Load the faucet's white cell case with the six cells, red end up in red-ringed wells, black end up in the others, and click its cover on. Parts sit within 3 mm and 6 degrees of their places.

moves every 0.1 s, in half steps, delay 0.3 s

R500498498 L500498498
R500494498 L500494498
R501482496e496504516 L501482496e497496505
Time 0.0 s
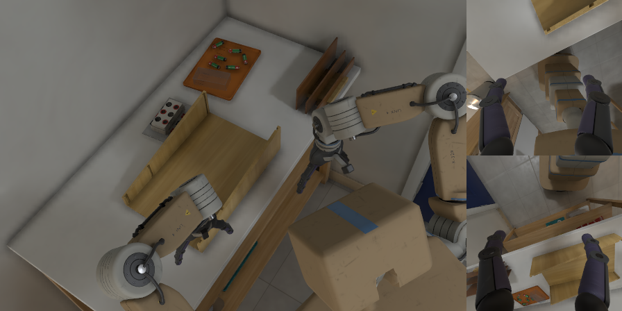C555 R538775420500600500415500447126t500426646i500574647e592693413 L461781377500600500585500553126t500575646i500426647e440698327

R501468496e494498523 L501468496e492486506
R500458498e493488521 L502458499e494474507
R502448499e492480515 L502448499e499468506
R503448497e493476513 L500448498e499466506
R501450496e492472508 L501450496e499466506
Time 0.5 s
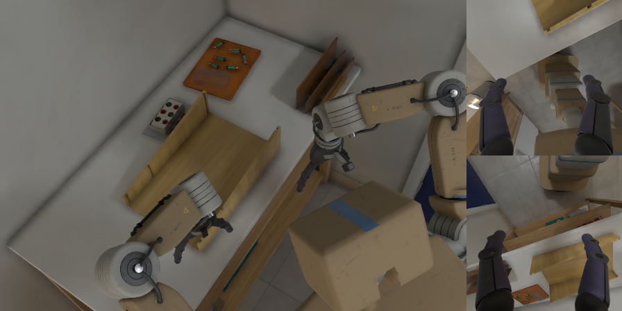C555 R538771420500600500415500447126t500426646i500574647e592693415 L460778377500600500585500553126t500575646i500426647e439696327

R500454498e493468504 L500454498e499466506
R500458498e493464502 L500458498e500466506
R500458498e496460501 L500458498e499466506
R501454496e496458499 L503454497e499466506
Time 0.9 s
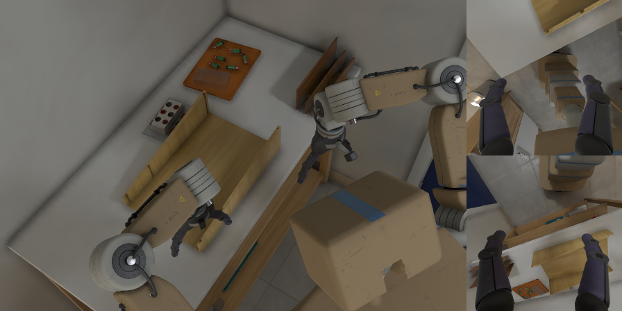C555 R538761420500600500415500447126t500426646i500574647e592687417 L461767377500600500585500553126t500575646i500426647e439689327

R501456496e496460499 L503456497e499468506
R500456498e496460499 L501456496e499468506
R500456498e496460499 L500456498e499468506
R500460498e496462501 L500460498e498472508
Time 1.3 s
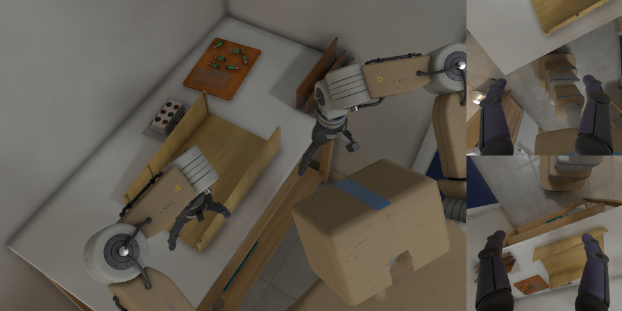C555 R538752420500600500415500447126t500426646i500574647e591679417 L461758377500600500585500553126t500575646i500426647e438681328

R501468496e497466503 L500468498e496476509
R501480496e497476503 L500480498e496484507
hold
L501498496
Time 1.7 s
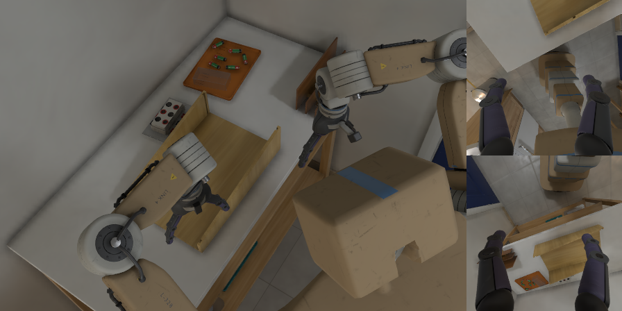C555 R538743420500600500415500447126t500426646i500574647e591670417 L461750377500600500585500553126t500575646i500426647e438674329

hold
hold
hold
B501498504
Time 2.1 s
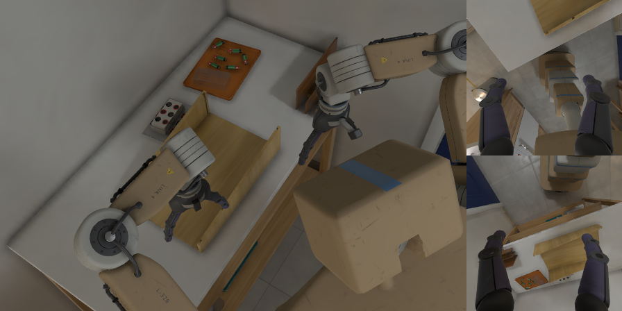C555 R538741420500600500415500447126t500426646i500574647e591667418 L460748377500600500585500553126t500575646i500426647e437672329

B503492517
B505483534
B508475550
B511470559
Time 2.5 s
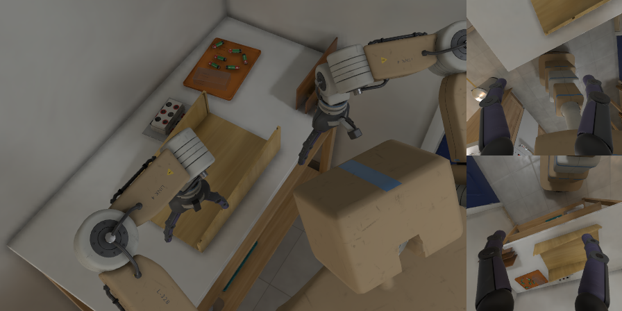C555 R537741420500600500415500447126t500426646i500574647e591667418 L460748376500600500585500553126t500575646i500426647e437672329

B512467564
B512467566
B510471558
B508477547
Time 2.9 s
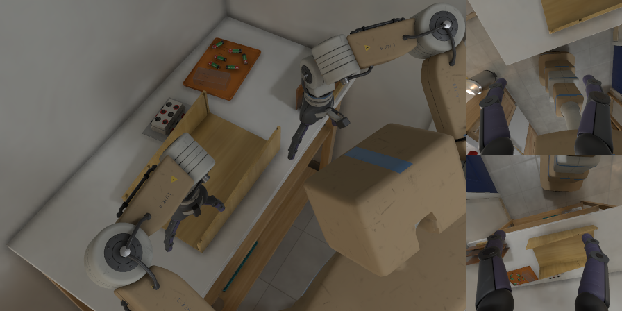C555 R529741427500600500424500435126t500426646i500574647e584667431 L460748372500600500576500566126t500575646i500426647e443672323

B505484531
B502493514
B501493513
B501486526
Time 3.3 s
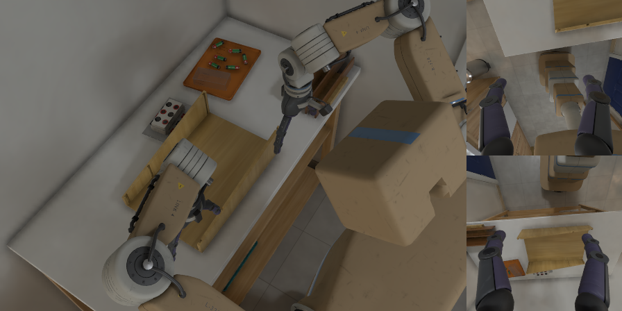C555 R519741434500600500436500423126t500426646i500574647e572667447 L459748368500600500564500577126t500575646i500426647e451672316

B502477544
B502470556
B503465565
B503465565
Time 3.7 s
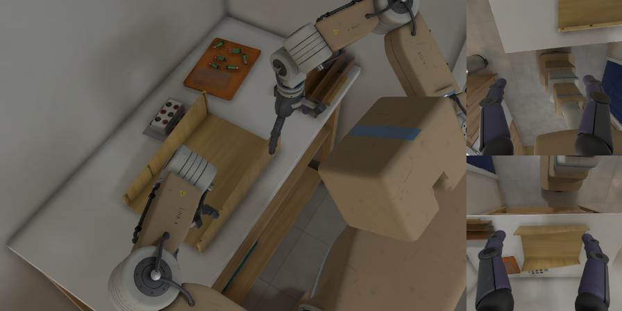C555 R515741434500600500441500419126t500426646i500574647e567667451 L460748365500600500559500581126t500575646i500426647e455672313

B503468562
B502473552
B502481536
B501490519
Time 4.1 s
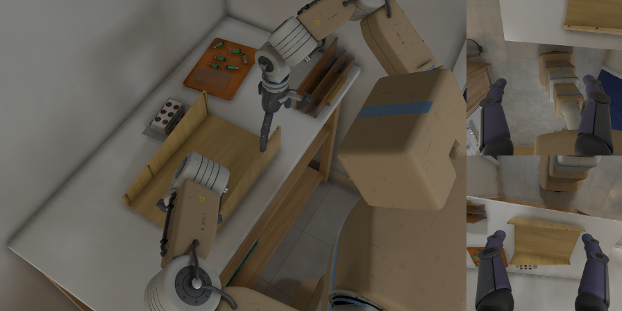C555 R507741438500600500457500410126t500426646i500574647e555667463 L465748360500600500543500590126t500575646i500426647e468672307

B499494512
B498489521
B497480538
R505498505 B496471553
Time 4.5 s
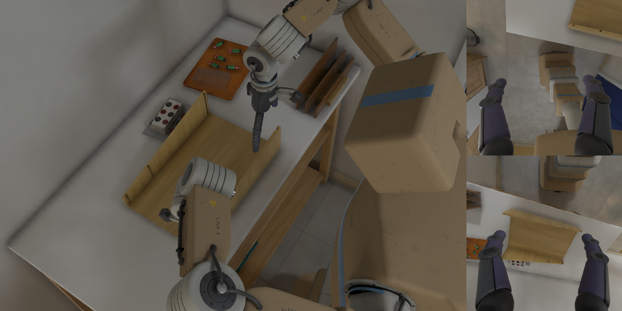C555 R502741438500600500465500406126t500426646i500574647e545667469 L467748357500600500535500594126t500575646i500426647e477672304

B495466562
B495465565
B495467563
B496471555
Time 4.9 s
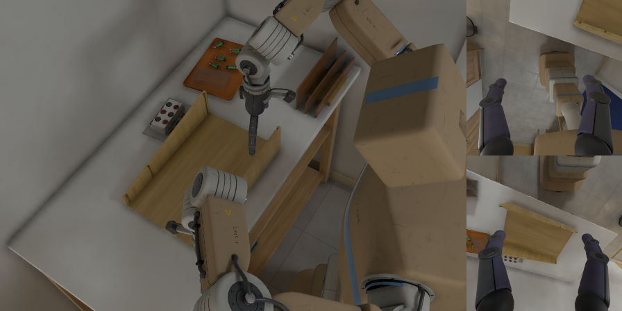C555 R497741437500600500477500403126t500426646i500574647e538667473 L473748352500600500523500597126t500575646i500426647e488672302

B496478541
B497487525
B499494512
B497492516
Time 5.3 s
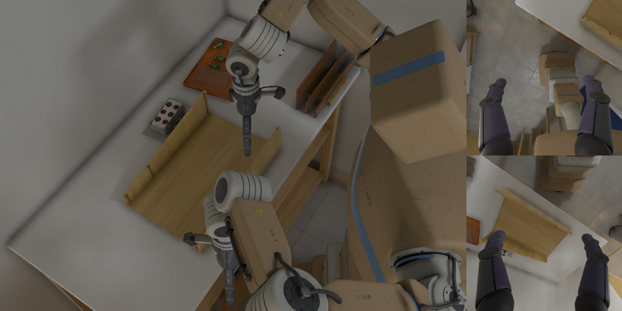C555 R491741436500600500494500400126t500426646i500574647e525667478 L482748348500600500506500600126t500575646i500426647e506672301

B493484531
B490476548
B488469560
B488467565
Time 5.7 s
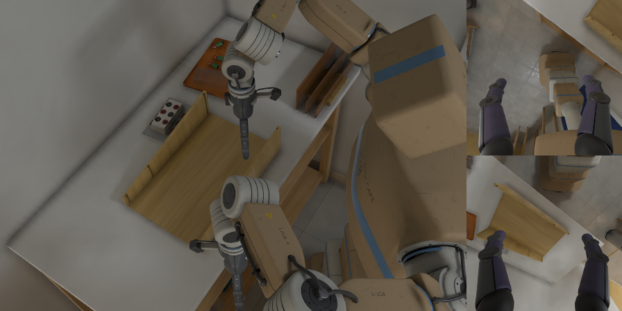C555 R489741434500600500500500400126t500426646i500574647e520667479 L485748346500600500500500600126t500575646i500426647e512672301

B488467565
B488469561
B490475549
B493483534
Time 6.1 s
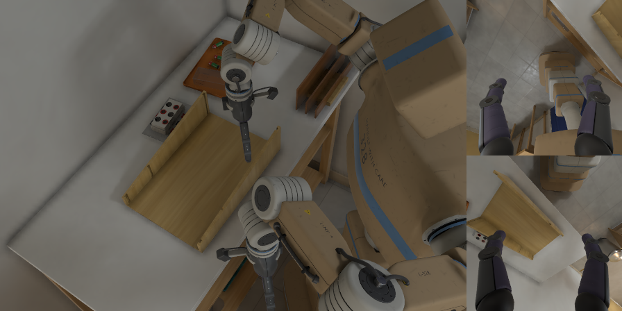C555 R487741432500600500517500402126t500426646i500574647e511667480 L499747344500600500483500598126t500575646i500426647e531672304

B497492516
B496494512
B492489523
B487481540
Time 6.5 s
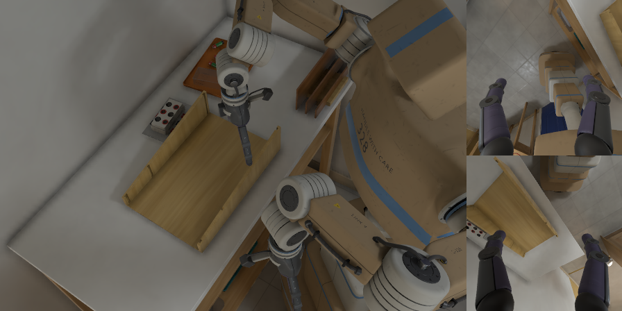C555 R486741429500600500530500405126t500426646i500574647e501667479 L508747343500600500470500595126t500575646i500426647e548672308

B483474554
B480470562
B478469565
B479470564
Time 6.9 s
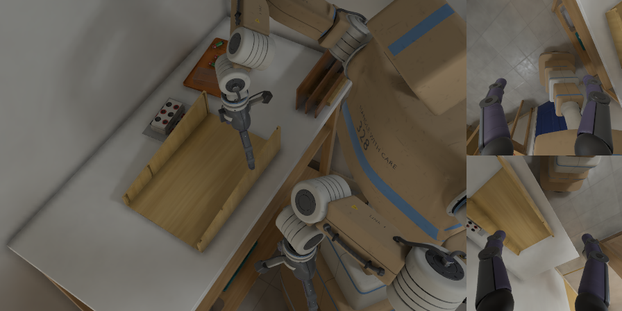C555 R486741426500600500538500408126t500426646i500574647e498667479 L516748342500600500462500592126t500575646i500426647e557672311

B483475554
B487481540
B492489523
B496495511
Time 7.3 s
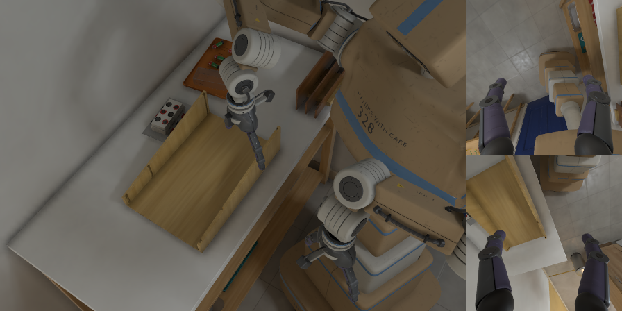C555 R489741423500600500555500416126t500426646i500574647e491667477 L534747347500600500445500584126t500575646i500426647e580672322

B492493517
B485486533
B478479549
B473475560
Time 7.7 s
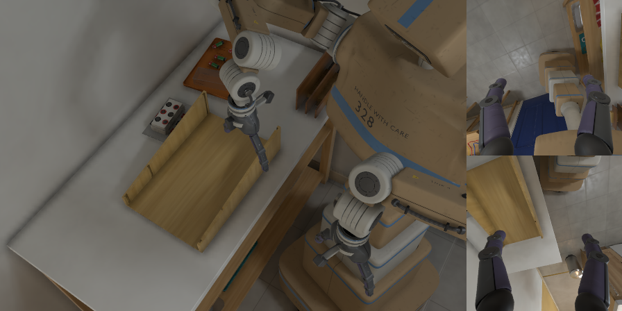C555 R489741421500600500560500420126t500426646i500574647e488667475 L539748348500600500440500580126t500575646i500426647e589672329

B470473565
B470472565
B474475558
B479480547
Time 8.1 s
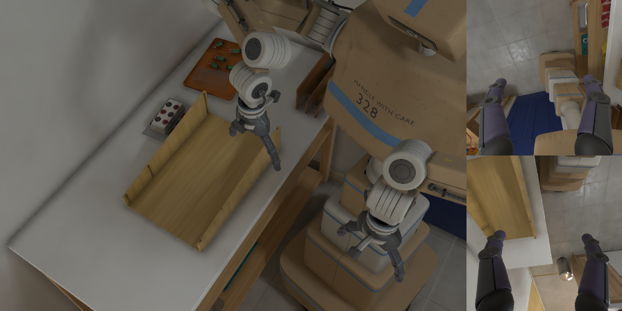C555 R496741420500600500571500430126t500426646i500574647e485667473 L556747355500600500429500570126t500575646i500426647e605672341

B486488531
hold
hold
hold
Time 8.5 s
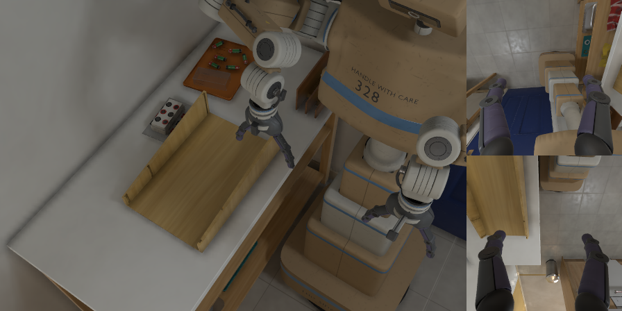C555 R501741419500600500581500442126t500426646i500574647e483667469 L571747364500600500419500558126t500575646i500426647e623672360

hold
hold
hold
L501498502
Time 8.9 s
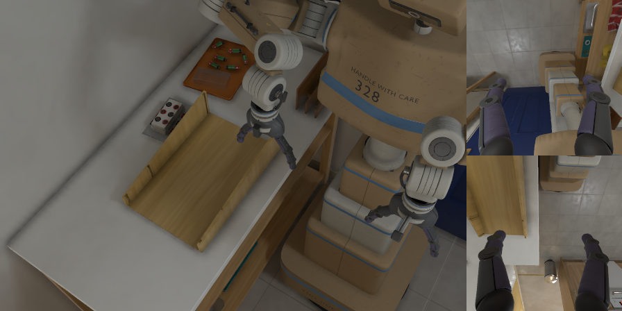C555 R502741418500600500582500443126t500426646i500574647e483667468 L572748364500600500418500557126t500575646i500426647e625672362

hold
hold
hold
hold
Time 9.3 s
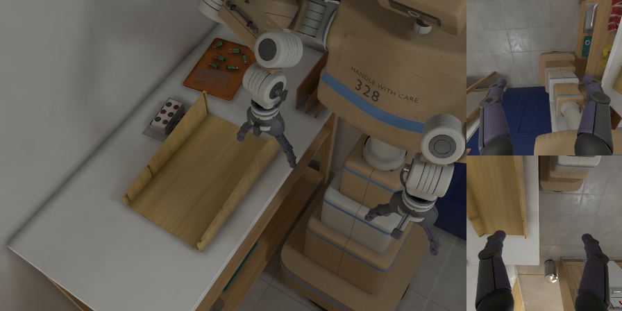C555 R502741419500600500582500443126t500426646i500574647e483667469 L572748365500600500418500557126t500575646i500426647e625672362

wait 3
R501494502t500507500i500493500
R501488502t500512500i500488500e508490502
R496488507500494502500t500511500i500489500e508484510
R490496516498488501500t500509499i500490499e499488520
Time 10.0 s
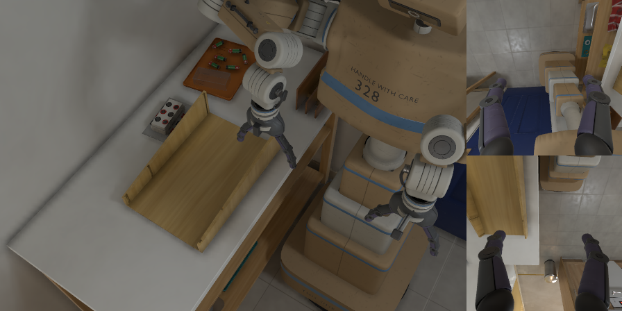C555 R502741419500600500582500443126t500426646i500574647e483667469 L572748364500600500418500557126t500575646i500426647e625672362

R476520529495480503500t500506500i500489500e483496535
R466546539495472505500t500505500i500489500e474502545
R454570550492464506500t500506500i500488500e465516551
R448590559492456506500t500507500i500489497e448542553
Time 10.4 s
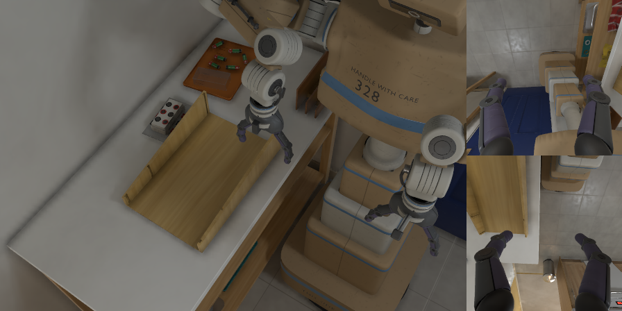C555 R500740420499600500584500446104t500439646i500560647e483664471 L572748364500600500418500557126t500575646i500426647e625672362

R447602565492452508500t500508500i500489492e437566554
R446604567493454511500t500508500i500487485
R450604568493454513500t500508498i500488487
R454602567493456513500t500508494i500489492e456590561
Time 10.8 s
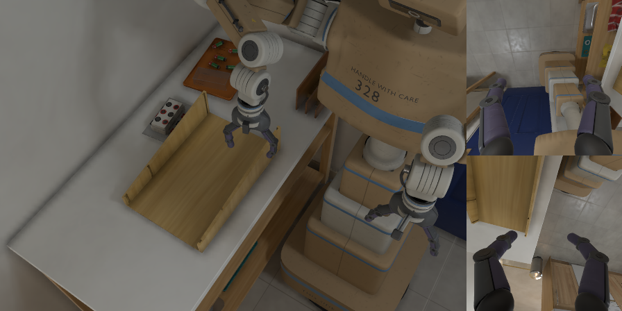C555 R491754429496600494595502469082t500447646i500546646e475668482 L572748364500600500418500557126t500575646i500426647e625672362

R461602566495458513500t500508491i500490497e460602568
R467600566496460516500t500510488i500494499e471604573
R475598568496462516500t500511490i500495500e487600577
R485596568497464514500t500509493i500495500e499590584
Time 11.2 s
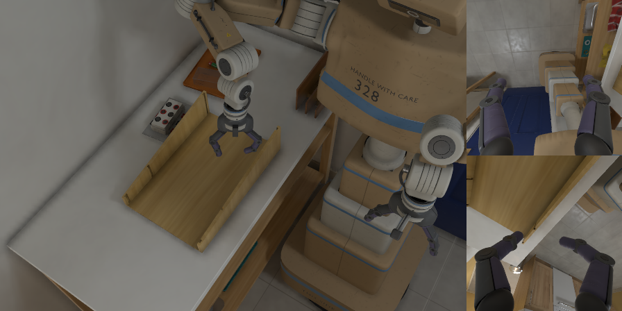C555 R480777443492599487600508503056t500458644i500530632e464685496 L572748365500600500418500557126t500575646i500426647e625672362

R497594571499466514500t500507497e510580583
R507590578499470514500t500505499
R520578583501472513500t500505500
R528566587503476513500t500504499i500498499
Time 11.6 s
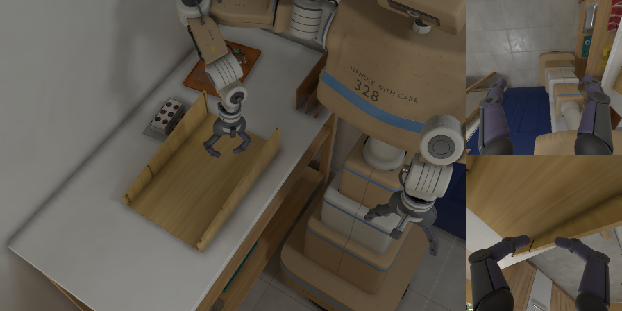C555 R474799457488597481594517530035t500471631i500523631e460706513 L572748365500600500418500557126t500575646i500426647e625672362

R532550588505478514500t500506498i500494497
R531534590507478512500t500500499i500498499
R528524594509478513500t500503499i500494498
R521514590509480513500t500500502i500503502e530484553
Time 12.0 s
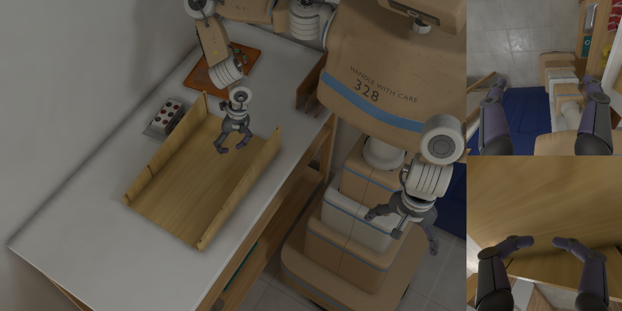C555 R477817474483596480584525549026t500477630i500520631e465716529 L572748365500600500418500557126t500575646i500426647e625672362

R514506592509480513500i500504502e524476537 Le496500501
R511500596511478513500e515478524
R508498609515474516500e510482517
R502492608515474516500i500501500e504490507
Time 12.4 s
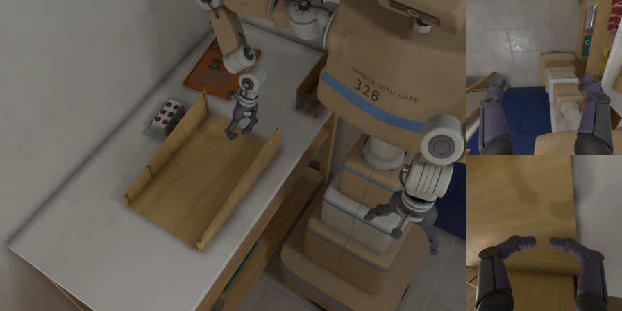C555 R482823494477596484573528562019t500480629i500515629e472715542 L572748365500600500418500557126t500575646i500426647e625672362

R500490614516474516500e500498500 Le498498501
R499488619518472517500e497508497 Le498502501
R496486623521472516500e499514496
R497484629523472516500
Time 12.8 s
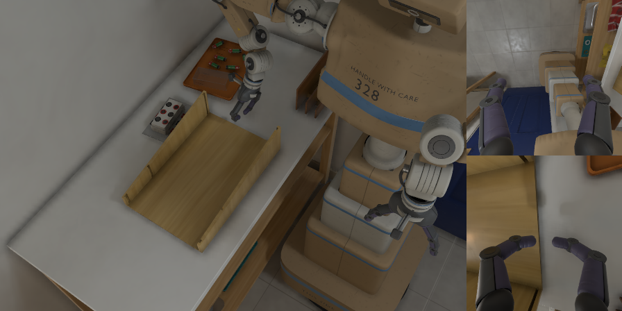C555 R483823515471595489559527576024t500479631i500520631e475711546 L572748365500600500418500557126t500575646i500426647e625672362

R496484633525472517500
R496484633525470517500
R495486618523474514500
R498490600522478512500e522532520
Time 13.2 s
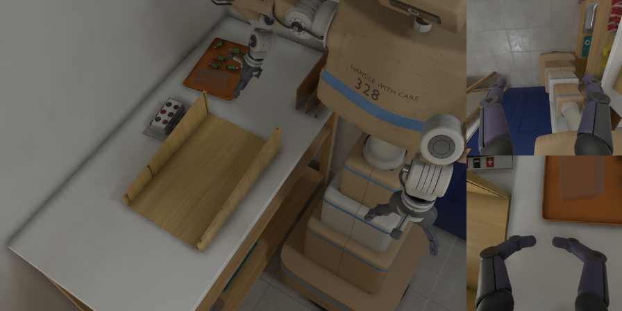C555 R482820542462592495539520590024t500479631i500520631e475713545 L572748365500600500418500557126t500575646i500426647e625672362

R497498580518484509500
R498504565515488508500
R500516543511492505500
R503524528507496504500
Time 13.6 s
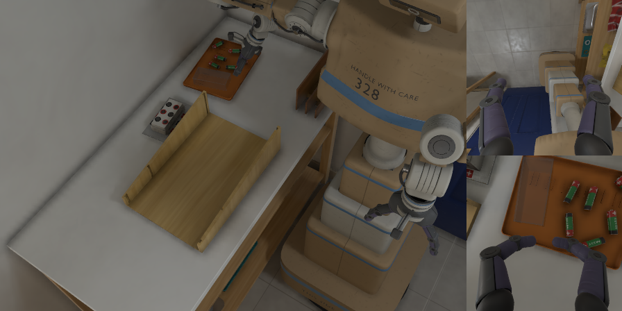C555 R480818566454589501518508598024t500479631i500520631e478721548 L572748365500600500418500557126t500575646i500426647e625672362

R503522513503498503500
R503514505502500500500
hold
hold
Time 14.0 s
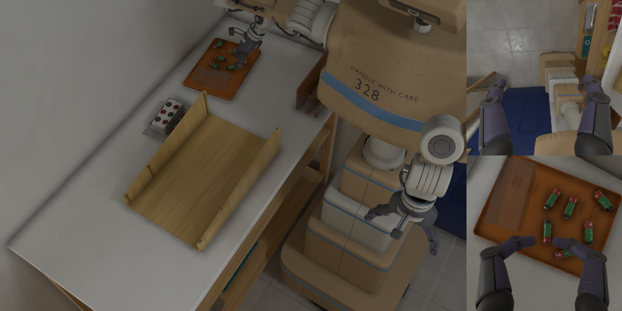C555 R479822576450587504511501599024t500479631i500520631e482726551 L572748365500600500418500557126t500575646i500426647e625672362

hold
hold
hold
R506494501
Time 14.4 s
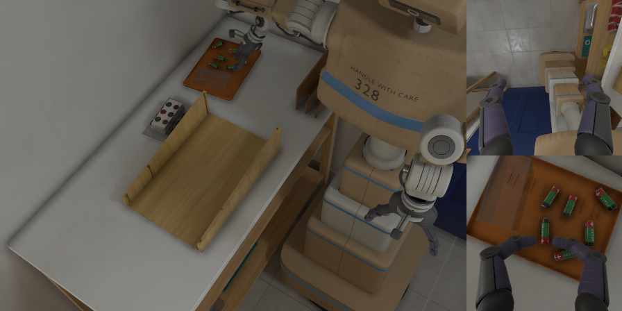C555 R479824577450587505511501599024t500479631i500520631e483728551 L572748365500600500418500557126t500575646i500426647e625672362

hold
hold
hold
hold
hold
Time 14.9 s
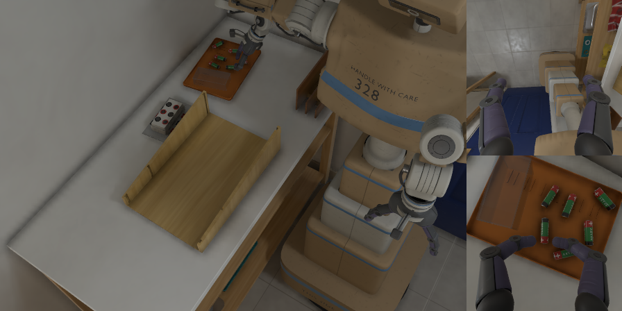C555 R479823577450587505511500599024t500479631i500520631e483728551 L572748365500600500418500557126t500575646i500426647e625672362

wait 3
R502500499
R502504500
R504514501
R504522501
R502526500
R502524500t500501499i500499499
R502516500t500504498i500495498
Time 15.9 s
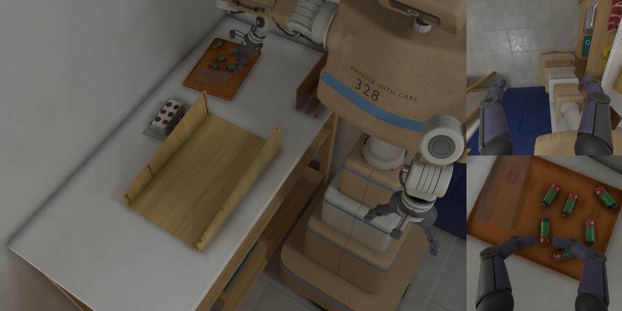C555 R479825577450587505511500599024t500479631i500520631e483729551 L572748365500600500418500557126t500575646i500426647e625672362

R502508500t500501500i500499500
Rt500503498i500495498
Rt500499501i500501501
Rt500502499i500496499
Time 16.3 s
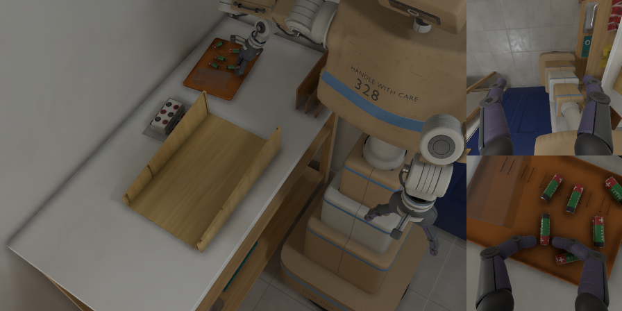C555 R479830577450587505511501599021t500481630i500519630e485732551 L572748365500600500418500557126t500575646i500426647e625672362

Rt500503501i500497501
Rt500504501i500496501
Rt500504501i500496501
Rt500501500i500496500
Rt500502498i500496497
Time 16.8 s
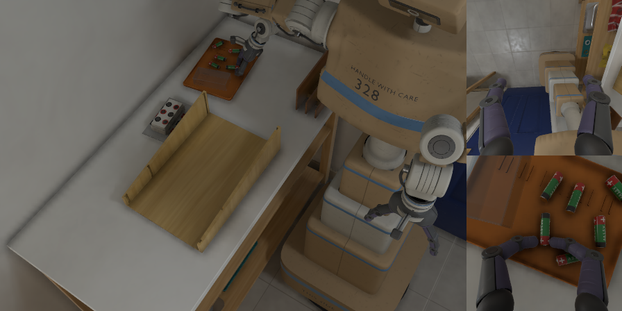C555 R479831577450587505511501599014t500483629i500515629e485732551 L572748365500600500418500557126t500575646i500426647e625672362

Rt500505496i500491494
Rt500509494i500487491
Rt500508495i500488493
Rt500509496i500486493
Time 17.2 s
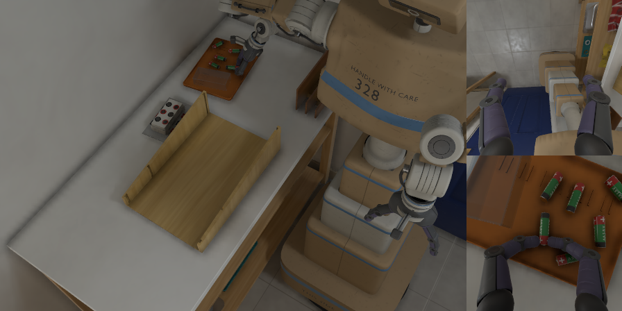C555 R479831577450587505511500599010t500486630i500512630e485732551 L572748365500600500418500557126t500575646i500426647e625672362

hold
hold
Ri500486492
hold
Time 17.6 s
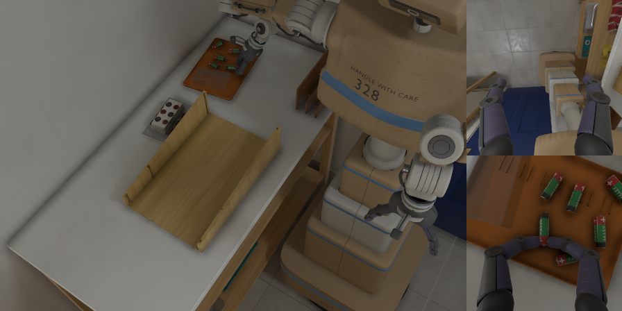C555 R479831577450587505511501599008t500487629i500512630e485732551 L572748365500600500418500557126t500575646i500426647e625672362

R502492500
R502486500
R499470498498504500500
R493456494492510498500
R479450484482522498500
R467452475472534495500
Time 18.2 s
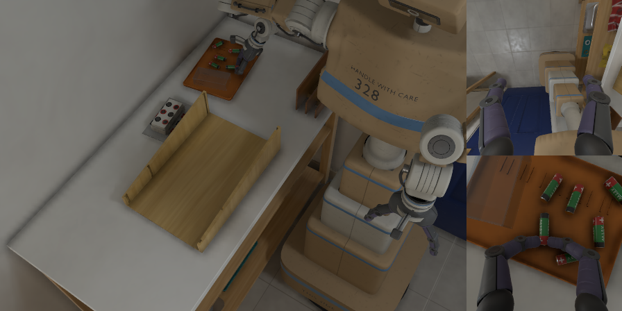C555 R479830577450587505511500599008t500487630i500512630e485732551 L572748365500600500418500557126t500575646i500426647e625672362

R452456467463546491500
R446460462459552490500
R442464459459556490500
R439464456457558491500
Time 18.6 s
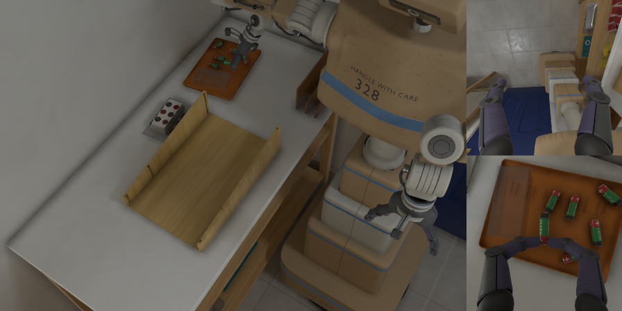C555 R475821574453588502526511596008t500487630i500512630e479722549 L572748365500600500418500557126t500575646i500426647e625672362

R434468452457558491500
R432472450458558494500
R431474448458558496500
R432478444455558499500
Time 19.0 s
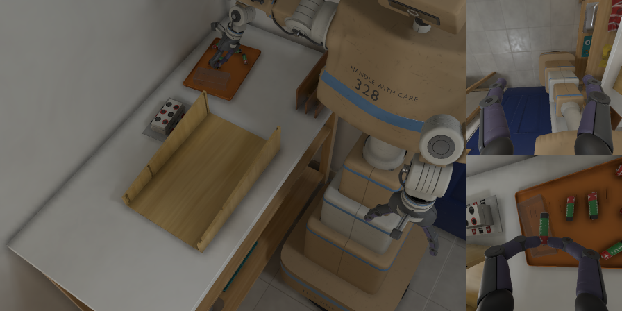C555 R462814565458591493562534571008t500487630i500512630e473707544 L572748365500600500418500557126t500575646i500426647e625672362

R430480441451558500500
R433482440450558502500
R438486441446556503500
R443488440441556504500
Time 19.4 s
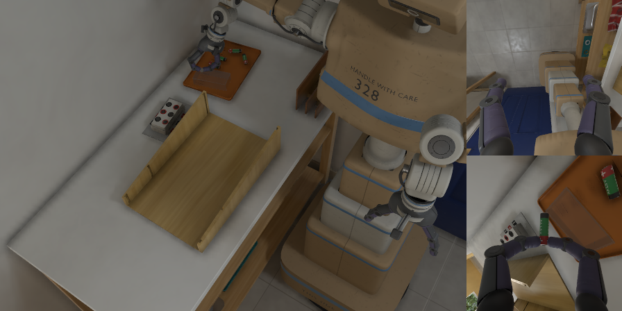C555 R447809553456588483584547526008t500487630i500512630e472699541 L572748365500600500418500557126t500575646i500426647e625672362

R445490441439554503500
R447492441436552500500
R451494440434548500500
R456496446436542500500
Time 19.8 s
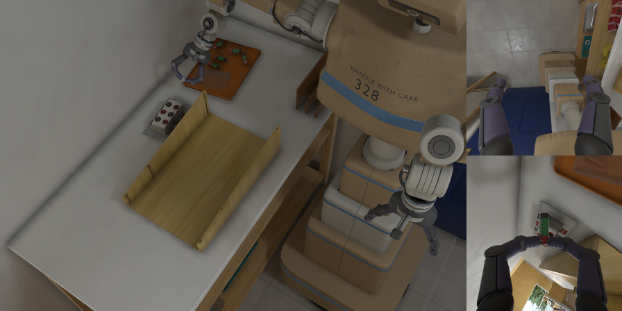C555 R432806540445578470583547470008t500487630i500512630e473701542 L572748365500600500418500557126t500575646i500426647e625672362

R461502451440536499500
R471508460451526500500
R482516473465518500500
R491522485480510499500
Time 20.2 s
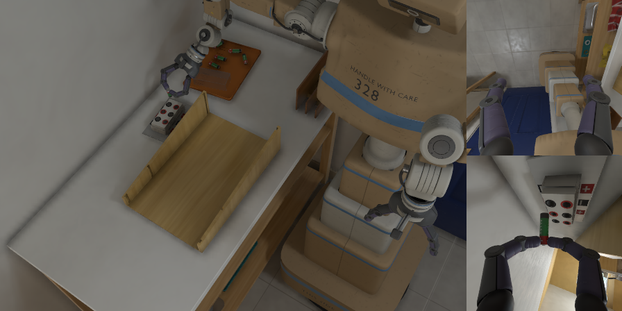C555 R421805527433561458565522427008t500487630i500512630e473711544 L572748365500600500418500557126t500575646i500426647e625672362

R497518495
R502510499
R504504501
hold
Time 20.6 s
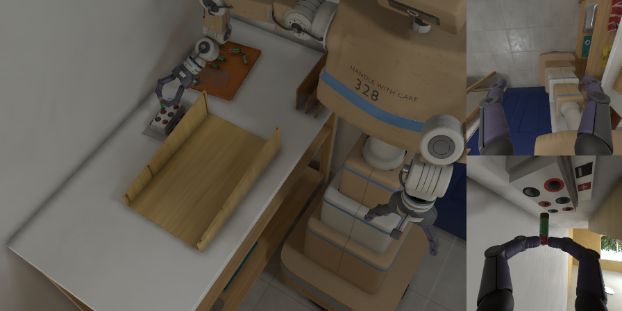C555 R415809521427550453554500416008t500487630i500512630e474722543 L572748365500600500418500557126t500575646i500426647e625672362

R502496500
hold
R502496500
R502502500500500502500
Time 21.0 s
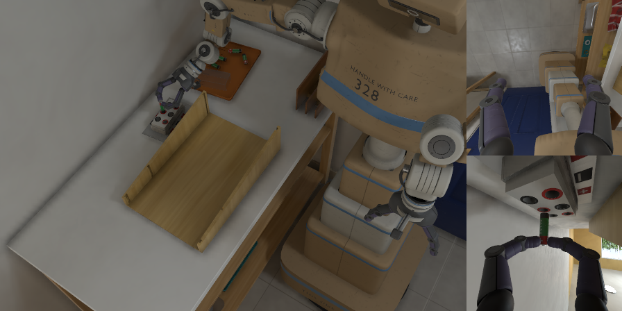C555 R415811520427550453553499415008t500487630i500512630e475725543 L572748365500600500418500557126t500575646i500426647e625672362

R501504502
R501502502
hold
hold
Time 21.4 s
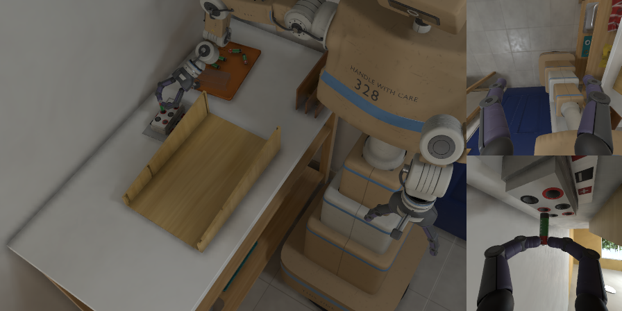C555 R415811520427549453553499416008t500487630i500512630e475725543 L572748365500600500418500557126t500575646i500426647e625672362

hold
hold
R502500499i500485491
R502504499
R504506501
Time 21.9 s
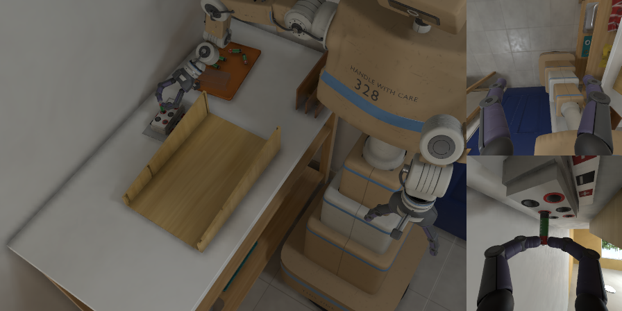C555 R415812521426549453553500415008t500487630i500512630e475726543 L572748365500600500418500557126t500575646i500426647e625672362

R504506501
R502510500
R502516500
R504520501
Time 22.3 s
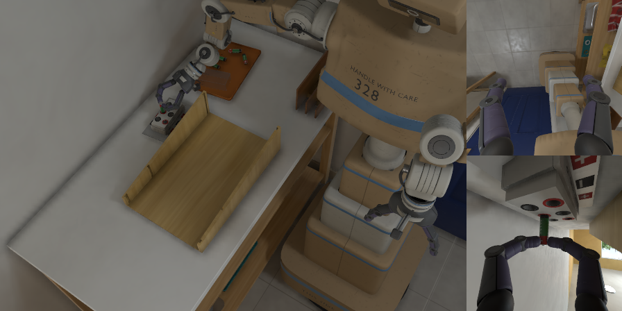C555 R415814521427549453554500416008t500487630i500512630e475727543 L572748365500600500418500557126t500575646i500426647e625672362

R504520501
R504516501
R502512499t500506496i500489493
R502506499t500502499i500496498
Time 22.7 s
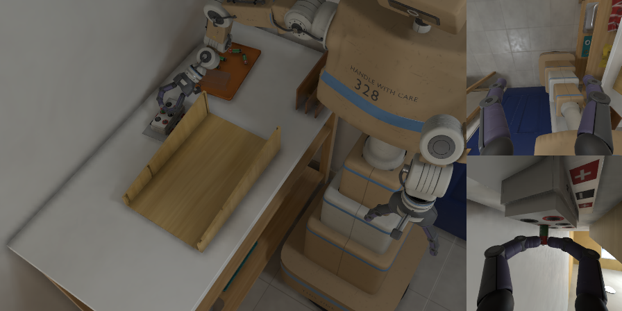C555 R415818521427549453554499416008t500487630i500512630e477732542 L572748365500600500418500557126t500575646i500426647e625672362

Rt500499500i500501500
Rt500497500i500503500
Rt500496500i500505500
hold
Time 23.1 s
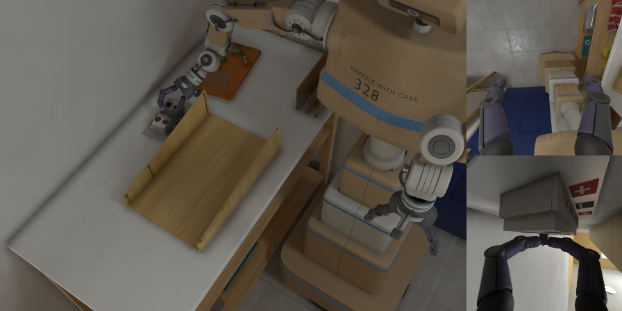C555 R415821520426549453553499416009t500486630i500512630e478735542 L572748365500600500418500557126t500575646i500426647e625672362

hold
hold
Ri500501500
hold
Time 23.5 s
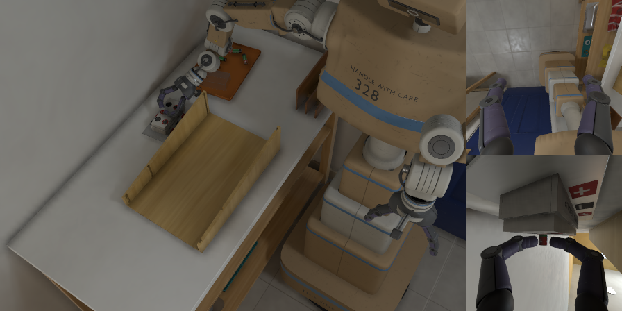C555 R415821520427549453553500415018t500482630i500516630e478735542 L572748365500600500418500557126t500575646i500426647e625672362

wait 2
R502492500
R503484503t500494500i500506500
R507470506506496500500t500485502i500518505
R512460511515490500500t500482509i500527516
R521458522529474499500t500480515
R534462535544458499500i500512509
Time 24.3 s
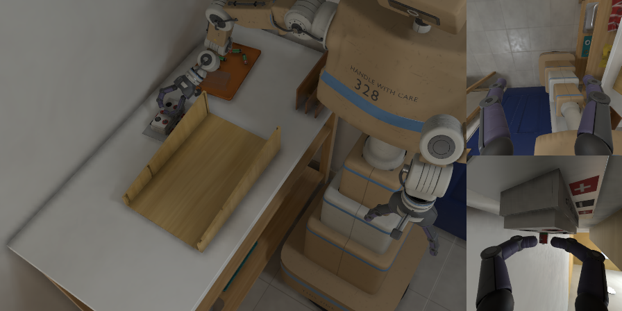C555 R415820521426549453553500415021t500481630i500518630e477734542 L572748365500600500418500557126t500575646i500426647e625672362

R542468548554446499500
R547472553558438500500
R552476554556430498500
R555480553554428497500t500499500
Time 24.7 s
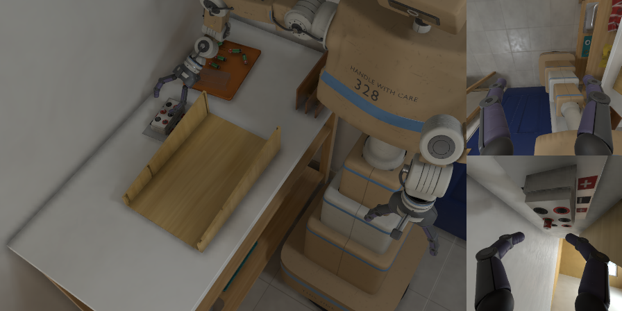C555 R419812525435559452567516428071t500457644i500545646e474720544 L572748365500600500418500557126t500575646i500426647e625672362

R555482553550426498500
R555484551546426497500
R556488549542426496500
R556492549539426493500
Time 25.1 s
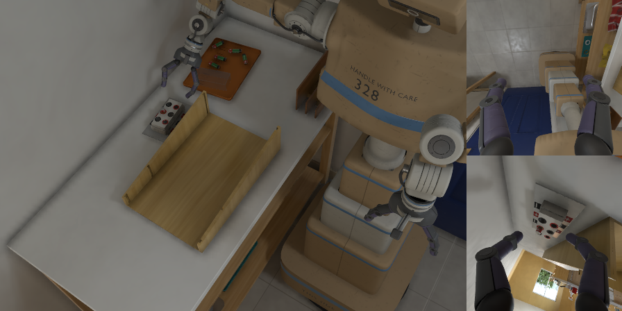C555 R430808536458579455591535478073t500455646i500545647e473707543 L572748365500600500418500557126t500575646i500426647e625672362

R556494549537424491500
R552498546533424490500
R548502545530426487500
R545506542525428484500
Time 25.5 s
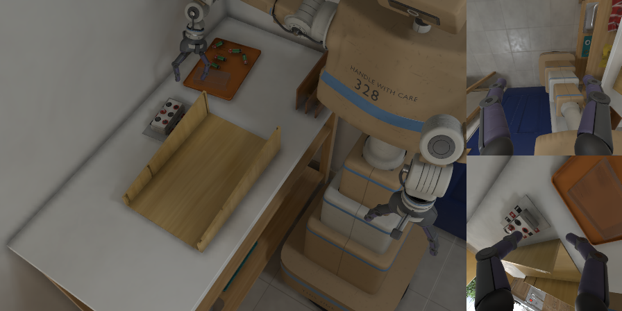C555 R442807547482593467587531539074t500455646i500545647e472699540 L572748365500600500418500557126t500575646i500426647e625672362

R539510534519438482500
R530518528514452485500
R520528519509470490500
R512532509505484495500
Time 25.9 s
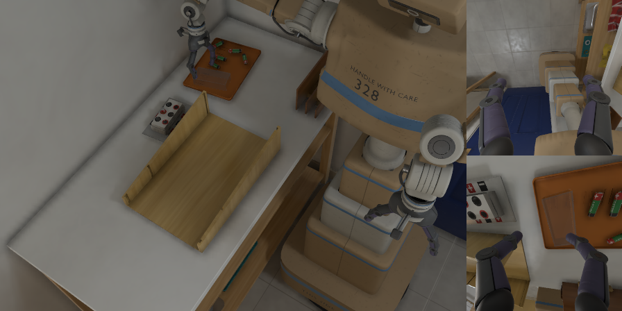C555 R453808557505599484555511583074t500455646i500545647e469696535 L572748365500600500418500557126t500575646i500426647e625672362

R505524503502494499500
R504512501
hold
hold
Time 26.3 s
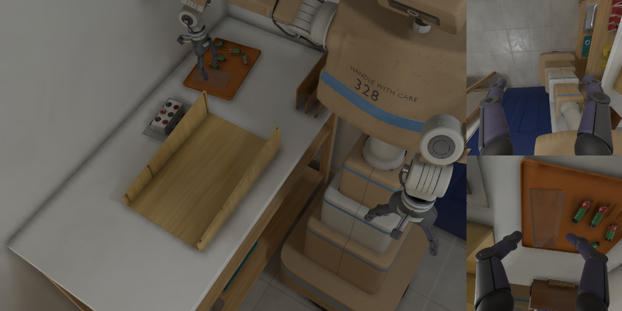C555 R457814562516599494533501594074t500455646i500545647e468701534 L572748365500600500418500557126t500575646i500426647e625672362

hold
R502500500
R504506501
R504518499
R504530499
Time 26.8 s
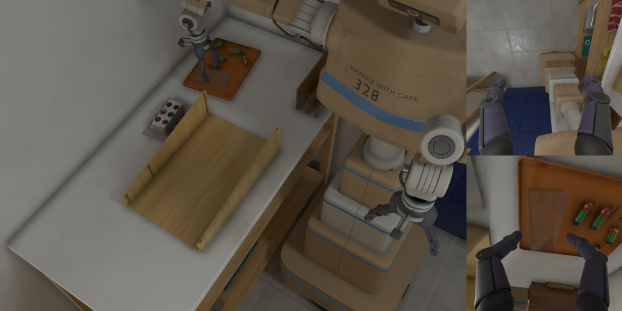C555 R457816562516599494532500595074t500455646i500545647e468702535 L572748365500600500418500557126t500575646i500426647e625672362

R504534499
R504532499
R504522499
R502512500
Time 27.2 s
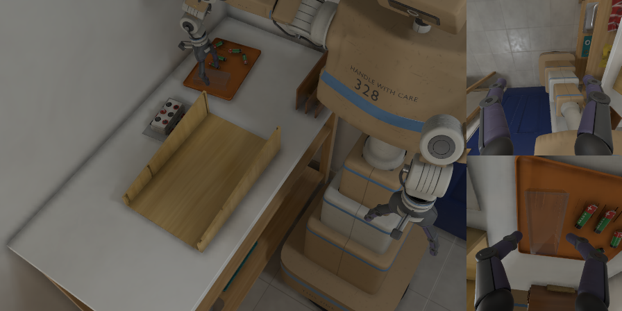C555 R457820562516598494533500595074t500455646i500545647e469705536 L572748365500600500418500557126t500575646i500426647e625672362

R502502500
hold
Rt500504496i500495495
Rt500505495
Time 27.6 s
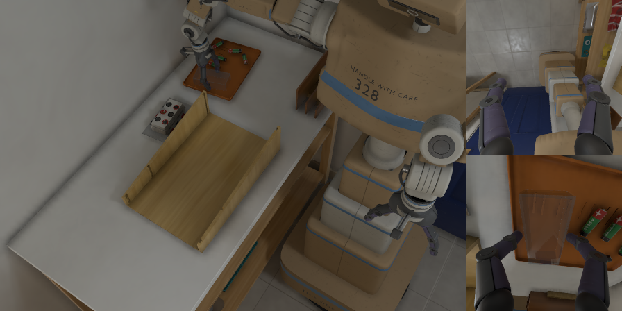C555 R458826561516598494533500595074t500455646i500545647e470709539 L572748365500600500418500557126t500575646i500426647e625672362

Rt500505493i500495493
Rt500505493i500496493
Ri500496493
Rt500503496i500495493
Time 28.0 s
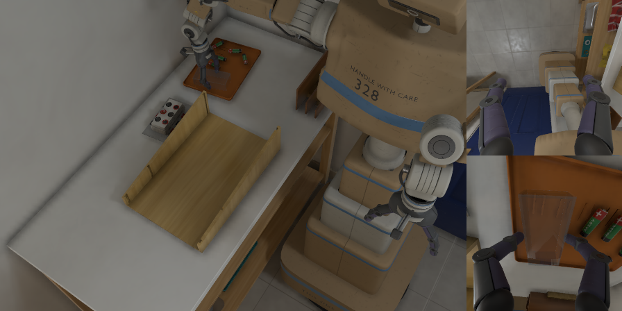C555 R458826561516599494533500595064t500459642i500540642e470710539 L572748365500600500418500557126t500575646i500426647e625672362

Rt500505501i500493500
Rt500514501i500479497
Rt500525496i500466490
Rt500529491i500463483
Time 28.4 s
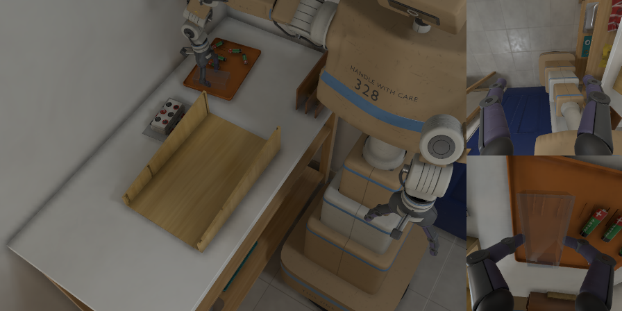C555 R458826561516599494533500595056t500463636i500536634e470710539 L572748365500600500418500557126t500575646i500426647e625672362

Rt500529488i500464480
Rt500529485i500464481
Ri500465482
hold
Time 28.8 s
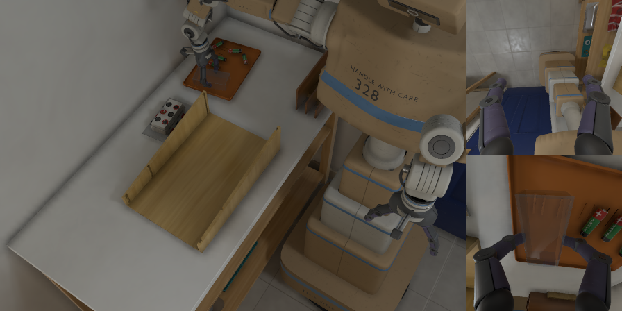C555 R458826561516599494533500595052t500464640i500533636e470709539 L572748365500600500418500557126t500575646i500426647e625672362

hold
R504492501
R504484501
R507472498500502500500
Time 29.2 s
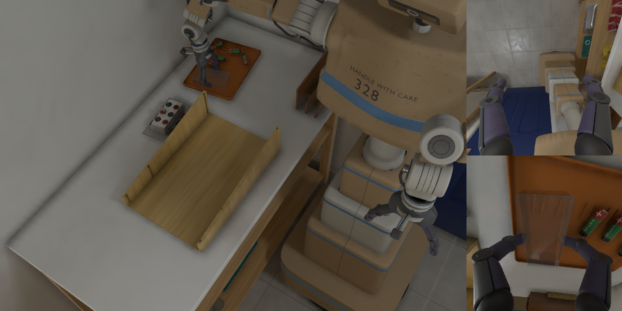C555 R458826561516599494533500595052t500465638i500534635e470710539 L572748365500600500418500557126t500575646i500426647e625672362

R513460491500510500500
R527454474498526500500
R546456456498544501500
R562462441497558503500
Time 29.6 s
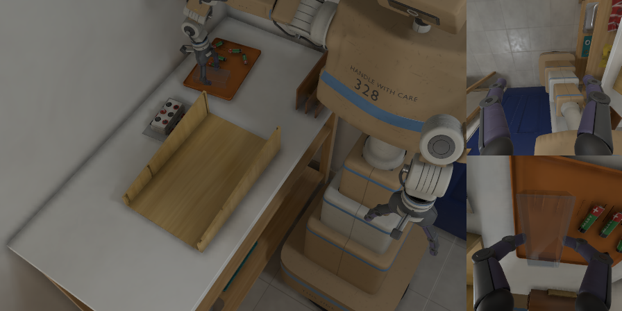C555 R458823561516599494534500594052t500465638i500534635e469707537 L572748365500600500418500557126t500575646i500426647e625672362

R575472432495564503500
R582486426495566503500
R585502424496564501500
R582514426496562501500
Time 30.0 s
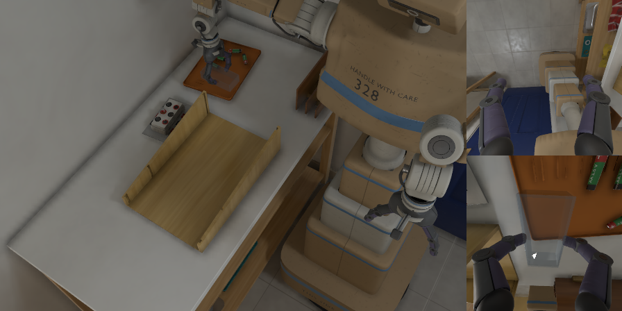C555 R468815551511599488563502577052t500465638i500534635e468697532 L572748365500600500418500557126t500575646i500426647e625672362

R575524430497556503500
R562532441497546503500
R550536455498538501500
R532538473500522500500
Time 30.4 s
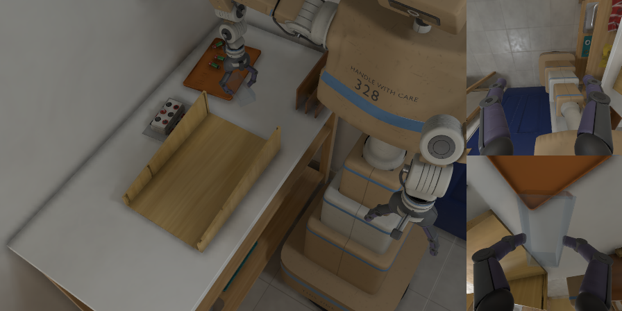C555 R484816535502598483591506540052t500465638i500534635e469695533 L572748365500600500418500557126t500575646i500426647e625672362

R513536489500508500500
R505524497
R502512500
hold
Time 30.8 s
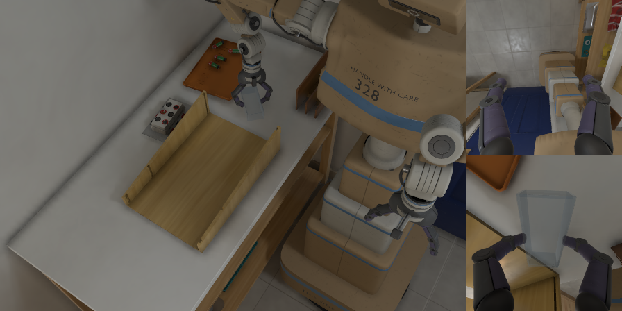C555 R493824526497598482598507518052t500465638i500534635e470705539 L572748365500600500418500557126t500575646i500426647e625672362

hold
Rt500527487i500464484
hold
Rt500521491i500471489
Rt500507498i500489498
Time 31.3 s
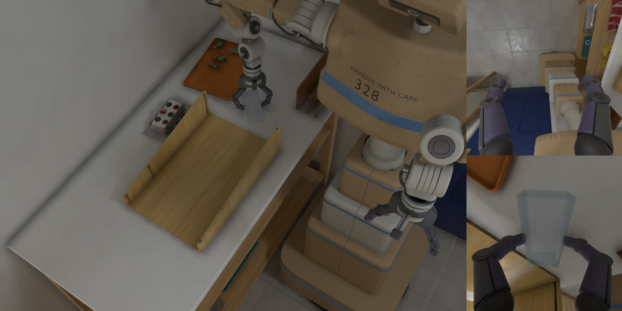C555 R493827526496598482598507518052t500465637i500534635e471708540 L572748365500600500418500557126t500575646i500426647e625672362

Rt500499502i500500502
Rt500498504i500503505
Rt500498507i500504508
Rt500492507i500511510
Rt500492505
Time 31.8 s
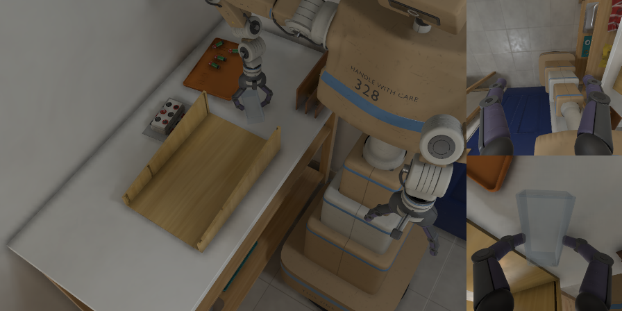C555 R493827526497598482598507518055t500463638i500535636e471708540 L572748365500600500418500557126t500575646i500426647e625672362

Rt500495502i500506503
Rt500497500i500501500
hold
hold
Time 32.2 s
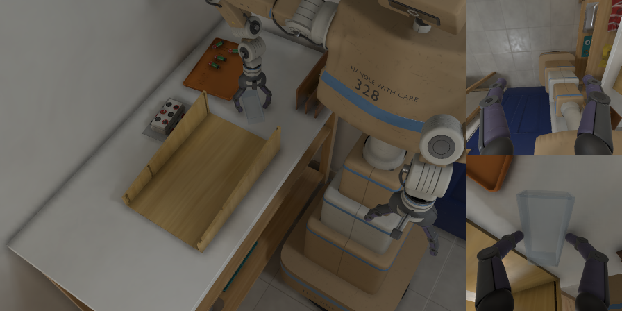C555 R493827526497598482598507518073t500456646i500546647e471708540 L572748365500600500418500557126t500575646i500426647e625672362

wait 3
R502494500
R502486500
R503466503502500500500
R500450508504500499500t500505497i500495496
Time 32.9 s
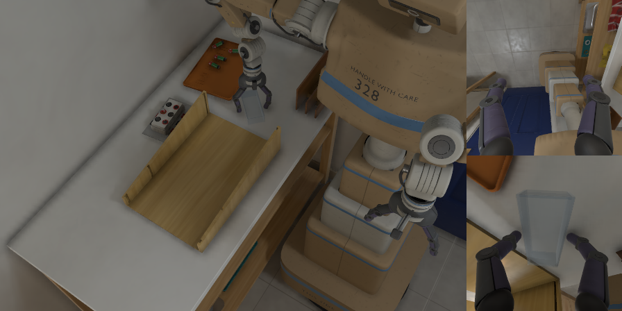C555 R493827526497598482598507518077t500453646i500547647e471708540 L572748365500600500418500557126t500575646i500426647e625672362

R496440526515498491500t500510492i500488488
R491440545527494484500t500512487i500487485e483420438
R487450569538490481500t500512487i500489488e484430432
R486468587549488479500t500508491i500490494e486460439
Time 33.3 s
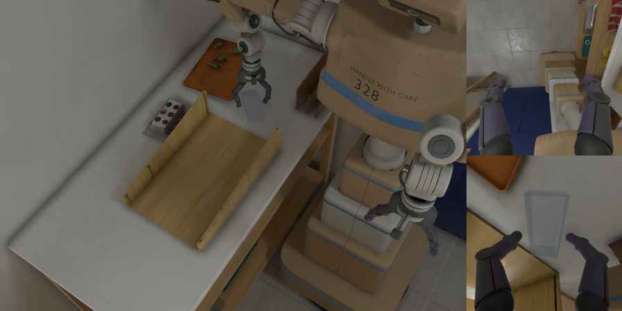C555 R493820528498599485598505518070t500456645i500543645e470702538 L572748365500600500418500557126t500575646i500426647e625672362

R489490600553488484500t500505496i500490498
R493506610558490492500i500488500
R499514613556492500500t500504500i500495500
R499516613556494508500t500505500i500495500
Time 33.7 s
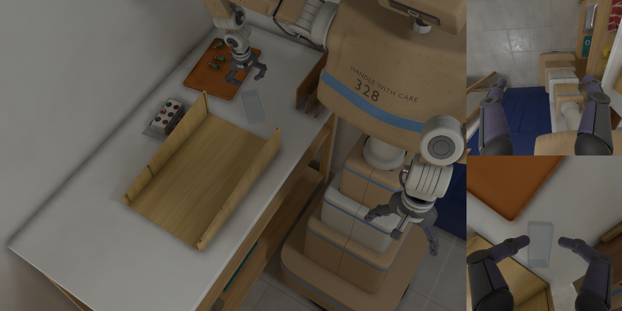C555 R490811544511598514596486524040t500470631i500528631e467689525 L572748364500600500418500557126t500575646i500426647e625672362

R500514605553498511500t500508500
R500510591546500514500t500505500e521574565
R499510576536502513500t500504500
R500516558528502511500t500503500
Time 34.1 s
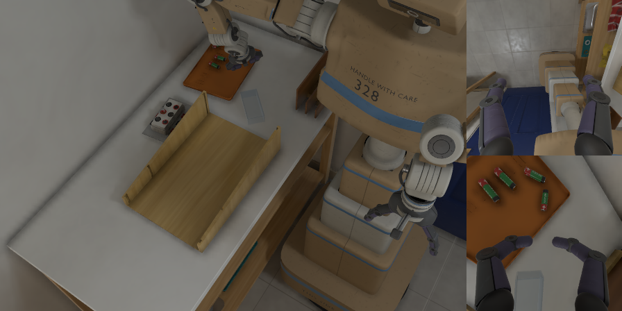C555 R489815568509585551595477521027t500475630i500519631e465699527 L572748365500600500418500557126t500575646i500426647e625672362

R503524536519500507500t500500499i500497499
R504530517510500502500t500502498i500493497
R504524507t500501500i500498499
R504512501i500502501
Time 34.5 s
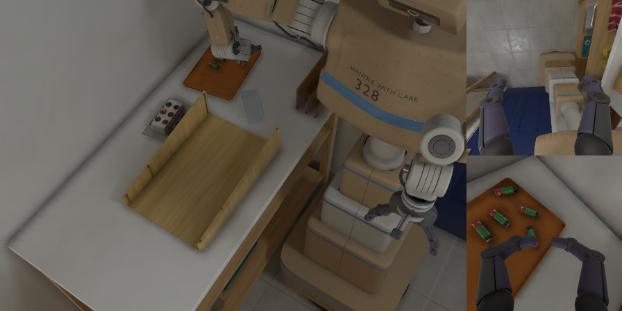C555 R488817583504571570597481514020t500481630i500518631e470713538 L572748365500600500418500557126t500575646i500426647e625672362

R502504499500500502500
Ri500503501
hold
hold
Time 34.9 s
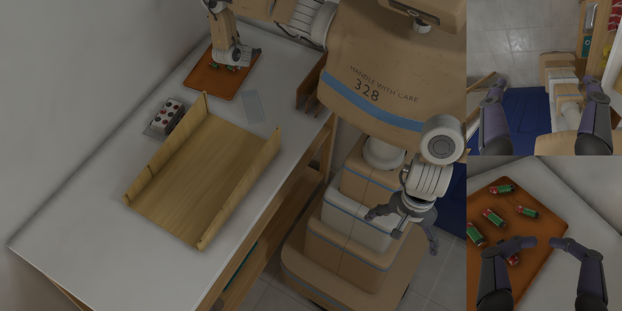C555 R488822584504569572597481514017t500482630i500515630e474720544 L572748365500600500418500557126t500575646i500426647e625672362

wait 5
R504492501t500498500i500503500
R502484500
R502468500500498500500i500502500
R500454498499496498500
R496448491492488490500
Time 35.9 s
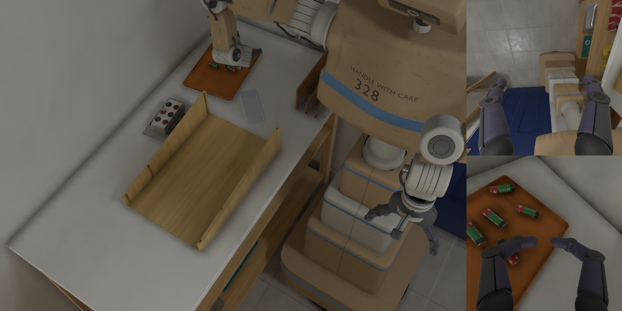C555 R488822584503569572597481514020t500481630i500518631e474720544 L572748365500600500418500557126t500575646i500426647e625672362

R492450484487478484500
R489456479482468481500
R485466476477458484500
R483478477477454494500
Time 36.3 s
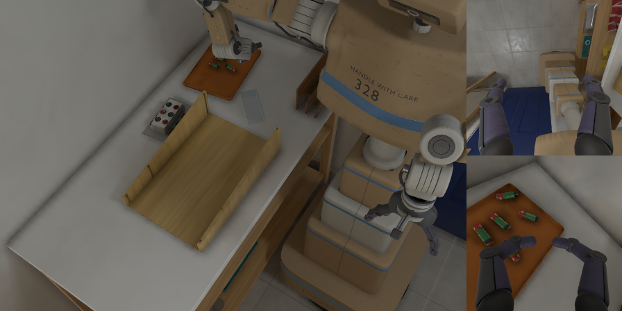C555 R487814583502571570596479519023t500480630i500520631e469711537 L572748365500600500418500557126t500575646i500426647e625672362

R484492480480454507500
R483506485485458519500
R484518490489464526500
R487526495495472528500
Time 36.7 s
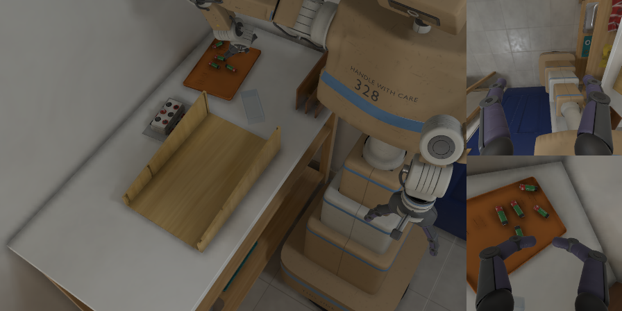C555 R484807578491580559584474548023t500480630i500520631e465699526 L572748364500600500418500557126t500575646i500426647e625672362

R488528497501480529500
R492526498503486528500
R494526500504490524500
R497526503504492517500
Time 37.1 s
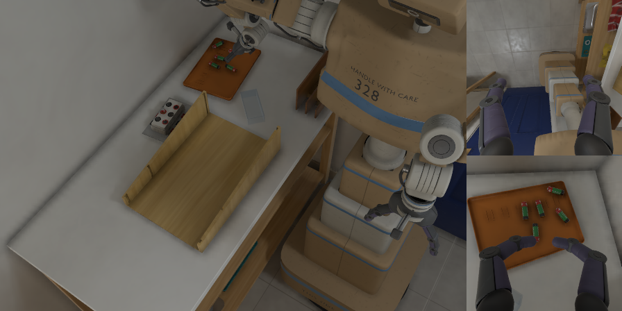C555 R479810575465581547571490570024t500480630i500520631e468706535 L572748365500600500418500557126t500575646i500426647e625672362

R498528500501494513500
R498530500500496508500
R500530500500498506500
R502522500
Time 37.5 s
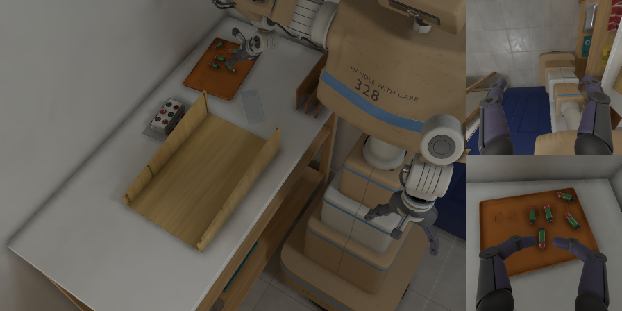C555 R477816575450573546566498575024t500480630i500520631e478719548 L572748365500600500418500557126t500575646i500426647e625672362

R502512499
R502504499
hold
hold
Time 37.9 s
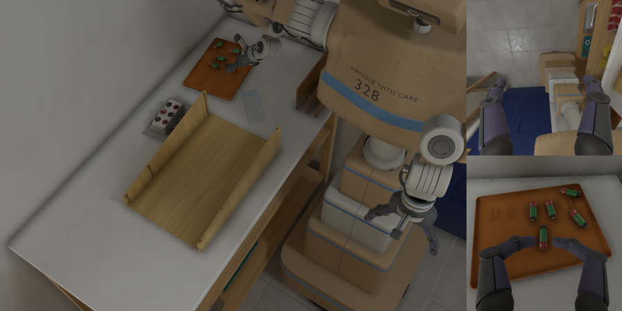C555 R476822575446570546565500576024t500480630i500520631e483726552 L572748365500600500418500557126t500575646i500426647e625672362

R504500501
R504504499
R504514499500498500500
R504522499
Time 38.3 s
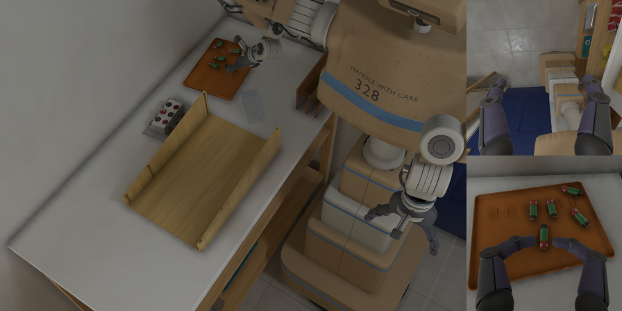C555 R476823575446570546565500576024t500480630i500520631e483726552 L572748365500600500418500557126t500575646i500426647e625672362

R504526499500498500500e504518499
R502526499t500501500i500499500
R502518499t500504499i500496498
R504508499t500501500i500499500
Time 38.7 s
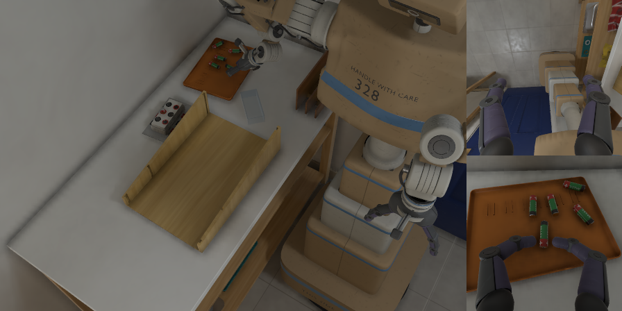C555 R477827575445570545564500577024t500480630i500520631e485728553 L572748365500600500418500557126t500575646i500426647e625672362

Rt500503499i500495498
R504498501t500505497i500491496
Rt500503501i500496501
Rt500502502i500497502
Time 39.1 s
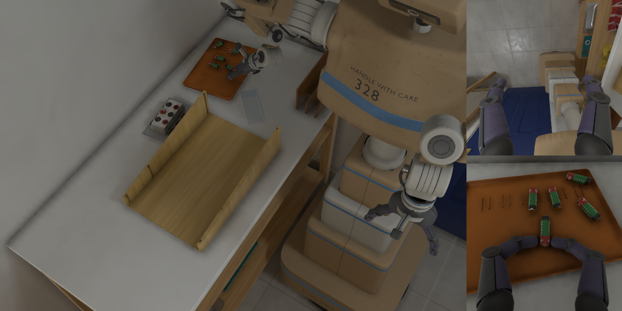C555 R477831574445570545564500577019t500482630i500518630e486731553 L572748365500600500418500557126t500575646i500426647e625672362

Rt500499501i500501501
Rt500502498i500495497
hold
Rt500504498i500494497
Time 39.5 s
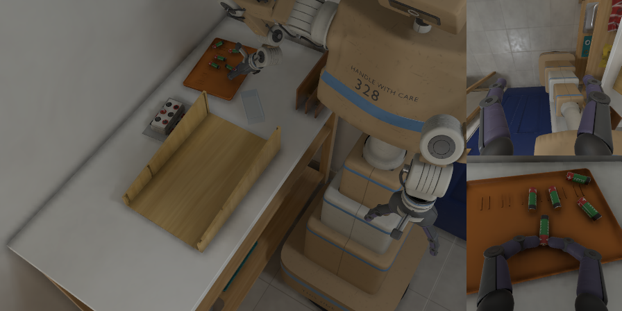C555 R477831574445570545564500577011t500485630i500513630e486731553 L572748365500600500418500557126t500575646i500426647e625672362

Ri500495498
Rt500504499i500494498
hold
Rt500504498i500493497
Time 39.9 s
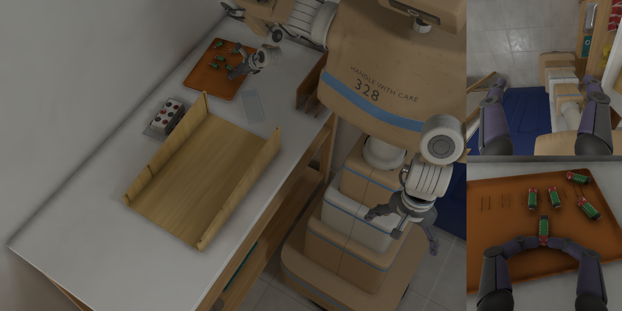C555 R477831575445570545564500577009t500486629i500512629e486731553 L572748365500600500418500557126t500575646i500426647e625672362

R502492500t500505498i500492497
R502486500i500492496
R499472496496500499500
R492460490490502500500t500506497i500491495
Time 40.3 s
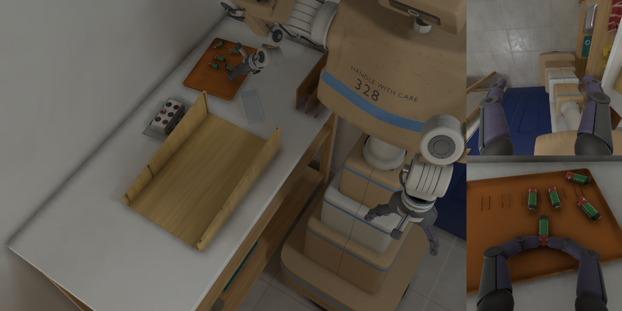C555 R477831574445571545564500577009t500486629i500511629e486731553 L572748365500600500418500557126t500575646i500426647e625672362

R481460477479504501500
R469464466469506500500i500490495
R456466452457510498500t500507497
R448468444450514496500
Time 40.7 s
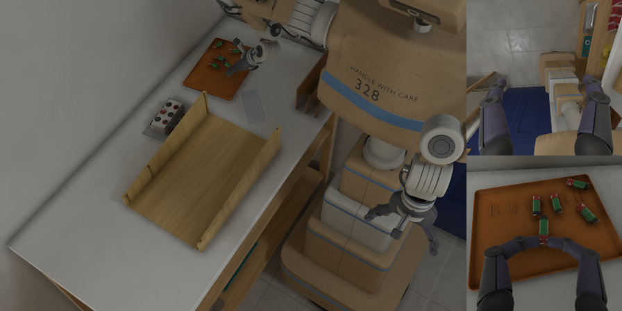C555 R475825573446573542564504576009t500486629i500511630e483726551 L572748365500600500418500557126t500575646i500426647e625672362

R441468438445518490500t500507496i500489493
R436468434443520488500t500508495i500487492
R432468435446522486500t500509495i500485491
R428468434446524484500
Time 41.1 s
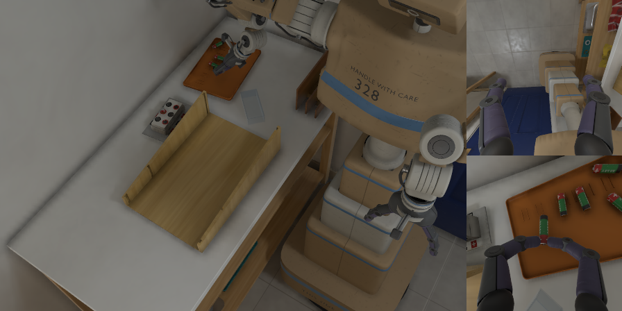C555 R465819561450584520571526566008t500487630i500512630e473713543 L572748365500600500418500557126t500575646i500426647e625672362

R423468435447524483500
R421466435449526481500t500509494
R422468433450528479500
R425470430448528479500
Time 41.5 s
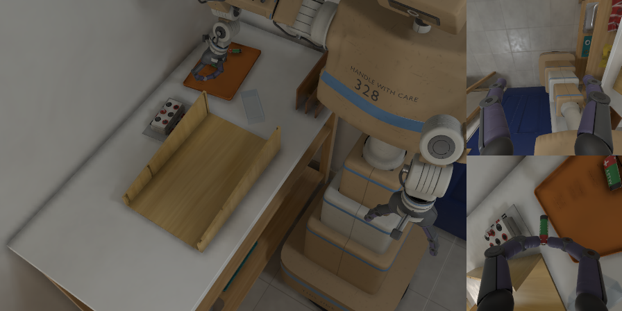C555 R450813547461592493583539540008t500487630i500512630e467700532 L572748365500600500418500557126t500575646i500426647e625672362

R434476428448530477500
R438480425447532474500
R448488427449530475500
R454494427451528473500
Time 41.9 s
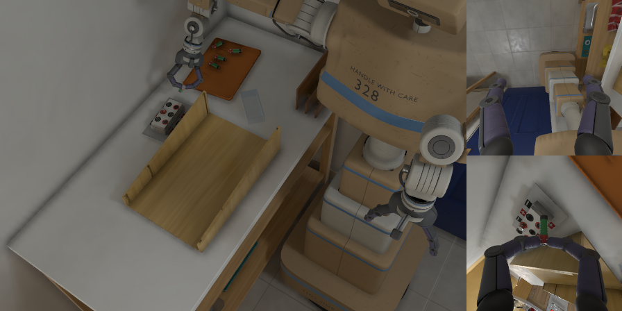C555 R433807531471589465594534508008t500487630i500512630e467697531 L572748365500600500418500557126t500575646i500426647e625672362

R466500438459522475500
R475508452468516480500
R485518467479512486500
R494526484489506493500
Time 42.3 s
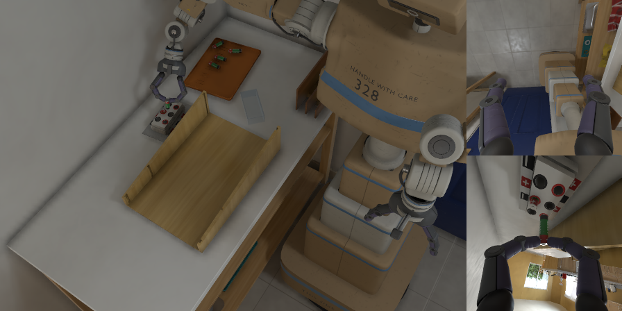C555 R422805515477577441597512479008t500487630i500512630e470707538 L572748365500600500418500557126t500575646i500426647e625672362

R501520494
R502510499
R504502501
hold
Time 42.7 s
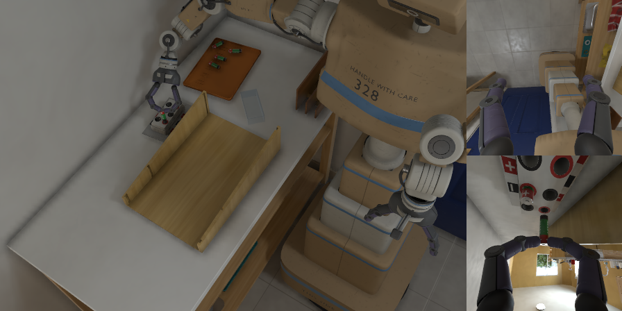C555 R418810509480571432596500472008t500487630i500512630e473720542 L572748365500600500418500557126t500575646i500426647e625672362

hold
hold
hold
R501500502499500498500
R501502502499500496500
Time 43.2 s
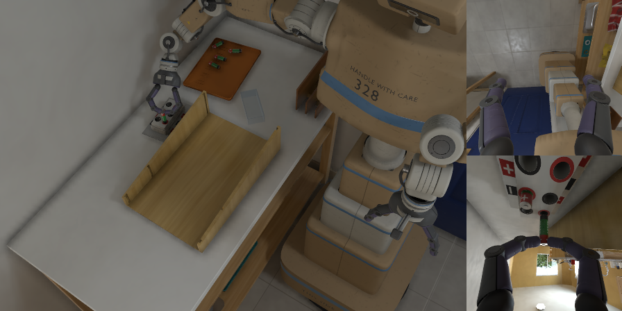C555 R419811509480571432596500472008t500487630i500512630e474722542 L572748365500600500418500557126t500575646i500426647e625672362

R502500500
R504498499500500498500
hold
hold
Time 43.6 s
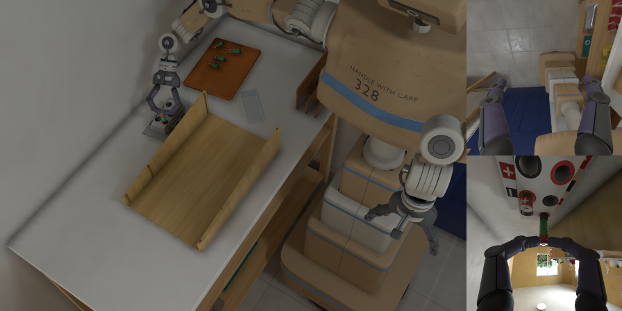C555 R418812509481571432596498472008t500487630i500512630e474724542 L572748365500600500418500557126t500575646i500426647e625672362

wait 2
R502496500502500500500
R502500500
R504502501
R504504501
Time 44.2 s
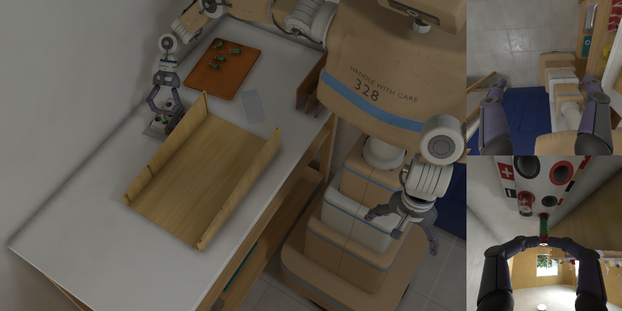C555 R418812509482571432596498472008t500487630i500512630e474724542 L572748365500600500418500557126t500575646i500426647e625672362

R504506501
R504510501
R504514501t500509495i500484490
R502518500
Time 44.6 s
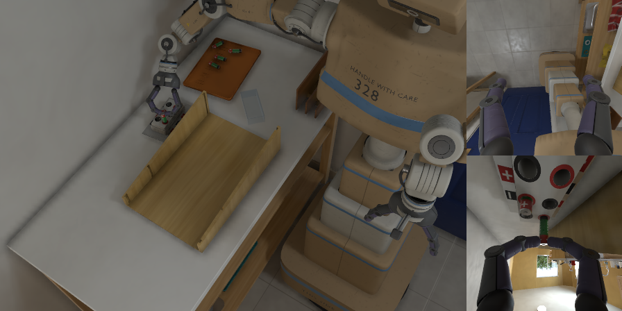C555 R418814509482572433596498472008t500487630i500512630e474724542 L572748365500600500418500557126t500575646i500426647e625672362

R502520500
R504518499
R504514499t500507497i500488493
Rt500502499i500496498
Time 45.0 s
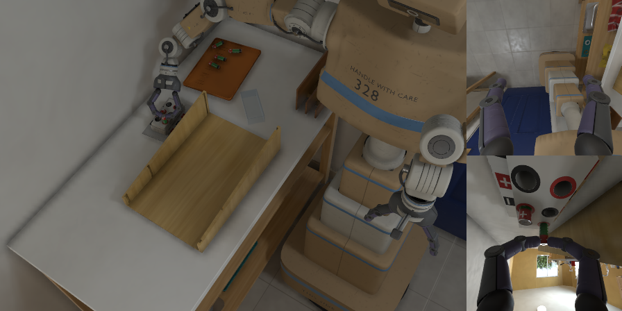C555 R418817509482571432596498472008t500487630i500512630e475728542 L572748365500600500418500557126t500575646i500426647e625672362

Rt500499500i500501500
R504498501t500497500i500503500
Rt500495500i500505500
hold
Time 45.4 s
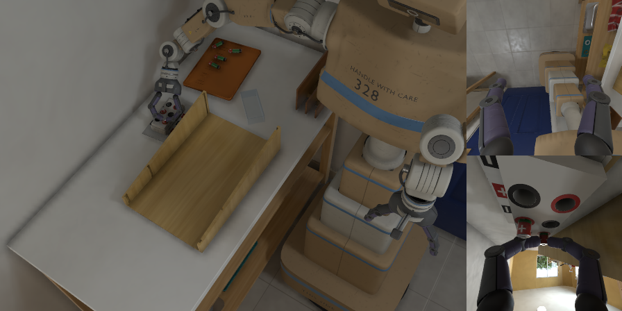C555 R418821509482571432596498472008t500486630i500512630e476732541 L572748365500600500418500557126t500575646i500426647e625672362

Rt500498500
hold
Ri500501500
Rt500501500
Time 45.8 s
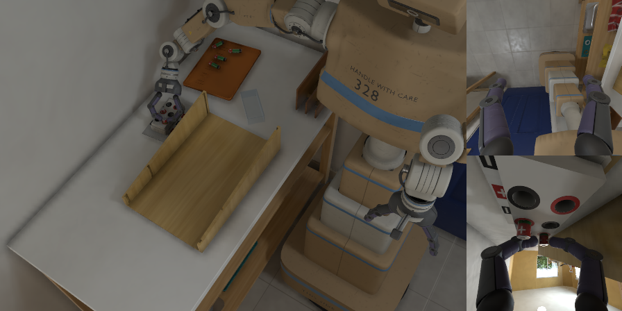C555 R418821509482572433596498472017t500482630i500516630e476733541 L572748365500600500418500557126t500575646i500426647e625672362

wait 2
R504492499
R504486501
R503474505503498503500
R503464511508496510500
R506468524519490523500
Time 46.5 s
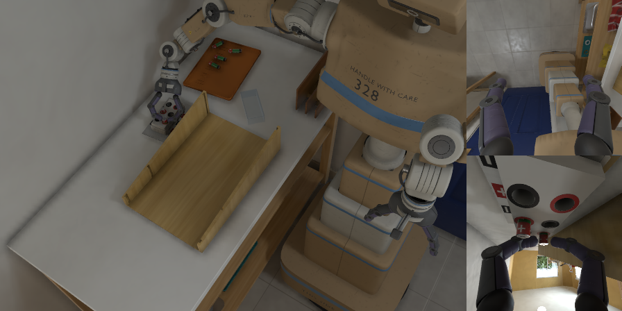C555 R418821509482572433596498472018t500482630i500517630e476732541 L572748365500600500418500557126t500575646i500426647e625672362

R511476540531482534500
R515486557543474544500
R521494571550470546500
R530502586555472545500
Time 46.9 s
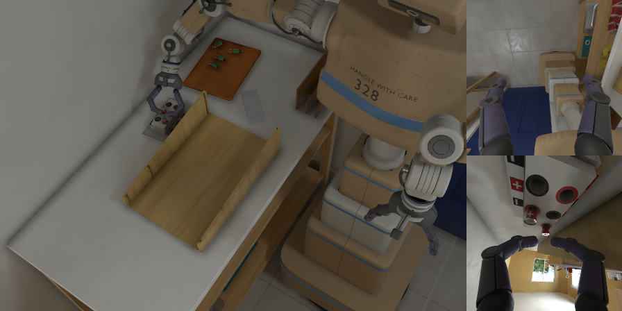C555 R419815513477576439597512477018t500482630i500517630e474722542 L572748365500600500418500557126t500575646i500426647e625672362

R538506596558472541500
R548510598559476537500
R554510598560478533500
R563508596565480531500
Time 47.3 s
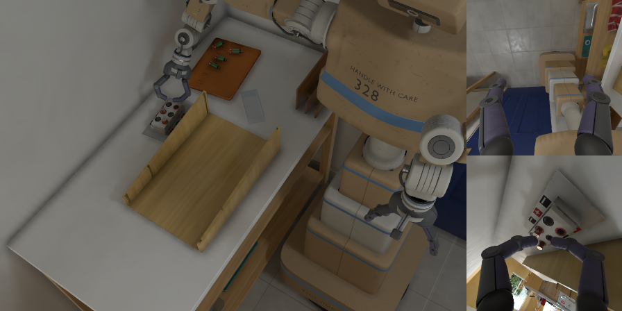C555 R423815529461584463589545508018t500482630i500517630e471708539 L572748365500600500418500557126t500575646i500426647e625672362

R566504589565482529500
R568502581566484525500
R568500575567488521500
R569498571568490517500
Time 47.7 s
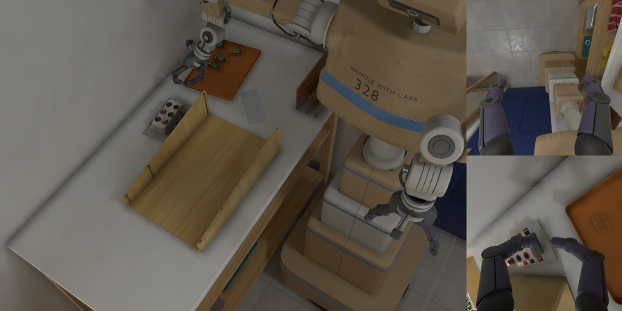C555 R434818551444583493573553544018t500482630i500517630e470706539 L572748365500600500418500557126t500575646i500426647e625672362

R568498565567492513500
R562498557564496510500
R554498549556498508500
R544500538544500505500
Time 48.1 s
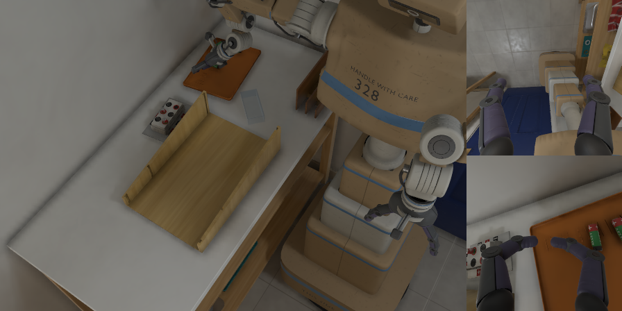C555 R448818567433570525562533571018t500482630i500517630e473714543 L572748365500600500418500557126t500575646i500426647e625672362

R534504527532500502500
R522512518522500501500
R516516510514500501500
R509514504508500500500
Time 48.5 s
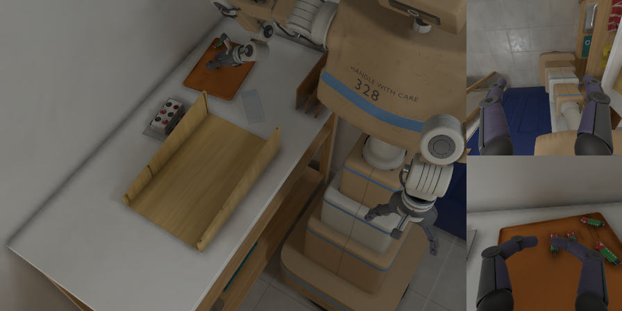C555 R458818577431555547560507580018t500482630i500517630e481727549 L572748365500600500418500557126t500575646i500426647e625672362

R504508501
hold
hold
hold
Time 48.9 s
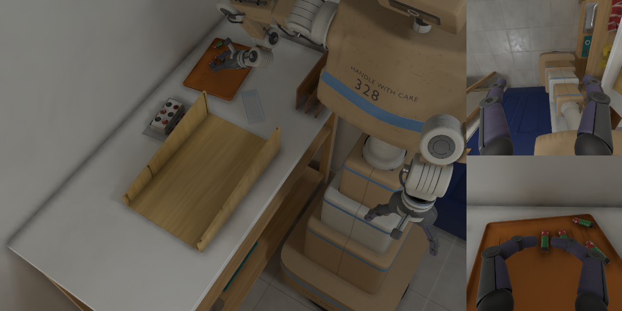C555 R461821579431550552560500580018t500482630i500517630e485734551 L572748365500600500418500557126t500575646i500426647e625672362

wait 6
R502500500
R502504500
R504514499e513510507
R504522499
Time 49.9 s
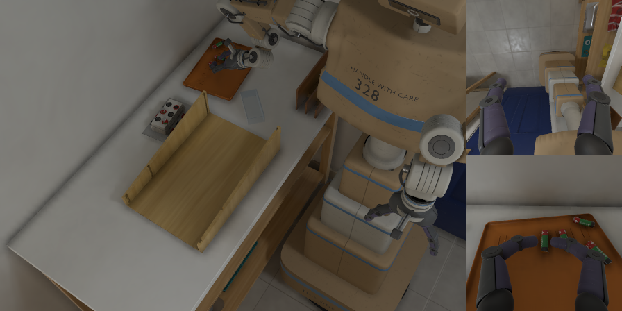C555 R461822579431550552560500580018t500482630i500517630e485734551 L572748365500600500418500557126t500575646i500426647e625672362

R504526501
R502526500
R504518499
R504508499
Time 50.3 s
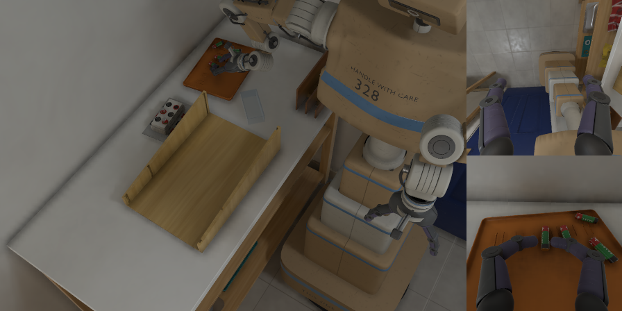C555 R460826579431550552560500580018t500482630i500517630e487736552 L572748365500600500418500557126t500575646i500426647e625672362

hold
hold
hold
Rt500505500i500495500
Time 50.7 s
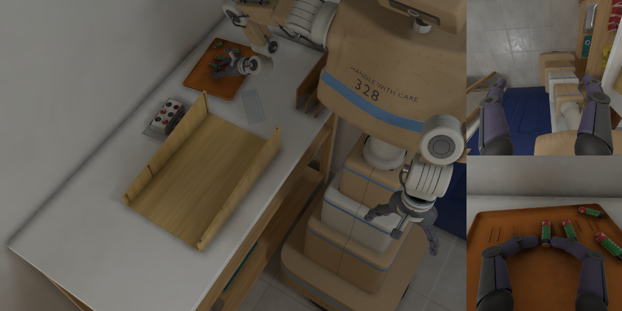C555 R461830579431550552560500580018t500482630i500517630e489739552 L572748365500600500418500557126t500575646i500426647e625672362

hold
hold
Rt500503500i500495500
Rt500499500i500499500
Rt500501498i500495497
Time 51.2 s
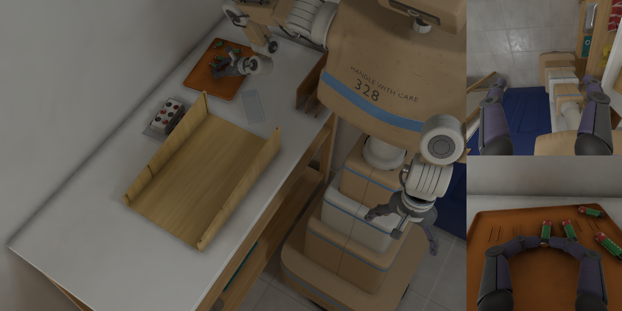C555 R461830579431550552560500580011t500486630i500514630e489739552 L572748365500600500418500557126t500575646i500426647e625672362

Rt500505496i500490494
Rt500507495i500488492
Rt500507496i500488493
Rt500507497i500489494
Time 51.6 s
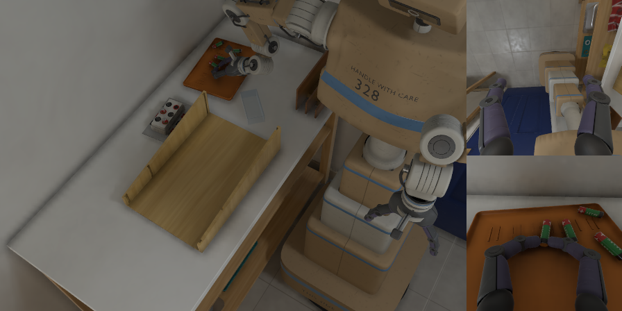C555 R461829579431550552560500580009t500487630i500512630e489739552 L572748365500600500418500557126t500575646i500426647e625672362

Rt500504499i500493497
Rt500503499
hold
R502496500
R502490500
R501478496498500501500
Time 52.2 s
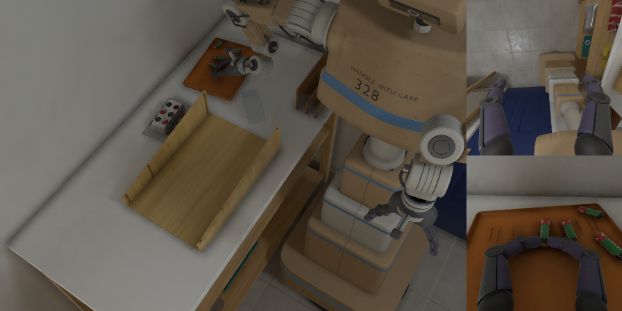C555 R461829579431550552560500580008t500487630i500512631e489739552 L572748365500600500418500557126t500575646i500426647e625672362

R496464491494498500500
R482456475483494496500
R467458452469490490500t500504498
R452464430456490485500t500505497i500491495
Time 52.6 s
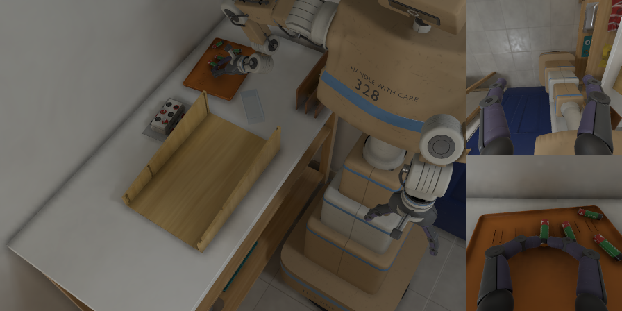C555 R460827578431551551560501580008t500487630i500512631e488738552 L572748365500600500418500557126t500575646i500426647e625672362

R444466418451492480500i500490494
R441468415451498475500t500506496i500489493
R439466415450504471500t500507496i500487492
R436462416450512469500t500508495i500486491
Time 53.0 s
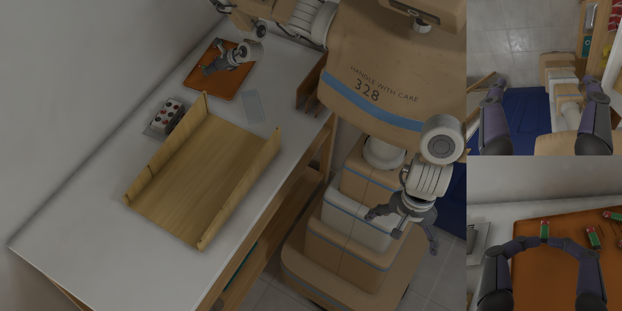C555 R452819567433567532555516582008t500487630i500512631e478722548 L572748365500600500418500557126t500575646i500426647e625672362

R434458418452518467500i500485491
R432458417452524467500t500509495
R432460419451530467500
R436466424449536465500
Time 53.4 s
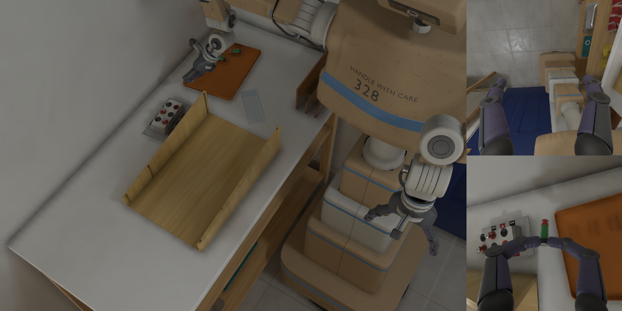C555 R438813548449586507564532570008t500487630i500512631e468700533 L572748365500600500418500557126t500575646i500426647e625672362

R443470430450542463500
R447476433446548462500
R452484436444550459500
R458496446448546460500
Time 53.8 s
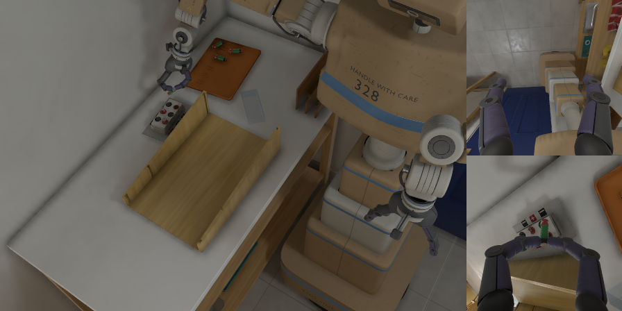C555 R424807530470594484585534540008t500487630i500512631e468690528 L572748365500600500418500557126t500575646i500426647e625672362

R466506454455540464500
R475516469469530474500
R489520485483516487500
R501518496493508496500t500506497i500488493
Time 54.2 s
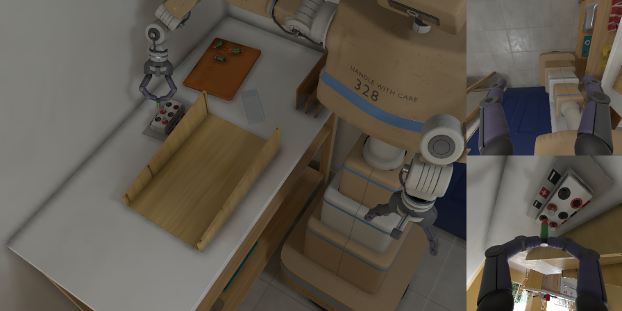C555 R414805517487589456599514498008t500487630i500512631e469701536 L572748365500600500418500557126t500575646i500426647e625672362

R506512500498502500500t500504498i500492495
R506506500
R506502500
R508500500
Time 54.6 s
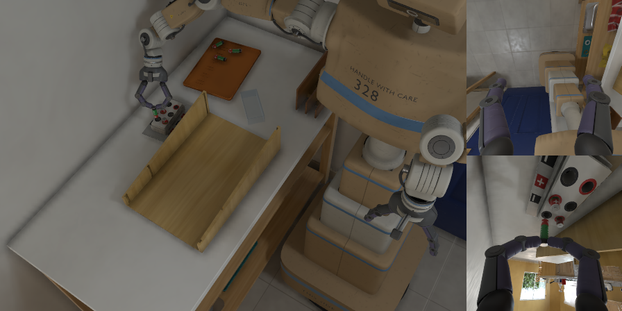C555 R411810514490584447599503486008t500487630i500512631e471716539 L572748365500600500418500557126t500575646i500426647e625672362

hold
hold
R506494501
hold
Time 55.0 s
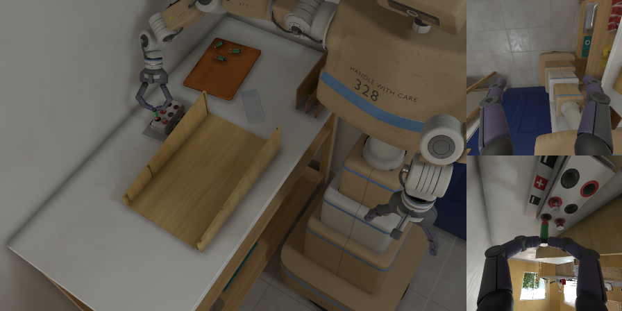C555 R411811513490584447599503486008t500487630i500512631e471719539 L572748365500600500418500557126t500575646i500426647e625672362

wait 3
R508498500
R510502500502500500500
R510502500
R508498502502500500500
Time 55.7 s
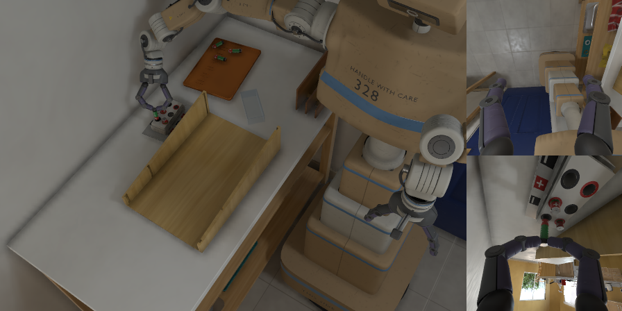C555 R411811513490584447599503486008t500487630i500512631e471720539 L572748365500600500418500557126t500575646i500426647e625672362

hold
hold
hold
hold
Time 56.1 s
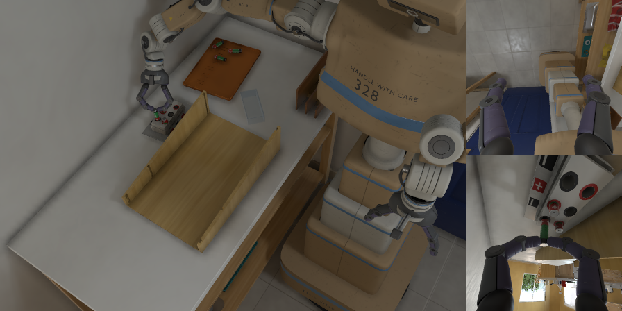C555 R412812514490585448599504486008t500487630i500512631e471720539 L572748365500600500418500557126t500575646i500426647e625672362

R506496500
R506500500500500498500
R506502500
R506504500
R506510501
R506514501
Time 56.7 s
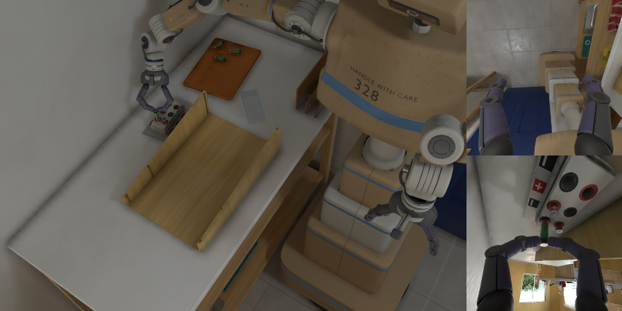C555 R412813514490585449599503486008t500487630i500512631e471721538 L572748365500600500418500557126t500575646i500426647e625672362

R506518500
R506520500
R506516500
R506512500t500503499i500494496
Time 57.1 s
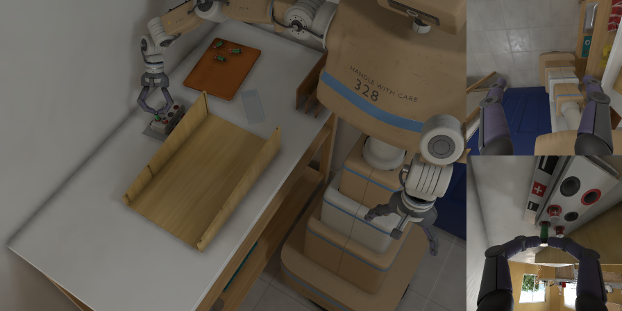C555 R412816514491585449599502486008t500487630i500512631e470725536 L572748365500600500418500557126t500575646i500426647e625672362

R506506500t500501500i500498499
Rt500499500i500501500
Rt500497500i500504500
Rt500495500i500505500
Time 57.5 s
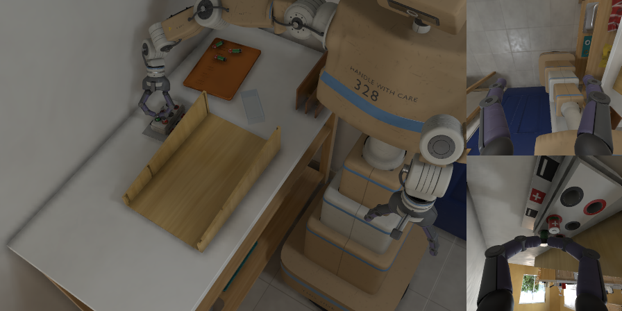C555 R412820513491585449599502486008t500487630i500512631e470729533 L572748365500600500418500557126t500575646i500426647e625672362

hold
Ri500503500
hold
hold
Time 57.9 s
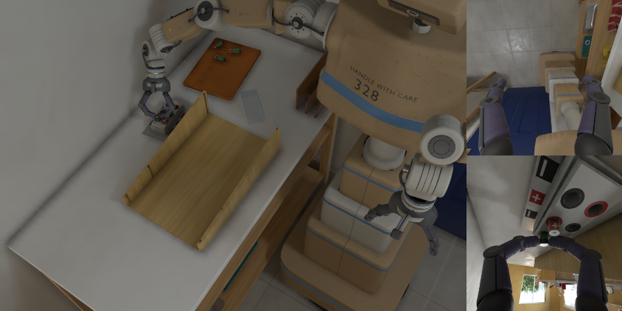C555 R412821513491585449599503486014t500484630i500515630e470730533 L572748365500600500418500557126t500575646i500426647e625672362

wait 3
R508494500
hold
hold
R506494500
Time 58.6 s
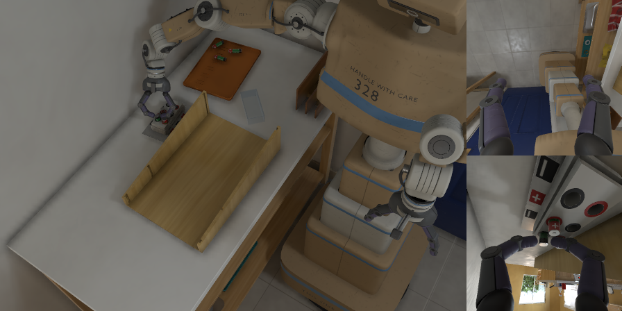C555 R412821513491585449599503486019t500482630i500518631e470730533 L572748365500600500418500557126t500575646i500426647e625672362

hold
hold
R506490500
R506484501
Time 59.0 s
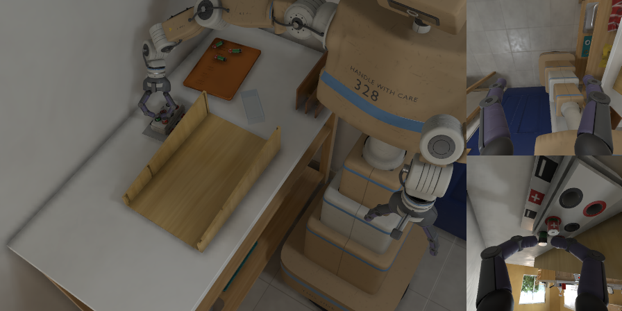C555 R412821513491585449599503486019t500482630i500518631e470729534 L572748365500600500418500557126t500575646i500426647e625672362

R507476504502500500500
R509468506503498503500
R511470513505494503500
R516474518511488505500
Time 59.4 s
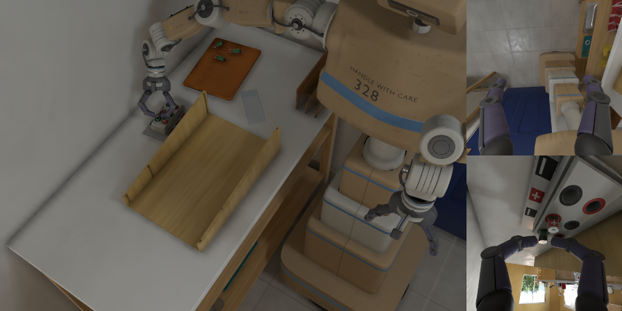C555 R412819513491585449599503486019t500482630i500518631e470728535 L572748365500600500418500557126t500575646i500426647e625672362

R525484533518478509500
R537494549526468513500
R549504566533458517500
R560510581541448518500e491442485
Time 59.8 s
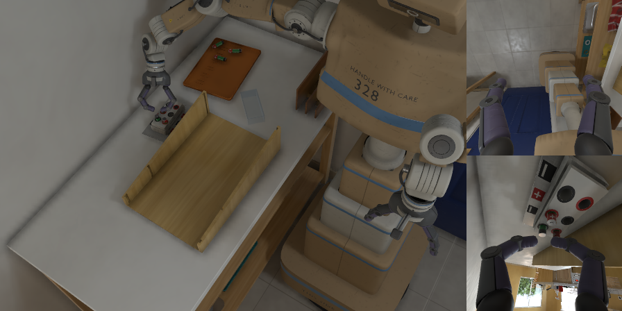C555 R413815516491588453599505491019t500482630i500518631e471720538 L572748365500600500418500557126t500575646i500426647e625672362

R568516591542442521500e491450479
R573518595538442520500
R575518595534444519500
R580518594534444519500
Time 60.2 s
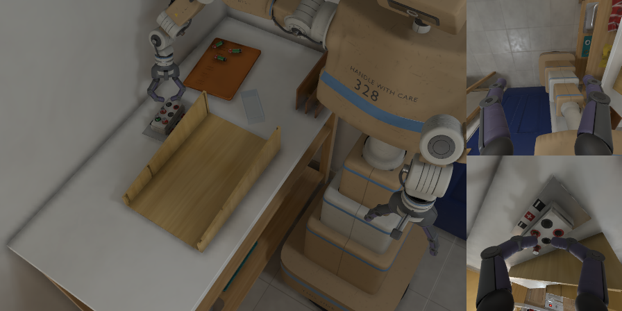C555 R422816530492596473596515523019t500482630i500518631e470707538 L572748365500600500418500557126t500575646i500426647e625672362

R581512595532446518500
R586508594531448516500
R590504595531450516500
R588500594529452517500
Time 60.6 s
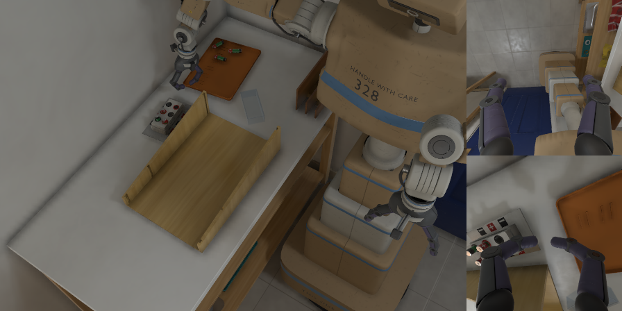C555 R437821550485599494575516564019t500482630i500518631e469701535 L572748365500600500418500557126t500575646i500426647e625672362

R588494592527456517500
R592488593527458517500
R585484587527464517500
R582482582525466515500
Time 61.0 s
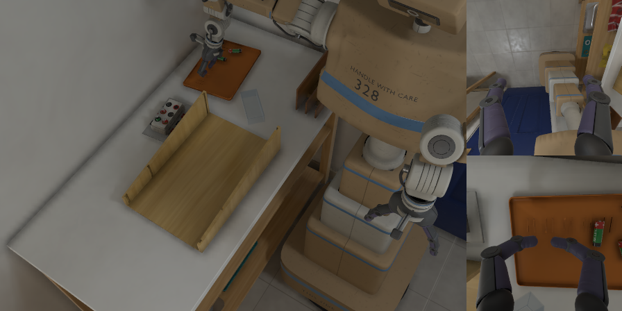C555 R455822570472596508545506589019t500482630i500518631e470706539 L572748365500600500418500557126t500575646i500426647e625672362

R575484572523472514500
R560492556518478511500
R544506540513486507500
R525516523507492506500
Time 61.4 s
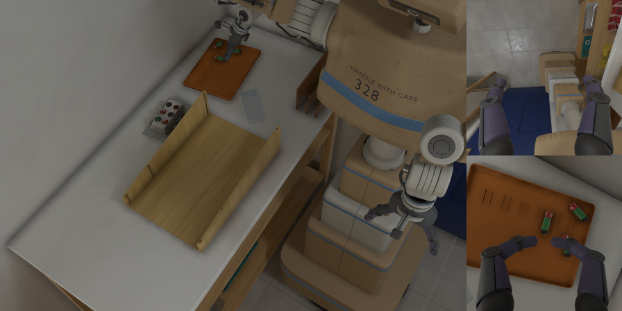C555 R473819589459590516519491598019t500482630i500518631e478717549 L572748365500600500418500557126t500575646i500426647e625672362

R512518511503496503500
R505512503
hold
hold
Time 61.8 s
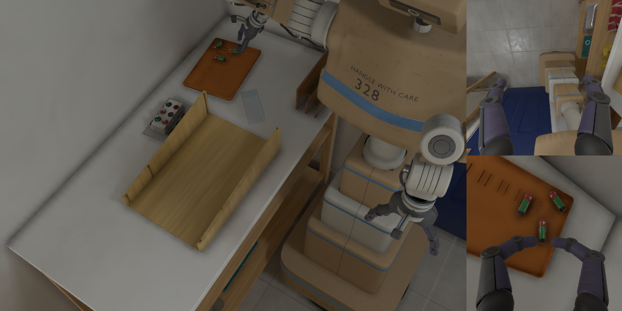C555 R482820598452585520508482598019t500482630i500518631e488725556 L572748365500600500418500557126t500575646i500426647e625672362

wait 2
R502498500
R500500500
R498500500
R500498500
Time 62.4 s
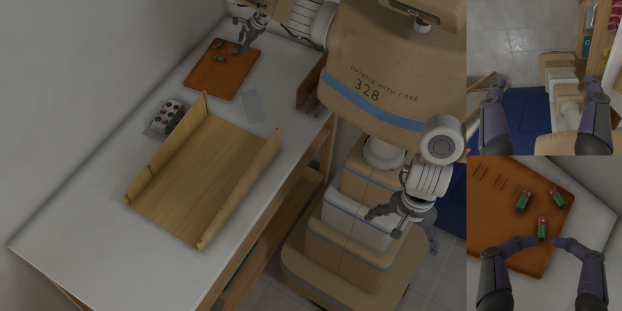C555 R482822599452585520508481598019t500482630i500518631e489726557 L572748365500600500418500557126t500575646i500426647e625672362

hold
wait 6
R502500500
R502504500
R502514500
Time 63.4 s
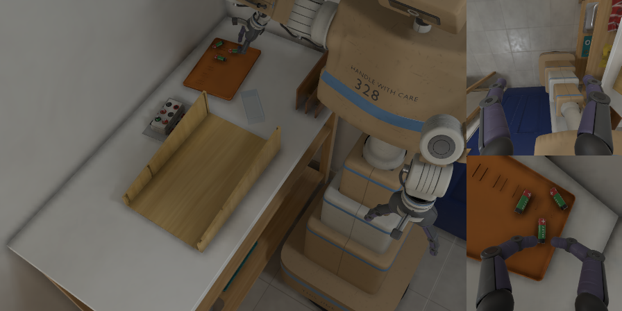C555 R482822599452585520508481598019t500482630i500518631e489726557 L572748365500600500418500557126t500575646i500426647e625672362

R502522500
R502526500
R502526500
R502518500
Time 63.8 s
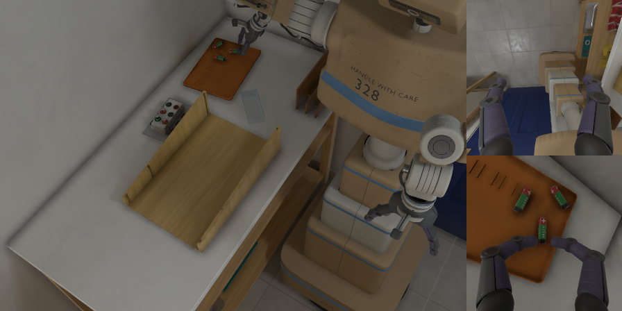C555 R482825599452585520508481598019t500482630i500518631e489727557 L572748365500600500418500557126t500575646i500426647e625672362

R502508499
R502502499
hold
hold
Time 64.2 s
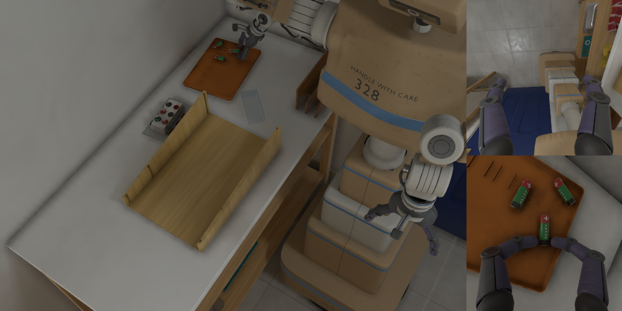C555 R482830599452585520508481598019t500482630i500518631e491730557 L572748365500600500418500557126t500575646i500426647e625672362

Rt500506500i500495500
hold
Rt500505500i500495500
Rt500503500i500495500
Rt500499499i500498499
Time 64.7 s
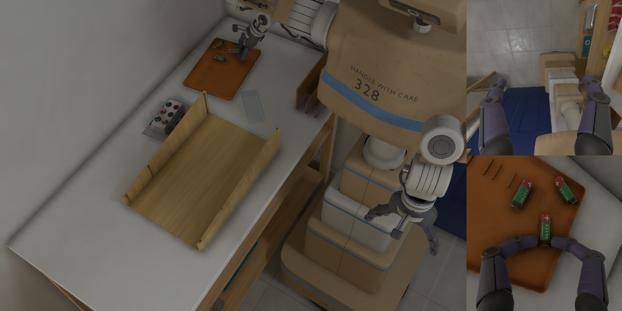C555 R482830599452585520508481598017t500483630i500517631e491731557 L572748365500600500418500557126t500575646i500426647e625672362

Rt500501498i500495497
Rt500504496i500491494
Rt500506496i500491494
Rt500507497i500490495
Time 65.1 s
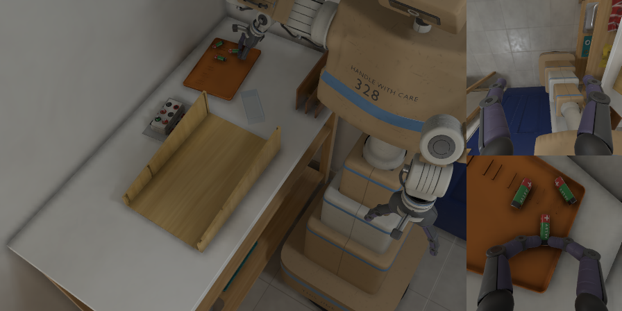C555 R482830599452585520508481598009t500487630i500513631e491731557 L572748365500600500418500557126t500575646i500426647e625672362

Rt500504498i500494497
hold
hold
R504492501
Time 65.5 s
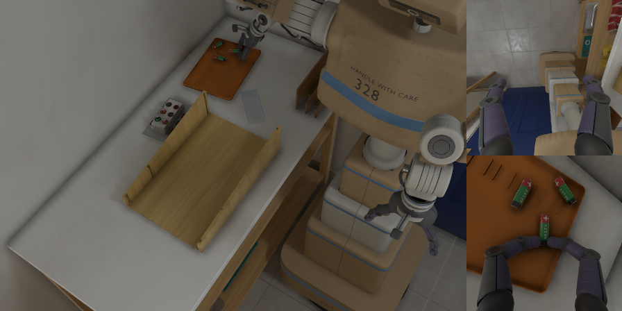C555 R482830599452585520508481598008t500487629i500512630e491731557 L572748365500600500418500557126t500575646i500426647e625672362

R502484500
R497470495497504503500
R489458485491510504500
R475454467476522504500
R459458451461536507500
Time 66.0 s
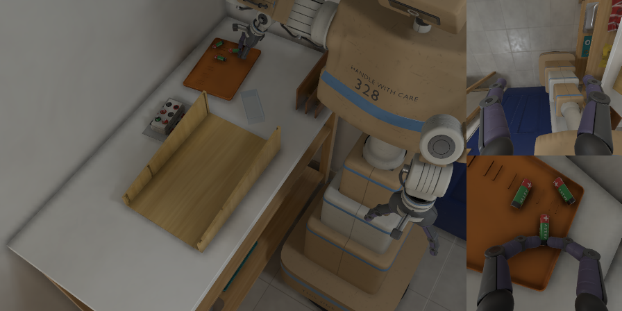C555 R482829599452585520508481598008t500487630i500512630e491730557 L572748365500600500418500557126t500575646i500426647e625672362

R446464435451544506500t500505497i500492496
R440466427447548505500t500506497i500491495
R437470422446550503500t500507496i500489494
R437474422446550501500t500508496i500488494
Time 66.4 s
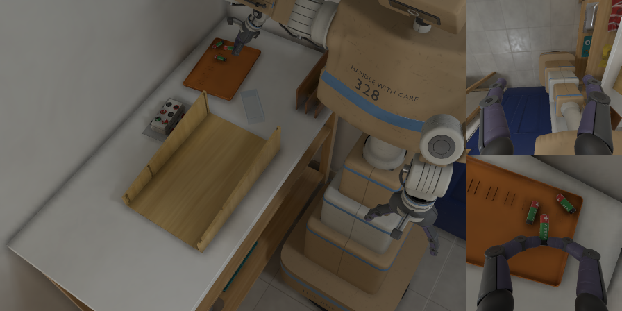C555 R476821592451586514524497597008t500487630i500512630e485723554 L572748365500600500418500557126t500575646i500426647e625672362

R433476421447548499500t500509495i500486492
R435478422447546497500
R434478418448546495500t500510494i500485491
R434480418448546495500
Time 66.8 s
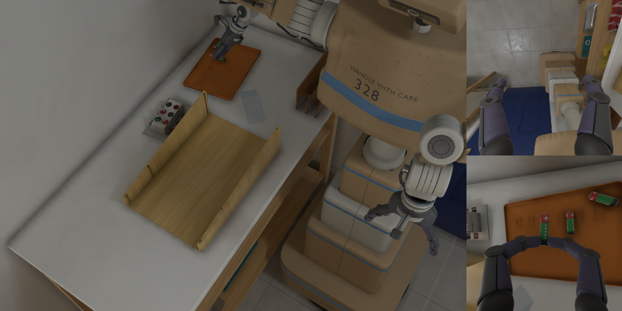C555 R462815576452587498556533576008t500487630i500512630e477715547 L572748365500600500418500557126t500575646i500426647e625672362

R436482418446546493500
R438482418442546492500
R444482420440546491500
R447484423440546491500
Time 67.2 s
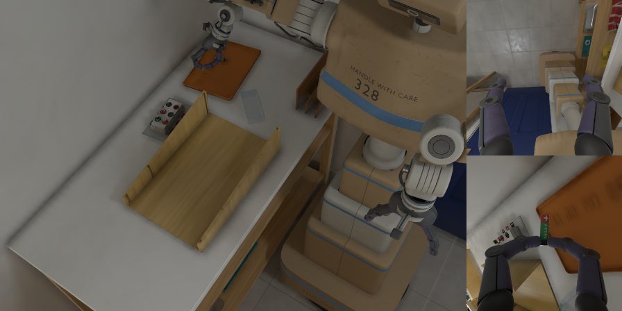C555 R448811558451585482577552537008t500487630i500512630e472709541 L572748365500600500418500557126t500575646i500426647e625672362

R452486422437548488500
R457486425434546485500
R466488432434540485500
R469490435434538485500t500509494i500486492
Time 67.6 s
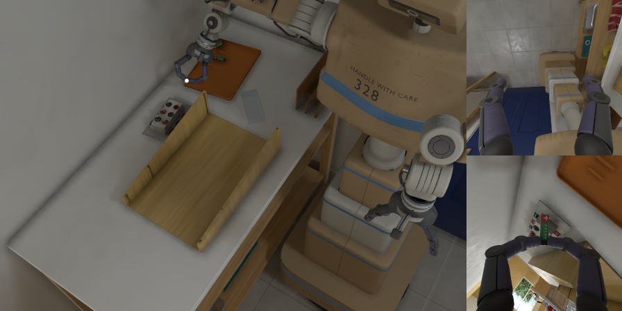C555 R435808541447577465584552486008t500487630i500512630e471708540 L572748365500600500418500557126t500575646i500426647e625672362

R475496444441532487500t500510494i500485491
R483502454451524488500
R491512471465516491500
R494520482479510495500t500507496i500489494
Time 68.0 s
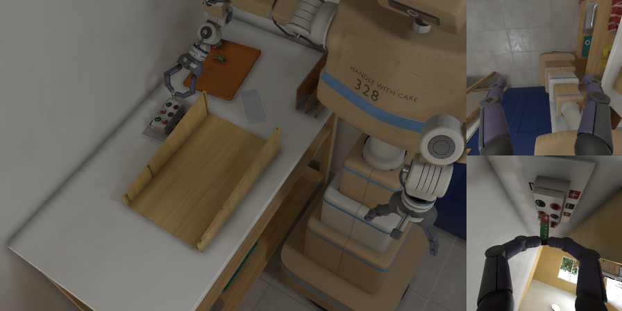C555 R426806525441562448577525441008t500487630i500512630e473714543 L572748365500600500418500557126t500575646i500426647e625672362

R498516491t500504498i500493497
R502510499t500505497
hold
hold
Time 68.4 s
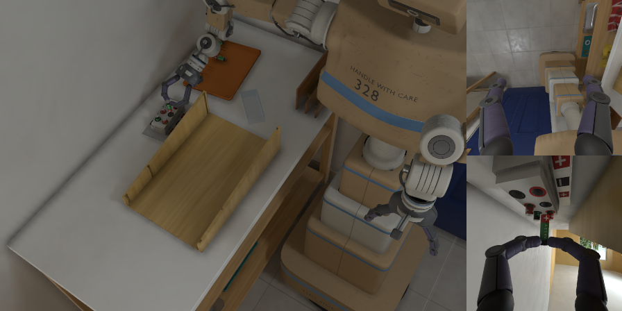C555 R422809517437551441569501428008t500487630i500512630e476723546 L572748365500600500418500557126t500575646i500426647e625672362

hold
hold
R501502502
R501506504500500498500
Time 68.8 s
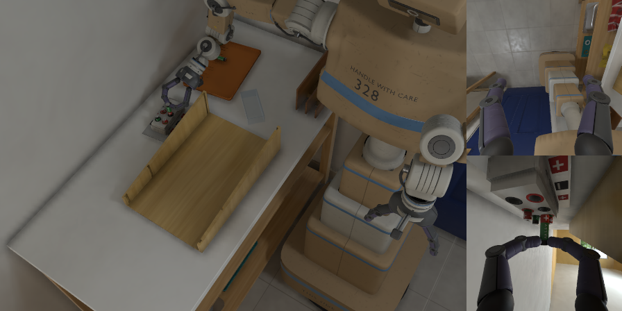C555 R422811517437550441569501428008t500487630i500512631e477725546 L572748365500600500418500557126t500575646i500426647e625672362

R501504502
hold
hold
hold
hold
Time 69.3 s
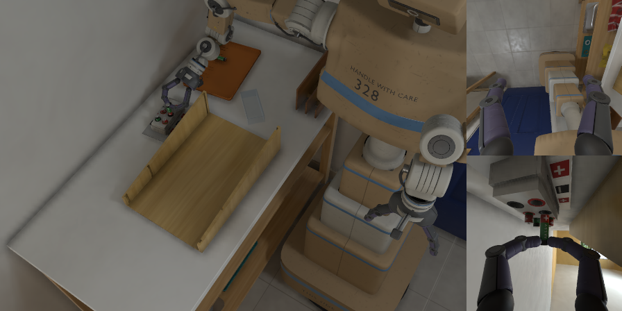C555 R422812518438551441569500428008t500487630i500512631e478726546 L572748365500600500418500557126t500575646i500426647e625672362

R502500500500500498500
R502504500
R502504499
R504506501
R504512501
R504516501
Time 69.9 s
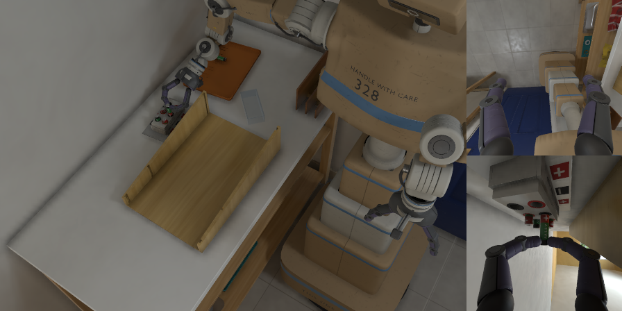C555 R422813518438552441569500428008t500487630i500512631e478726546 L572748365500600500418500557126t500575646i500426647e625672362

R502518500
R502520500
R504518501
R504514501t500503498i500494497
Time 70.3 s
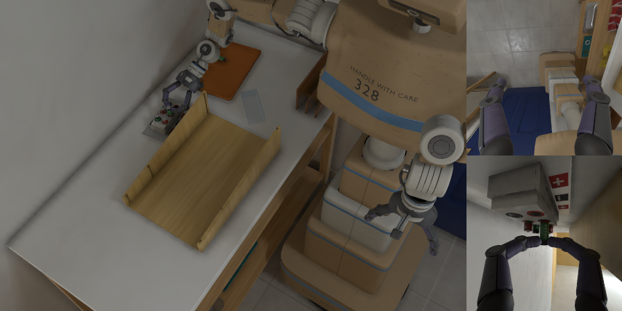C555 R422816518438552441569500428008t500487630i500512631e479729546 L572748365500600500418500557126t500575646i500426647e625672362

R502506499t500501499i500498499
Rt500499500i500501500
Rt500497500i500504500
Rt500495500i500506500
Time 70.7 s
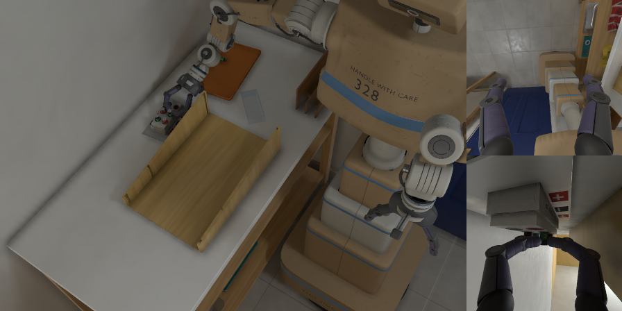C555 R422820518438552441569500428008t500487630i500512631e481734547 L572748365500600500418500557126t500575646i500426647e625672362

R502496500
hold
Ri500501500
hold
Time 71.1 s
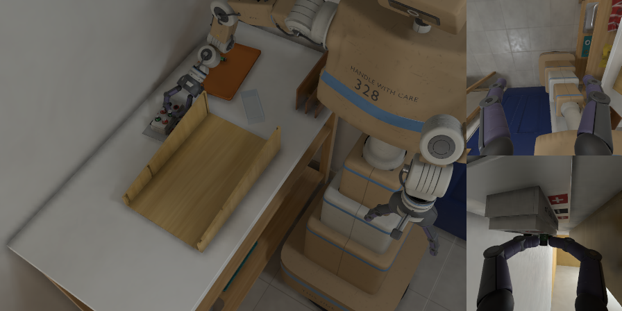C555 R422821517438552441569500428014t500484630i500515631e481734547 L572748365500600500418500557126t500575646i500426647e625672362

hold
hold
hold
hold
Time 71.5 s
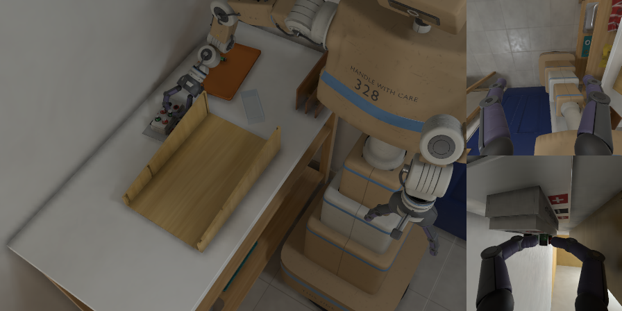C555 R422821517438552441569500428019t500482630i500518631e481734547 L572748365500600500418500557126t500575646i500426647e625672362

hold
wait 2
R502492500
R504484501502500500500t500498500i500502500
R506472508506498501500
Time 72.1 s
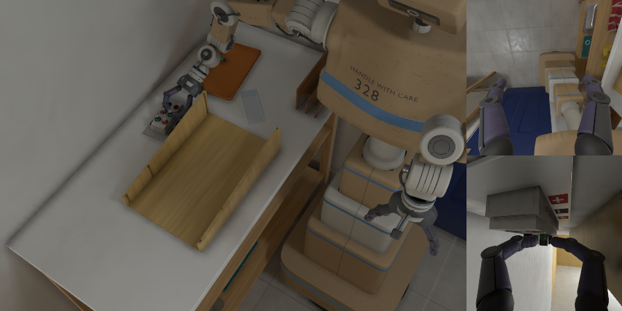C555 R422821517438552441569500428019t500482630i500518631e481734547 L572748365500600500418500557126t500575646i500426647e625672362

R510464517513496505500t500498500
R516464535532490512500
R521468555549484517500
R528476569562478517500
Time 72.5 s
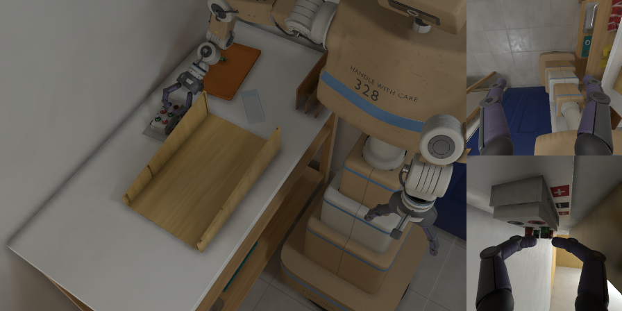C555 R423817519438553442570503428022t500480630i500519631e480731547 L572748365500600500418500557126t500575646i500426647e625672362

R532480576568474517500
R537484582572468516500
R540490580571466512500
R542494581570464509500
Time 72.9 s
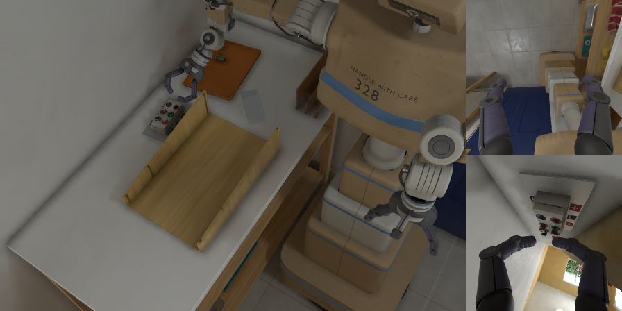C555 R427812531438565457576536445023t500480630i500520631e475718545 L572748365500600500418500557126t500575646i500426647e625672362

R546498582568462507500
R550502579566462506500
R557504578566462506500
R558506574563462505500
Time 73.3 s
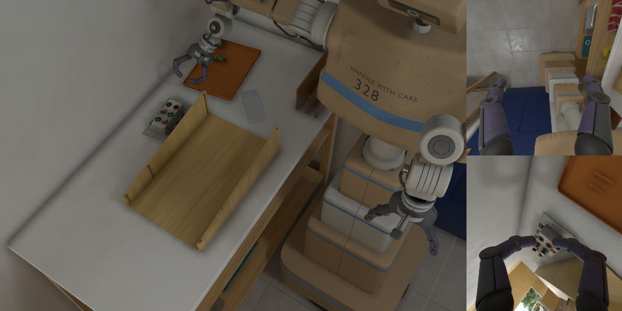C555 R435811549440577479580559491023t500480630i500520631e472709541 L572748365500600500418500557126t500575646i500426647e625672362

R560508573563462503500
R561508569564462501500
R560508566564464500500
R561510563562466499500
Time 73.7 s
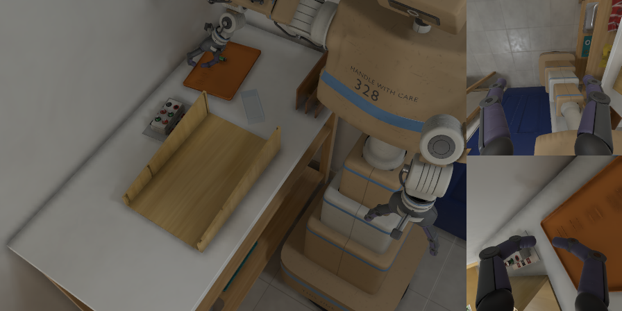C555 R447812566440580500573555541023t500480630i500520631e472710542 L572748365500600500418500557126t500575646i500426647e625672362

R557512560558468498500
R552514554553472495500
R545518544545478495500
R530524528530486497500
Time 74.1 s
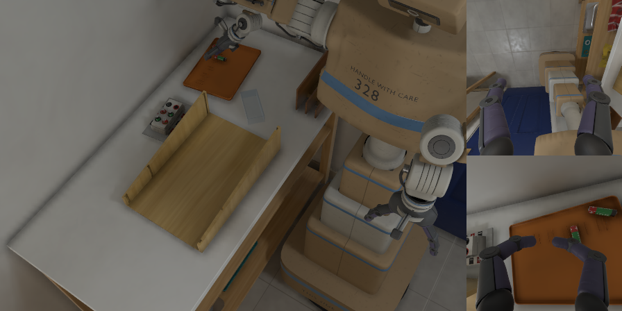C555 R459815580438576520557527577023t500480630i500520631e476716547 L572748365500600500418500557126t500575646i500426647e625672362

R519528515517492498500
R509522506
R504512501
R502502500500500500500
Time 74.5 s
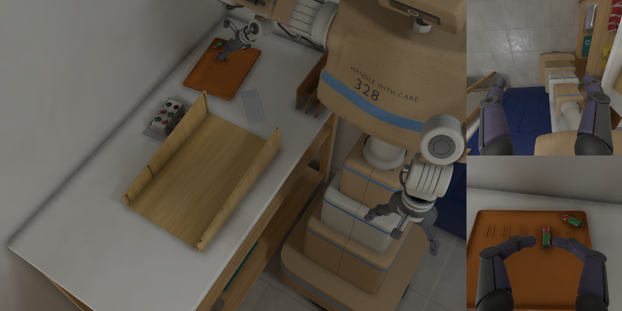C555 R466820589437571531546502589023t500480630i500520631e483724552 L572748365500600500418500557126t500575646i500426647e625672362

hold
hold
R502500500
R502504500
R502514499
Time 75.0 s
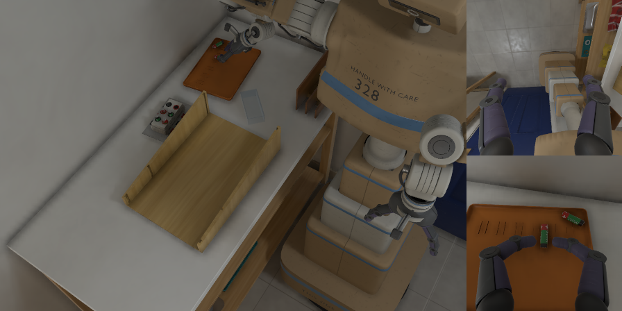C555 R467823589437571532545500589023t500480630i500520631e484727553 L572748365500600500418500557126t500575646i500426647e625672362

R502524499
R502528500
R502526500t500501500i500499500
R502516500t500504499i500496498
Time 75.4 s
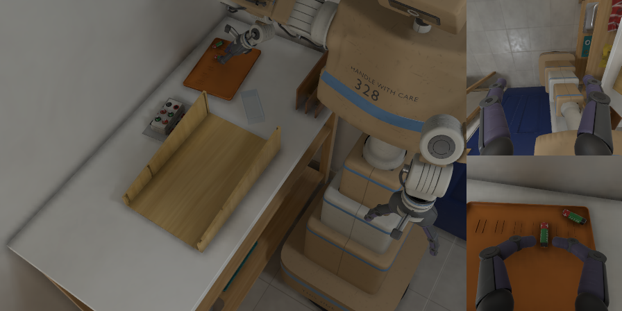C555 R467825589437571532545500589023t500480630i500520631e485728553 L572748365500600500418500557126t500575646i500426647e625672362

R502508499t500501500i500499500
Rt500503499i500496498
Rt500505498i500493497
Rt500500499i500498500
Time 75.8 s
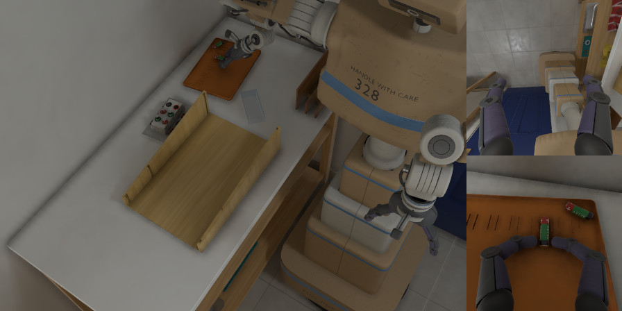C555 R467830589437571532545500589019t500482630i500518630e487731554 L572748365500600500418500557126t500575646i500426647e625672362

Rt500502499i500496499
Rt500502502i500498502
Ri500497502
Rt500499501i500501501
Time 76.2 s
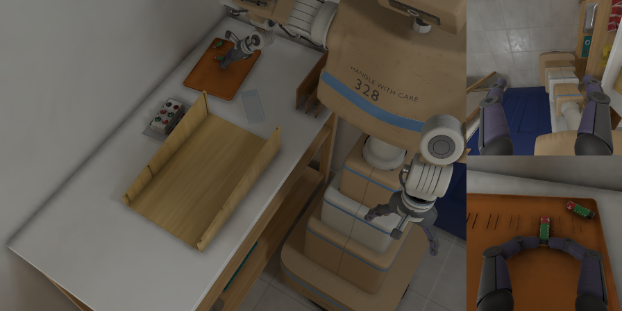C555 R467831589437571532545500589013t500484628i500514629e487732554 L572748365500600500418500557126t500575646i500426647e625672362

Rt500501499i500496498
Rt500505496i500491494
Rt500508495i500488492
Ri500489493
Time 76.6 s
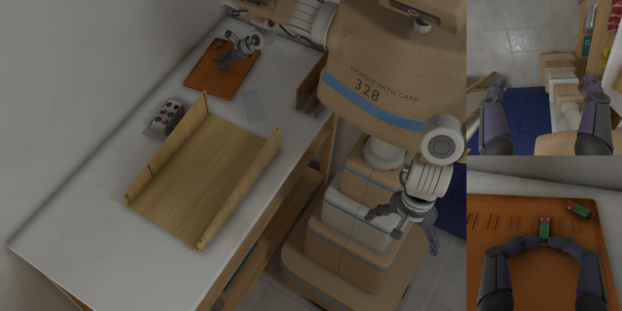C555 R467830589437571532545500589011t500485630i500513630e487731554 L572748365500600500418500557126t500575646i500426647e625672362

Rt500507497i500489495
Rt500504499i500494498
hold
hold
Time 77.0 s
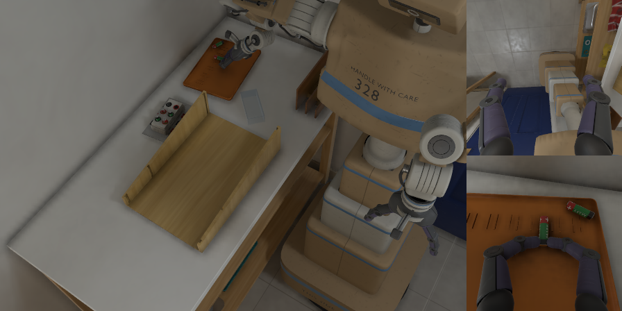C555 R467831589437571532545500589009t500486629i500511629e487731554 L572748365500600500418500557126t500575646i500426647e625672362

R502494500i500494497
R502486500
R499470498496504501500
R492456490487508503500
R480450474472518505500
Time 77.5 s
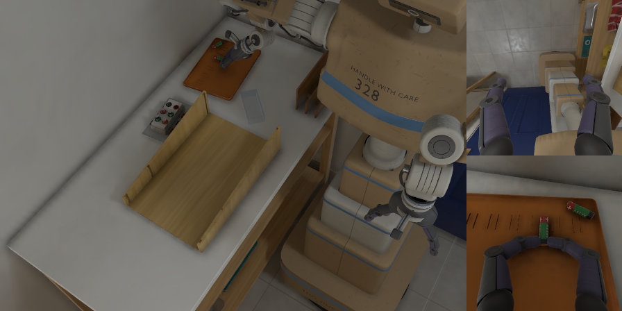C555 R467830589437571532545500589008t500486629i500512630e487731554 L572748365500600500418500557126t500575646i500426647e625672362

R469454459457528508500
R459458449447538507500t500505498i500491496
R454460443443542506500t500506497i500490495
R453462439441546506500t500507496i500489493
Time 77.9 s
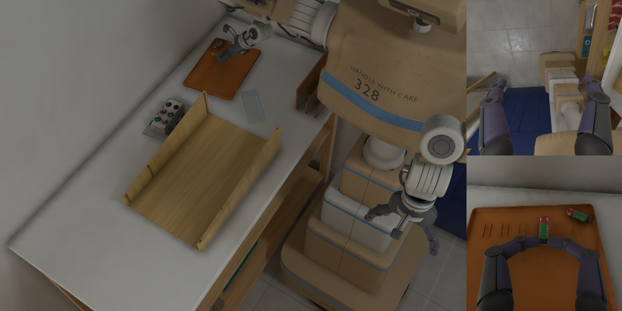C555 R464823586438573529551510586008t500486629i500512630e482725552 L572748365500600500418500557126t500575646i500426647e625672362

R455464439439546503500t500508495i500487492
R456466437440546501500t500509495i500486491
R456466437442546502500i500485491
R455468433440548501500
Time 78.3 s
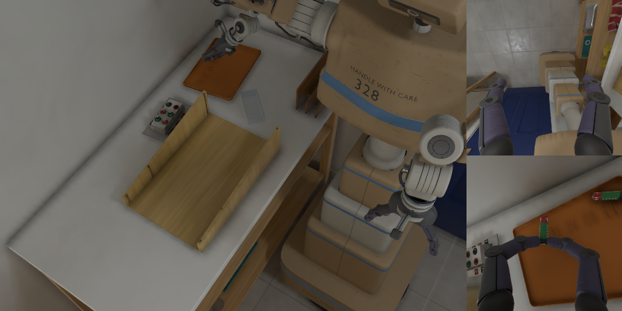C555 R455815574441579516571542556008t500487630i500511630e474713544 L572748365500600500418500557126t500575646i500426647e625672362

R455472433440546499500
R453474433439546497500
R450478436439546497500
R450484436437546497500
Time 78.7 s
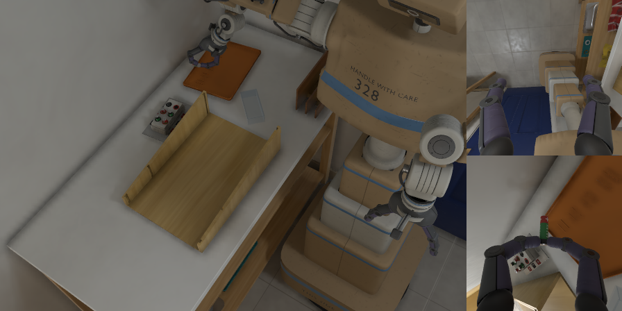C555 R445809560443582501582557507008t500487630i500511630e469704537 L572748365500600500418500557126t500575646i500426647e625672362

R450490436435546494500
R452496438438542491500
R452498443443538490500
R459502451449534491500
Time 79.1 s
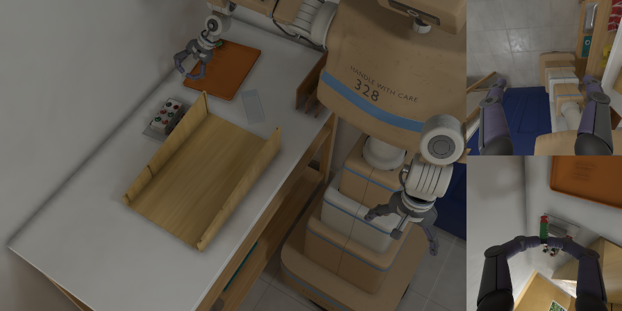C555 R434805545442580484577547456008t500487630i500511630e469700535 L572748365500600500418500557126t500575646i500426647e625672362

R467508461457528491500
R480518474471518493500
R489524485484510496500t500508496i500487492
R498520493492504498500t500505497i500491495
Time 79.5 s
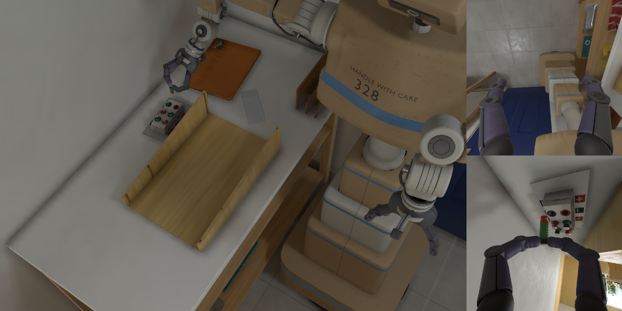C555 R423805533441574468561515422008t500487630i500511630e470702537 L572748365500600500418500557126t500575646i500426647e625672362

R502512499t500504498i500493496
hold
R504498501
hold
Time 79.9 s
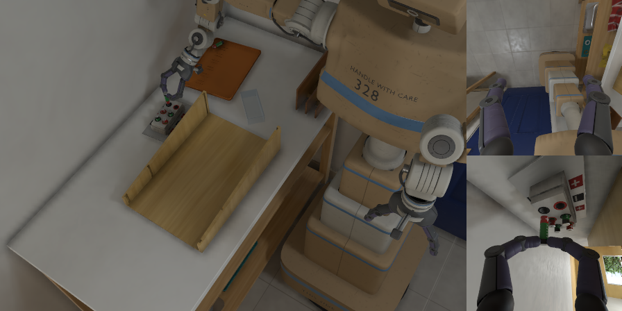C555 R420810528440571463554501416008t500487630i500511630e471709540 L572748365500600500418500557126t500575646i500426647e625672362

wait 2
R501502502
R501504504502500500500
R501502502
hold
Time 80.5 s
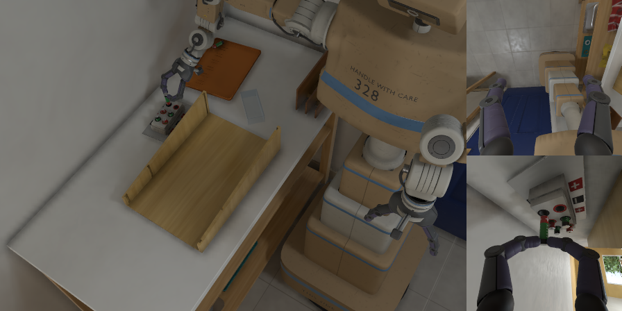C555 R420811528440571463554501416008t500486630i500511630e471709541 L572748365500600500418500557126t500575646i500426647e625672362

hold
R502496500
hold
hold
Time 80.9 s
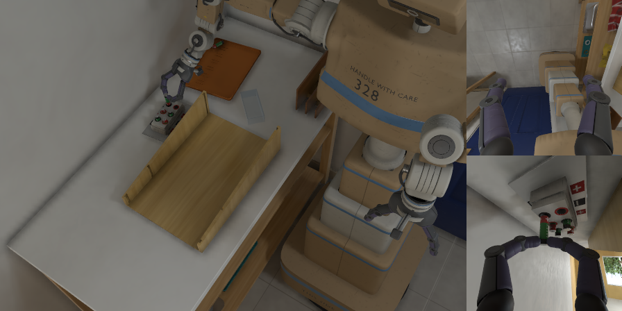C555 R419812529440571463554501416008t500486630i500511630e472710541 L572748365500600500418500557126t500575646i500426647e625672362

hold
R502500500
R502502500498500500500
R504504501
R504506499
R502512499
R502516500
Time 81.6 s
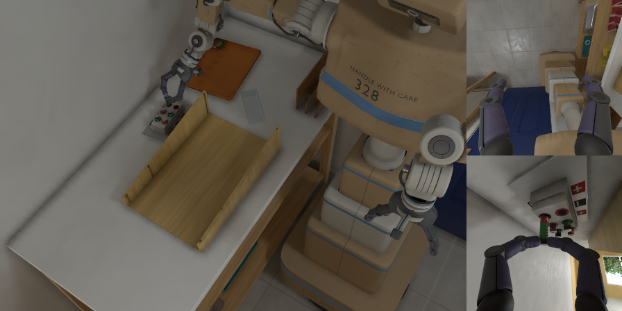C555 R419813529441571463554500416008t500486630i500511630e472711541 L572748365500600500418500557126t500575646i500426647e625672362

R504518501
R502520500
R502518500
R502514500t500503499i500494497
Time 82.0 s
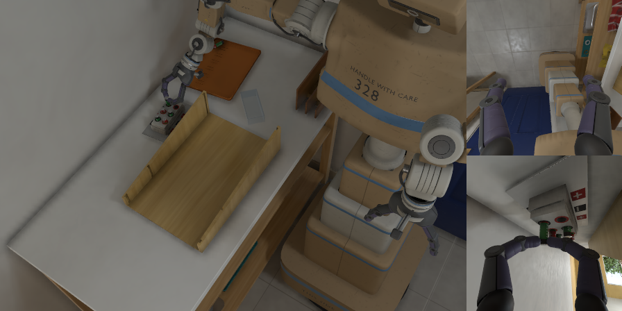C555 R419817529441571462554500416008t500486630i500511630e473714542 L572748365500600500418500557126t500575646i500426647e625672362

R502508500t500501499i500498499
Rt500499500i500501500
Rt500496500i500503500
Rt500495500i500505500
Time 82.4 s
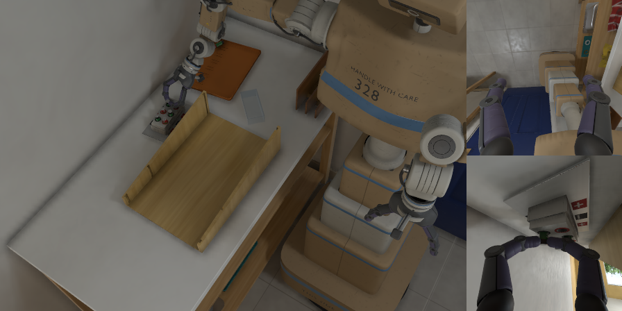C555 R420821529441571462554500416008t500486630i500511630e474718543 L572748365500600500418500557126t500575646i500426647e625672362

hold
Rt500499500i500503500
hold
hold
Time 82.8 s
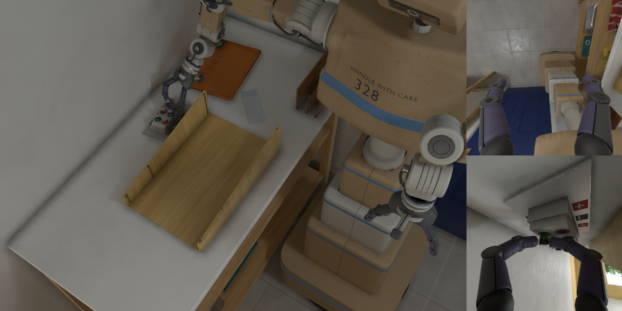C555 R419821529441571463554500416016t500482630i500515630e474719543 L572748365500600500418500557126t500575646i500426647e625672362

hold
R502490500
R504484501502500500500
R508474508508494502500
R514470518514484501500
R524476535526470504500
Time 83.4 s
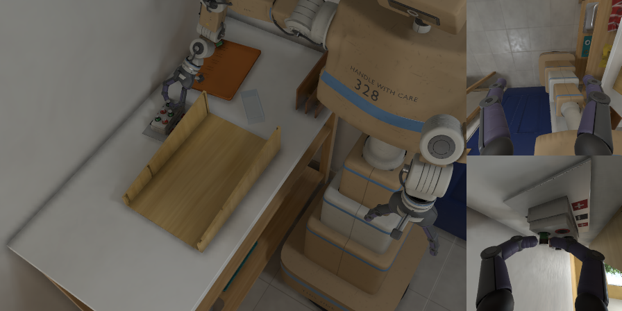C555 R419820529441571463554500416018t500482630i500517630e474718543 L572748365500600500418500557126t500575646i500426647e625672362

R533488549537456507500
R540498564548442508500
R543502568552436507500
R546506571552430507500
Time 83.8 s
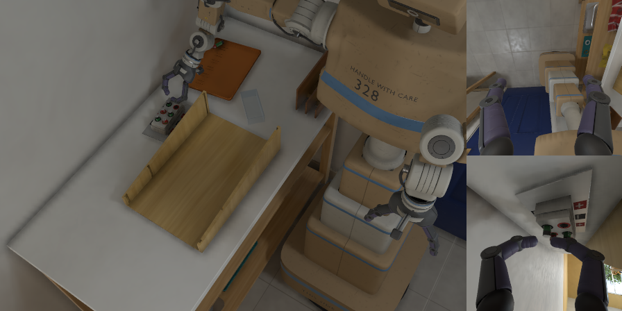C555 R422816533444574464563510423018t500482630i500517630e472713542 L572748365500600500418500557126t500575646i500426647e625672362

R547510569548428506500
R550514572547424503500
R548516570543426502500
R550518572541424500500
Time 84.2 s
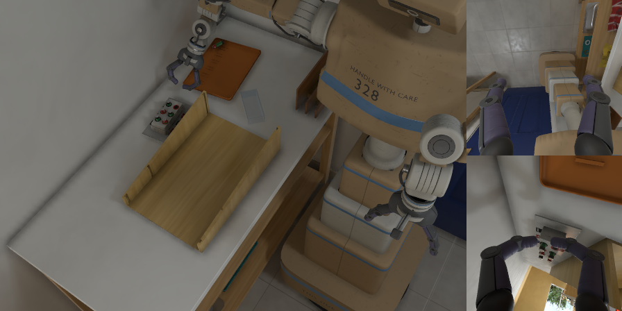C555 R431817547455584469588535466018t500482630i500517630e472712542 L572748365500600500418500557126t500575646i500426647e625672362

R548518570539424500500
R545516567538424497500
R545514567538424495500
R541508568537424493500
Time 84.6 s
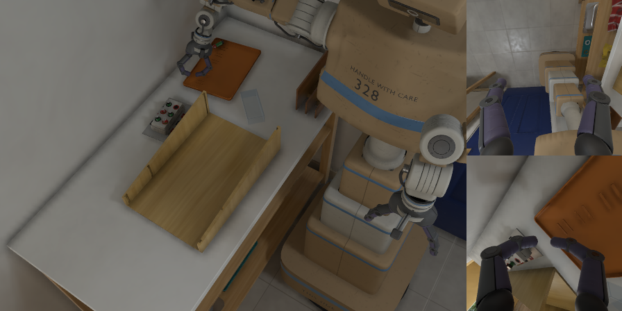C555 R441821562469592476588537530018t500482630i500517630e475715545 L572748365500600500418500557126t500575646i500426647e625672362

R537502567535422490500
R529492565534424486500
R523486564533424484500
R519478563532424481500
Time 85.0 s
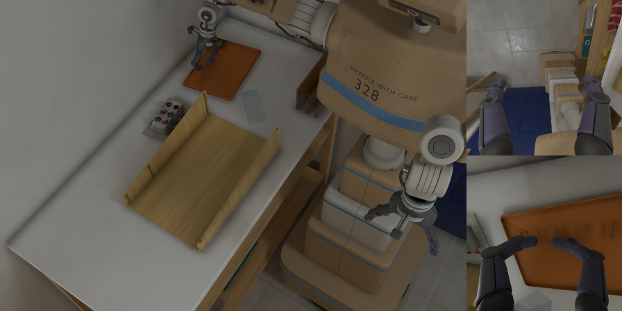C555 R450825577482598489557519580018t500482630i500517630e477718547 L572748365500600500418500557126t500575646i500426647e625672362

R517474564531424477500
R514474559527430474500
R511474556523434473500
R509482548518444476500
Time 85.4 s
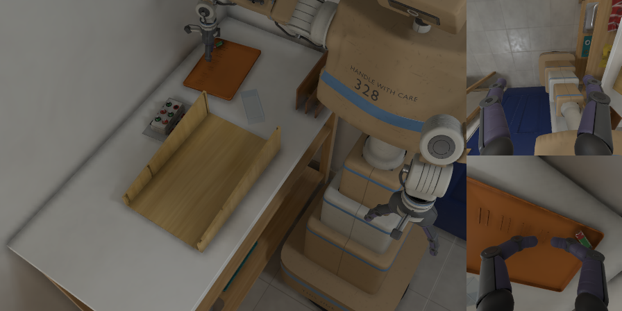C555 R456823591496600507505494600018t500482630i500517630e476717547 L572748365500600500418500557126t500575646i500426647e625672362

R509492539516456479500
R508506525510472484500
R505518514506484491500
R502518507
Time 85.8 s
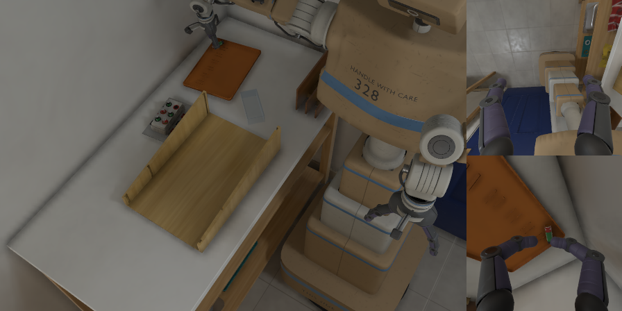C555 R458819603507597524457481588018t500482630i500517630e475716546 L572748365500600500418500557126t500575646i500426647e625672362

R504512501
R502502500500500500500
hold
hold
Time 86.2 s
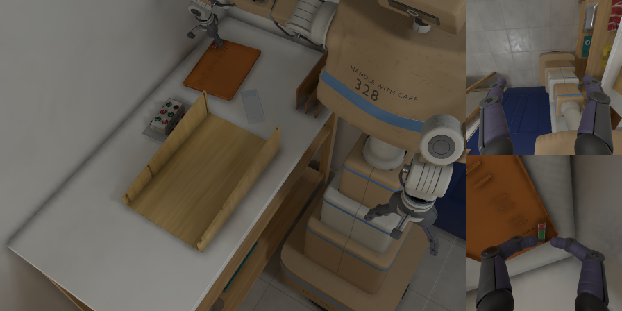C555 R459822607510595530443481580018t500482630i500517630e476719547 L572748365500600500418500557126t500575646i500426647e625672362

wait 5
R502500500
R502504500
R502514499
R502522499
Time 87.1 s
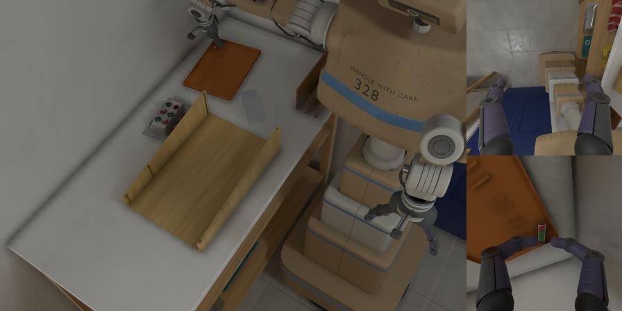C555 R459823607510595530443481580018t500482630i500517630e477720547 L572748365500600500418500557126t500575646i500426647e625672362

R504526501500502500500
R504526501
R502518500
R502510500
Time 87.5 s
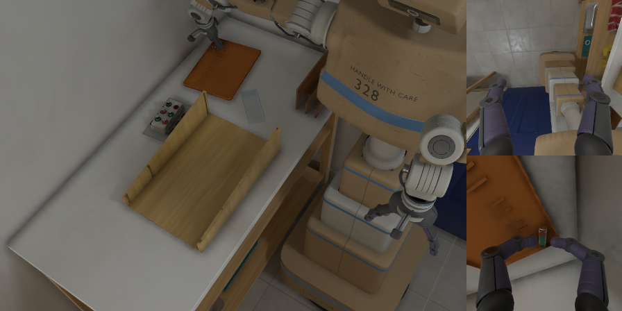C555 R458826607511595530443481580018t500482630i500517630e478723547 L572748365500600500418500557126t500575646i500426647e625672362

hold
hold
Rt500506500i500495500
hold
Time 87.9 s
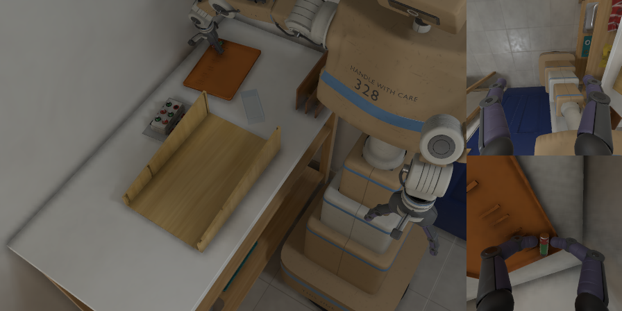C555 R458831607511595530444481581018t500482630i500517630e480729548 L572748365500600500418500557126t500575646i500426647e625672362

hold
Rt500503500i500495500
Rt500500499i500497498
Rt500501498i500495497
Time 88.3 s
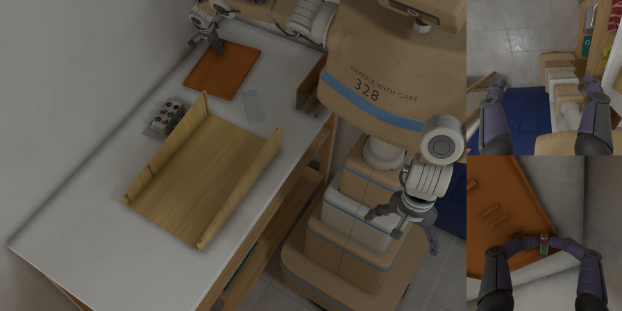C555 R458831607511595530444481581010t500487630i500514630e480729548 L572748365500600500418500557126t500575646i500426647e625672362

Rt500503498i500494497
Ri500495498
Ri500494498
Rt500504498i500493497
hold
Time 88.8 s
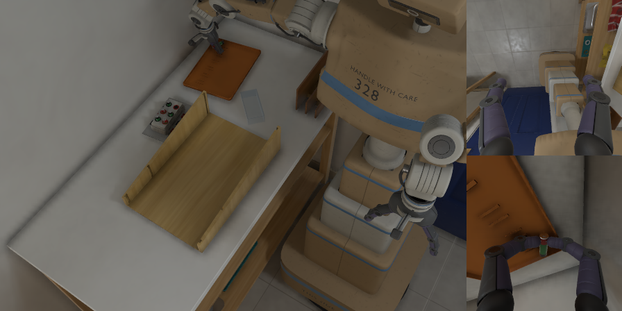C555 R458831607511595530444481581009t500487629i500512630e480729548 L572748365500600500418500557126t500575646i500426647e625672362

R504496499
R504492499
R504486499
R501472496500500502500
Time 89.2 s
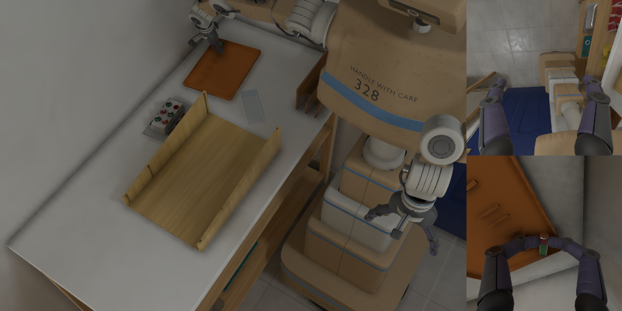C555 R458831607511595530444481581008t500487630i500512630e480729548 L572748365500600500418500557126t500575646i500426647e625672362

R497460487496500507500
R489458460488500516500
R482462432480502524500t500505498i500492496
R474468407471504534500t500506497i500491495
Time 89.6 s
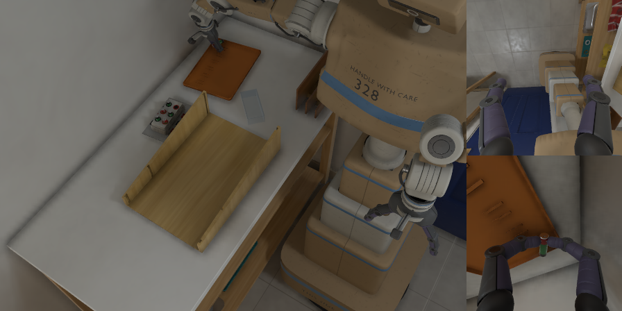C555 R458827606510595529444481581008t500487630i500512631e479725548 L572748365500600500418500557126t500575646i500426647e625672362

R468472391463504542500t500507496i500489494
R466476388459502548500t500508495i500488493
R464480390458500553500t500509495i500487492
R462482396457498557500t500510494i500485491
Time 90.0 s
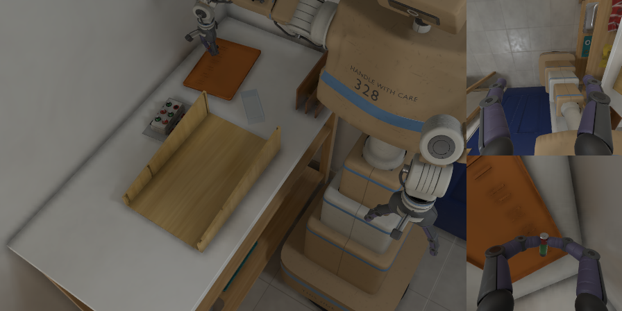C555 R453820591491599514449483584008t500487630i500512631e473712543 L572748365500600500418500557126t500575646i500426647e625672362

R463482402456494559500
R464480404457492557500
R465476411462490552500
R471476425471490542500
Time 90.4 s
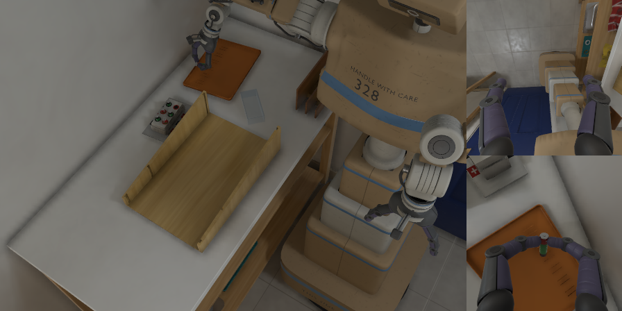C555 R444816567455588487454490588008t500487630i500512630e473711543 L572748365500600500418500557126t500575646i500426647e625672362

R477478435475490535500
R481482444479492528500e527534517
R483482446482492524500t500508495i500487493e528524519
R480480441482490524500t500505497i500492496e530526520
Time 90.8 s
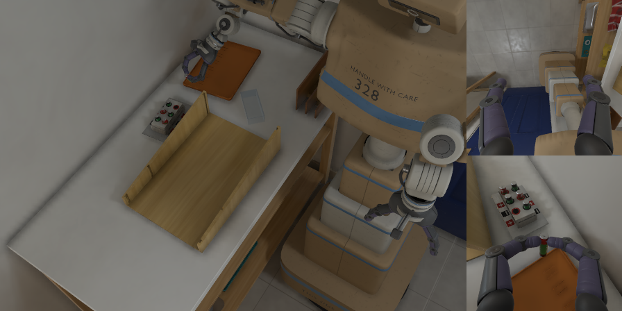C555 R436811549431563464451495587008t500487630i500512630e479722549 L572748365500600500418500557126t500575646i500426647e625672362

R475478434479490528500t500506496i500490495e530538514
R473484434479490528500t500507496i500489494e533552508
R478494441482490524500t500508495i500487493e534560502
R487512460488494516500t500507495i500489493e537560501
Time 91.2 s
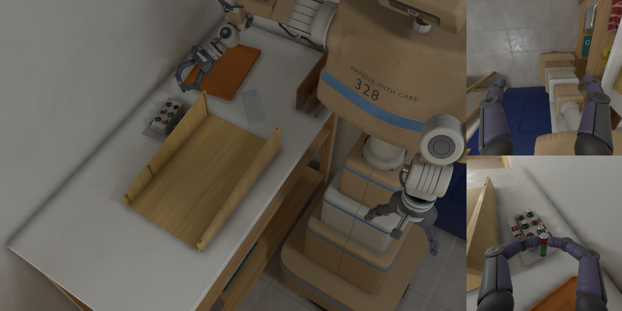C555 R430807537424543452446498584008t500487630i500512631e484728552 L572748365500600500418500557126t500575646i500426647e625672362

R496522483494498507500t500508495i500487493
R501518494t500509494i500486492
R502512499t500506496i500490495
Rt500504497i500493496
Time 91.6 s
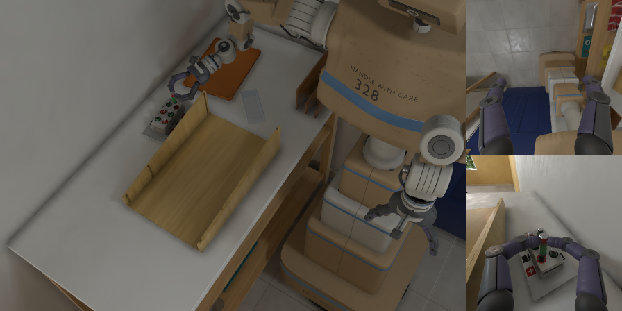C555 R426808526421526445442499582008t500487630i500512631e491739553 L572748365500600500418500557126t500575646i500426647e625672362

hold
hold
hold
hold
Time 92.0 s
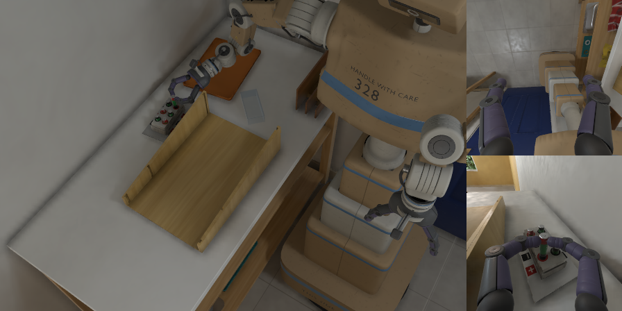C555 R426811526421526444442499582008t500487630i500512631e494744553 L572748365500600500418500557126t500575646i500426647e625672362

hold
hold
R504500501497498503500
R504504501
R504504501
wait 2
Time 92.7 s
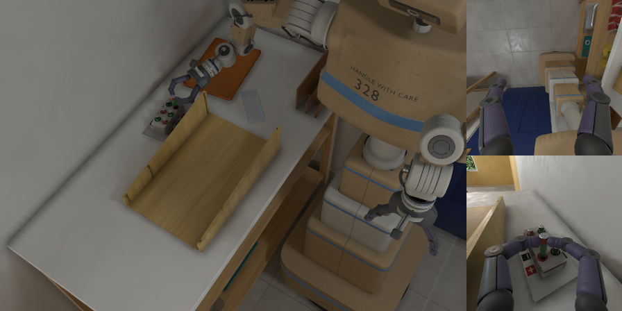C555 R426811526421525444442499581008t500487630i500512631e495745553 L572748365500600500418500557126t500575646i500426647e625672362

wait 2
R504496499
hold
R504500499
R502506500
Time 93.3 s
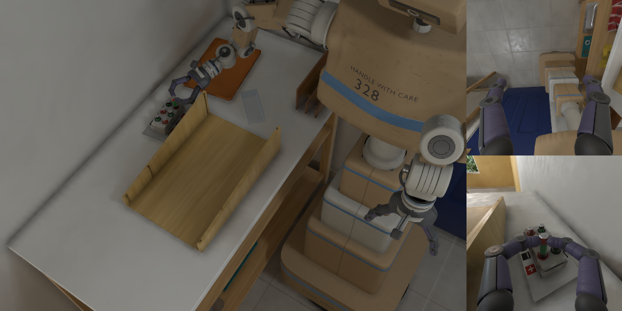C555 R426812526421524443441500581008t500487630i500512631e496747552 L572748365500600500418500557126t500575646i500426647e625672362

R502508500
R502508500
R504512501
R504516501
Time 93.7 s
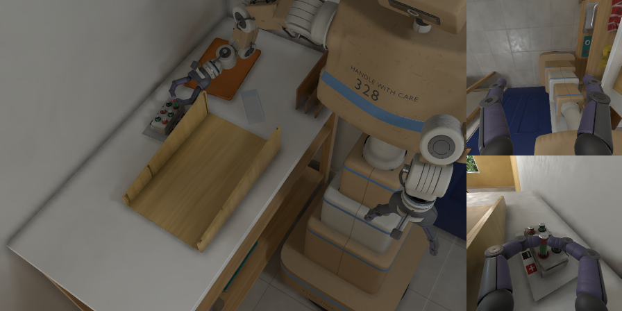C555 R426813525421524443441500581008t500487630i500512631e497748552 L572748365500600500418500557126t500575646i500426647e625672362

R502518500
R502518500
R502516500
R502514500t500504498i500495498
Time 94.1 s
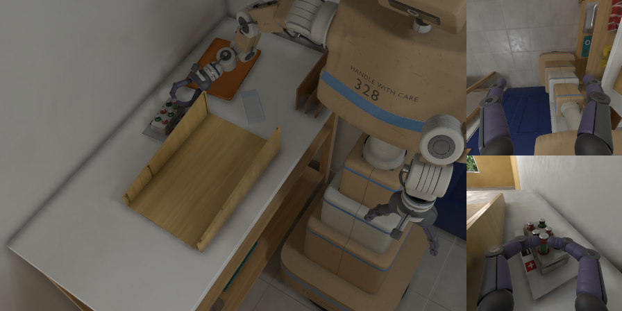C555 R426816526421524443441499581008t500487630i500512631e499752550 L572748365500600500418500557126t500575646i500426647e625672362

R502508500t500501499i500498499
Rt500499500i500501500
Rt500496500i500503500
Rt500495500i500505500
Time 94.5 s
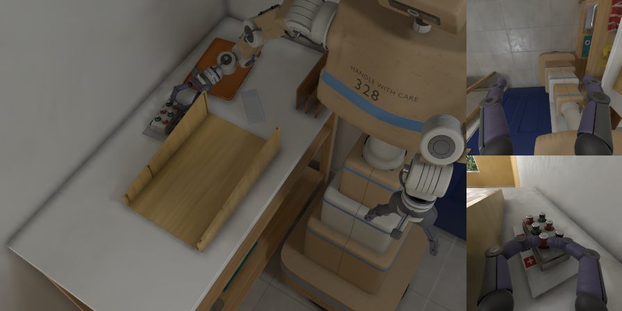C555 R426820526421524443441500581008t500487630i500512631e504759546 L572748365500600500418500557126t500575646i500426647e625672362

Ri500505500
hold
hold
hold
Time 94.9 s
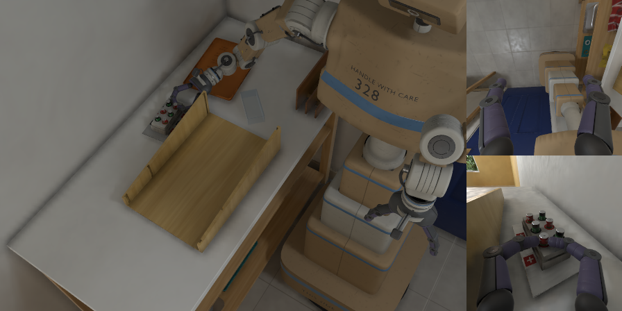C555 R426821526421524443441500581014t500483630i500514631e504761545 L572748365500600500418500557126t500575646i500426647e625672362

hold
R502494500
R502490500
R502484499
R504480501499500496500
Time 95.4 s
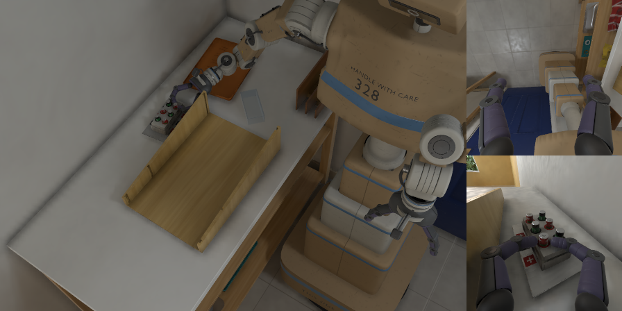C555 R426821526421524443441500581019t500482630i500518631e504761545 L572748365500600500418500557126t500575646i500426647e625672362

R506476508499500479500
R509478515500500461500
R514482520501504440500
R519490523504512427500
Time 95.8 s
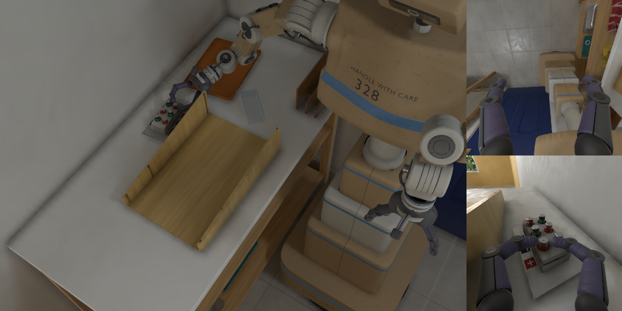C555 R426818526422526443442502581019t500482630i500518631e501756548 L572748365500600500418500557126t500575646i500426647e625672362

R524492527506520419500
R526494527507528421500
R533496533510536426500
R540496537513542431500e454422435 Le498500501
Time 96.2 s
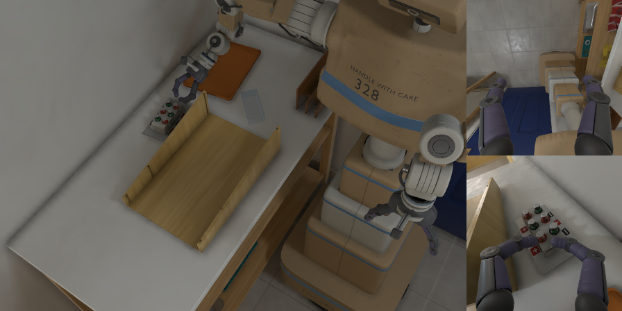C555 R429817531438559448453525585019t500482630i500518631e484729552 L572748365500600500418500557126t500575646i500426647e625672362

R553494542514550435500e471432450
R567492544513556441500t500495500i500505500
R587490540507560448500t500485502i500517504
R596488530499562454500t500482510i500526516
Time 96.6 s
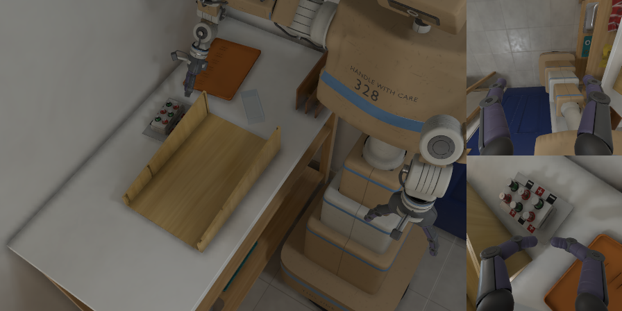C555 R437817538465588467493533594019t500482630i500518631e470709538 L572748365500600500418500557126t500575646i500426647e625672362

R602486511492566459500t500479515
R605484491485566461500t500487512
R606480471481566462500
R600480455478564464500
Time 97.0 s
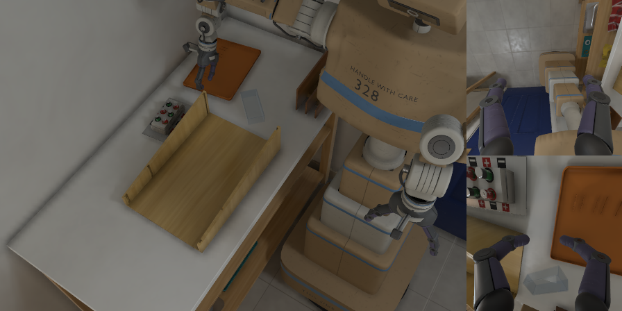C555 R455816546487597480545524586056t500465637i500538642e467700532 L572748365500600500418500557126t500575646i500426647e625672362

R594484445478560466500
R586488443477552467500t500499500
R573494448479544470500
R558502457484534475500t500499500
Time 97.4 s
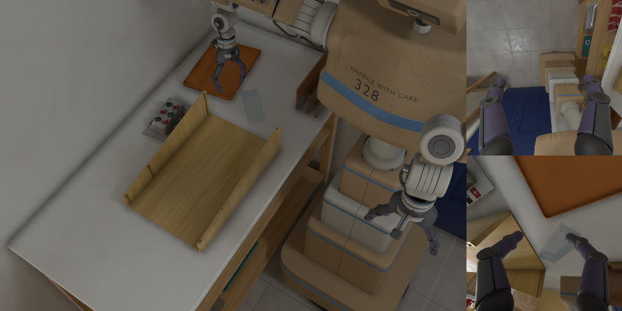C555 R477812539501595469585515551072t500456646i500545647e468699532 L572748365500600500418500557126t500575646i500426647e625672362

R538518472489520485500
R520528484494510492500
R510522494497504497500
R504512499
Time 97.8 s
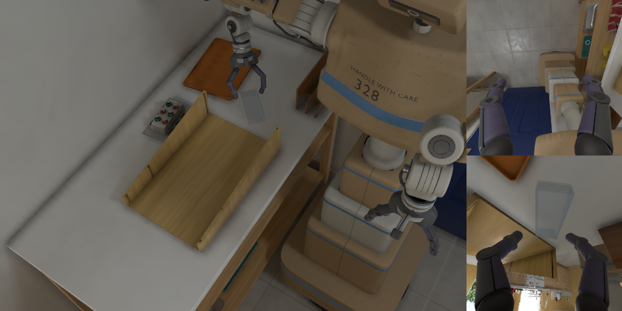C555 R491812528508589456597502522073t500455646i500545647e469702536 L572748365500600500418500557126t500575646i500426647e625672362

R502504500
hold
hold
R502500500
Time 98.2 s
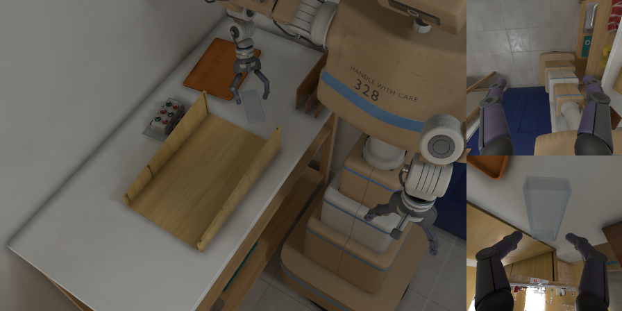C555 R493817527509588454598500519073t500455646i500545647e470706539 L572748365500600500418500557126t500575646i500426647e625672362

R502506500
R502518499
R505530497
R503536497
R502534500
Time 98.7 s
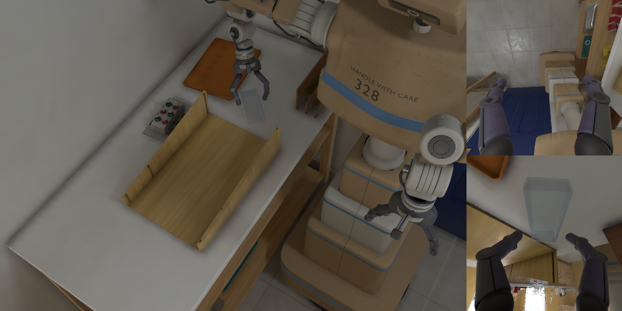C555 R492817527509588454598500520073t500455646i500545647e471707540 L572748365500600500418500557126t500575646i500426647e625672362

R502522500
R504510501
R504502501
hold
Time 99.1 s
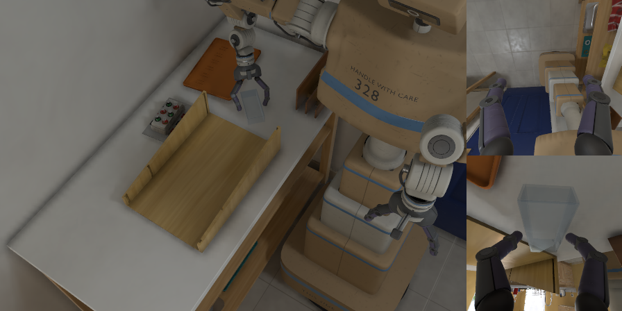C555 R492825526509588454598500520073t500455646i500545647e473712543 L572748365500600500418500557126t500575646i500426647e625672362

Rt500504496i500495494
R502498500t500505494
Rt500505493i500495493
Rt500505493i500496493
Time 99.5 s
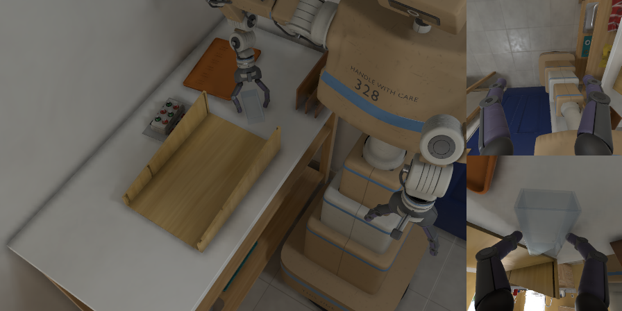C555 R493827526509588454598500520073t500455646i500544646e473713543 L572748365500600500418500557126t500575646i500426647e625672362

Rt500504495i500496493
Rt500503496i500495493
Rt500505501i500493500
Rt500514501i500479497
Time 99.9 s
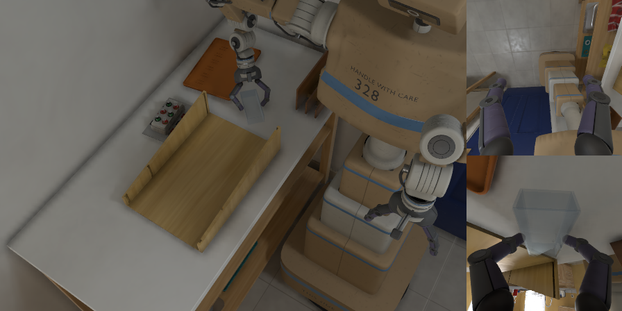C555 R493827526509588454598500520058t500462637i500537637e473713543 L572748365500600500418500557126t500575646i500426647e625672362

Rt500525496i500467490
Rt500529491i500463484
Rt500529488i500465481
Rt500529485
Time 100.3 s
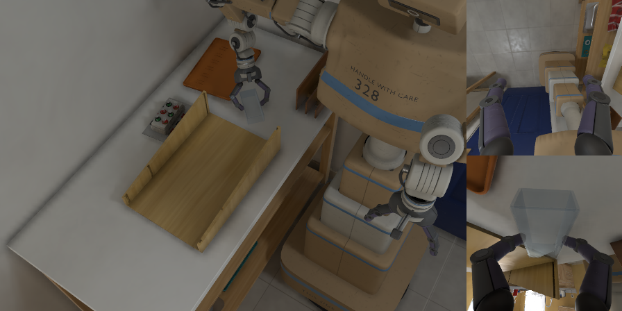C555 R493827526509588454598500520054t500463639i500534636e473713543 L572748365500600500418500557126t500575646i500426647e625672362

hold
hold
R502490500
R502482500
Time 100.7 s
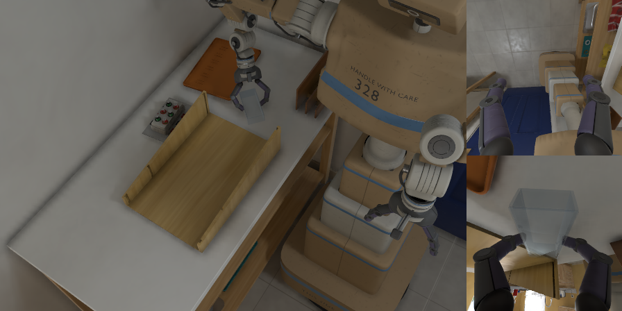C555 R493827526509588454598500520052t500465639i500533635e473713543 L572748365500600500418500557126t500575646i500426647e625672362

R500464500500502500500
R495444497500504500500
R475420492500510500500
R454402486500518502500
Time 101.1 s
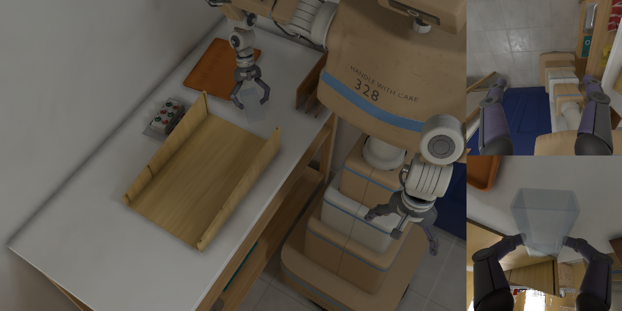C555 R492825526509588454598500519052t500465638i500534635e473712543 L572748365500600500418500557126t500575646i500426647e625672362

R435396482498526501500
R416396481498532501500e487424437
R401410485497534503500
R389426489499534504500
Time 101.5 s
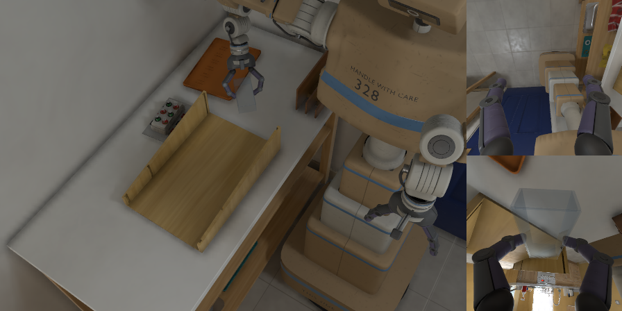C555 R485807524504589454600501510052t500465637i500534635e469700535 L572748365500600500418500557126t500575646i500426647e625672362

R382454493499534504500
R377478496499534504500
R371506497499534504500
R371530495499532504500
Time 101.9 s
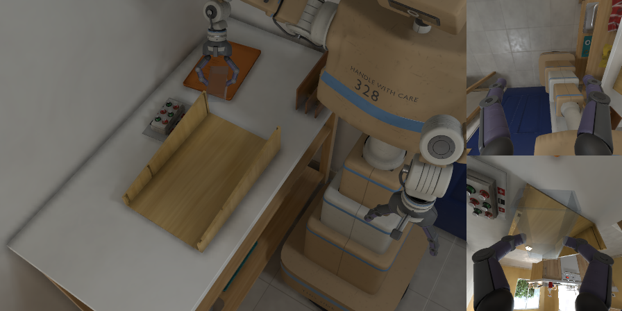C555 R463791521491589454599502486052t500465637i500534635e468685523 L572748365500600500418500557126t500575646i500426647e625672362

R376552492501530504500t500527487i500464483
R389564491503528503500
R421570493503520503500
R451570496501512504500
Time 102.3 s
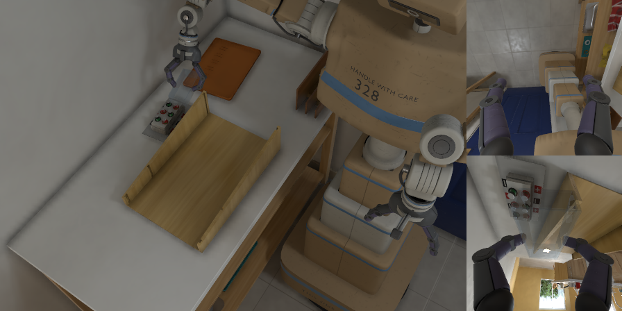C555 R435794520480588457593503463052t500465637i500534635e468685525 L572748365500600500418500557126t500575646i500426647e625672362

R480560499501506504500
R496548501501504502500
R503530503
R503514503
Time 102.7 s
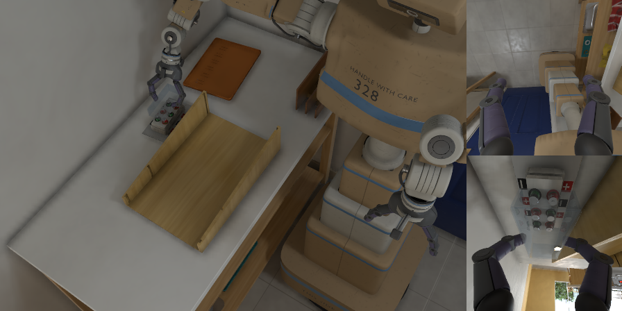C555 R419809518474588460588504452052t500465637i500534635e467699531 L572748365500600500418500557126t500575646i500426647e625672362

R504504501
hold
hold
hold
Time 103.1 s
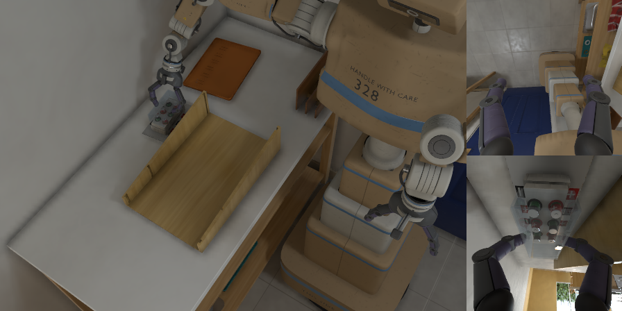C555 R419815519473588461587505451052t500465637i500534635e468706535 L572748365500600500418500557126t500575646i500426647e625672362

R502498500500500498500
R502500500500498498500i500464484
R503502503500498498500
R503504503499498496500
hold
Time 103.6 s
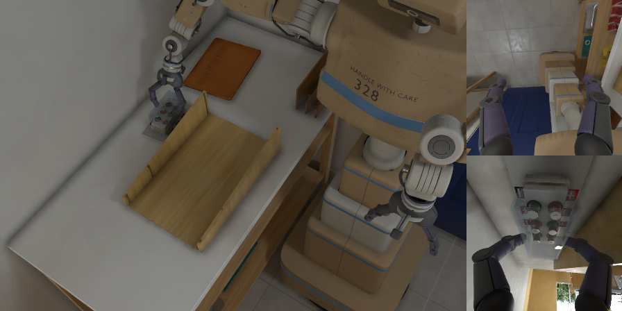C555 R419816519473588461587505451052t500465637i500534635e468706535 L572748365500600500418500557126t500575646i500426647e625672362

hold
hold
hold
hold
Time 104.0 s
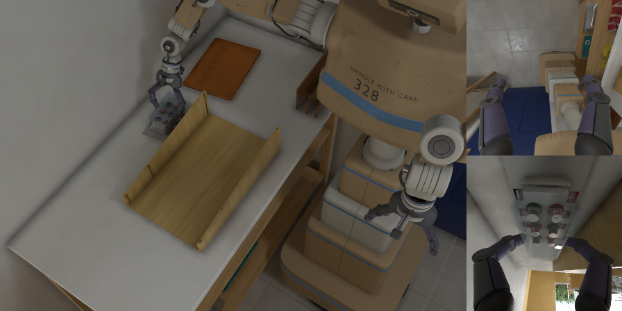C555 R419817519476589460588503452052t500465637i500534635e469708536 L572748365500600500418500557126t500575646i500426647e625672362

R502494500
R500494498502500500500
hold
hold
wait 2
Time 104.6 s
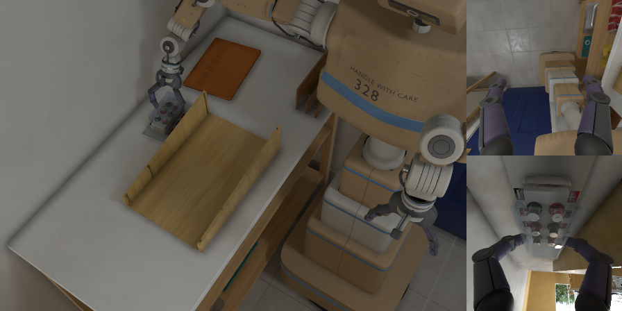C555 R419817518476589461588503453052t500465637i500534635e468708536 L572748365500600500418500557126t500575646i500426647e625672362

hold
R503494503t500527486i500464485
R505494505
hold
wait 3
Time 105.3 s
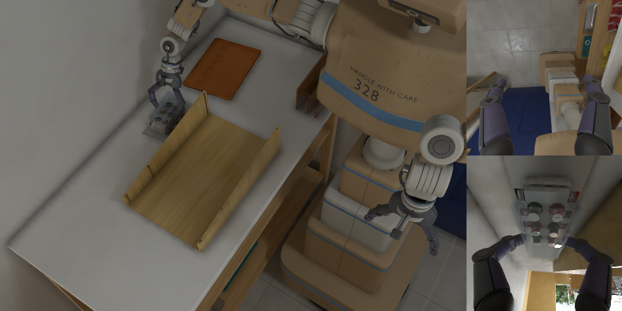C555 R419817519476589461588503452052t500466637i500535635e468707536 L572748365500600500418500557126t500575646i500426647e625672362

hold
R503496503496498499500
R503496505494496499500
R505496505
R503496503498498500500
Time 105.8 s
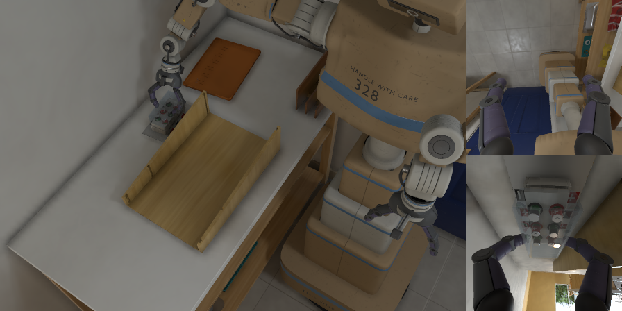C555 R419817519476589461588503452052t500466637i500535636e468707536 L572748365500600500418500557126t500575646i500426647e625672362

hold
hold
R504494499
hold
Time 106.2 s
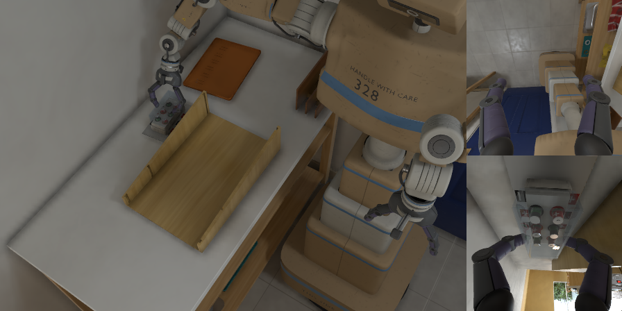C555 R419817520478588458589501454052t500466637i500535636e469710537 L572748365500600500418500557126t500575646i500426647e625672362

hold
hold
R505494503500502500500
R507494506
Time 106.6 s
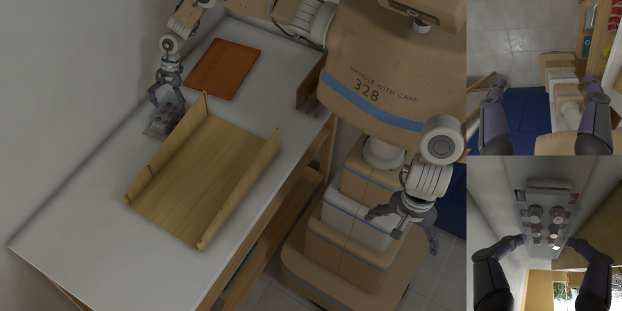C555 R419817520478588458589501454052t500466637i500535636e469710537 L572748365500600500418500557126t500575646i500426647e625672362

R505494503500502500500
hold
hold
hold
R504496501
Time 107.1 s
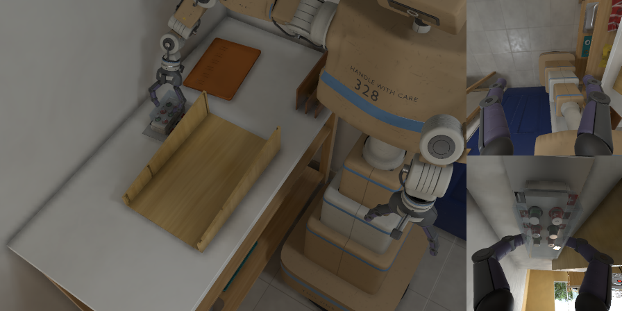C555 R419817520478588458588500453052t500466637i500535636e469709537 L572748365500600500418500557126t500575646i500426647e625672362

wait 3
R503496503500500502500
R505496505500502502500
hold
R504494501
hold
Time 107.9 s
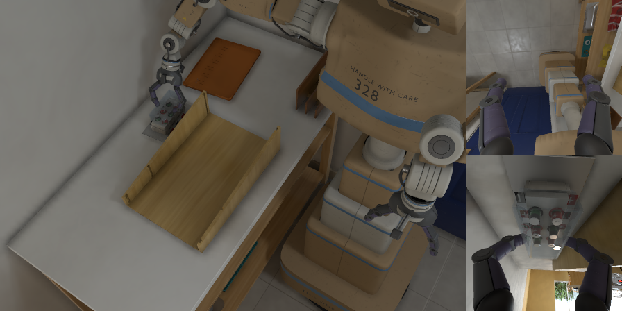C555 R419817521477588458588501453052t500466637i500535636e469709537 L572748365500600500418500557126t500575646i500426647e625672362

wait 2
R505496503502498499500
R505496503502496499500
R503496503502498499500
R504496501
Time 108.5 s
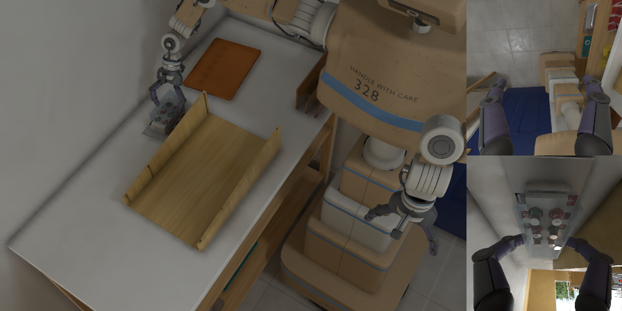C555 R419817521476588458588501452052t500466637i500535636e469709537 L572748365500600500418500557126t500575646i500426647e625672362

hold
hold
hold
R503498503
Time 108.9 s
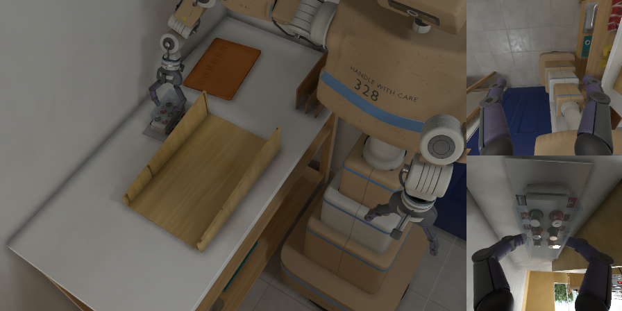C555 R420817521478589460589501454052t500466637i500535636e469709537 L572748365500600500418500557126t500575646i500426647e625672362

R505504503500498500500
R505508503
R505510503
R504510501t500527485i500463485
R504510499
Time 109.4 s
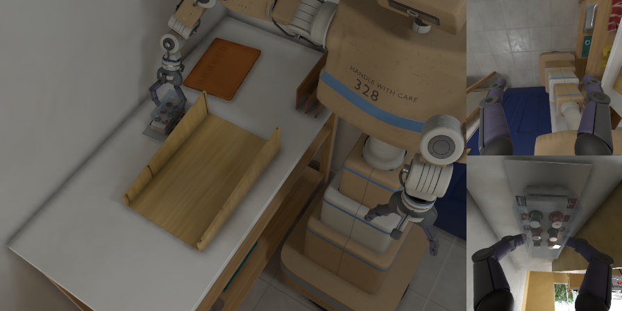C555 R420818521478589460589501454052t500466637i500535636e469710537 L572748365500600500418500557126t500575646i500426647e625672362

R504512501
R504516501
R506518501t500524492i500463481
R506520501
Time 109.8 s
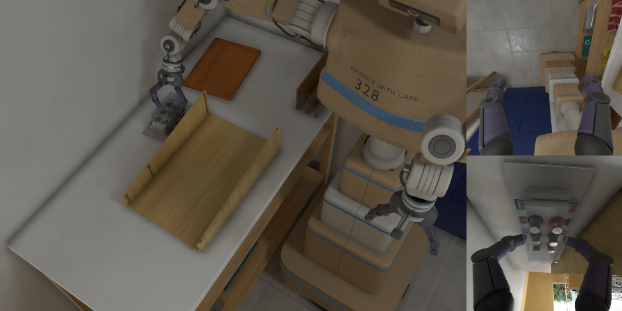C555 R420819522479589459589501454052t500466636i500535635e470712539 L572748365500600500418500557126t500575646i500426647e625672362

R506520501
R505520503
R505520505i500465485
R505522505
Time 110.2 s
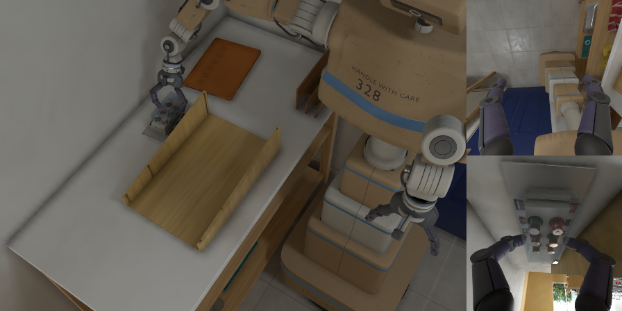C555 R420820521478589459589501455052t500466634i500535633e471714539 L572748364500600500418500557126t500575646i500426647e624672362

hold
hold
R507522506
hold
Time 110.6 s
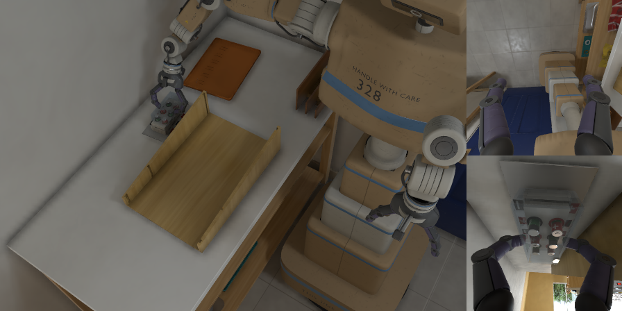C555 R420821521477589459589502454052t500466633i500534631e471714540 L572748364500600500418500557126t500575646i500426647e624672362

hold
R507522506
R507524506t500525494i500464486
R507526506
R507528506
hold
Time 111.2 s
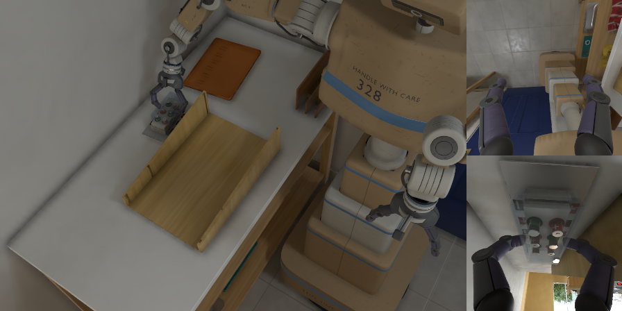C555 R420821521477589459589502454052t500466633i500534630e471715540 L572748364500600500418500557126t500575646i500426647e624672362

R507530506
hold
hold
R509524506
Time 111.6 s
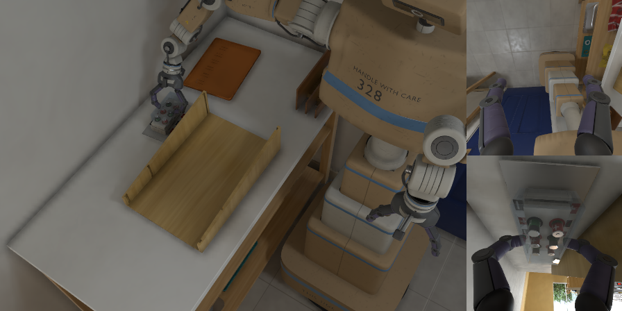C555 R420821521478588459589502454052t500466632i500535630e471716540 L573748364500600500418500557126t500575646i500426647e624672362

R509518506
R509504506
R509490506
R507488504
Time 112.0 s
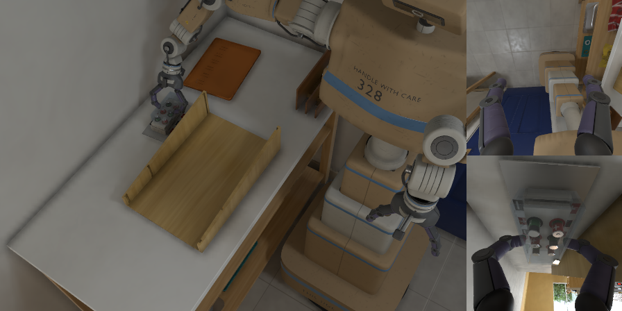C555 R420821521478589459589501454052t500466632i500535629e471716540 L573748364500600500418500557126t500575646i500426647e624672362

R505486503t500526492i500463483
hold
hold
Rt500528488i500464483
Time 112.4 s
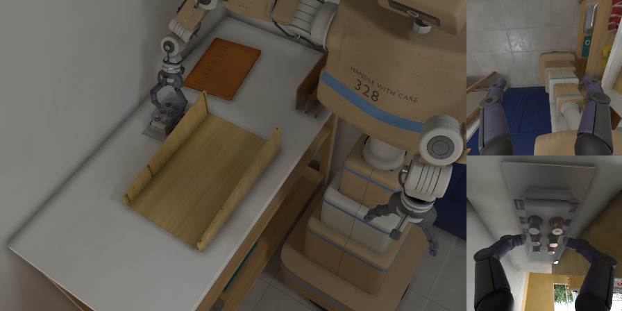C555 R420820521478589460589501454052t500466635i500535632e470712538 L571748365500600500418500557126t500575646i500426647e625672362

hold
hold
R506494500
R506492500
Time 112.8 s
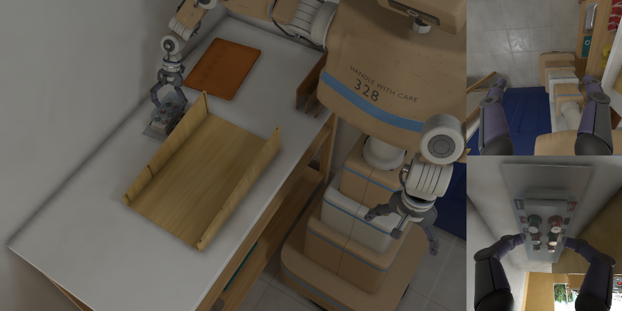C555 R420819522478589460589501454052t500465638i500533632e470711538 L572748365500600500418500557126t500575646i500426647e625672362

Rt500529486
R504494501
hold
hold
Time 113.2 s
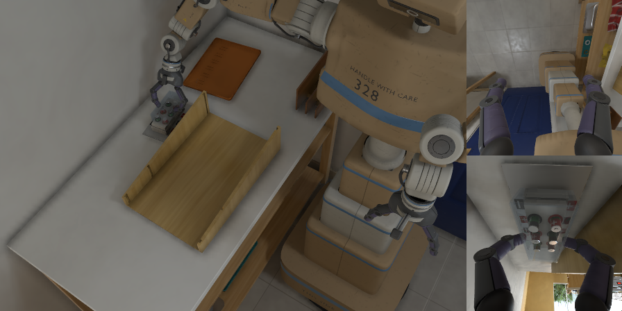C555 R420819522478589459589501454052t500465638i500533632e469711538 L572748365500600500418500557126t500575646i500426647e625672362

hold
R504494501
R504492501
R502488500
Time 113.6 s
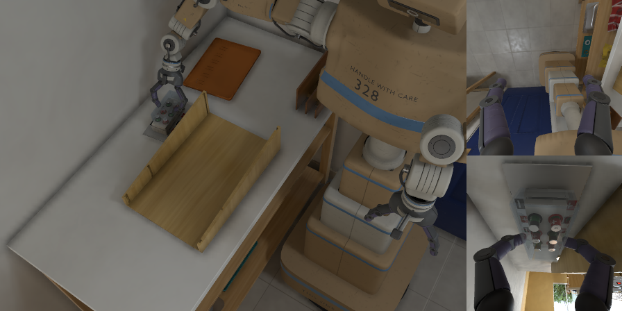C555 R420818522479589459589501454052t500465638i500534632e469710538 L572748365500600500418500557126t500575646i500426647e625672362

R502488500
R504488501
R504490501
Ri500464484
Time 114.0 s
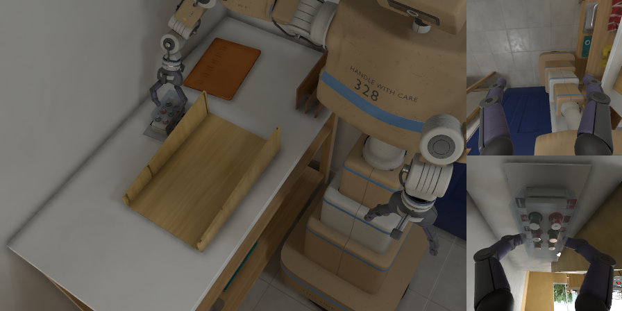C555 R420817522479589459589501454052t500465638i500534632e469710537 L572748365500600500418500557126t500575646i500426647e625672362

R504494501
hold
hold
hold
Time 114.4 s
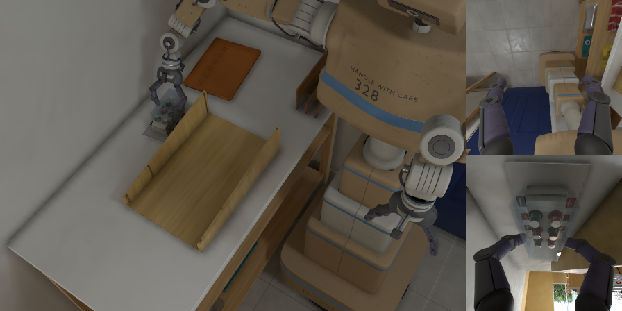C555 R420817522479589460589501454052t500465638i500534633e469709537 L572748365500600500418500557126t500575646i500426647e625672362

hold
R501496494501500502500
R499496487505500505500
R498498483507502506500
R498500485509502506500
R500498492
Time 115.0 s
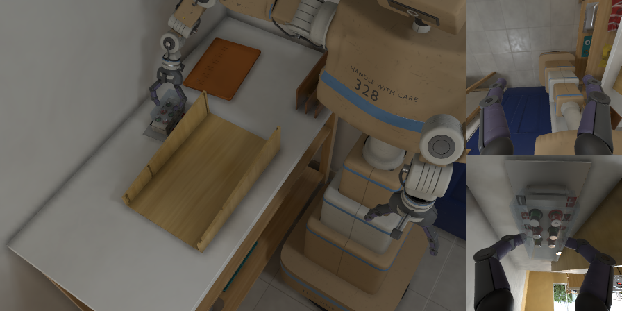C555 R420816521478589460589502454052t500465638i500534633e469708536 L572748365500600500418500557126t500575646i500426647e625672362

hold
hold
R504496501
hold
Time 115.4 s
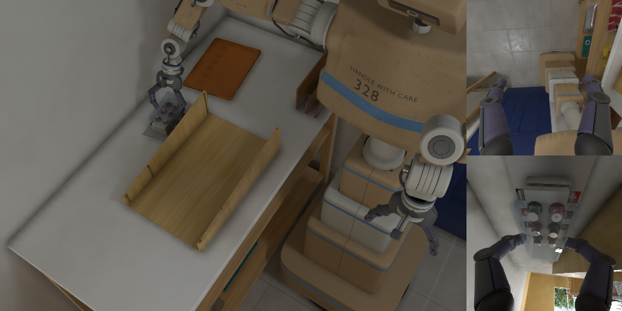C555 R419817518474590464588507454052t500465638i500534633e468706534 L572748365500600500418500557126t500575646i500426647e625672362

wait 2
R502500500
R502504500500498500500
R504508501
R504508501
R504510501t500529485i500463485
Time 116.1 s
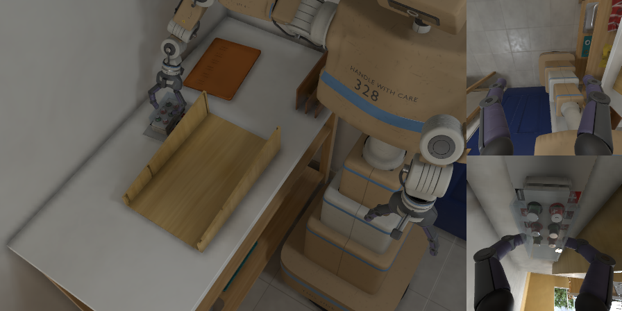C555 R419818518475590464588507454052t500465638i500534633e468706535 L572748365500600500418500557126t500575646i500426647e625672362

R504510499
R502510499
R504512501502500500500
R504516501
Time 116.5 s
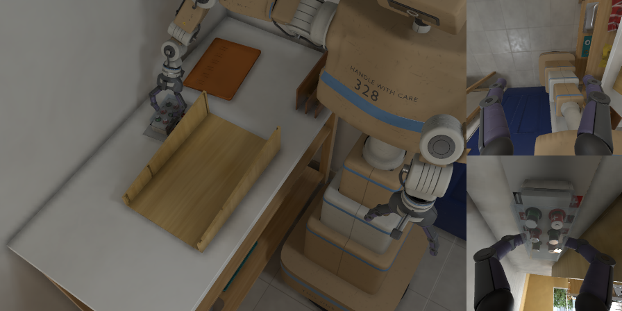C555 R419821518475590464589507454052t500466637i500534633e469709536 L572748365500600500418500557126t500575646i500426647e625672362

R506518501
R506518501t500527489i500463483
R506520501
R505520503
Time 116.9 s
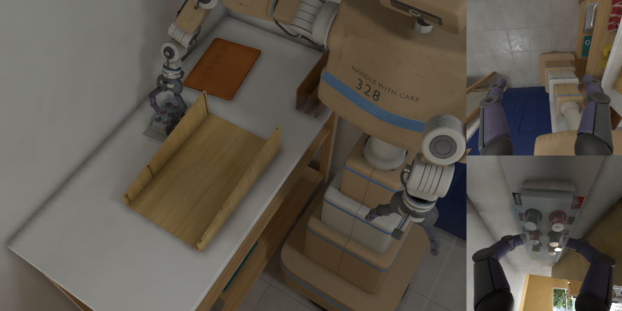C555 R419821518475590464589507455052t500465636i500534632e469712538 L572748365500600500418500557126t500575646i500426647e625672362

R505520503i500464486
R505522503
hold
hold
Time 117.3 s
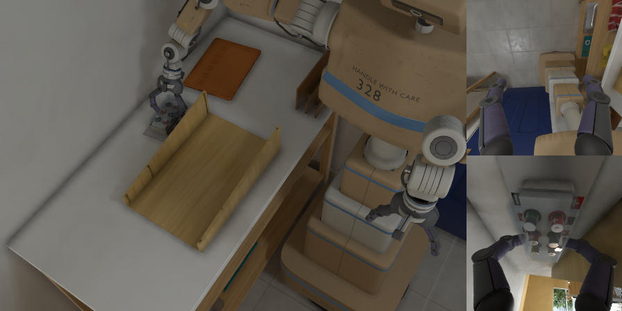C555 R419822518475590464589507455052t500465635i500534630e470712538 L572748364500600500418500557126t500575646i500426647e624672362

Rt500527492
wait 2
R501506502500500500500
R503510505
R503504503
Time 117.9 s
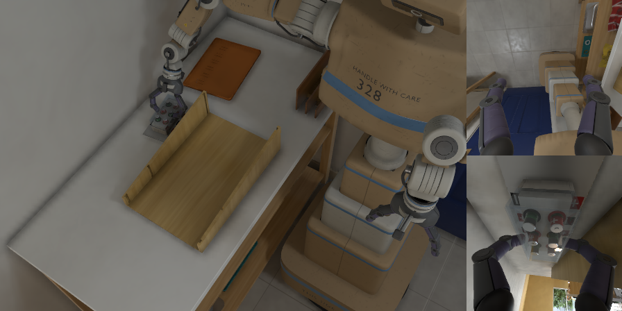C555 R419822518475590464589507455052t500464635i500533630e470713538 L573748364500600500418500557126t500575646i500426647e624672362

R503494503
R504490501
R504488501
Rt500528489i500464484
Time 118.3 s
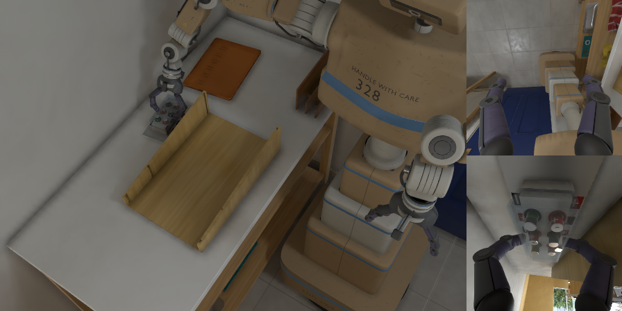C555 R419822518475590464589507455052t500465636i500534631e469712537 L572748364500600500418500557126t500575646i500426647e624672362

hold
hold
hold
Rt500521492i500471488
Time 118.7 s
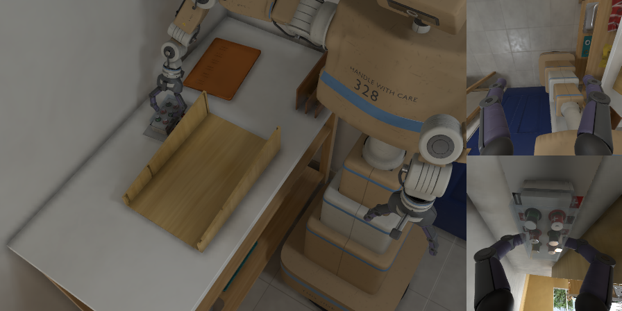C555 R419821518475590464589507454052t500465638i500534632e469710536 L571748365500600500418500557126t500575646i500426647e625672362

R504496501t500508498i500489498
Rt500499501i500500502
Rt500497503i500502505
R504488501t500496506i500504508
R505476503t500490509i500511513
R509446506t500492505i500511510
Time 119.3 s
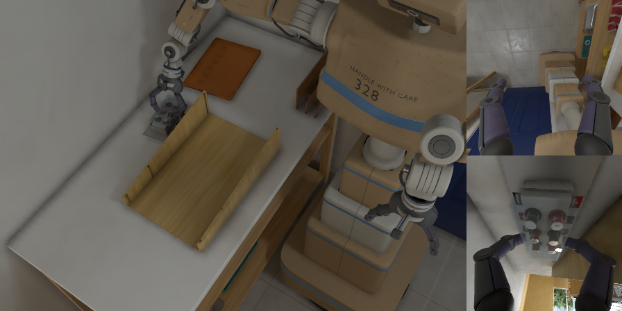C555 R419821518474590464589507454055t500464638i500535633e469710536 L572748365500600500418500557126t500575646i500426647e625672362

R512418511i500506505
R513402514
R513406514t500499499
R510430511
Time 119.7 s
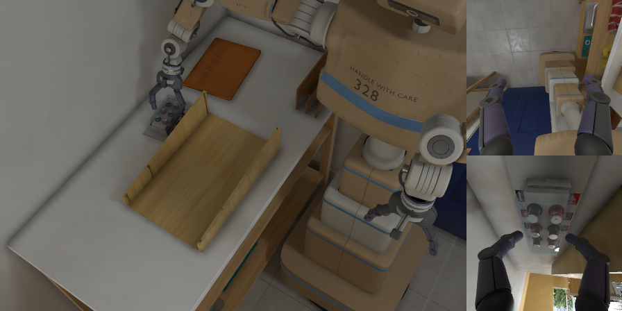C555 R419816519475590464589507454075t500454647i500546646e467704533 L572748365500600500418500557126t500575646i500426647e625672362

R507462506
R505484503
R503492503500500500500
hold
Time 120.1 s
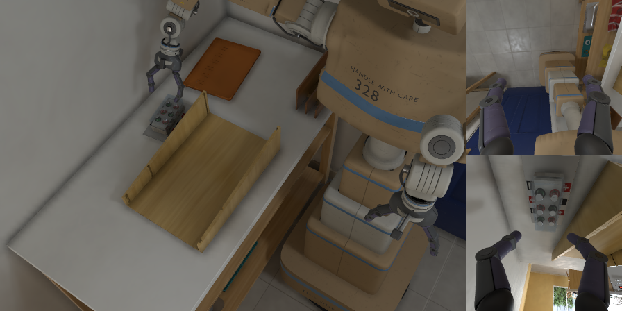C555 R421798521474590465589507454078t500453646i500547647e467689527 L572748365500600500418500557126t500575646i500426647e625672362

hold
hold
hold
hold
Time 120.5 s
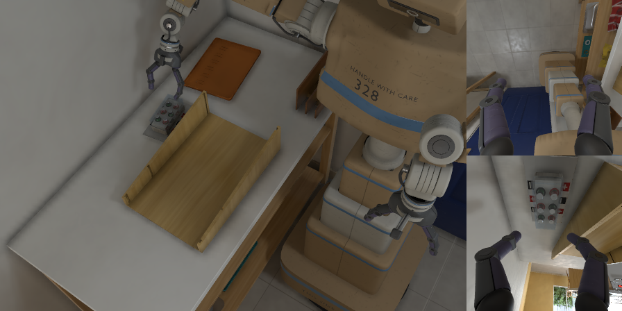C555 R421796522475590465589507454078t500452646i500547647e468688527 L572748365500600500418500557126t500575646i500426647e625672362

hold
hold
hold
hold
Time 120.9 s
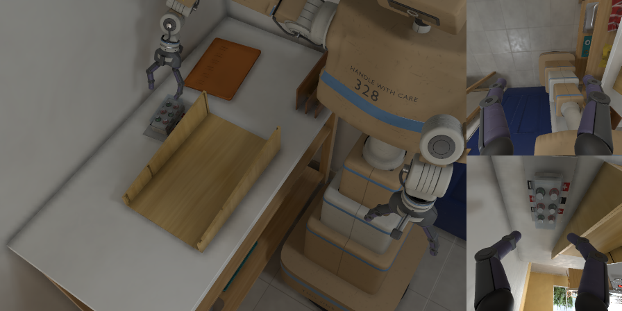C555 R421796522475590465589507454078t500452646i500547647e468688527 L572748365500600500418500557126t500575646i500426647e625672362

hold
hold
hold
hold
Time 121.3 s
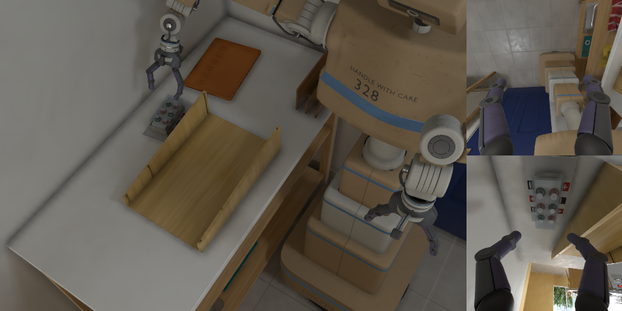C555 R421796522475590465589507454078t500452646i500547647e468688527 L572748365500600500418500557126t500575646i500426647e625672362

done
